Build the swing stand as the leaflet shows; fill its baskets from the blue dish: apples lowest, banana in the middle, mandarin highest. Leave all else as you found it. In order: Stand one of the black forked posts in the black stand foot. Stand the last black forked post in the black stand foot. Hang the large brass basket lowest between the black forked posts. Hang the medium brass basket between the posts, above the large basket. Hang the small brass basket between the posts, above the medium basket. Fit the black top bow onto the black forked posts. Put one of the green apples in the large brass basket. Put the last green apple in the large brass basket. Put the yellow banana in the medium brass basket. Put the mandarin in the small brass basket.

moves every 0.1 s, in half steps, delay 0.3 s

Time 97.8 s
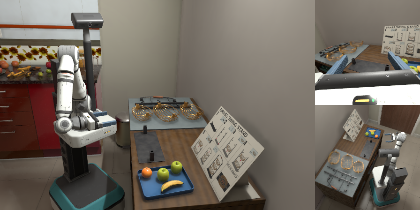C524 R447641519583506555555500416110e390569551

hold
B497500504
B488500513
B477499528
B466499545
R501498504 B456499559
B449498573
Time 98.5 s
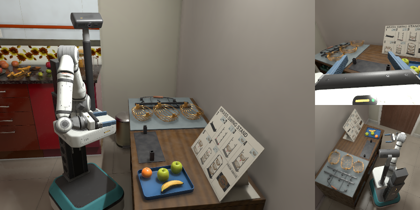C524 R446641522583506556556500417110e389569552

B444498582
R500500502 B444498589
B446497593
B452497591
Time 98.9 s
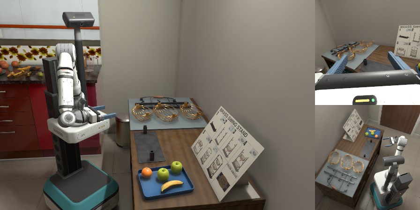C524 R441640542576506564564500424110e382569564

B459496583
B468496570
R502502498 B479496551
R501502496 B492495532
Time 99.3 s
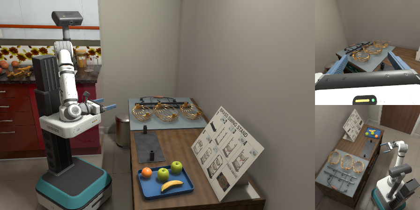C524 R435640572563506577577499437110e372569585

B504495524
R501500496 B514495531
B524495547
B533496566
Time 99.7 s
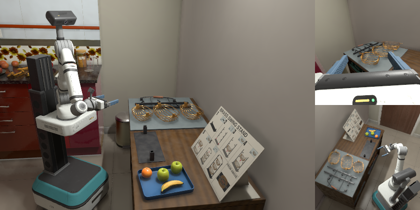C524 R435641582557506582582499443110e371569590

R504502501 B540498587
B546500606
R501500504500498500500 B550503617
B552506622
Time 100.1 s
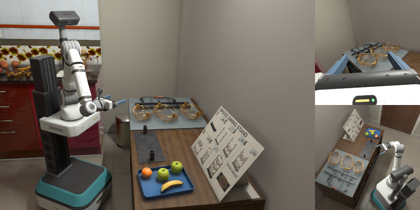C524 R451641585551506586586500449110e386569588

B551506619
B548509610
B544512592
B533511573
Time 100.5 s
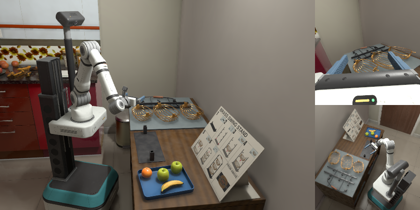C524 R475641601533506594594500467110e407569591

B523514541
R500500498500502500500 B512518508
R497498494
R495498495
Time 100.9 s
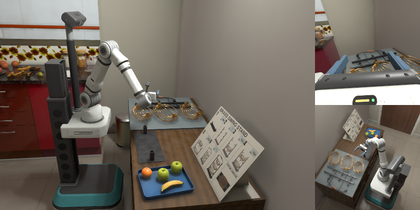C524 R495641625510506599600500490110e433569600

hold
hold
hold
hold
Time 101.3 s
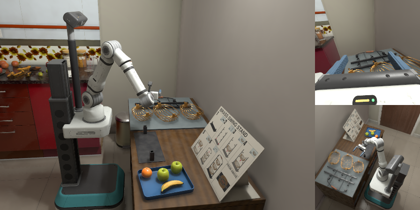C524 R496641625510506599600500490110e437569601

hold
hold
R502504510495500493460 B500500500
R503508522490498485460
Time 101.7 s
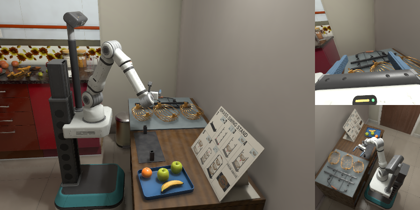C524 R496641625510506599599500490110e436569601

R506514538482496478460
R505518544478496475460
R505520548475496471460
R508522549475496470460
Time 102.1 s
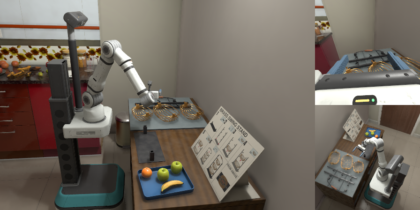C524 R497642628510510599599493491103e436568602

R510522549475496470460
R510520549475496468463
R509520547473494468500
R509520547473494470500
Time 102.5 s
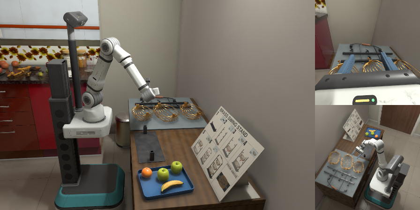C524 R498646638510525596596472497067e433566608

R509520547475494470500
R507520547475494470500
R507518545475494470500
R509518545475494470500
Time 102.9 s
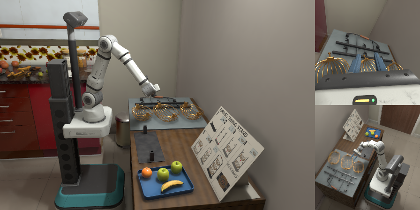C524 R500651648514540591587452508035e429563615

R509518543475494470500
R509518543473494470500
R509516543473494472500
R509518545475494471500
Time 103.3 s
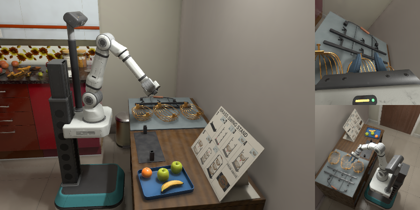C524 R502655657520551584574437521035e424561620

R509516543475492471500
R509516543473492470500
R509514543473492470500
R509514543473492472500
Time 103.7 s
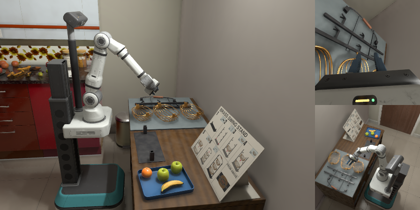C524 R504659666528561574559428537035e420560625

R508512541474492474500
R507512541472490474500
R507512541472490474500
R506512540472490474500
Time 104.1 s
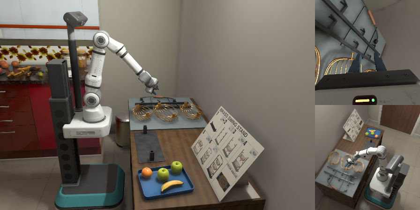C524 R506662675537568564541427554035e416559628

R506510538470490476500
R504510538468490477500
R506508540468490477500
R506508540468490479500
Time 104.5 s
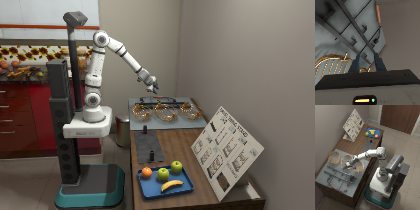C524 R507664683545572553524433571035e415559632

R506506538468490479500
R506506538468490479500
R504506538469490481500
R504506538467490481500
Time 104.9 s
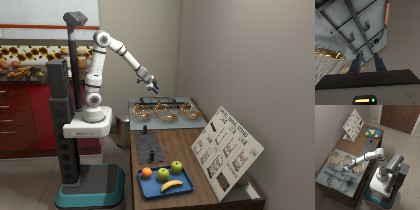C524 R509666692554575538507451587035e416560637

R502504536465490483500
R502504536465490483500
R504502536467490483500
R501504534469492485500
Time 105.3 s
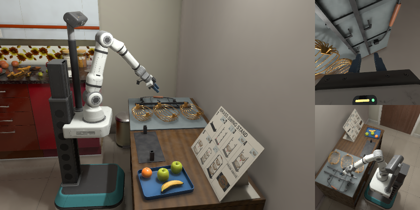C524 R510668698562574526496470595035e418561642

R500502528474494490500
R499500520481496493500
R502498510489498496500
hold
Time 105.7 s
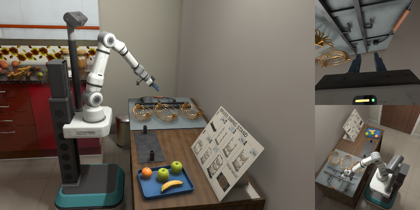C524 R510668705568572513488493599035e420563649

hold
hold
R512516498
R526536496
R538556496
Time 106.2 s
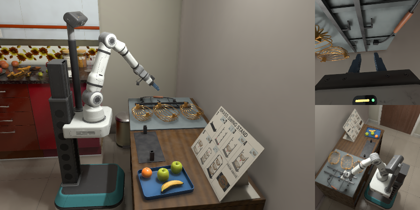C524 R510668707570571509486500599035e421564653

R544562495
R545566493
R545568493
R544568497
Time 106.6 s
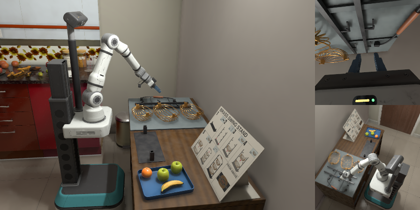C524 R515675707570571509486500599035e426566656

R540568500
R535560503
R529552504
R521538503
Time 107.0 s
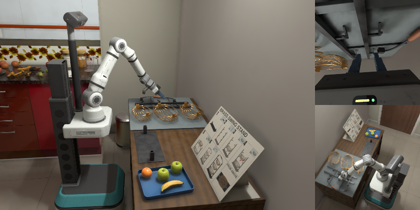C524 R524688706570571509487500599035e438574663

R514528502
R508512501
hold
R500500500
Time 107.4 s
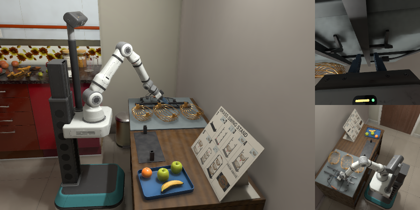C524 R530700706570571509487500599035e447581668

hold
R498500500500500500466
hold
hold
hold
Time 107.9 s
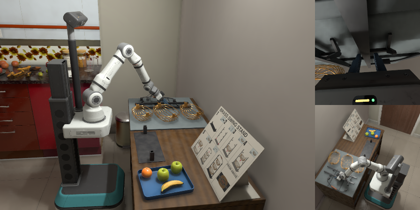C524 R531701706570571509486500599035e448583668

hold
hold
hold
hold
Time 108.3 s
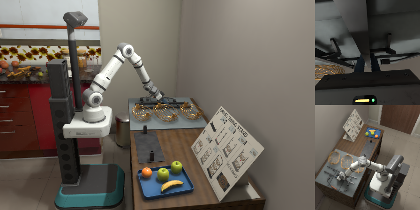C524 R531701706570571509486500599014e448583668

R500476500
R502450498502502500500
R499424484508506501500
R497416470516512501500
R497424454525520502500
R496438446529524504500
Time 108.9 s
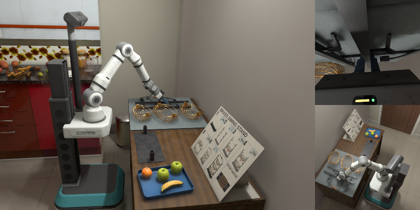C524 R531695706570571510487499599014e444578664

R497452444531526505500
R495458442531526505500
R493462440530526508500
R493464440530526508500
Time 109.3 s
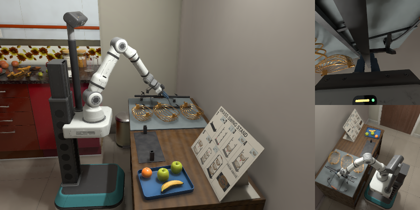C524 R530682698570570512499484599014e438571656

R493464440530526508500
R493466440529526506500
R491468441530526508500
R491470441530526508500
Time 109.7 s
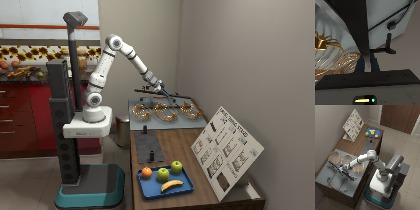C524 R529674686569571514518464592014e432566647

R490472439528526508500
R490472439528528508500
R488474439528528508500
R489474441528528508500
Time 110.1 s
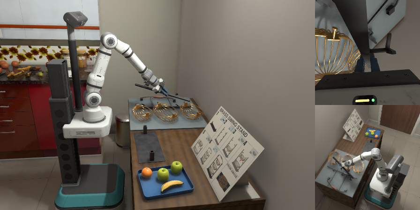C524 R528668675568571516536448577014e425562639

R489476441528528508500
R486476439528528508500
R487476441528528508500
R487476441528528508500
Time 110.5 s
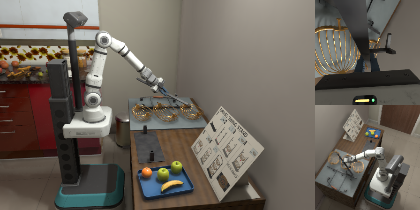C524 R525661661568572517554436554014e416559632

R485478442528528508500
R485478442528528508500
R483478444528528508500
R485478446527528506500
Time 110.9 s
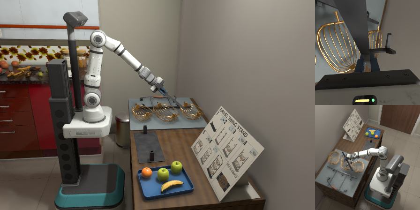C524 R523657649567572518566431528014e409558628

R483480446527530506500
R481480444527530506500
R479480447528528508500
R479480447527528506500
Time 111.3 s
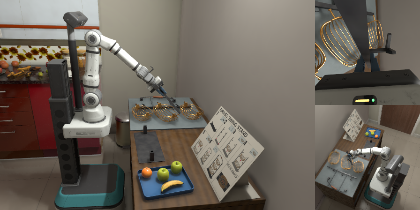C524 R519652638568571519572431501014e402557626

R480480449525530506500
R480480449525530506500
R478482449527528506500
R478482449527528506500
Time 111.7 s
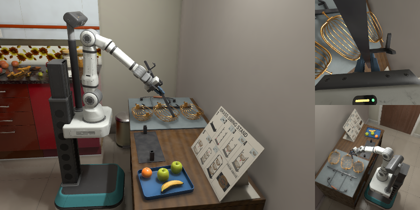C524 R515649627568571519573437473014e397557626

R476482449527530506500
R476482451525530506500
R476482451525530506500
R476484451525530506500
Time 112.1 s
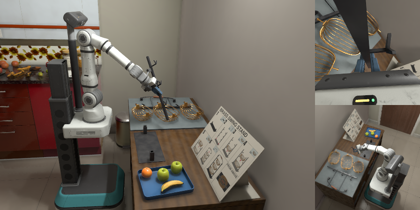C524 R511645618569570519568447450014e393557627

R476484451527530506500
R476482451527530506500
R476482451525530506500
R476484453525530506500
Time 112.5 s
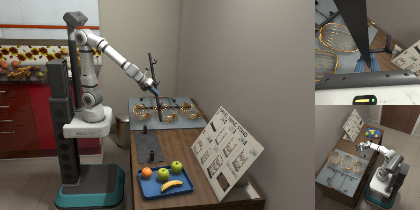C524 R506642608569570517557461428014e390557628

R476486453525530506500
R476486453525530506500
R477490455523530506500
R477498459521526505500
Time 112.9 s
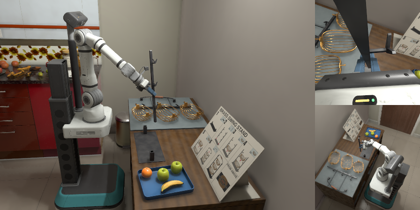C524 R501638597569570516539481410014e388557631

R483514472515518504500
R492526485509510503500
R497522494
R500510498500502500500
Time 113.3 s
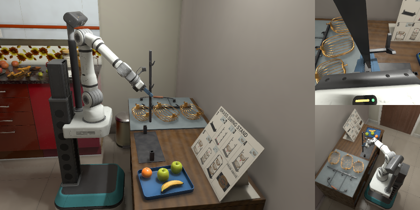C524 R497637589569571514523496403014e388557632

hold
hold
R486500504
R475504510
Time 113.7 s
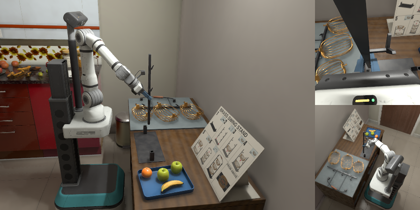C524 R496641587569571513518500402014e390557630

R470510513
R475518510
R486522504500500502500
R494522501
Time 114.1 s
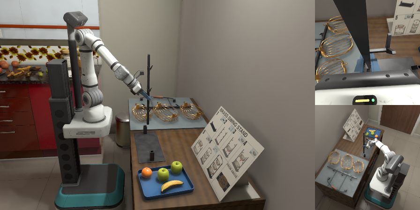C524 R493641588569571513518500402014e388557632

R500520500
R500518500
R498510500
hold
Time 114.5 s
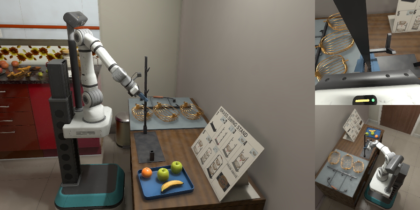C524 R490646589569571513518500402014e388557632

hold
hold
R500514500
R500528500
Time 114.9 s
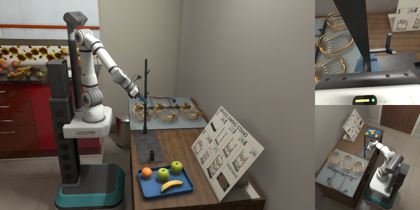C524 R490648589569571513518500402014e388557632

R500538500
R498540500
R498536500
R498532500
R500524500
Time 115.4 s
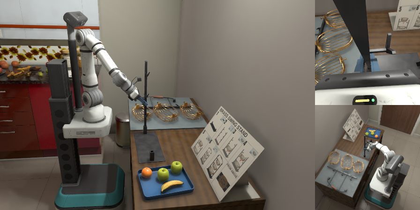C524 R490654589569571513518500402014e392557629

R500518500
hold
hold
hold
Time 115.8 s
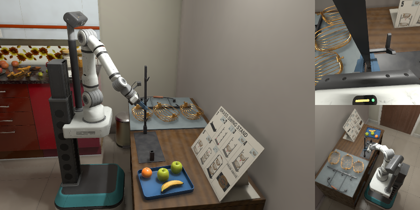C524 R490659589569571513518500402014e395557627

R502500500500500500500
hold
R502500500
hold
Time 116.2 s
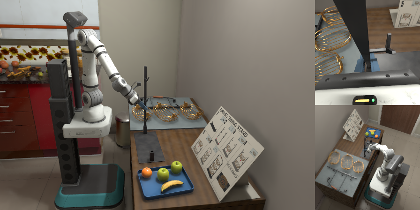C524 R490659589570571513518500402014e395557626

hold
hold
hold
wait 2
R500500500500500500521
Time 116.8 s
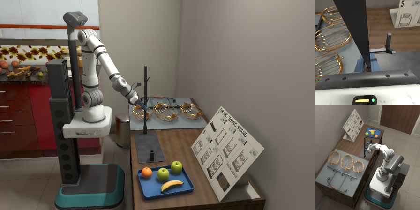C524 R490659589569571513518500402014e395557626

hold
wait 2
R498498500
R486490498
R469478497498500502500
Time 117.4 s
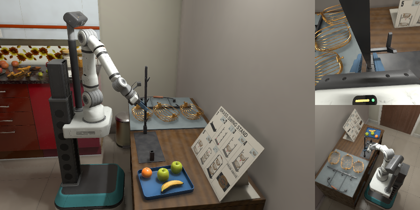C524 R490659589569571513518500402033e395557626

R453470507494490503500
R449470520488478504500
R457484533483466507500
R470498541479460507500
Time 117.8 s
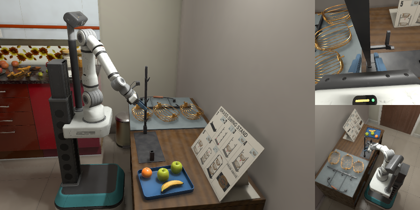C524 R487657588569571513518500402035e392557629

R485510545479456505500
R495512545478456503500
R505512546478456501500
R514512548475456498500
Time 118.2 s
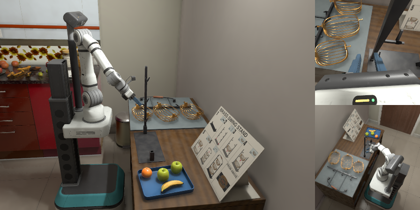C524 R478653594563575518538491408035e384558636

R522514549475456496500
R526514549475458494500
R528514550475458494500
R528514552474460492500
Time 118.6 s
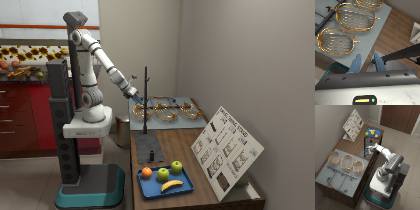C524 R479656605555580524567475430035e383558634

R528514550474460490500
R526516551474460490500
R522516551474460490500
R522516551474460490500
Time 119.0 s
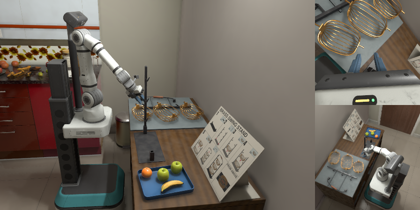C524 R484659614552582525581463454035e385557631

R520516550474460490500
R522518549472460490500
R520518551472462488500
R518516552472462486500
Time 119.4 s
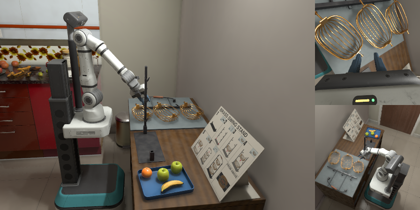C524 R489662624551583524586451486035e388557628

R518516552474462486500
R518518552472462486500
R517518554472462488500
R515518554472462486500
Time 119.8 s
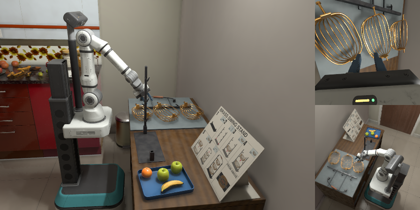C524 R493666634551583522581445520035e393557626

R512516553472464486500
R512518551470464487500
R510516553469464485500
R510516553469464485500
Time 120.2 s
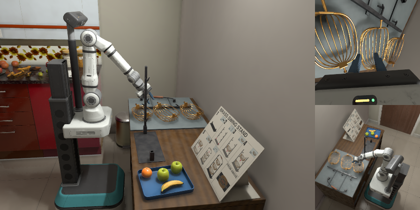C524 R497670645553582519566445551035e399557626

R506516554469466485500
R506514554469466485500
R504514552467466485500
R504514552467466485500
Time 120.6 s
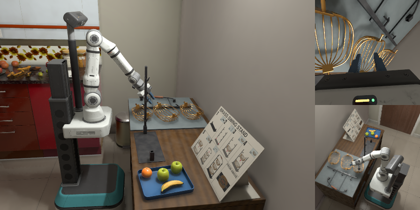C524 R499674655557580516544454577035e406557629

R504516552467466485500
R502516554467466485500
R502514552469468485500
R502512550470470487500
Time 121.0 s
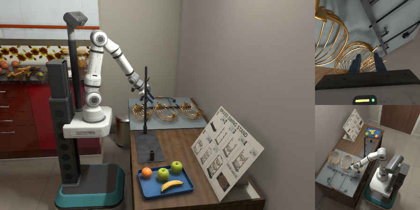C524 R500677666563577512519470593035e412558634

R502510540474476488500
R503508530482482491500
R501504516491490495500
hold
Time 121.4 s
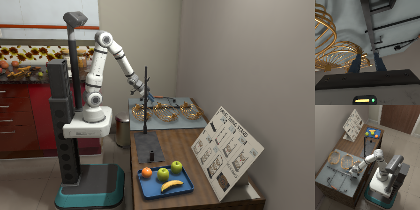C524 R501680676568573510495491599035e418560641

hold
hold
R509518503
R519538505
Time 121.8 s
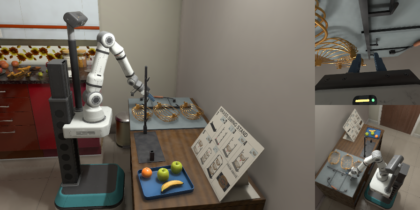C524 R501682680570571510486500599035e420562645

R531558507
R536564509
R533562507
R527554506
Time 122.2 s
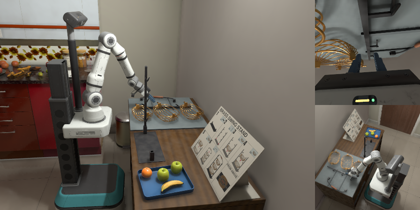C524 R503685681570571510486500599035e424563647

R521540503
R514528502
R508514501
hold
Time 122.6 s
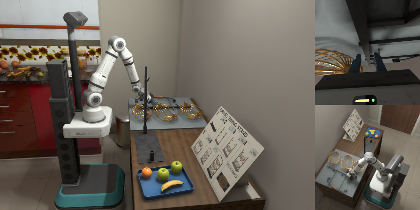C524 R509697682570571510487500599035e437571655

hold
R500500500500500500466
hold
hold
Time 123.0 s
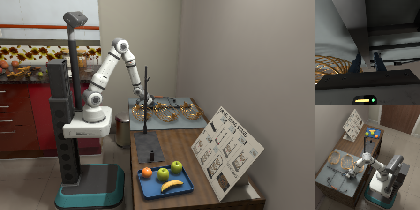C524 R511701683570571510487500599035e441573657

hold
hold
hold
hold
hold
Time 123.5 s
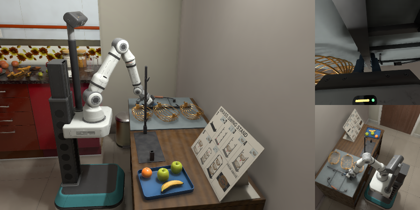C524 R511701683570571510487500599014e441573657

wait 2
R500498500
R500490500e500490500
R500476500e500478500
R500462500e500464502
R500454500e498456500
R500444500e493450495
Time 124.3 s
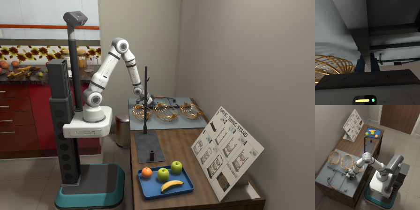C524 R511700683570571510486500599014e441573657

R500444500e493450495
R500446500e495452497
R500452500500500498500e498454500
R500454500e498456500
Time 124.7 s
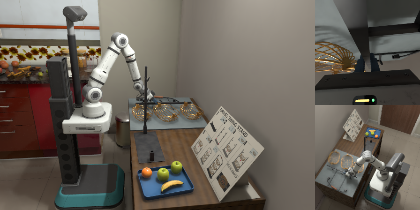C524 R511690683570571510486500599014e440564657

R498456500e500458500
R500458500e502458502
R500458500e502456502
R500456500e500456500
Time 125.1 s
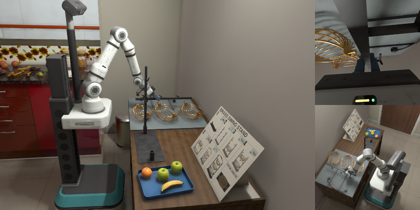C524 R511680683570571509486500599014e439552656

R500456500e500458500
R500456500e500456500
R500454500e500456500
R500456500e500456500
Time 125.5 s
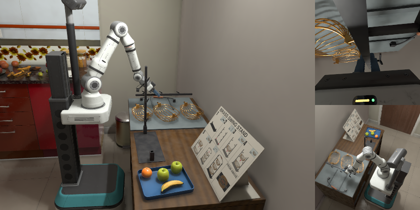C524 R511672683570571509486500599014e440546657

R498456500e500456500
R498456500e500456500
R500454500e500456500
R500458498e504458501
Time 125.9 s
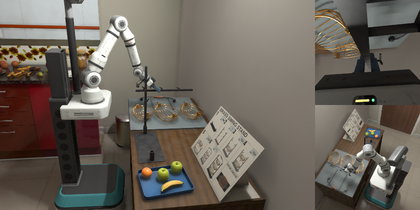C524 R511663683570571509486500599014e439537656

R500468500e511464506
R500482500e509478507
hold
hold
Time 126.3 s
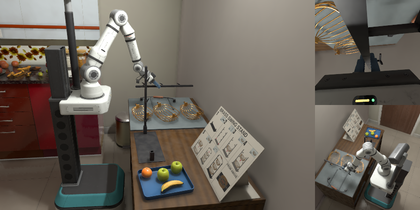C524 R511655682570571509486500599014e440528657

hold
hold
hold
R503492479501498506500
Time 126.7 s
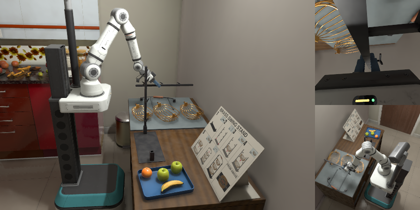C524 R512654683570571509486500599014e441526658

R510488458500498512500
R517480430499498520500
R521476416500496524500
R522472406500496528500
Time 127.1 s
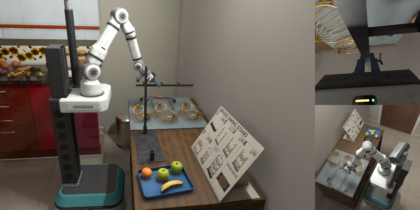C524 R512653680568573510486500599014e441525656

R519472402500496528500
R519470404498496529500
R517470402498496529500
R514470399500496528500
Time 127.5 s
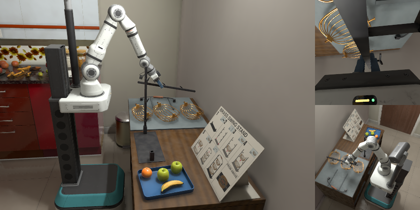C524 R516649663552584512483497599014e439520643

R514470399500496528500
R513470401498496529500
R513470401494496529500
R511470401494496529500
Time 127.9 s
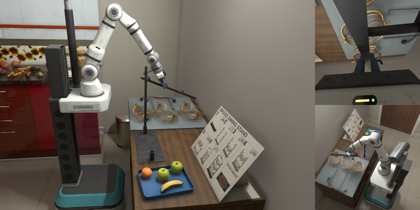C524 R519643643533593514481493598014e437518631

R511470401493496531500
R509470399493496531500
R507470400491496530500
R500472397491498530500
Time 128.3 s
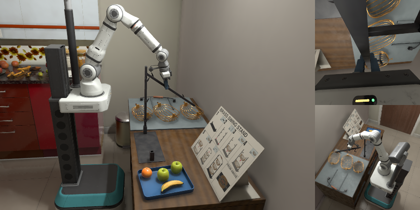C524 R521637623512599512480491597014e441520623

R494472396491498530500
R488474395491498530500
R481474394490498528500
R475476393490500528500
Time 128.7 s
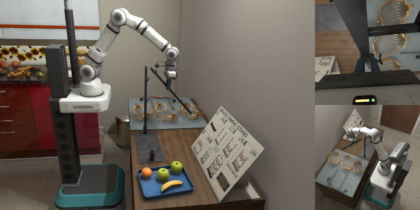C524 R522630602489599506479492598014e448525616

R469476393490500526500
R465478392492500526500
R461478393492500526500
R459478393492500526500
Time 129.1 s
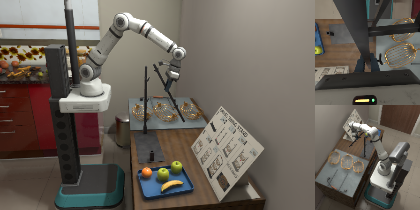C524 R518625580469595500480493598014e455530608

R457480395492500524500
R455480396491500522500
R453478394491500522500
R453478394491500522500
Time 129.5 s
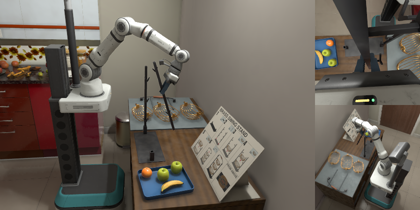C524 R510621558453588496482495598014e458536599

R455480394491500522500
R456484398491498520500
R459492407493498519500
R472510438496500513500
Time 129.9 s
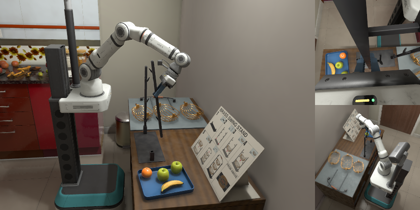C524 R500616537440579491483498598014e459541589

R487526470497500507500
R497522492
hold
hold
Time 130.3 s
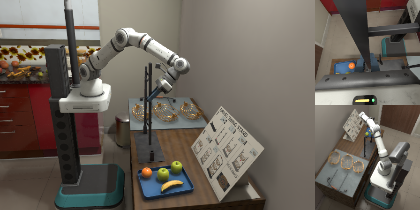C524 R493616520431572489483499599014e461548580

hold
R511500492
R522502486
R524510482
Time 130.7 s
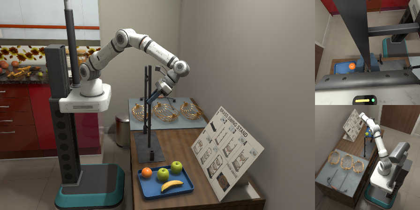C524 R493619520431571487482500598014e461549580

R520518487
R509520493
R504520497
R500518500
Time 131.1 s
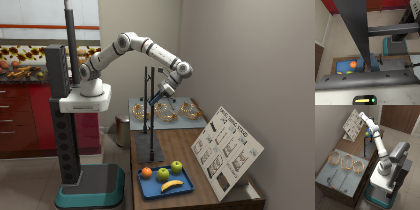C524 R497620517431571488482500598014e464554578

R500516500
R500510500
hold
hold
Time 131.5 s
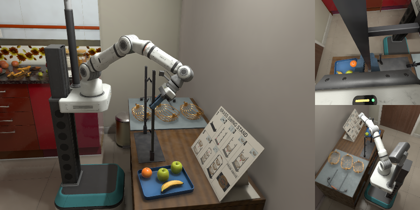C524 R498624517431571488482500598014e465557577

hold
hold
R500514500
R500528500
R500538500
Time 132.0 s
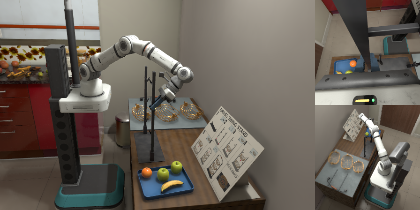C524 R498625517431571488482500598014e466557577

R502538500
R500536500
R500532500
R500524500
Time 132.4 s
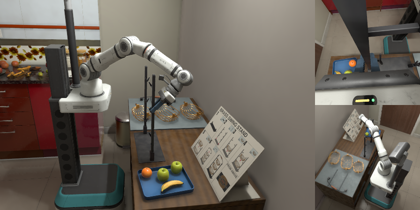C524 R497631517431571488482500598014e467560576

R500518500
hold
hold
hold
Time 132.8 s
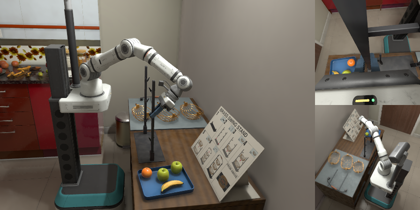C524 R497637517431571488482500598014e468561575

R502500500
hold
hold
hold
R500498500
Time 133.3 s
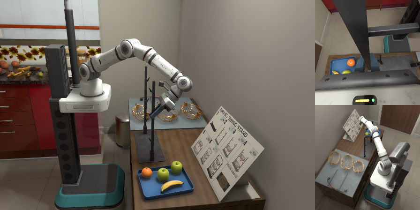C524 R498637517431571488482500598014e468562575

hold
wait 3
R500500500500500500521
hold
hold
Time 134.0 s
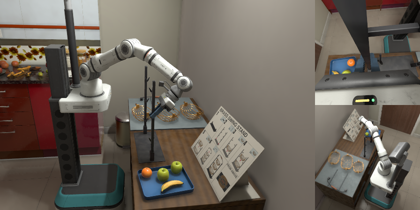C524 R498637517431571488482500598014e468562575

hold
hold
hold
R508494501
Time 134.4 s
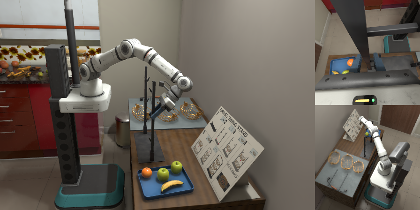C524 R498637517431571488482500598035e468562575

R523482504
R538478520502504498500
R548482545501510494500
R545498570498518490500
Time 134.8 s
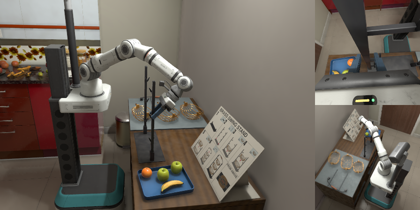C524 R499636517431571488482500598035e468562575

R532518590498524486500
R518536602500528486500
R510540604499530484500
R506542602500532486500
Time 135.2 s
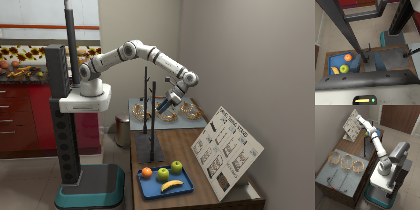C524 R508634527433574493491501600035e471564578

R506540602502532486500
R504542603502532486500
R506540602502530486500
R504540603500530486500
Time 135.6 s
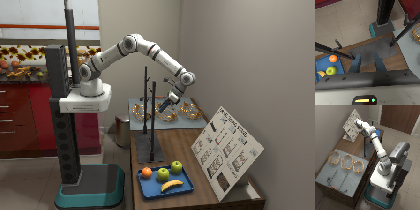C524 R510642548441580506512502599035e470557585

R506540602500532486500
R504540603500532486500
R504540601502532486500
R504538601502532486500
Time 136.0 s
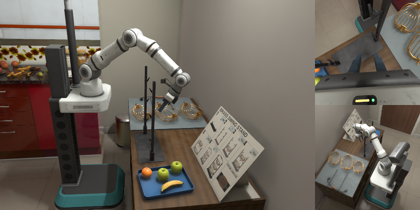C524 R511652572453586518536500593035e468548594

R504538601502532488500
R505538598500532488500
R503540599502532488500
R503538595502532486500
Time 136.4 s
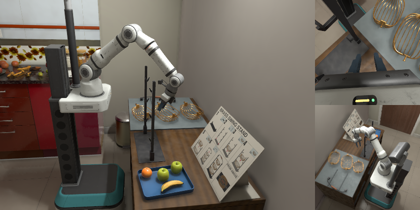C524 R511659590465590527553496585035e467545599

R498536591504532485500
R497534585504532485500
R494534576506532485500
R493528560506528487500
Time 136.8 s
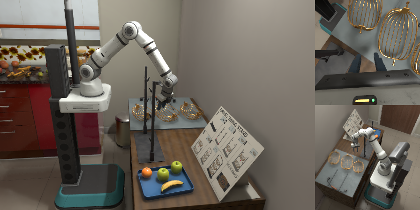C524 R512667610480592533570490571035e467542606

R492520540506522489500
R496510523505514493500
hold
R498500502
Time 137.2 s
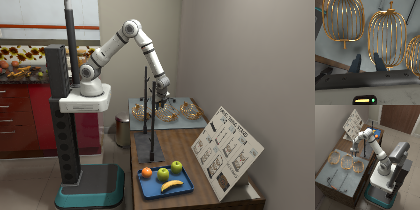C524 R511673624496592539582481554035e466540611

hold
hold
R497512509500500500496
R497528517
R494544525
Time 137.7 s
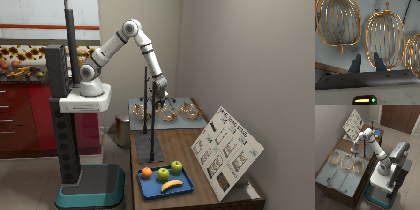C524 R510674626500591540584478550035e466539612

R496552527
R494558529
R498556527
R499546522
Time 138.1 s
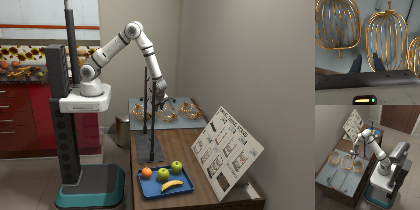C524 R509681630500591540584478550031e469542613

R499536516
R498526512
R499520508
R501512506
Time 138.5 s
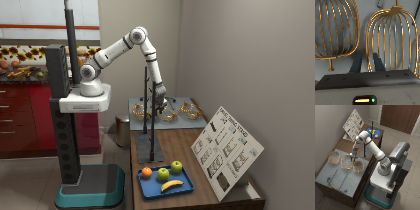C524 R509691635499591540584478550031e475550616

hold
R500500500
hold
R498500500500500500470
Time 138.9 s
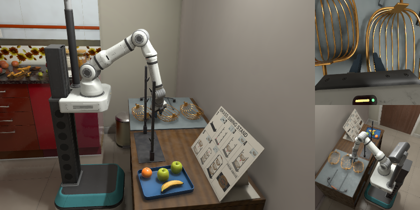C524 R509695636500591540584478550031e478553617

hold
R500498500
hold
hold
hold
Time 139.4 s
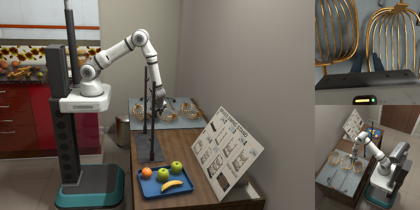C524 R509695636500592540584478550024e478553617

hold
hold
hold
hold
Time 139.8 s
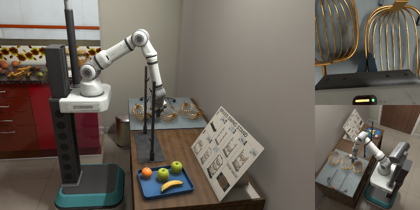C524 R509695636499592540584478550004e478553617

hold
R500498500502500498500
R500496500
hold
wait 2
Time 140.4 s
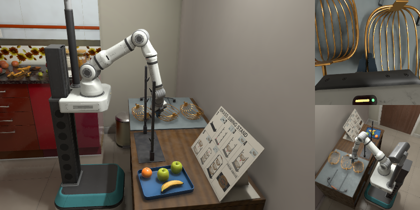C524 R509695636500591540584478550004e478553617

R500476500
R498450498
R488422498500498500500
R471410496500496500500
R442418491500490498500
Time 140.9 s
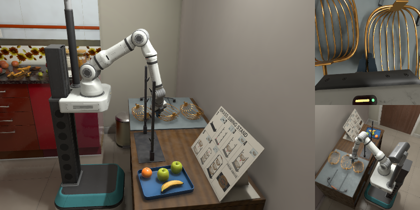C524 R509694636500591540584478550004e477552617

R415436485500486498500
R397456478498484500500
R393470474496484501500
R392482468494484503500
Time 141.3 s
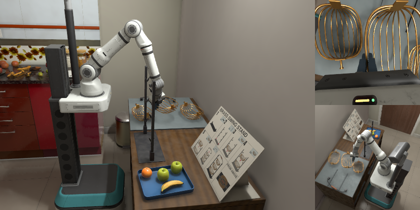C524 R503677635499592540582478553004e466538617

R391488462497482505500
R394494454499480506500
R396498445503480508500
R401500437506482511500
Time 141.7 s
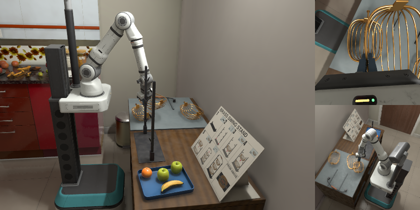C524 R479670629493593537575480564004e452527614

R406500430508486513500
R415502422508494511500
R422504417507500509500
R429504412507510507500
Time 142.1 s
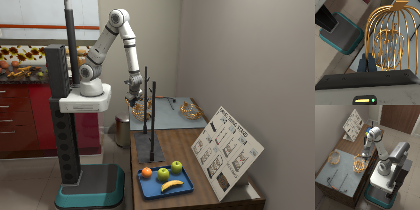C524 R461669620485592537567482572004e447526607

R441506406505516503500
R454508402502524500500
R470510397498528498500
R483512393493530497500
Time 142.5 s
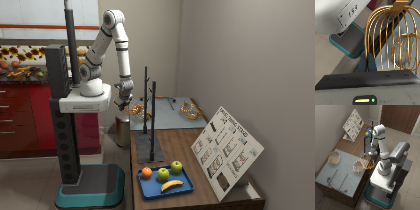C524 R445670604479588542568482571004e441527592

R493512392491532495500
R501512392491532495500
R507512392491532497500
R514512393491532497500
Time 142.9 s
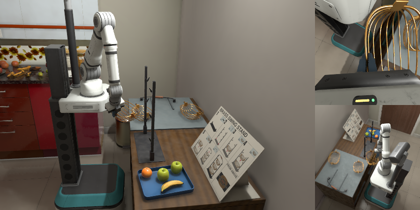C524 R438672584488589545580482557004e432529577

R519512392493532497500
R528512394495530497500
R537512403496528499500
R559508440498520498500
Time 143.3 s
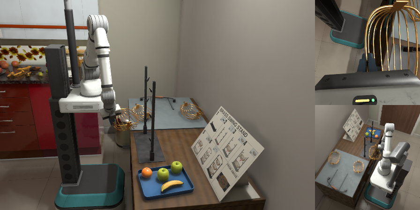C524 R439674563500591540591483539004e425533568

R576502480498510498500
R574500505
R558498509
R546498507502500498500
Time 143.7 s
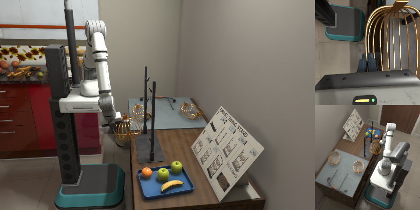C524 R449677544508592537596483521004e428540561

R537498506
R523498506
R509498503
R500498500
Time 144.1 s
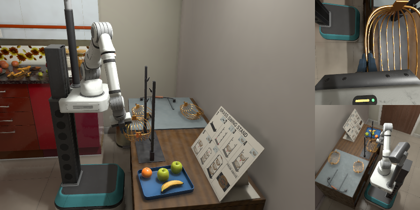C524 R460677545508593537597484520004e433541563

hold
hold
hold
hold
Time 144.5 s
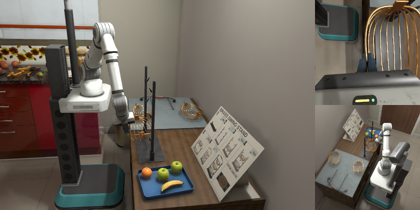C524 R463677546508593537596483520004e434541564

R500500500
hold
hold
hold
R517498505502502498500
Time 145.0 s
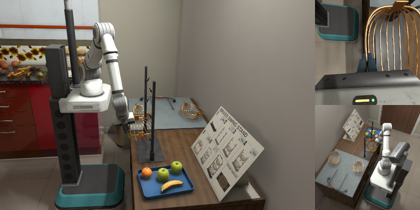C524 R463677546508593537596483520004e434541563

R534498509
R548498511500502500500
R550500510500502500500
R546510511500502500500
R538524508
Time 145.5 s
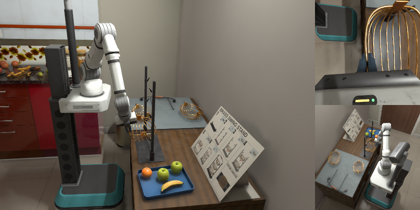C524 R467677547509592537597483519004e436542564

R523530504500502500500
R510530502
R500526500
R498522500502500498500
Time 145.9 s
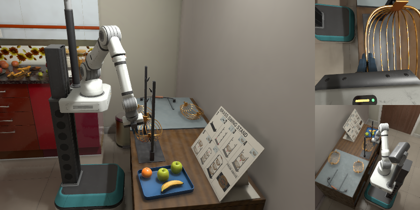C524 R476680549508593537597484518004e442545565

R500512498
R500504500
hold
hold
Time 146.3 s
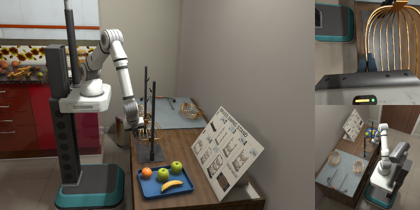C524 R476686549509592537597484518004e444549563

hold
R500500500498500500528
hold
hold
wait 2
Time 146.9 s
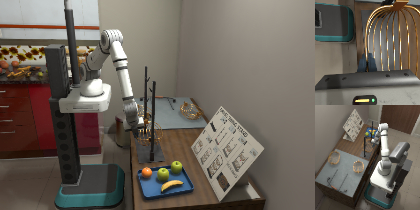C524 R476686549509592537597483517004e445549562

hold
R500496498
R499478492
R498454486
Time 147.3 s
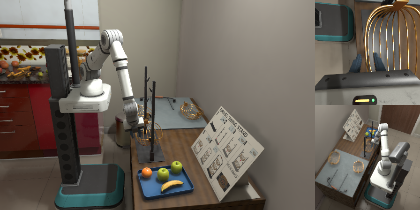C524 R476686549509593537597483518032e445549563

R506434499498500500500
R520428521496498501500
R543440554494496501500
R559456578494494501500
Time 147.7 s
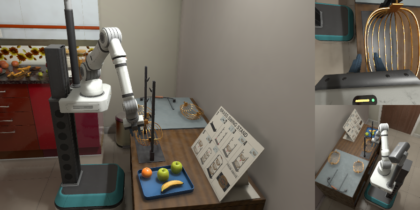C524 R476680547509593536597483518032e443547564

R572468586498494502500
R579472581503492504500
R587476575505492503500
R588478573507490503500
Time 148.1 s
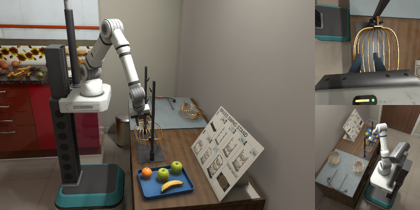C524 R485669559507594533597485521032e443537575

R588478573507490505500
R589482575509490505500
R585488580507492503500
R582496584506494501500
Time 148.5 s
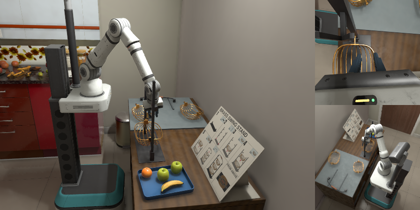C524 R505663576501593536595488528032e454537588

R576504587504494499500
R573512590504494497500
R569516592501496496500
R568518597501498494500
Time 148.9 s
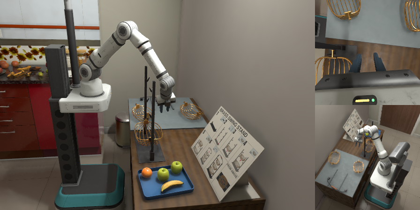C524 R520662590498592540594489532032e461540594

R564522597501498494500
R564524597501498492500
R562524596501498492500
R560522598499498492500
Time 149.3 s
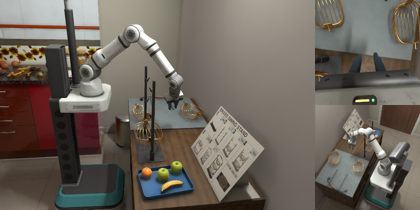C524 R535666612499592540593486535032e472547606

R558522596499498492500
R555522591499498492500
R544516572501500492500
R530512552501500494500
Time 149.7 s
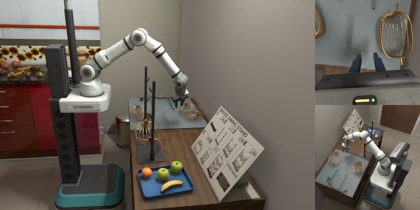C524 R546671629502592539592482536032e477552614

R516504526
R506502509
hold
hold
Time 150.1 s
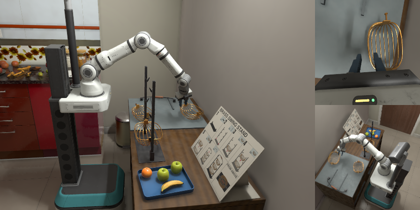C524 R554674642506592539590478537032e481557623

R501512504500500500497
R504530510
R505548517500498500500
R505556519
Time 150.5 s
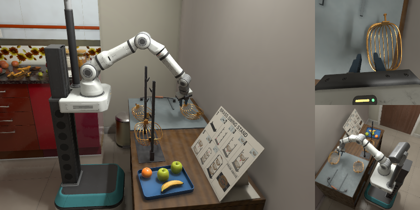C524 R555674643506592539590478537032e482558623

R505560521
R504558524
R503548522
R502536516
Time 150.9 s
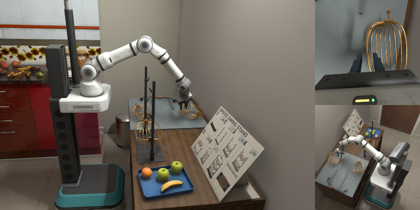C524 R556684646506592539590478537029e485564625

R502526510
R499522508
R501512506
hold
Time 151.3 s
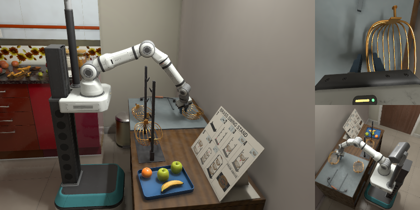C524 R556693650506592539590478537029e488571627

hold
hold
R500498500500500500471
hold
hold
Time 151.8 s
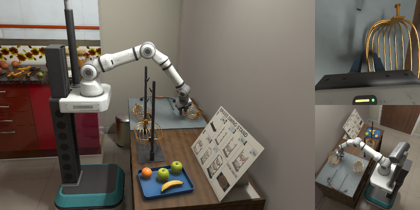C524 R557695651506592539590478537029e489573628

hold
hold
hold
hold
hold
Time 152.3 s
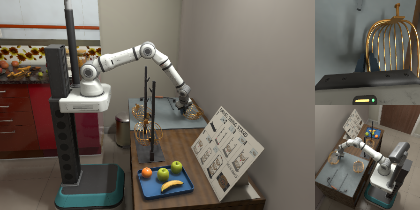C524 R557695651506592539590478537006e489573628

hold
hold
hold
hold
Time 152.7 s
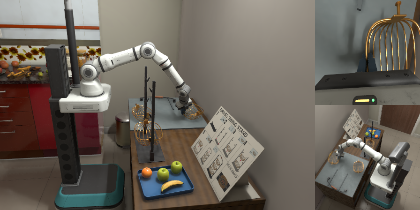C524 R557695651506592539590478537004e489574628

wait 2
R500472500
R496448499
R472428492500496500500
R441430485498492502500
R416440479498488502500
R397454476500488502500
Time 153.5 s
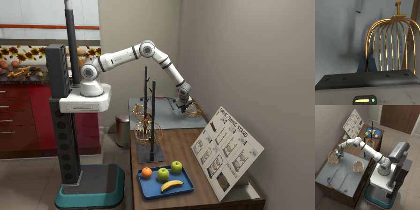C524 R557691651506592539590478537004e488570628

R387466475500488502500
R385468476498488500500
R385470478496488501500
R385470476496488501500
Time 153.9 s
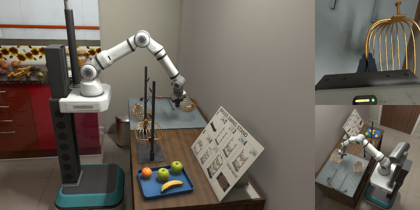C524 R541679648502592539588479544004e479554626

R386472471498488500500
R386470469498488500500
R386470469496488503500
R386472467497488505500
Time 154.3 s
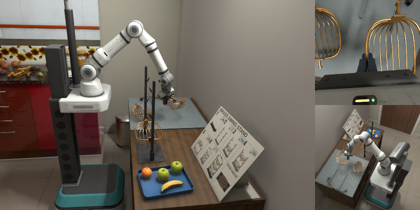C524 R516672642499593537583480552004e465537623

R385474465499486506500
R387472461501486506500
R388472457503486508500
R389472453504488510500
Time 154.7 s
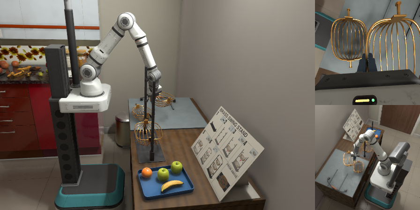C524 R495667637495593535580482558004e456529621

R394472446504490512500
R398472441506492511500
R402472432506494511500
R409474423506496511500
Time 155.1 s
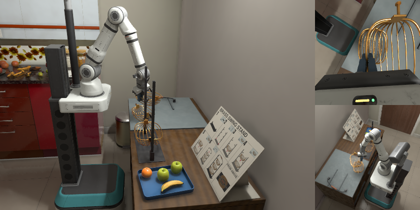C524 R473661628487592536575485565004e443522616

R420474415507502509500
R427474410507506507500
R438474402505512503500
R449476397500516502500
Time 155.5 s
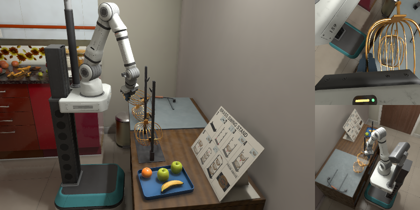C524 R451655613479589540573487567004e430517606

R469476392496524499500
R485478389493528495500
R500478387491530491500
R511478387491530491500
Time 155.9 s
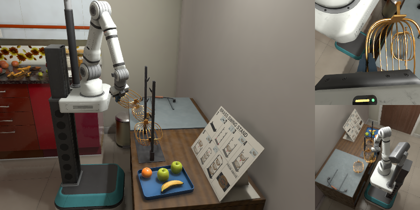C524 R441650597481587544578487561004e422516600

R519478388491532491500
R523478391493534493500
R526478393493534493500
R533480400495532495500
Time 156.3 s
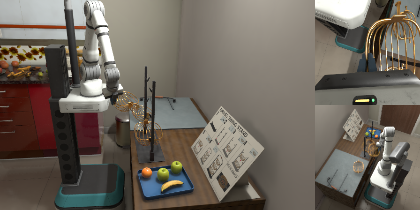C524 R440646575494590542588485544004e416516595

R554484431497524496500
R574490468500514498500
R575496498
R562498508
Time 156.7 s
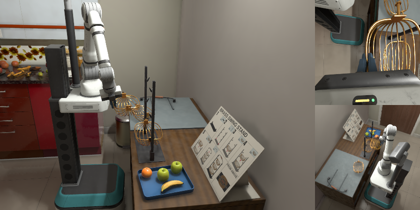C524 R445642553507592538596483523004e414519587

R548498509
R540498508
R525498504
hold
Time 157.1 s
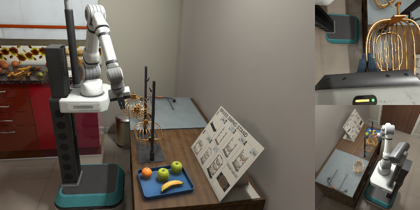C524 R459641550509592537597483517004e420521585

R500500500
hold
hold
hold
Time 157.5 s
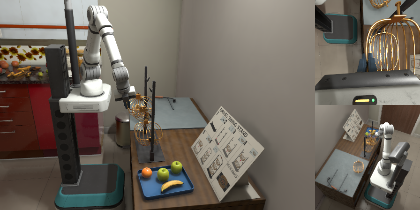C524 R464641551509592537597483518004e422522585

R500498500500500498500
R500500500
hold
hold
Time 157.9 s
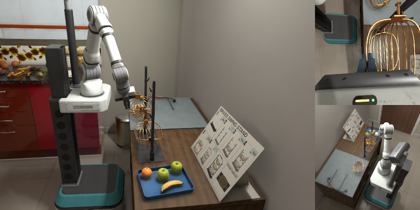C524 R464641551509592537597483518004e423522585

R500498500
hold
R509498503
R523500504500500500500
R538504508500500502500
R546506509
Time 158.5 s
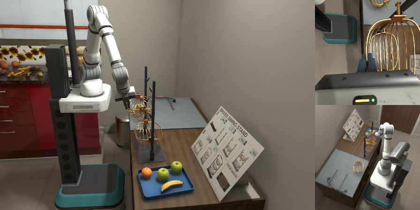C524 R464641551510592537597483517004e422522585

R546512509500500502500
R540522508
R527532506500500502500
R514532502500500500500
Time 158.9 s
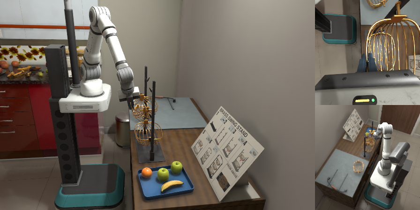C524 R471642552508592537597484518004e426523585

R502528502
R498522500
R498516500
R500508500
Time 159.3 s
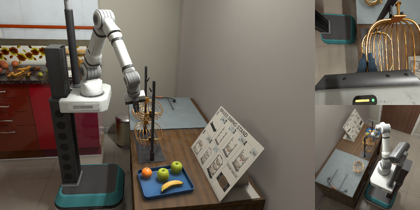C524 R477648553507593537597486518004e432527582

hold
hold
hold
R500502500498500502528
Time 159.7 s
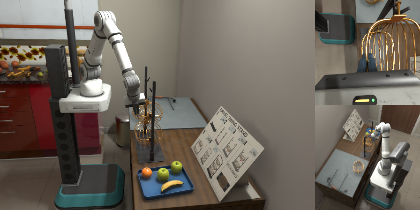C524 R477651553508592537597485518004e433528581

hold
hold
hold
R500498498
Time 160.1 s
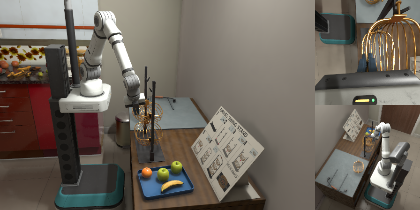C524 R477651553507593537597485517005e433528581

hold
R499488494
R498466488
R500446488500494498500
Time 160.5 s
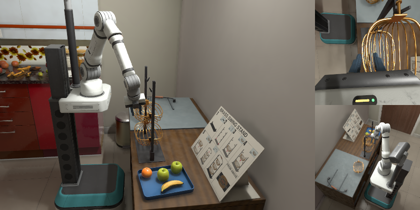C524 R477651553507593537597486518032e433528581

R505436495500482498500
R516442514502470500500
R527460532502460500500
R533476543502454500500
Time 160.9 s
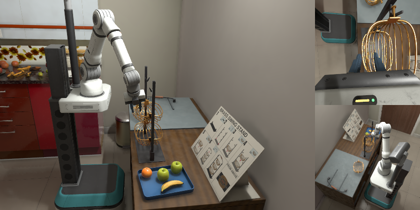C524 R477642551506593537596485523032e430525584

R534482547502450500500
R535484545502450500500
R535488545504452499500
R537490543504452499500
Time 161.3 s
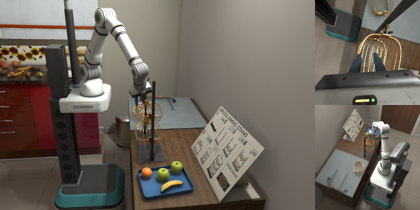C524 R482636558496592538587484547032e432524587

R537492543504452499500
R537494545504452497500
R535496545506452497500
R531498546506450499500
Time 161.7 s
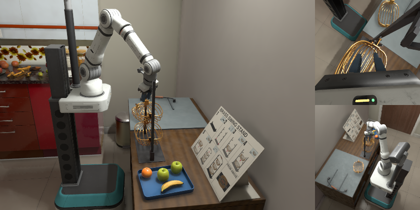C524 R489634566483592536566483573032e439526592

R528500546506450499500
R524500549506452497500
R520500550506452497500
R516504550506452497500
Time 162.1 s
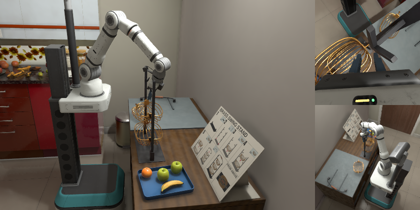C524 R496633576472591532537479591032e445528596

R514508552506452497500
R512512553506452497500
R508514551508452497500
R504518552508452497500
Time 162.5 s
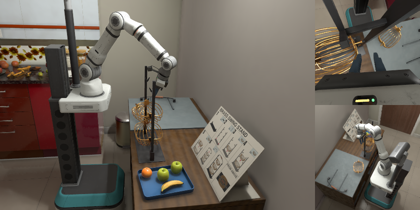C524 R500634586464590525504475597032e450529602

R502522552510454496500
R500528553510454496500
R500532551510452496500
R500532551509452494500
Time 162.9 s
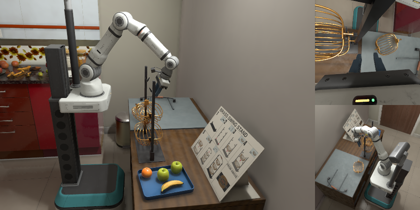C524 R502637596459590516471471591032e453529608

R498534553509452494500
R496536553511454494500
R494538554511454494500
R494536554511454494500
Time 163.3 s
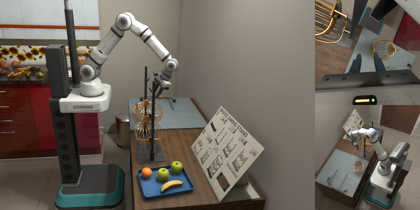C524 R502643607458590508442466574032e456530614

R493536556509452494500
R495536556509452493500
R494536554511454492500
R494536554511454492500
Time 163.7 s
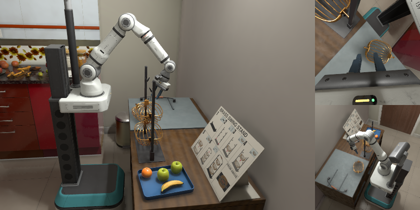C524 R501651618459591501420464548032e458531621

R494536554509454494500
R495536557509454494500
R493538558509454493500
R493538556511452492500
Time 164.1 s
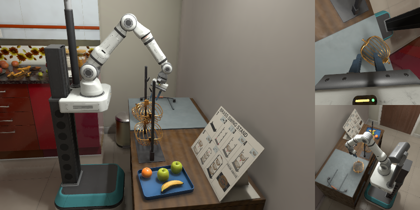C524 R499659630465594494407466512032e460533630

R493536556511452492500
R495536556509454493500
R494536554509456493500
R493530548507462493500
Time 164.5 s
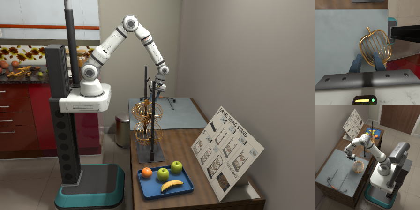C524 R498666640471595491406470482032e461534636

R495522535507470495500
R497514521504480497500
R499506508
hold
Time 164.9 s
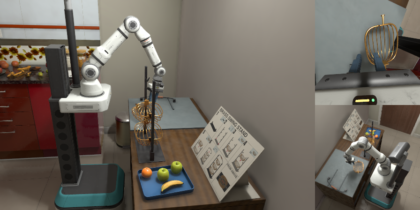C524 R497673650479597489414476454032e462536644

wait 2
R500500500
R498510498502500500497
R493528495
R489550492500502500500
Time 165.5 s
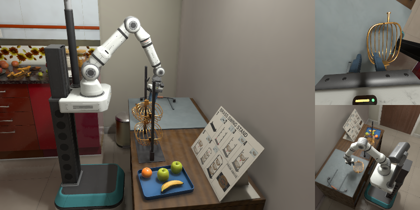C524 R497674652480597488417477449032e462537646

R488568490
R486570490
R487562492
R489548494500500500500
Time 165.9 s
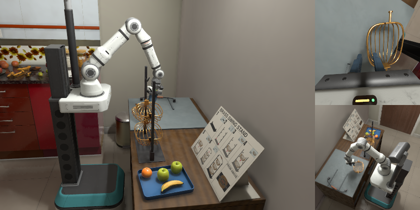C524 R496679651480597489417477449029e465540646

R491536495
R495522497
R498510498
hold
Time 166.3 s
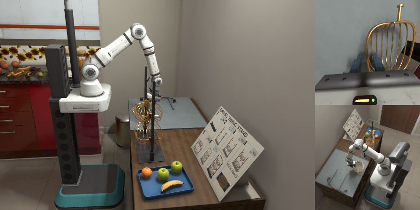C524 R493692650480597489417477450029e472548648

hold
R500500500500500500471
hold
hold
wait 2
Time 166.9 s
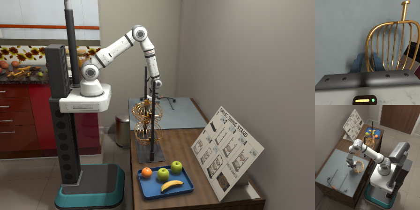C524 R493695649480597489417477450029e474550648

hold
hold
hold
hold
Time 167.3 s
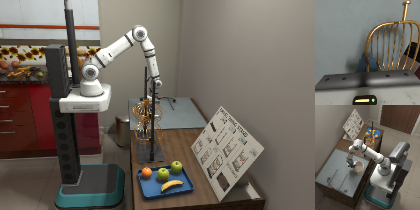C524 R493695649480597489417477450005e474550648

hold
R500472500
R498446498500502500500
R490424487500512500500
R482420475500524500500
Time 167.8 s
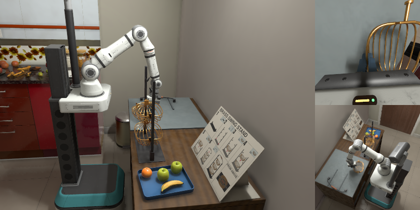C524 R493695649480597489417477450004e474550648

R474428464500538502500
R467442457500544502500
R464454453500548502500
R462460451498550500500
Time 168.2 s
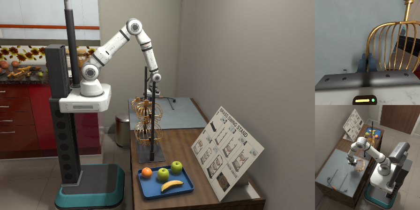C524 R490679645479598493410478463004e463537641

R462460451498550500500
R462460451498550500500
R464460451500550500500
R464460451500548500500
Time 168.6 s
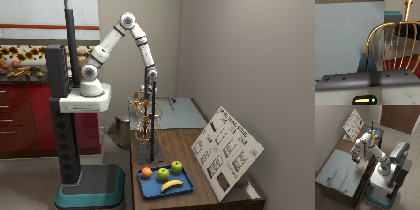C524 R482670635478598500403478496004e455529632

R464460449498548500500
R464460449498548500500
R464460449498550500500
R464460449500550500500
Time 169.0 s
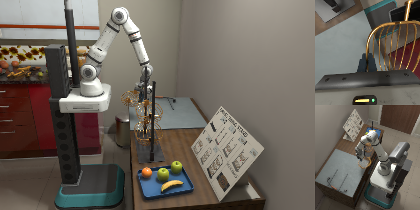C524 R476663627480598506406479526004e447523626

R466460449500548500500
R466462449498548500500
R468462448498550500500
R468462448500550500500
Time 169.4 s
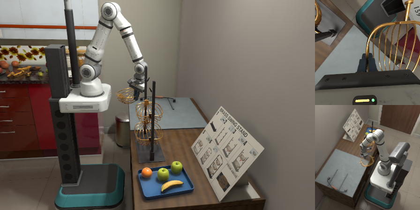C524 R468655616484598512420480557004e435517619

R468462448500548500500
R468464448500548502500
R470464448498548502500
R472464448498550502500
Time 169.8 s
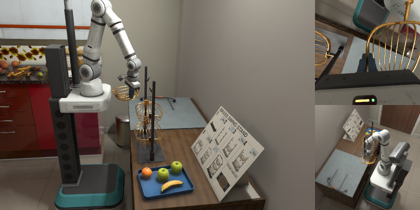C524 R462648606489598517445480581004e422513616

R473462445498550500500
R473462445500550500500
R475462445500548502500
R477464445500548502500
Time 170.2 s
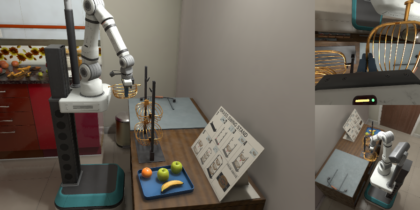C524 R456640595495598519476481595004e411511617

R481464444498548502500
R481464446498550500500
R488462447498550500500
R490464447500550500500
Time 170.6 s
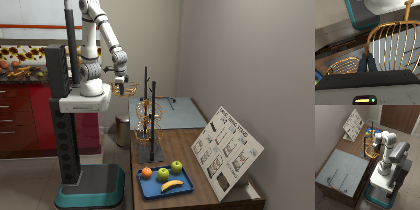C524 R451632583502598519515481597004e402509619

R494464446500548500500
R496464446500548500500
R498464448500550500500
R498464448500550500500
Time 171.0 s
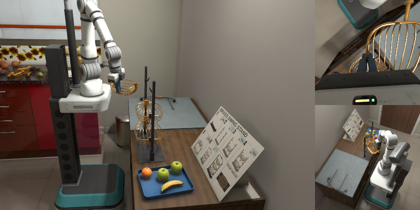C524 R448625572508598516548482586004e399509621

R500464445500550500500
R500464445498548500500
R500466447498548500500
R502466449500548500500
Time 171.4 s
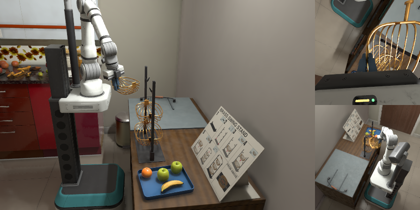C524 R448618563512598513572482567004e399509621

R504466449500550498500
R511466452500548498500
R534474470500536500500
R561484490500520500500
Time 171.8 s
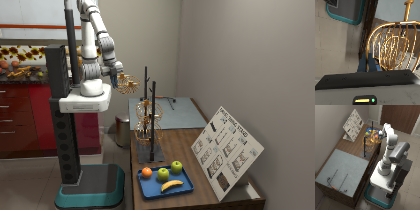C524 R448611552515599508590483539004e399509619

R569494503500508500500
R560498509
R548498511
R542498508
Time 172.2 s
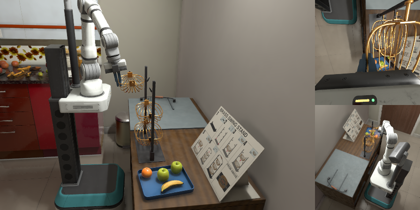C524 R456607547516599504597484518004e401510616

R525500504500500498500
R510500502
hold
hold
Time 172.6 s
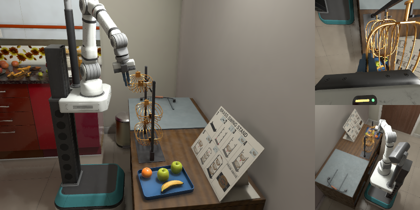C524 R466607548516599504597484518004e405510614

R516500501
R531502505500498502500
R544504507499498504500
R548508509499498504500
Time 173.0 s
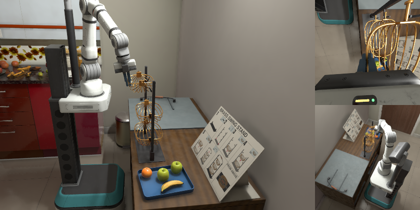C524 R467607548516599503597483518004e406510613

R544516507500498502500
R533528505500498502500
R518532501
R508532501
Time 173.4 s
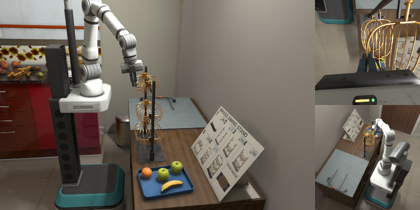C524 R475609550513599503597486519004e409511611

R500526502
R498522500
hold
hold
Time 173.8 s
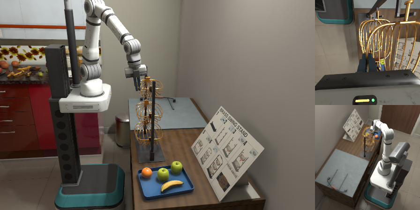C524 R479616550512599503597487520004e414513607

R500500500
hold
R500502500500500500528
hold
hold
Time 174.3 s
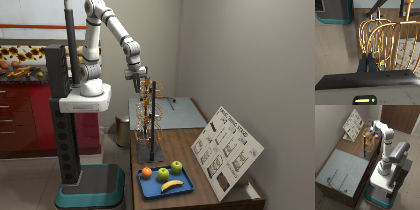C524 R479617550513599503597487519004e415513607

hold
hold
hold
R500494500
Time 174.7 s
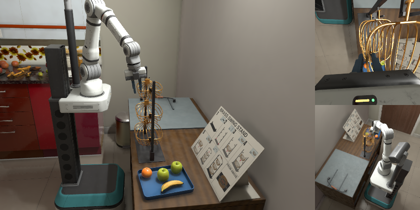C524 R479617550513599503597487519027e415513606

R498474498
R494450503
R486436525498496502500
R480434554497490505500
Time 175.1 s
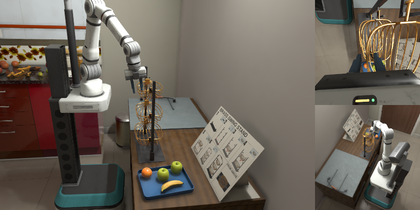C524 R479617550513599503597487519032e415513607

R479454586495484505500
R478476607495480507500
R481498614495478507500
R486508616495476507500
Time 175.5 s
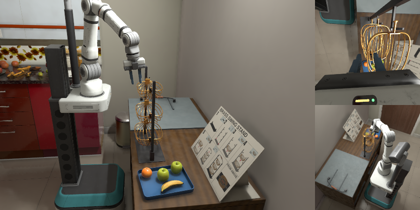C524 R476604557511599502596489524032e408511614

R494520616495476505500
R502526617497478505500
R510532616497478505500
R514536613497478505500
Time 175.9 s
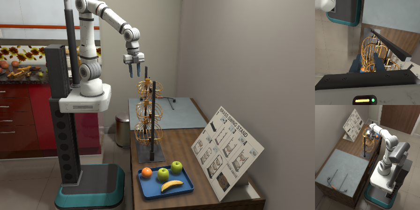C524 R472604580506600499592495539032e397509625

R518540613497478505500
R521544610498480502500
R523548610498480502500
R525550607496480503500
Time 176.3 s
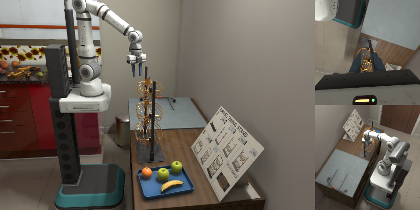C524 R474610603504600495585499553032e392509627

R525550607496478501500
R525550607496478501500
R525552607496480501500
R525552607496480499500
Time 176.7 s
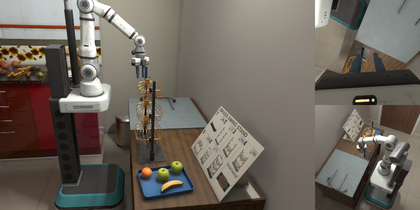C524 R478620624502600492576503565032e399509626

R525552607496480499500
R525552607496480499500
R525552607495480497500
R525554609495480497500
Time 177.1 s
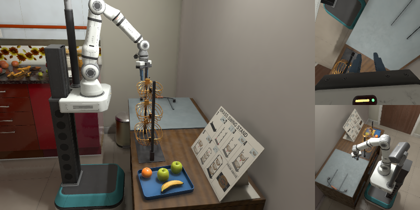C524 R483630646504599489566506575032e412510631

R521554610495480497500
R523554608495480497500
R523554608495480495500
R521554606497480494500
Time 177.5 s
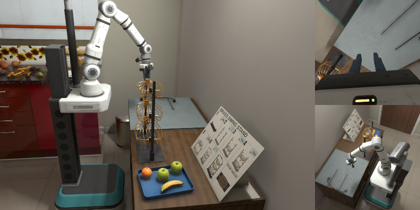C524 R488642670508598485554509584032e428517646

R519554606497478494500
R519554606497478492500
R519554606495480493500
R519552606495480493500
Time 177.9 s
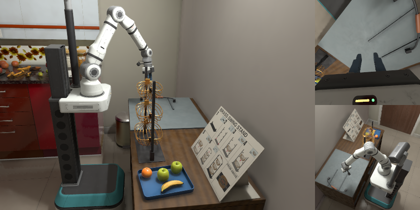C524 R492651689513598483543510590032e435523658

R519552606496480490500
R519552606496480490500
R517554607496478490500
R519554606496478490500
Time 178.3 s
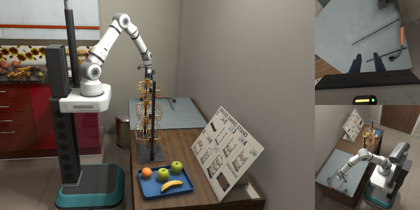C524 R496662710520596481530512595032e441534674

R516552603498478490500
R515548597498480490500
R512538579498484490500
R509528555499488492500
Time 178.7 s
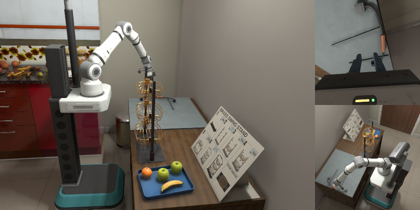C524 R500673732529594482517514598032e443548690

R505514530
hold
hold
hold
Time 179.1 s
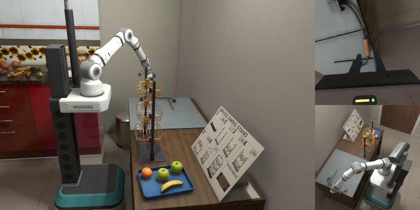C524 R502680747536592484507515599032e443562700

hold
R507512493
R516526485
R523542480500498500500
R527550480
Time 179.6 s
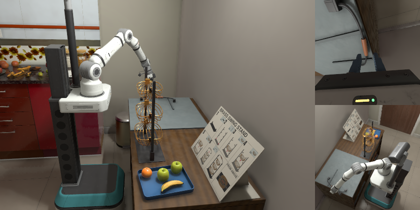C524 R502680747536592484507514599032e443562700

R525556482
R524558486
R521548491
R517536491
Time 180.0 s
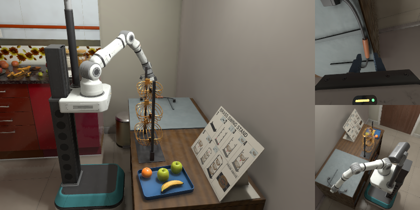C524 R506688743536592484506514599032e447566700

R511526494
R508520497
R504512499
hold
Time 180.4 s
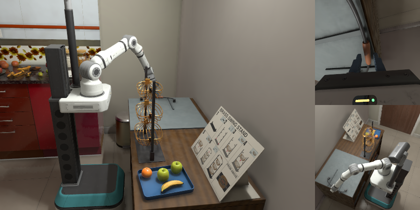C524 R511698741536592484506514599032e452575701

hold
R500500498500500500468
hold
hold
hold
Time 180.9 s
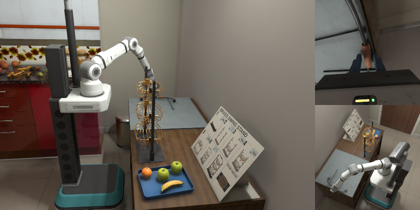C524 R512701741537592485506514599032e452576702

hold
hold
hold
hold
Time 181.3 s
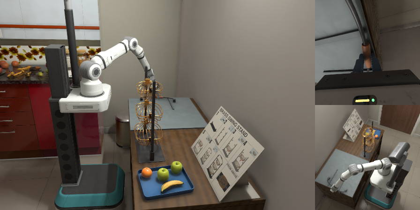C524 R512701740536592485506514599018e453576702

R500474500
R500446498
R500416488502502500500
R502402471506506499500
R504402449510510496500
R503412427511514494500
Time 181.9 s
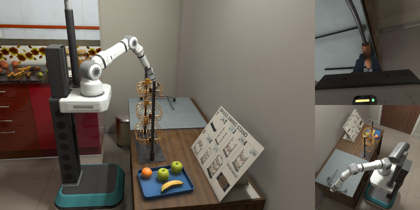C524 R512696740537592485506514599018e452572700

R501424413513518494500
R500428409514520496500
R499430405515518496500
R499430405515518496500
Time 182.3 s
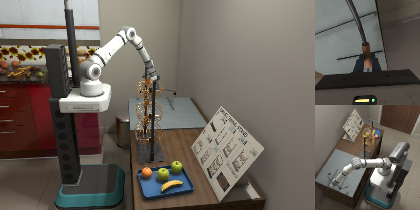C524 R512678731538592488512508599018e449554691

R499430405517518493500
R500430407517518493500
R497432405517518493500
R499432405515518492500
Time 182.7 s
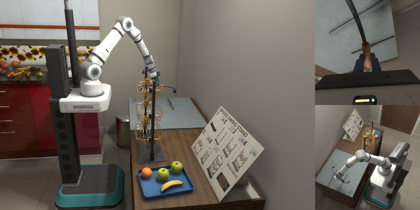C524 R512663712540591494525496597018e446537675

R499432405517518491500
R498432407517516491500
R497432405517516491500
R497432403517518489500
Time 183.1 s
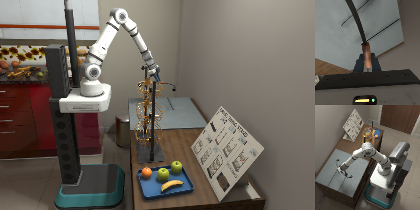C524 R512649693544590500537482591018e438524658

R497434403518518487500
R495436404518518487500
R495436404518518487500
R495436404516520485500
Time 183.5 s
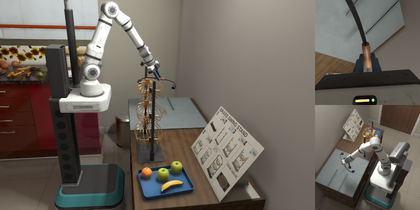C524 R511636674550586505545468583018e427515643

R495436404516520483500
R493436404515520481500
R493436402515522481500
R493434402515522479500
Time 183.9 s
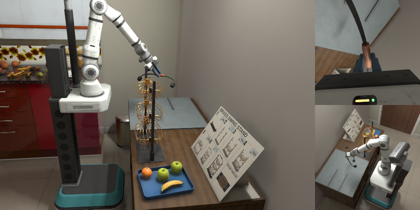C524 R510623654559580509551453572018e412510631

R493434404515520479500
R491434404515520477500
R491436402515522477500
R491436402513522478500
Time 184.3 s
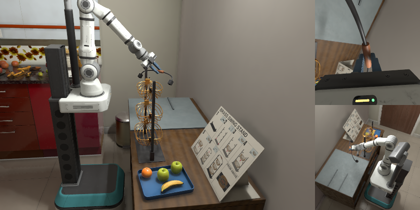C524 R509611635571570508554439558018e396509626

R491436402513520478500
R490436400513520478500
R488438401513520478500
R486438401513520478500
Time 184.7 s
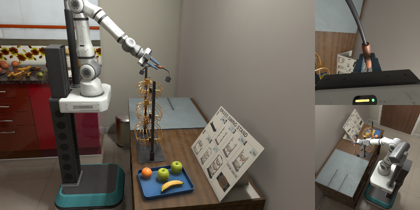C524 R507598615582558504550425543018e385510628

R484438399515520477500
R484438399515520477500
R482440400515518477500
R480440400513518478500
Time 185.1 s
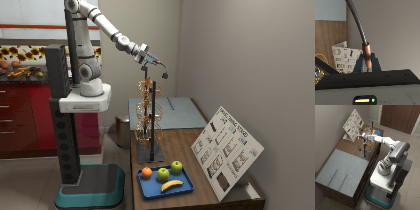C524 R505585595590544498543414529018e382510633

R480438398512518476500
R478440400512518476500
R477450402512518476500
R478466412511516478500
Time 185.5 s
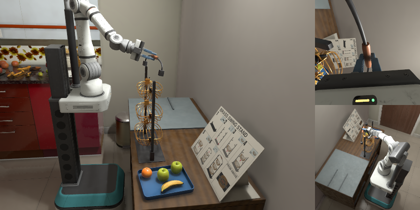C524 R501573575595530490531406515018e385510635

R485500444508510487500
R494526477
R500526498
R500512502
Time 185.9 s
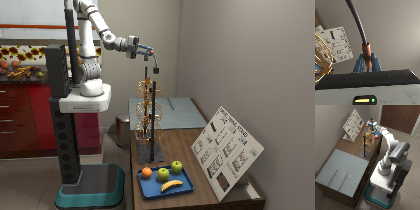C524 R496563554597514480515401503018e392509631

hold
hold
R502504498502500502500
R501510494505500503500
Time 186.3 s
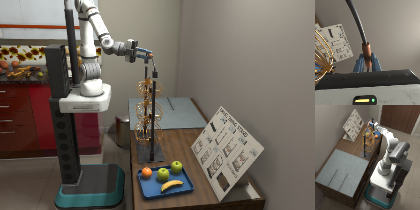C524 R496567553597514479515401502018e393509629

R499512494505500503500
R499510496
R500508500502500502500
R502510498
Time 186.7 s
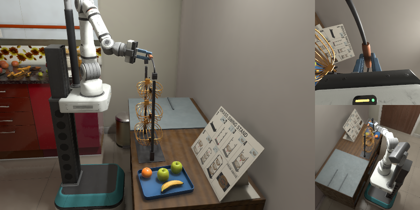C524 R496569552597516479516401500018e394509628

R502510498504500501500
R499508496
R499504496504500499500
R499502496
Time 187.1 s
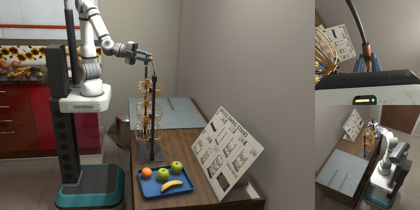C524 R496571551596518480518402498018e395509627

R501500494
R501498494
hold
hold
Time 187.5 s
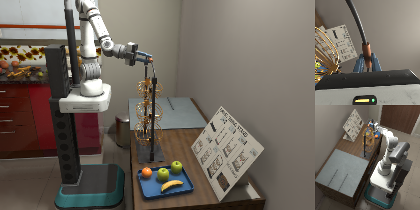C524 R496572551596518480517402496018e395509626

hold
R500498498
R502498498
R502500498498500500500
R500504500
R498506502496500499500
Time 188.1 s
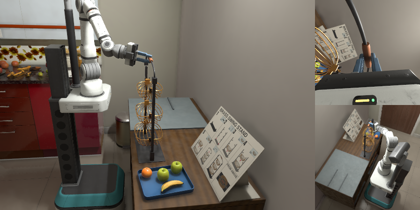C524 R496571550596518480517402496018e396509625

R498508502
R500508502496500501500
R500508502498500500500
hold
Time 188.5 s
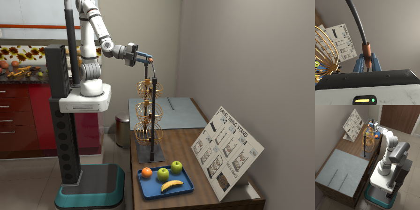C524 R496572550596517480517401498018e396509625

hold
hold
R499504504498500500500
R499510506
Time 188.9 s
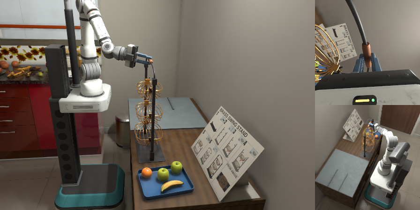C524 R496574550596517479517402499018e397509624

R499514506498500498500
R501512504498500498500
R500510502
hold
R500504500
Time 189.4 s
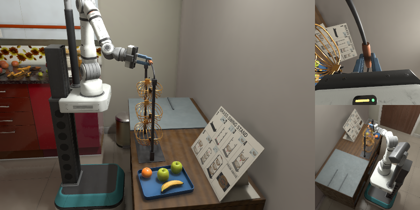C524 R496575551596517479517401500018e397509624

hold
R500504500
hold
R500500500500500500500
hold
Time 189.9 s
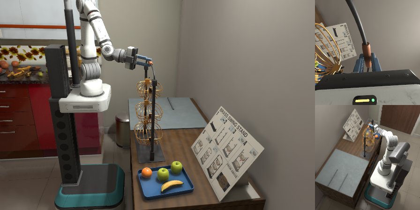C524 R496576551597515479516401502018e398509623

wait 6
R500500500500500500522
hold
hold
hold
hold
R490498502
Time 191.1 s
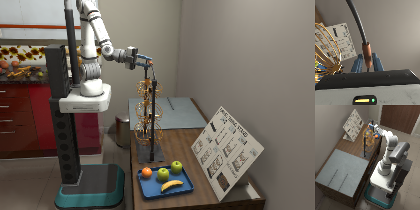C524 R496577551597515479516401502030e397509623

R475498506502500502500
R451496510
R431494511
R418492507
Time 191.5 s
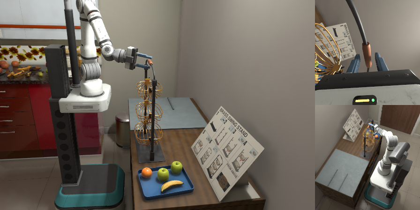C524 R495577551597516479516401502040e397509624

R413492501
R413494499
R415496499
R429494499
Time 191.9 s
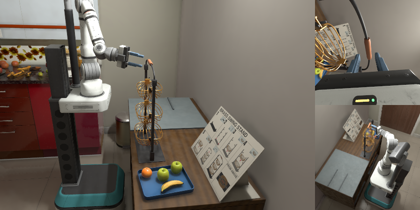C524 R483575553596516479517401501040e393509632

R447496498
R469498497
R488500498
hold
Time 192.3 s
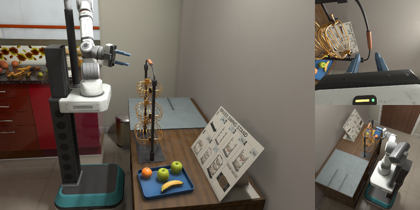C524 R466574553596516479517401501040e392510639

hold
hold
B499500504
B497500510
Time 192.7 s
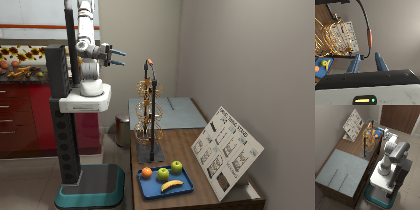C524 R462574553596516479517401501040e393510640

B495500518
B493500528
B491500538
R500500502 B489499547
B487499556
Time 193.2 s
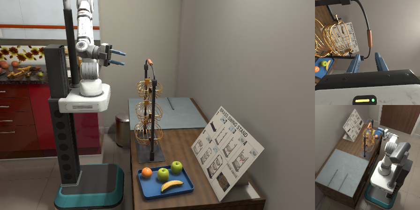C524 R462574554597516481517401501040e392510640

B485499564
B483498571
R500500500 B482498581
B481497589
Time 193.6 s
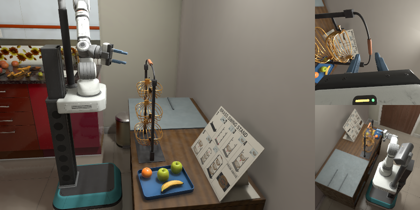C524 R463574562598516490517401503040e386510641

B480496594
R500500500500498500500 B478495598
B477495603
B476493607
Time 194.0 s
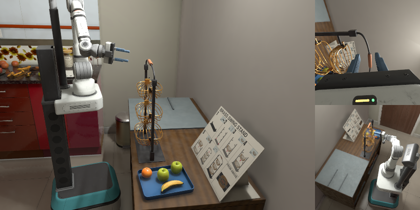C524 R465574577598516508516401506040e373510640

B474492608
B474493606
B475494608
B473489606
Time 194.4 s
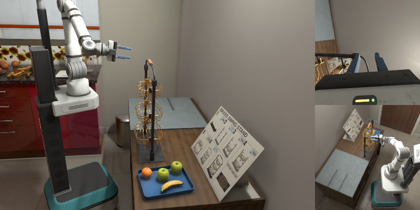C524 R464574595594516529514401509040e363510638

B470486599
B474493592
B474492593
B470485580
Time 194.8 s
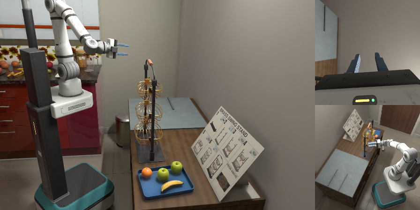C524 R458574618582516554511401513040e349510631

R509500470 B473487580
R503500495500500500500 B475492580
B474486577
B475484576
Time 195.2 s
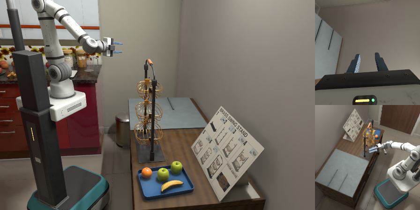C524 R446574634565516574508401514040e337510620

B479489574
B481487574
B480482563
R520502483 B483483563
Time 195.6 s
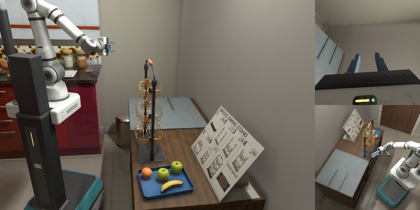C524 R431574647546516588504401516040e328510607

B486486560
B486481549
B487479544
R515502490 B490482540
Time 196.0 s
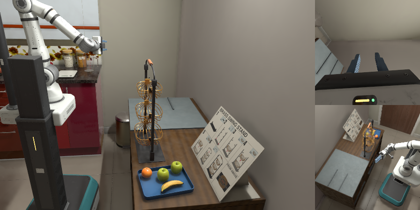C524 R414574656527516595500401517040e322510595

R489500508 B492481539
B492478528
B494478525
B496479522
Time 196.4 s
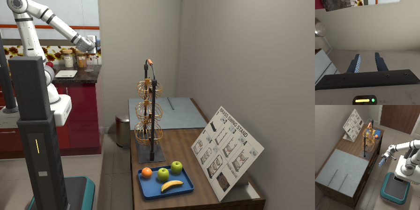C524 R400574660513516598497401517040e320510585

B497478516
R504500499
B497477508
B494477508
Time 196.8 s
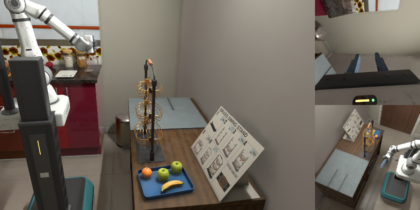C524 R397574661509516598497401517040e320510581

B488477504
B483478497
B479479491
B474479488
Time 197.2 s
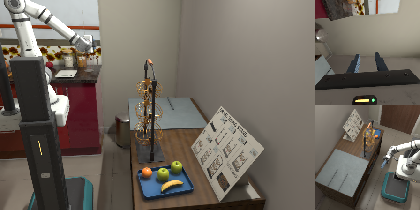C524 R395574661505516599496401516040e320510579

B470479488
B466480488
B462481489
B457481489
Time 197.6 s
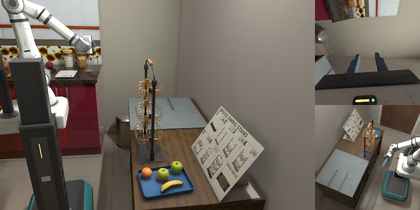C524 R395574654503516599496401516040e322510572

B454482489
B451482490
B449483491
B446484492
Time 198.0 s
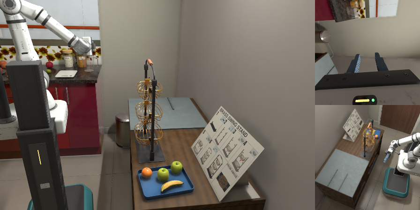C524 R398574640502516599496401516040e325510558

B444484492
R500500498 B442485492
B441486493
B440486493
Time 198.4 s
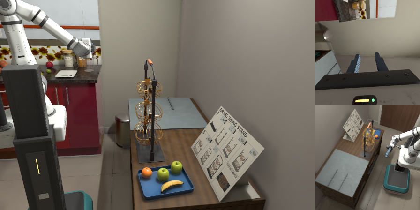C524 R402574622500516599495401516040e331510539

B440487494
B440487494
B440488494
B441488494
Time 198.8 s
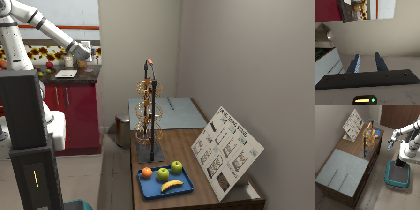C524 R407574601497516599495401516040e337510517

B442489494
B444489493
B445490493
B448490492
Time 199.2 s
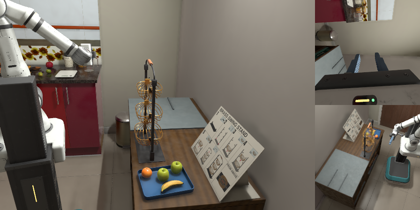C524 R412574580495516599495401516040e345510494

B450491492
B453491491
B457491491
B460491490
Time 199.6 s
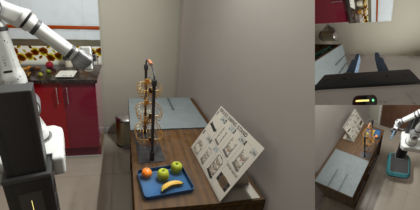C524 R417574561493516598494401516040e352510473

B464492489
B468492488
B473492488
B477492487
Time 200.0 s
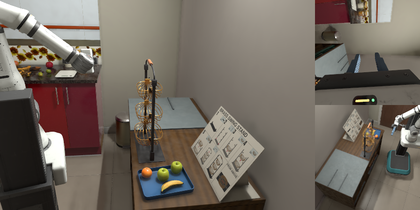C524 R421574547491516598494401516040e358510457

B481492487
B486492487
B491492487
hold
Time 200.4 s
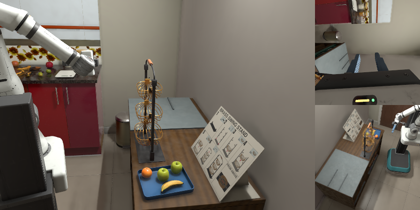C524 R424574538490516598494401516040e362510447

hold
hold
hold
hold
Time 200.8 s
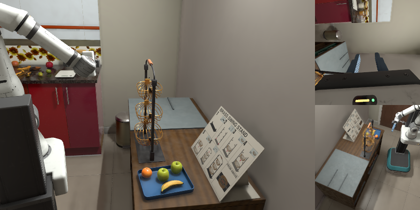C524 R426574535491516598494401516040e364510444

hold
hold
hold
hold
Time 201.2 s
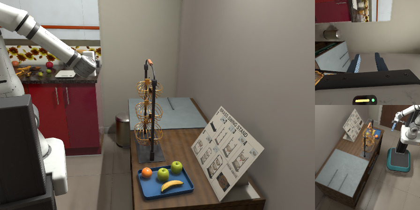C524 R427574535492516598494401516040e364510444

R518514497493504497532 B500500500
R536530496487508494500
R555548491480512491500
R569560485476516488500
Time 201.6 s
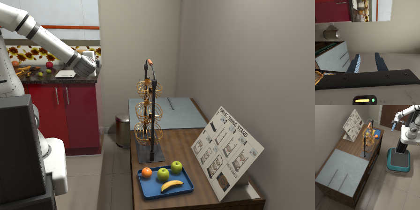C524 R427574535492516598494401516040e364510444

R576568478474520486500
R574574478474522486500
R571576477474524486500
R571576473474524486500
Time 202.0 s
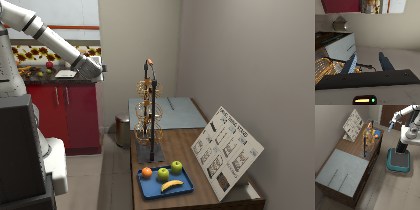C524 R439584532502530595489405531065e369509447

R570574469474524486500
R570574467472524486500
R567574463472524488500
R565574461472524488500
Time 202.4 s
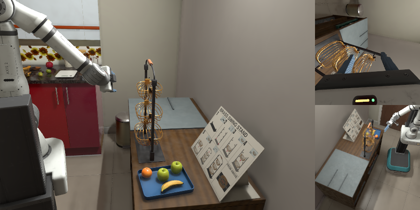C524 R455601526523548585487415551072e379509451

R562574458472524488500
R558572455472522488500
R553570451472522490500
R547568448472520492500
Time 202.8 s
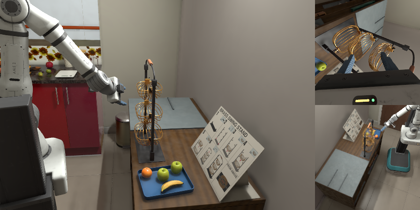C524 R467615520538559571489426567072e386510454

R540566447475520494500
R536562446475518494500
R534558446475518496500
R532556446475516496500
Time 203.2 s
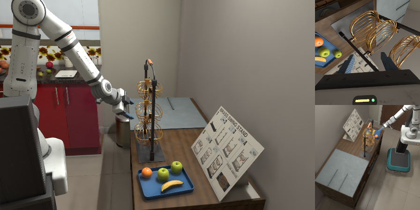C524 R477629509550568553495441581072e397512459

R530554449475516498500
R531552451475516498500
R531550455476518500500
R534550458474518500500
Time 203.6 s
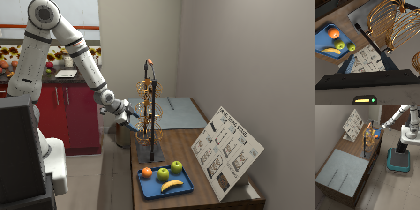C524 R483641499557574535504456590072e407515462

R537550464474516500500
R540548469476516500500
R544546473476516502500
R547544476476518502500
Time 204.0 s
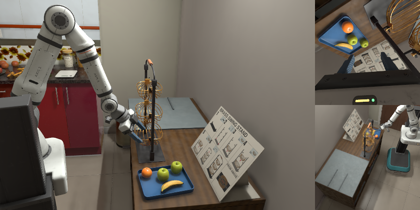C524 R490651490560579515514472595072e418519467

R546544481476518504500
R542542485478516503500
R535532488482512503500
R525522490486510502500
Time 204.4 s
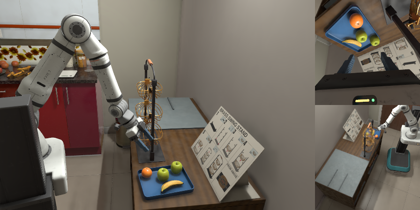C524 R499661485560580495525487596072e429527473

R513512494492506501500
hold
hold
hold
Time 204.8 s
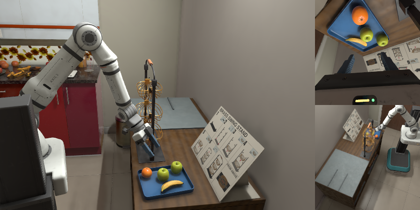C524 R506667483557580481533499594072e437535478

R504516499500500500503
R510536498
R515556496
R519564495
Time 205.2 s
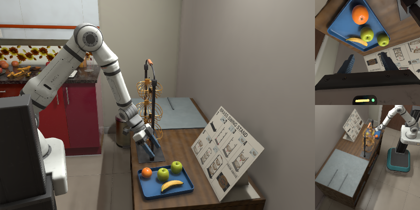C524 R506667483557580480533500594072e438535479

R519570493
R521570493
R523570492
R523566494
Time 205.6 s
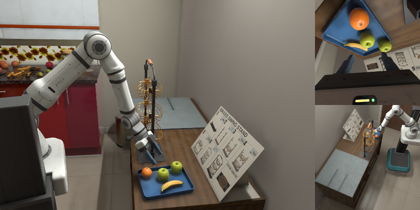C524 R509679482557580480534500594075e445543481

R519556493
R515544494
R514532496
R510524498
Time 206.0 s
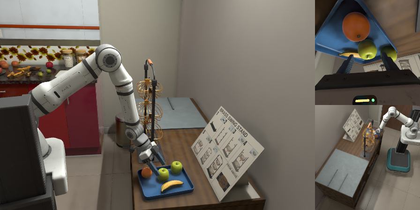C524 R514693480557580480534500594075e454555483

R506514499
hold
hold
hold
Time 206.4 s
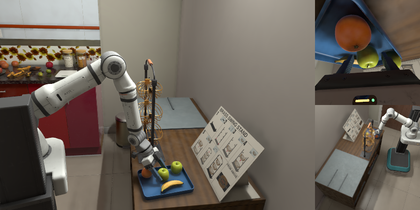C524 R516699479557580480534500594075e459562483

R500500500500500500497
R500500500500500500496
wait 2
R500498500500500500497
hold
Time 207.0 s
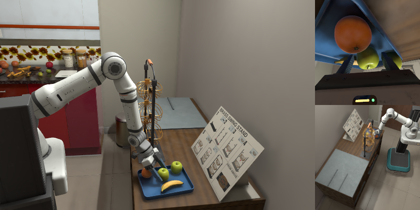C524 R516700479557580480534500594073e459563483

R500500500500500500497
hold
R500500500500500500497
hold
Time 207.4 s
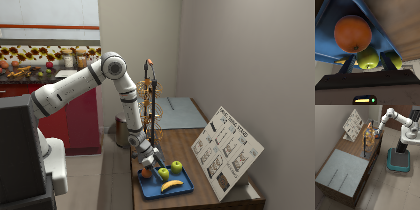C524 R516700479557580480534500594068e459563483

R498500500500500500497
hold
R500500500500500500497
hold
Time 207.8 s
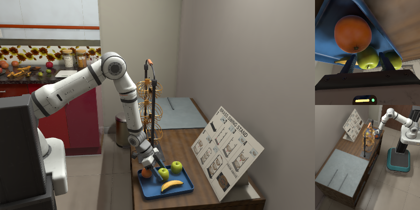C524 R516700479557580480534500594062e459563483

hold
hold
hold
hold
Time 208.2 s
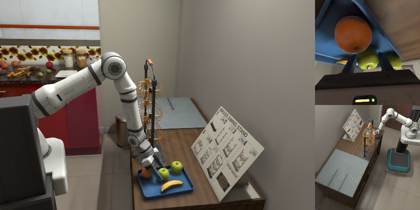C524 R516700479557580480534500594058e459563483

R500474500
R496448503
R484426513497494496500
R464422528495490495500
R445432547493482491500
R428446560492478487500
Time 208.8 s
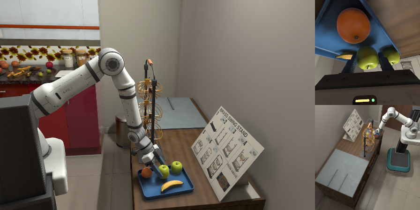C524 R516693479557580480533500594058e457559482

R421458567491474483500
R424460571493472481500
R429462574495472481500
R433462577497472482500
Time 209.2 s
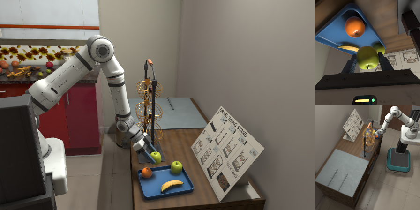C524 R504680489565574484521503598058e446547487

R440462582497470482500
R447462587499470480500
R451468591501470480500
R454474594501470480500
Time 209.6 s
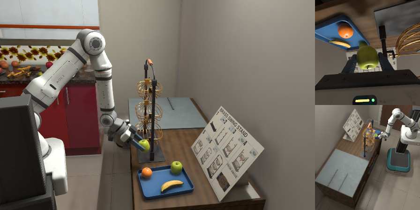C524 R490673504576565496501505600058e435543497

R458480596501470480500
R466486592501470482500
R489498571502478486500
R511510547501488492500
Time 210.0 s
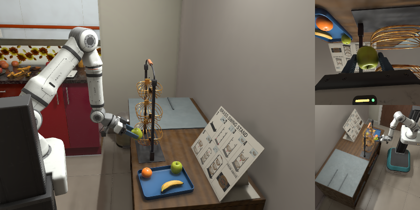C524 R480666523584553513481506598058e425542507

R516512522
R507504507500498500500
hold
hold
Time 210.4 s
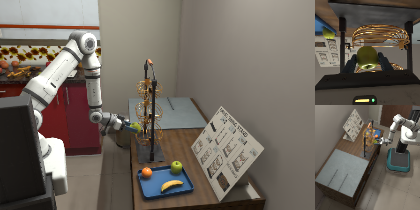C524 R479667536586546524469508595058e422546514

R517510503496498503500
R532520509493498505500
R542528512491496507500
R545530513489494508500
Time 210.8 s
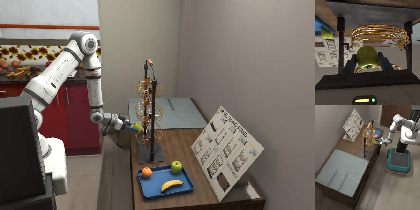C524 R479667536585546525468508594058e422547514

R542534512489496510500
R542538512492498511500
R538542510494500513500
R534546509494502513500
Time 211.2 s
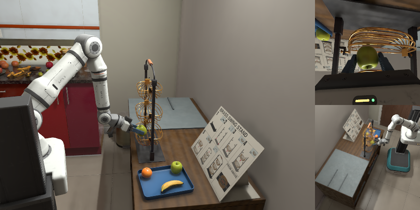C524 R487673539582552524465513593058e427550513

R526540508496502511500
R519532505498502510500
R515524504
R510520502499500506500
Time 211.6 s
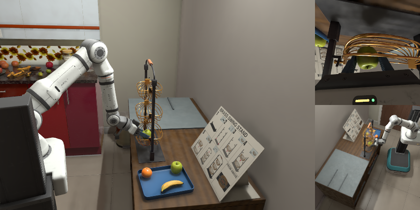C524 R495682541577560521464514592058e433555512

R506512501
hold
hold
hold
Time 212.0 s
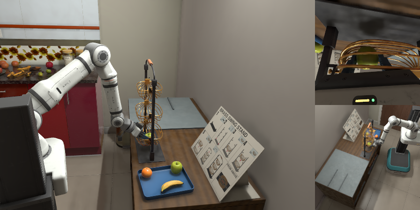C524 R498687542574564520464513592058e436559513

R500500500500500500508
hold
hold
hold
R498496500
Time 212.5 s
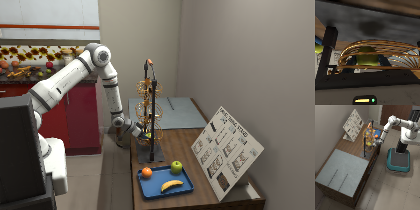C524 R498687542574564520464513592066e437559513

R490480498501500494500
R477460494502500490500
R458440488505498483500
R447428484507498479500
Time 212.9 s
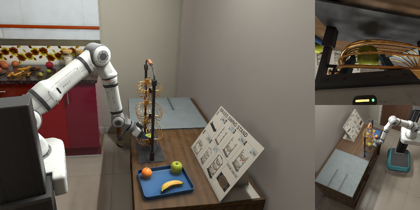C524 R498686542574564520464513592066e436559513

R446434468506502485500
R458448452505508495500
R483474432507518509500
R508494420509524517500
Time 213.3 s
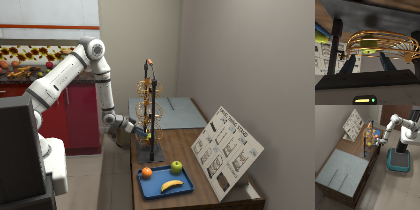C524 R489674539581554523465514592066e430552512

R521506414509528521500
R523510411507528521500
R523510411509528521500
R525512411509528521500
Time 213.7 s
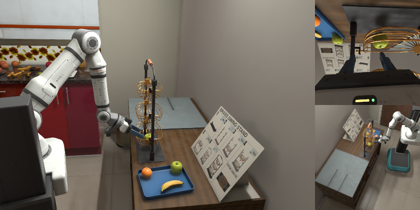C524 R486670525580558515476507597066e428544506

R531512414511528520500
R540512421511528519500
R554514433513528516500
R571514446516528514500
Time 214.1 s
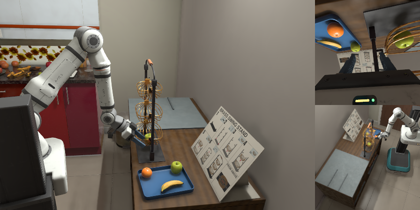C524 R492672505571570504498497600066e435540492

R583514461518526511500
R591512476518524509500
R592512490519524507500
R587512499519522507500
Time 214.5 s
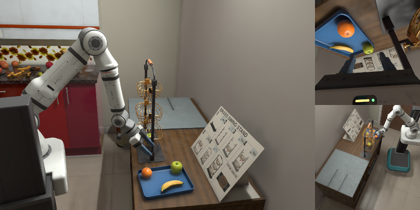C524 R503675494565576499515488598066e440540485

R568510508515518504500
R548506511510512502500
R524504510506506501500
hold
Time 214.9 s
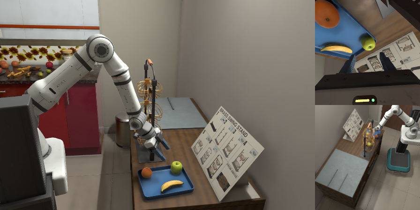C524 R521677492560580499532477592066e448545479

hold
hold
R504510499498492498509
R510522498498482498500
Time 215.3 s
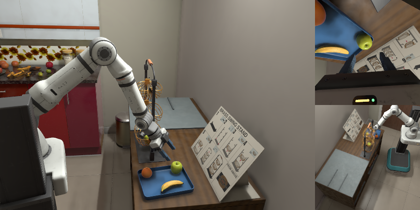C524 R526678494559581500536474590066e450548479

R518536497498472498500
R524544498498470498500
R524556500498474498500
R527560502498482500500
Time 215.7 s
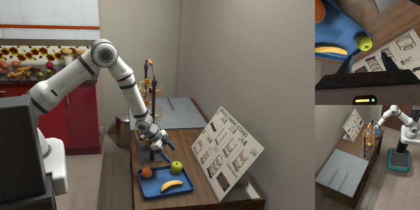C524 R527681493560580503528475593075e452550478

R521556503498490500500
R519544503
R513532504
R510524502
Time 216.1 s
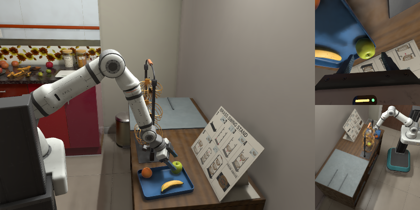C524 R532692493559580512513476596075e459559476

R504514501
hold
hold
hold
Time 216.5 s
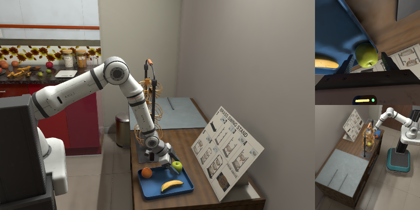C524 R535699494559580512512477596075e463566477

R500500500500500500497
R500500500500500500496
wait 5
R500498500500500500497
hold
R500500500500500500497
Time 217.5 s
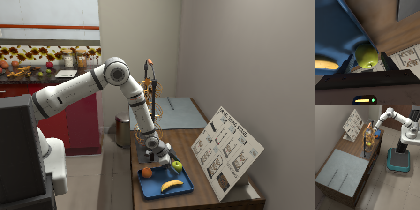C524 R535699494559580512512477596071e463567477

hold
R500500500500500500497
hold
R500500500500500500497
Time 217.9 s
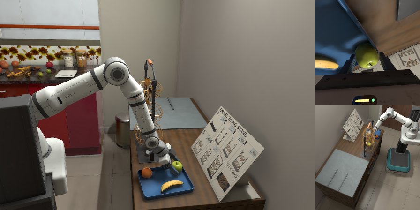C524 R535699494559580512512477596065e463567477

R500500500
R500500500500500500497
hold
hold
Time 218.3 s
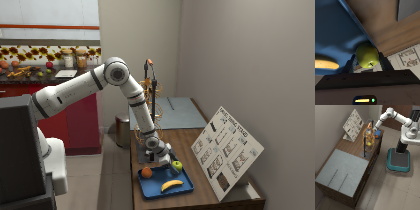C524 R535699494559580512512477596059e463567477

hold
hold
hold
R500476500
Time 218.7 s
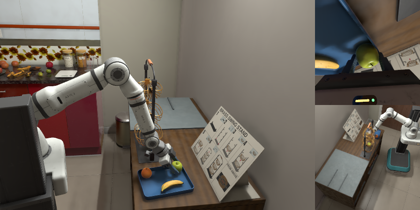C524 R535699494559580512512476596057e463567477

R496454501
R482430501500500498500
R460428500497498496500
R434438502495496493500
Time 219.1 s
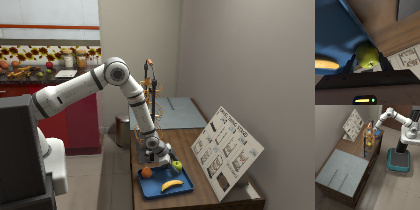C524 R535698494559580512512477596057e463566477

R409458502493496491500
R397470504493496491500
R398470506492498489500
R399468514492496487500
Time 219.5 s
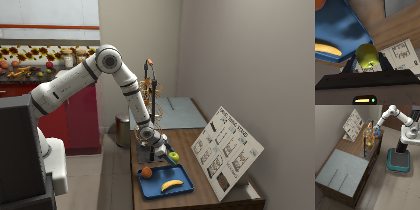C524 R528684494561578511510478597057e455553476

R401468526492496487500
R408468543494494487500
R416466560496494486500
R424468573498492484500
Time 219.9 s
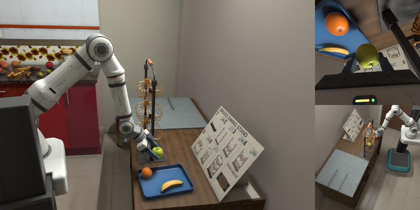C524 R507678495567574509507482598057e446544481

R434468583499492482500
R441472590499492484500
R448476595501492484500
R453482599501490484500
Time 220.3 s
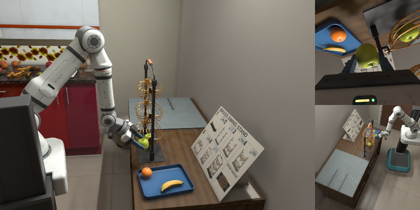C524 R489671506573567510500485599057e434539493

R457490602501490484500
R466494607501490482500
R477494609501492482500
R490490607501492482500
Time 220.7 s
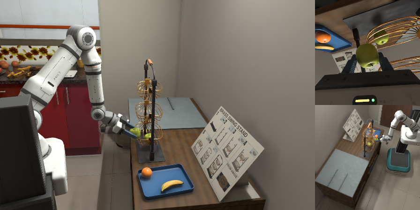C524 R478666525580558514493486599057e422540506

R503488599501494484500
R515498572500496488500
R525510543
R519510517500498498500
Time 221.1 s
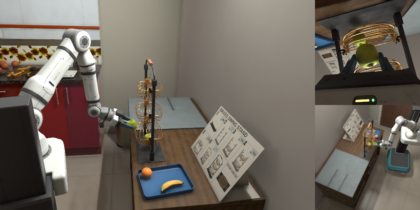C524 R473664550587546520484487598057e412547520

hold
hold
hold
R502500500
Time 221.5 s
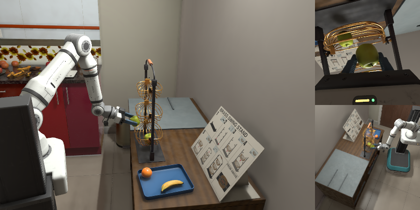C524 R477666558588542521483488598057e413551523

hold
R502500500
hold
hold
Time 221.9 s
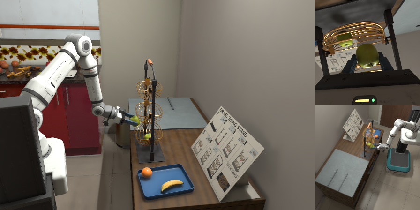C524 R477666558588542521482488598057e413551523

hold
R512510502500498502500
R525522506499496506500
R537532506498494510500
R540534508496492513500
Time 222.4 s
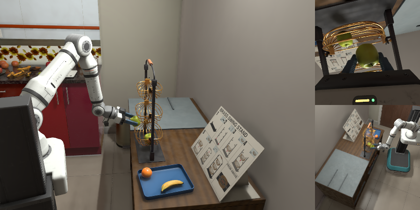C524 R477666558588542521482488598057e413551523

R538536508496492513500
R538538508496492513500
R535540507498492510500
R535538505498492510500
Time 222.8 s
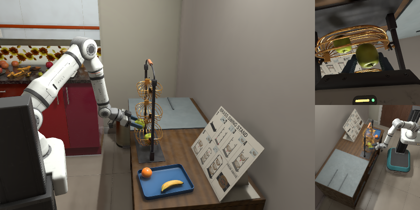C524 R485672559584549524479488597057e419554522

R527534504497494509500
R521524505497496507500
R515520504497496507500
R512514502
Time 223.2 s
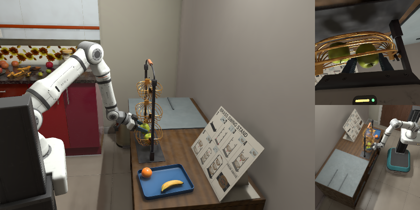C524 R493681561578556528474488596057e428560520

R508510499
hold
hold
hold
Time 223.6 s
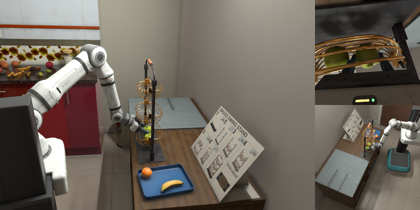C524 R495685561576559528473489596057e431562520

hold
hold
R498498500
hold
R498498502
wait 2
R500500498500500500508
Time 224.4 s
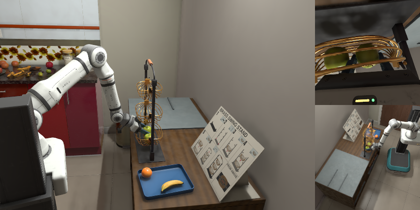C524 R495685561576559528473489596057e430562520

hold
hold
hold
R498496500
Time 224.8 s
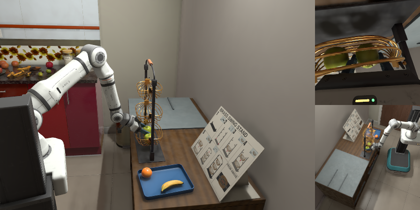C524 R495685561576559528473489596057e430562520

R486482498501502496500
R469462495503506491500
R450440492506510485500
R439428485507512483500
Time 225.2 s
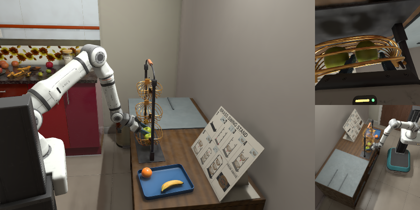C524 R495684561576559528473489596065e430562520

R448436464504506485500
R468454438500498490500
R499480413495490495500
R519498402492486499500
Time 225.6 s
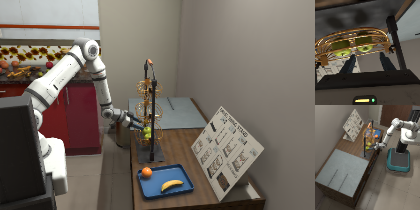C524 R484672559583550525478488597065e422555521

R528508396492482503500
R530508394492482503500
R530510394490482504500
R532510396490482504500
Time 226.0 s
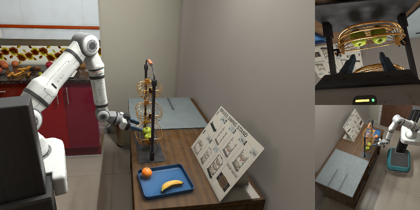C524 R484668542582549530471492595065e424548514

R533510398492482501500
R535510397492480501500
R535510399492480501500
R537510397494480501500
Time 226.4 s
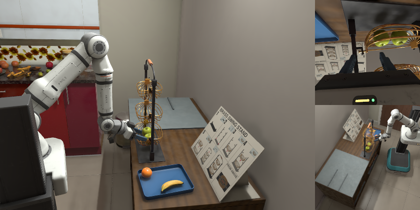C524 R490670520576553537458496591065e438546498

R537510399494480499500
R537510399494480499500
R535510399493480497500
R535508399493480497500
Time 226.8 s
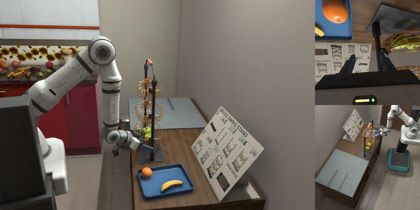C524 R497672500570555545446500584065e450547476

R535508399494480499500
R533508400494480499500
R529508400493480497500
R528506407495482497500
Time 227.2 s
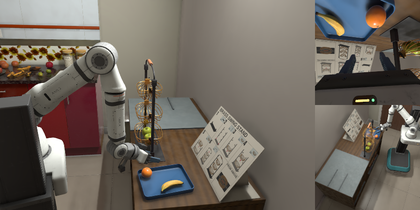C524 R505674479564556552435504576065e456549452

R523504426496486499500
R514504447496490499500
R508502474
R503500491
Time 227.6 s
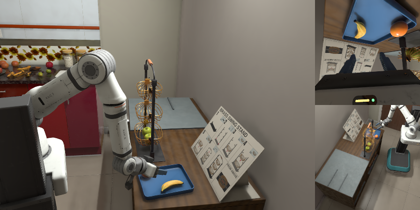C524 R511676459558557559425508566065e456551433

hold
hold
hold
R505514505500500500497
R508530511500502502496
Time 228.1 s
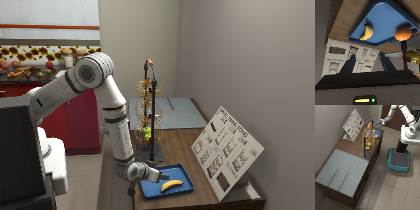C524 R512676454556557560423509564065e456553427

R511544517502504502500
R513550516
R512552514500504500497
R512552514500504500500
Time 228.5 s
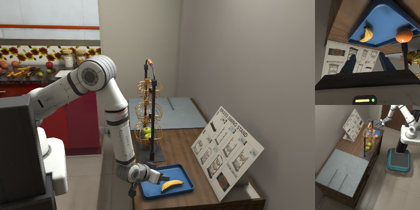C524 R514681456557557559424508565061e459557428

R510552515500504502497
R512550512
R510546511500500500497
R509540509
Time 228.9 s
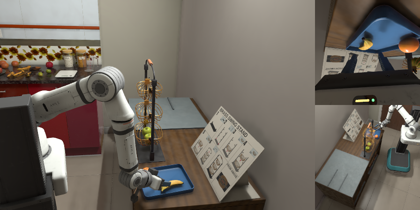C524 R516691459558557558425508566055e463564429

R507532507500500500497
R505522505
R502512502500502500497
R500504500
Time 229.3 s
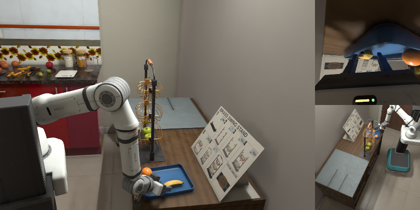C524 R518700461558557558426508566049e468573431

R500502500500500500497
hold
R498502500500500500497
hold
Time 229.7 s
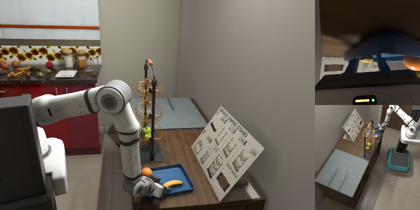C524 R518702461558557558426508567043e469576431

R498502500500500500497
hold
hold
R498498500
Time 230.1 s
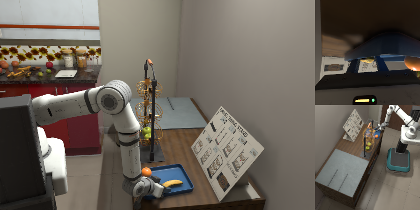C524 R518702461558557558426508567038e469576431

R493480497
R491458491
R488432486
R483422484
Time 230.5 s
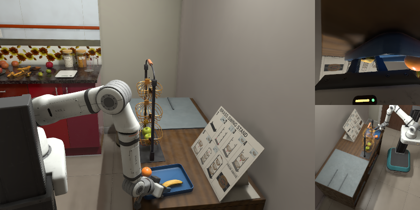C524 R518702461558557558426508567037e469576431

R484428486
R488446490
R493470495
hold
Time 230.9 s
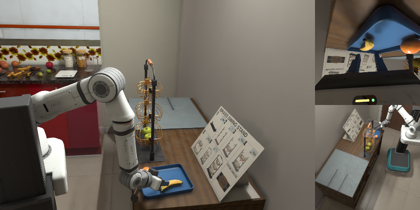C524 R515688459558557558426508567037e464565430

hold
hold
hold
R505516505500500502503
R508536513
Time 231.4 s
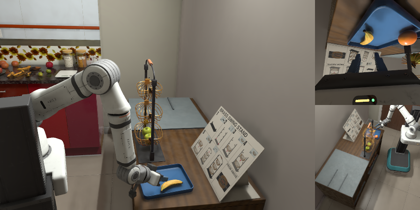C524 R514683457558557558426508567037e460558429

R513556518500498502500
R513564518
R512560514
R510550513
R507538509
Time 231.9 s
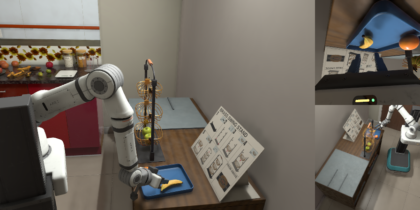C524 R516691460557558558425507566037e465567431

R505528505
R502514502
hold
R500500500
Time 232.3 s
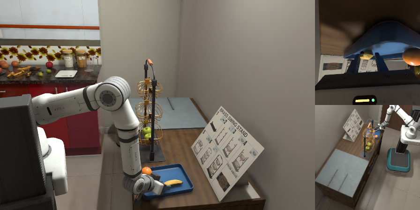C524 R518700462557558559425507566040e468574432

hold
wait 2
R498500500502500500497
hold
R500500500500500500497
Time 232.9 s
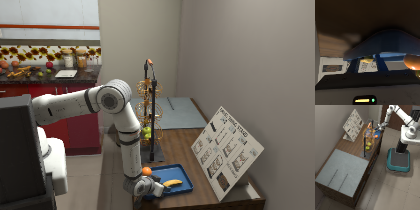C524 R518702462557558558425507566040e469576432

hold
R500498502500500500497
hold
R500500500500500500497
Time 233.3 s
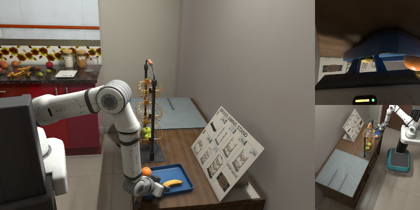C524 R518702462557557559425507566035e469576432

hold
R500500500500500500497
hold
hold
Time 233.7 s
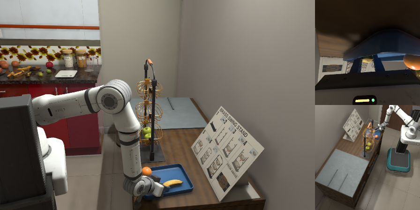C524 R518702462557557559425507566029e469576432

hold
R500500500500500500512
hold
hold
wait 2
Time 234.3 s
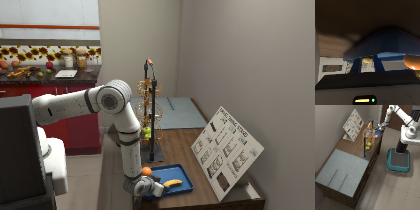C524 R518702462557557559425507566033e469576432

hold
hold
R495480497
R491456491
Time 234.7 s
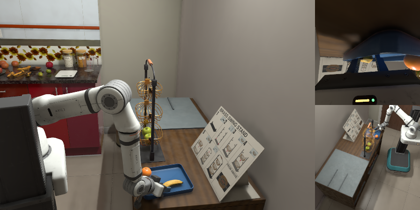C524 R518702462557557559425507566040e469576432

R485430484
R483420482
R485428484
R488446490
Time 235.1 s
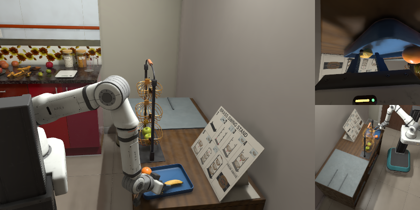C524 R517696461557557559425507566040e468572431

R493472495
hold
hold
hold
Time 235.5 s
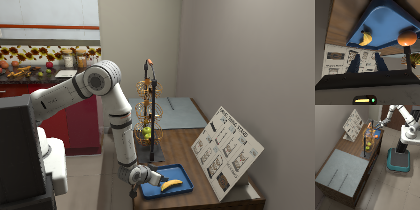C524 R514683458557557559425507566040e461559430

hold
R505516505500500500503
R511536508500498500500
R516556514
R517566516
R512562514
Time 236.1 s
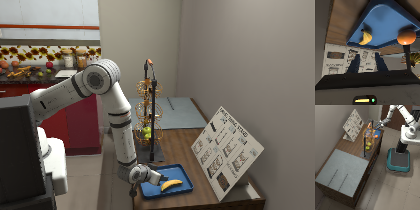C524 R514684459557557559425507566040e461559430

R512550512
R509536507
R505528505
R503516504
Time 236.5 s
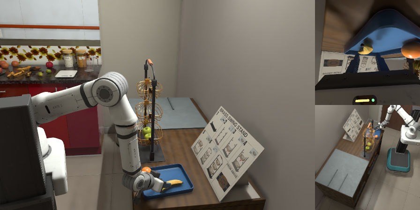C524 R518696462556557559425506565043e467571431

hold
hold
hold
hold
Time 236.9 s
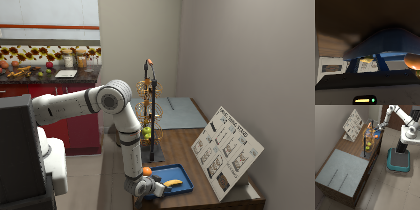C524 R519702463557557559425507566043e469576432

hold
hold
hold
R500500500500500500497
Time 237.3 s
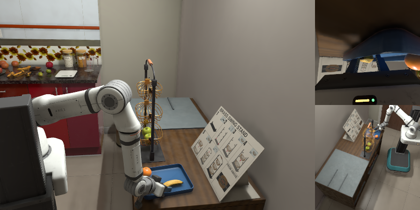C524 R519702463557557559425507566043e469576432

hold
hold
hold
R498500500500500500497
hold
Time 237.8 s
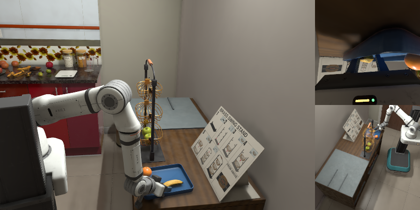C524 R519702463557557559425507566040e469576432

R500500500500500500497
hold
R500500500500500500497
hold
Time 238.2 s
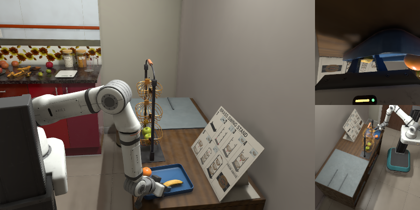C524 R519702463557557559425507566034e469576432

R500500500500500500497
hold
R500500500500500500497
hold
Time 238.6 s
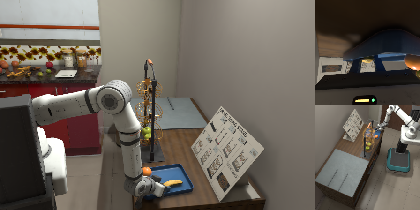C524 R519702463557557559425507566029e469576432

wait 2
R500476500
R498448502
R494420513500504500500
R486412526500510500500
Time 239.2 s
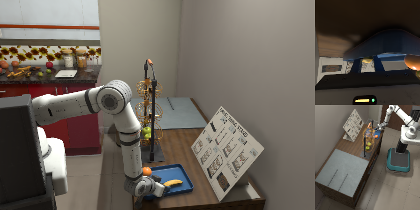C524 R519702463557557559425507566028e469577432

R474418542500520500500
R462432555498526498500
R455442562496530499500
R453446562496530501500
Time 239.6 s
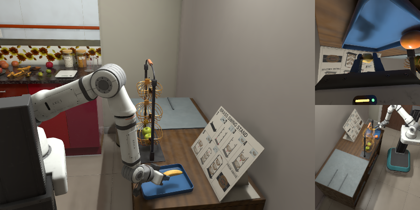C524 R516684467561557555430507571028e462559438

R453446560496530501500
R452444558498530498500
R452444558498530498500
R452446558498530498500
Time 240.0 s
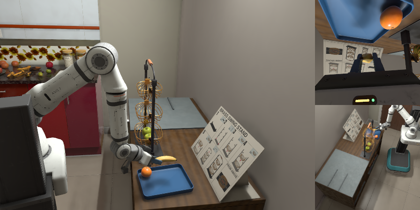C524 R508674478570559541444509582028e456549452

R452448556497530496500
R450450554497528496500
R448450553499528496500
R448450553501526496500
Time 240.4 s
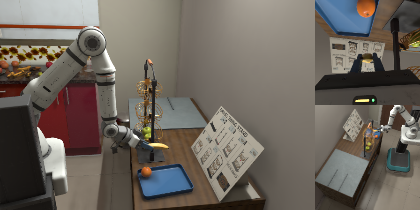C524 R498663490577559525462511592028e443538470

R450448554501526496500
R452446558501524496500
R453444562503522495500
R454444566503520495500
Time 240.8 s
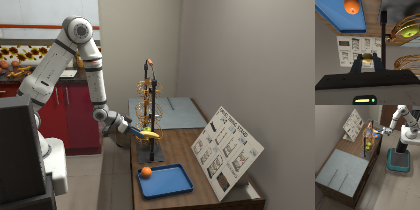C524 R488653501582556509480513597028e427529484

R457448572504520497500
R460452579504520499500
R465462586504520501500
R468474594505520505500
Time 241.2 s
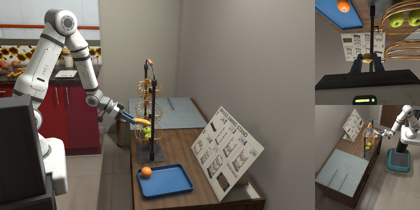C524 R477641516584554496498511599028e406523491

R473484601503520508500
R480486604503518508500
R486484607503514508500
R497480608503510508500
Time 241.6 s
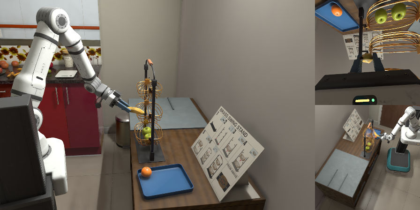C524 R471635532582556487510508599028e400523495

R509472606505506507500
R519470596507504507500
R528482564
R533500531504498501500
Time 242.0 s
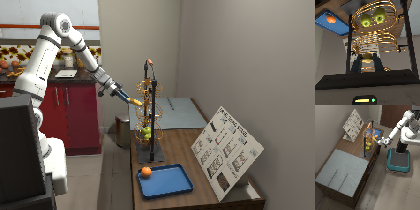C524 R469631554578560481519508598028e398528505

R526506508
R512502500
hold
hold
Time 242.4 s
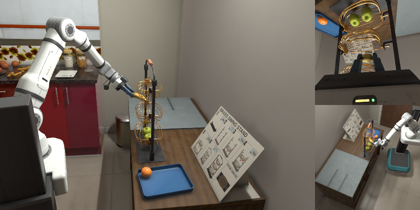C524 R475629566576563482519505598028e401533510

R513514494500500502500
R527528490501502504500
R536540486499502508500
R538544486500502510500
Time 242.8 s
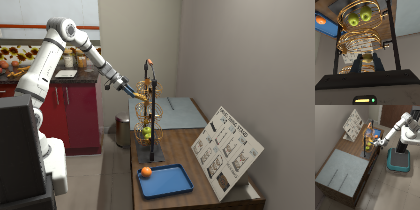C524 R476630565576563483519504598028e402533510

R538546484
R538548484500502502500
R538548486
R536546484
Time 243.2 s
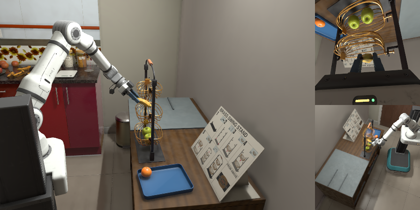C524 R483638563572567482520506598028e407536511

R530542487
R524534488
R517528493
R513520494500502500500
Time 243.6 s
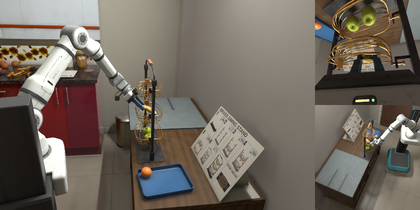C524 R491648559572567481521506598028e414542515

R507512495
hold
hold
hold
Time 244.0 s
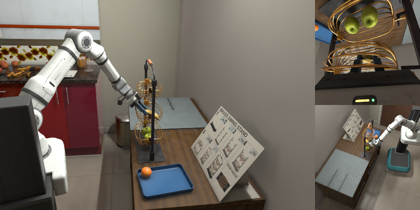C524 R494653558571567480521506597028e417545516

R500498500500500500508
hold
hold
R500500500
R494490503
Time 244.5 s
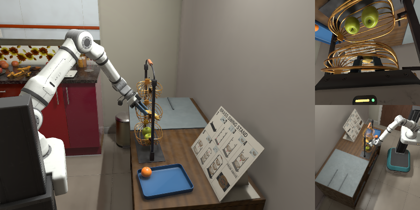C524 R494653558571567480521506598031e417545516

R481472509
R464448516500498500500
R449430520
R440424518500496502500
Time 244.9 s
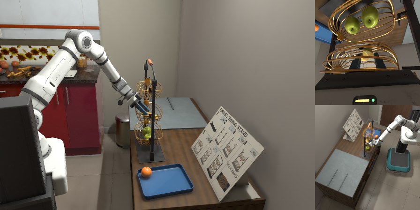C524 R493652558571567480521506598036e417545516

R439428510501492504500
R455448483501484508500
R480478449502476510500
R498502421504468512500
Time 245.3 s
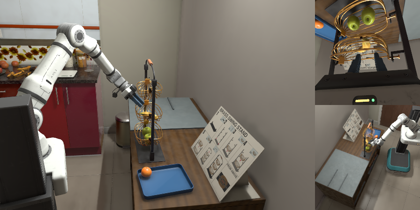C524 R483638562571568482519505598036e407535510

R503510415504466514500
R501512415502466516500
R501514417502468516500
R503516417502468516500
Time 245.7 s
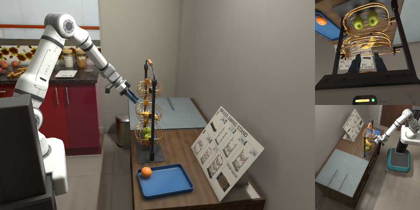C524 R479634554569572494504505600036e404526499

R505520416501468516500
R509526416501468518500
R511532417501468518500
R518540420501470518500
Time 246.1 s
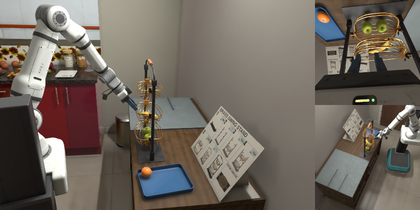C524 R479636537560579511480502598036e404519484

R520548422501470518500
R524552423502470516500
R528556423504470514500
R530556422506470511500
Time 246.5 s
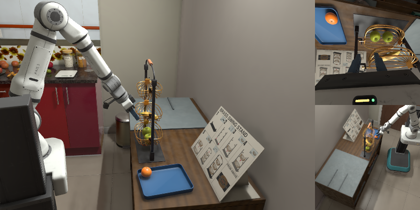C524 R481642520546586524458497591036e408517474

R528556421504468512500
R524554421504468512500
R522554420506468509500
R522554422506470509500
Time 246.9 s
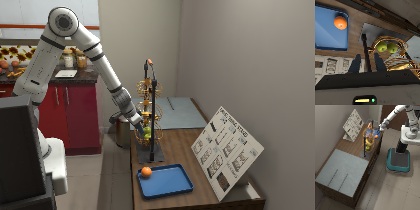C524 R487655502528589536438488578036e426524465

R522552424506470509500
R520544432505474507500
R514534447503480506500
R507520469501488504500
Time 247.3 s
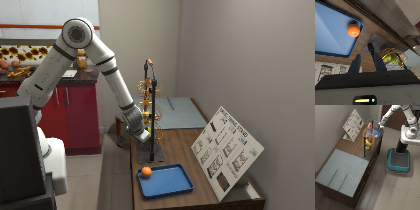C524 R491664488515589544425481564036e438530458

R502508488
hold
R500500500
hold
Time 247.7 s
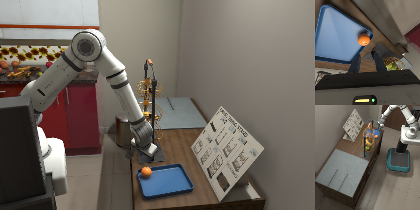C524 R494672477503588548417475551036e447538450

R501508504500498500532
R502524512496496503500
R505540517495494505500
R505550521493492505500
R503552522493492505500
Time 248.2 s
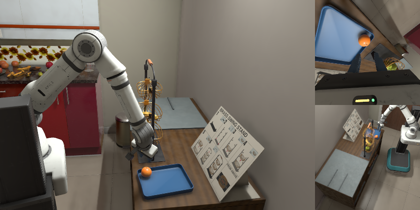C524 R494673477503588548417475550042e448540450

R501552520495492505500
R501554518496494503500
R502554516496496503500
R501552516
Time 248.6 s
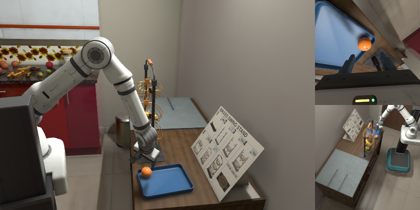C524 R495681481498590544416475548068e454545454

R500548514
R498542510
R499532508
R499522506
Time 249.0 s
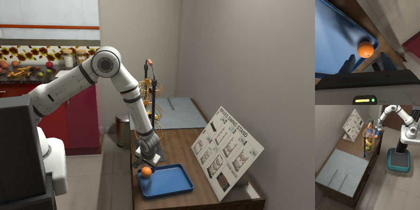C524 R495692484494591542415474545068e460554457

hold
hold
hold
hold
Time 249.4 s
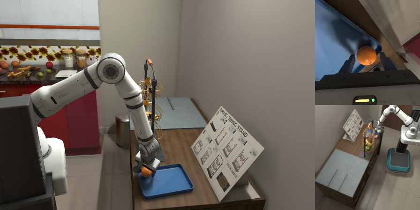C524 R495700486494591542415474545068e463560459

R500500500500500500497
R500500500500500500496
hold
R500500502500500500497
hold
R500500500500500500497
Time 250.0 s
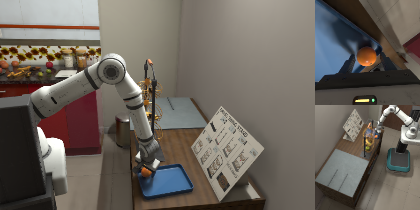C524 R495700486495591542415474545064e463560459

hold
R500500500500500500497
hold
R498500500500500500497
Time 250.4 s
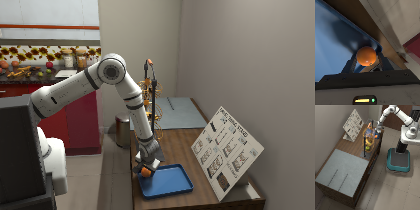C524 R495700486495591542415474545058e463560459

hold
R500498500500500500497
hold
hold
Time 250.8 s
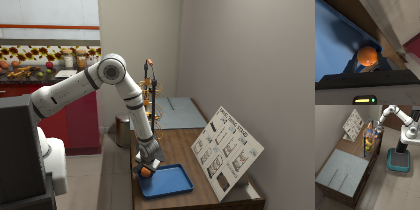C524 R495700486495591542415474545052e463560459

R500500500
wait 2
R500474500
R498446500
R497414505498502500500
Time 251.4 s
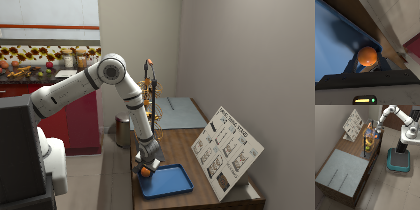C524 R495700486495591542415474545050e463560459

R494398513498504500500
R490390526496510501500
R486392537494518503500
R483394545492522503500
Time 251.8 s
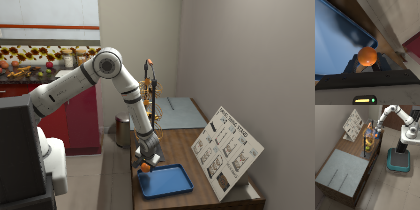C524 R494691486495591541415474546051e458552459

R481396547492522501500
R479398548492522501500
R479400548494522501500
R479402548496522499500
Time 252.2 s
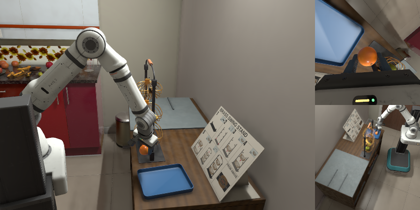C524 R492669493498593538421476556051e443536462

R477402546496524499500
R477402546496524499500
R477402546495524497500
R477404548497524496500
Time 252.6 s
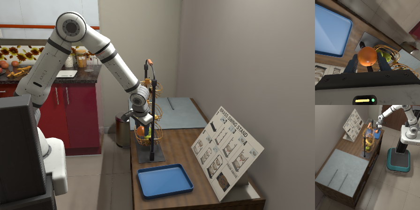C524 R488648503504594533430479568051e426523466

R477404548497524496500
R477404548499524494500
R477404548499524494500
R480406554501526494500
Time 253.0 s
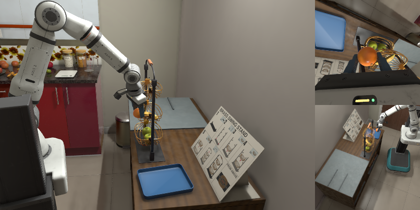C524 R483629512511595528442483580051e409516465

R485410559501526492500
R494420568500526490500
R503434572502524490500
R516466564503516491500
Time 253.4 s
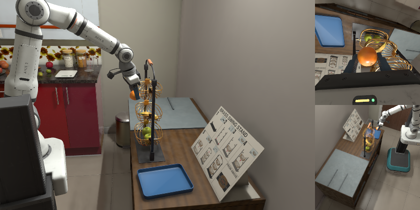C524 R479609522520595524456487589051e396512463

R524494549501508496500
R520508525502504498500
hold
hold
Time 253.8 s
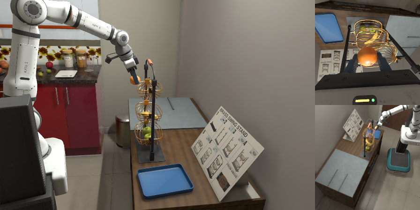C524 R479596535531593521470489595051e394512466

R498498500
R503502504
R510512511502502502500
R521522517504506501500
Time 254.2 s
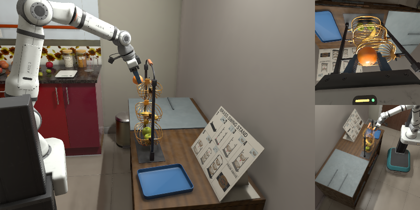C524 R481597539532592521471489595051e396513468

R530532526506510501500
R535536531508512501500
R533538531508510501500
R531540530506506499500
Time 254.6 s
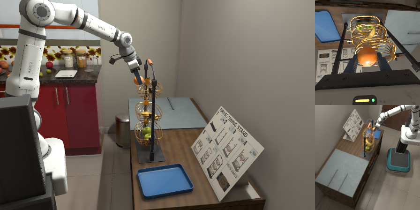C524 R483599540532592521473487595051e399514470

R526544526502504500500
R524546525
R522540521
R516532514
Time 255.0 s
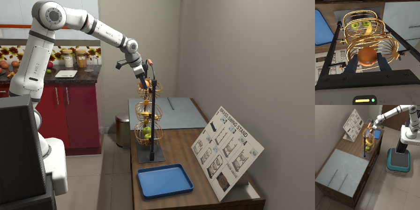C524 R490607547533591524480482596051e406517476

R512524510
R507518509
R505510505
hold
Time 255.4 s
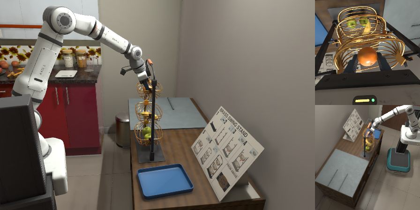C524 R495616551533592523481483597051e412521482

hold
hold
R500500500500500500524
hold
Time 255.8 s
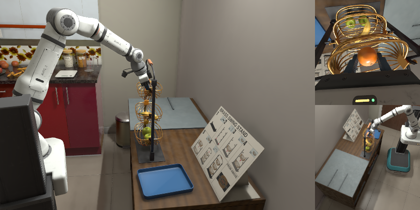C524 R496618552533591523481482597051e414522484

hold
hold
hold
hold
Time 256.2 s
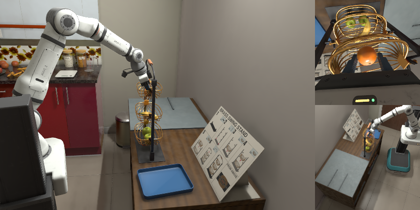C524 R496618552533591523481482597059e414522484

R498498498
R493486495
R486472488
R478454479
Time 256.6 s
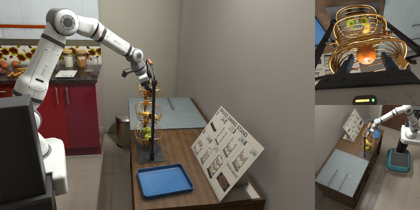C524 R496618552533591523481482597075e414522483

R471442470
R466434467
R460436466
R453442471
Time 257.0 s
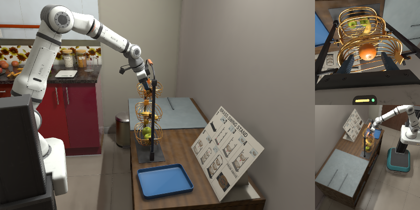C524 R493612549533591523481482596075e410520480

R444450476
R435460484
R434470490
R443480495
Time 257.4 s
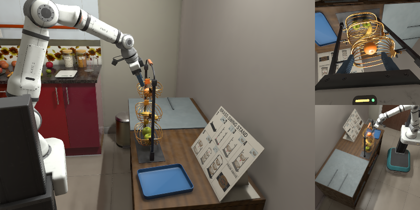C524 R482598542533591524481482596075e397513470

R459486498
R478494501
hold
hold
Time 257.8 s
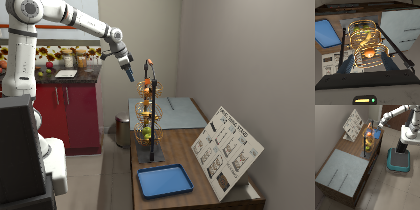C524 R471593541534591523481482597075e389511464

hold
hold
hold
hold
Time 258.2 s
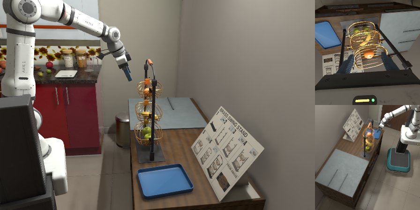C524 R470593541533591523481482597075e389511463

hold
hold
hold
hold
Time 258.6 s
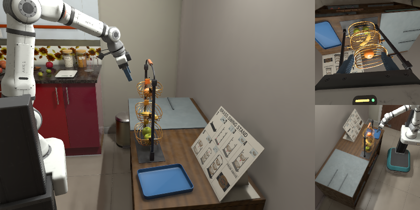C524 R470593541533591523481482597075e389511463

hold
hold
hold
hold
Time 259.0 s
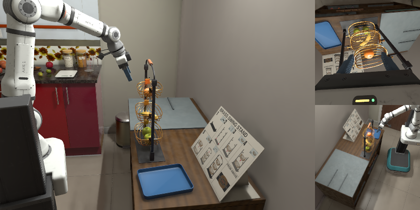C524 R470593541533591523481482597075e389511463

done
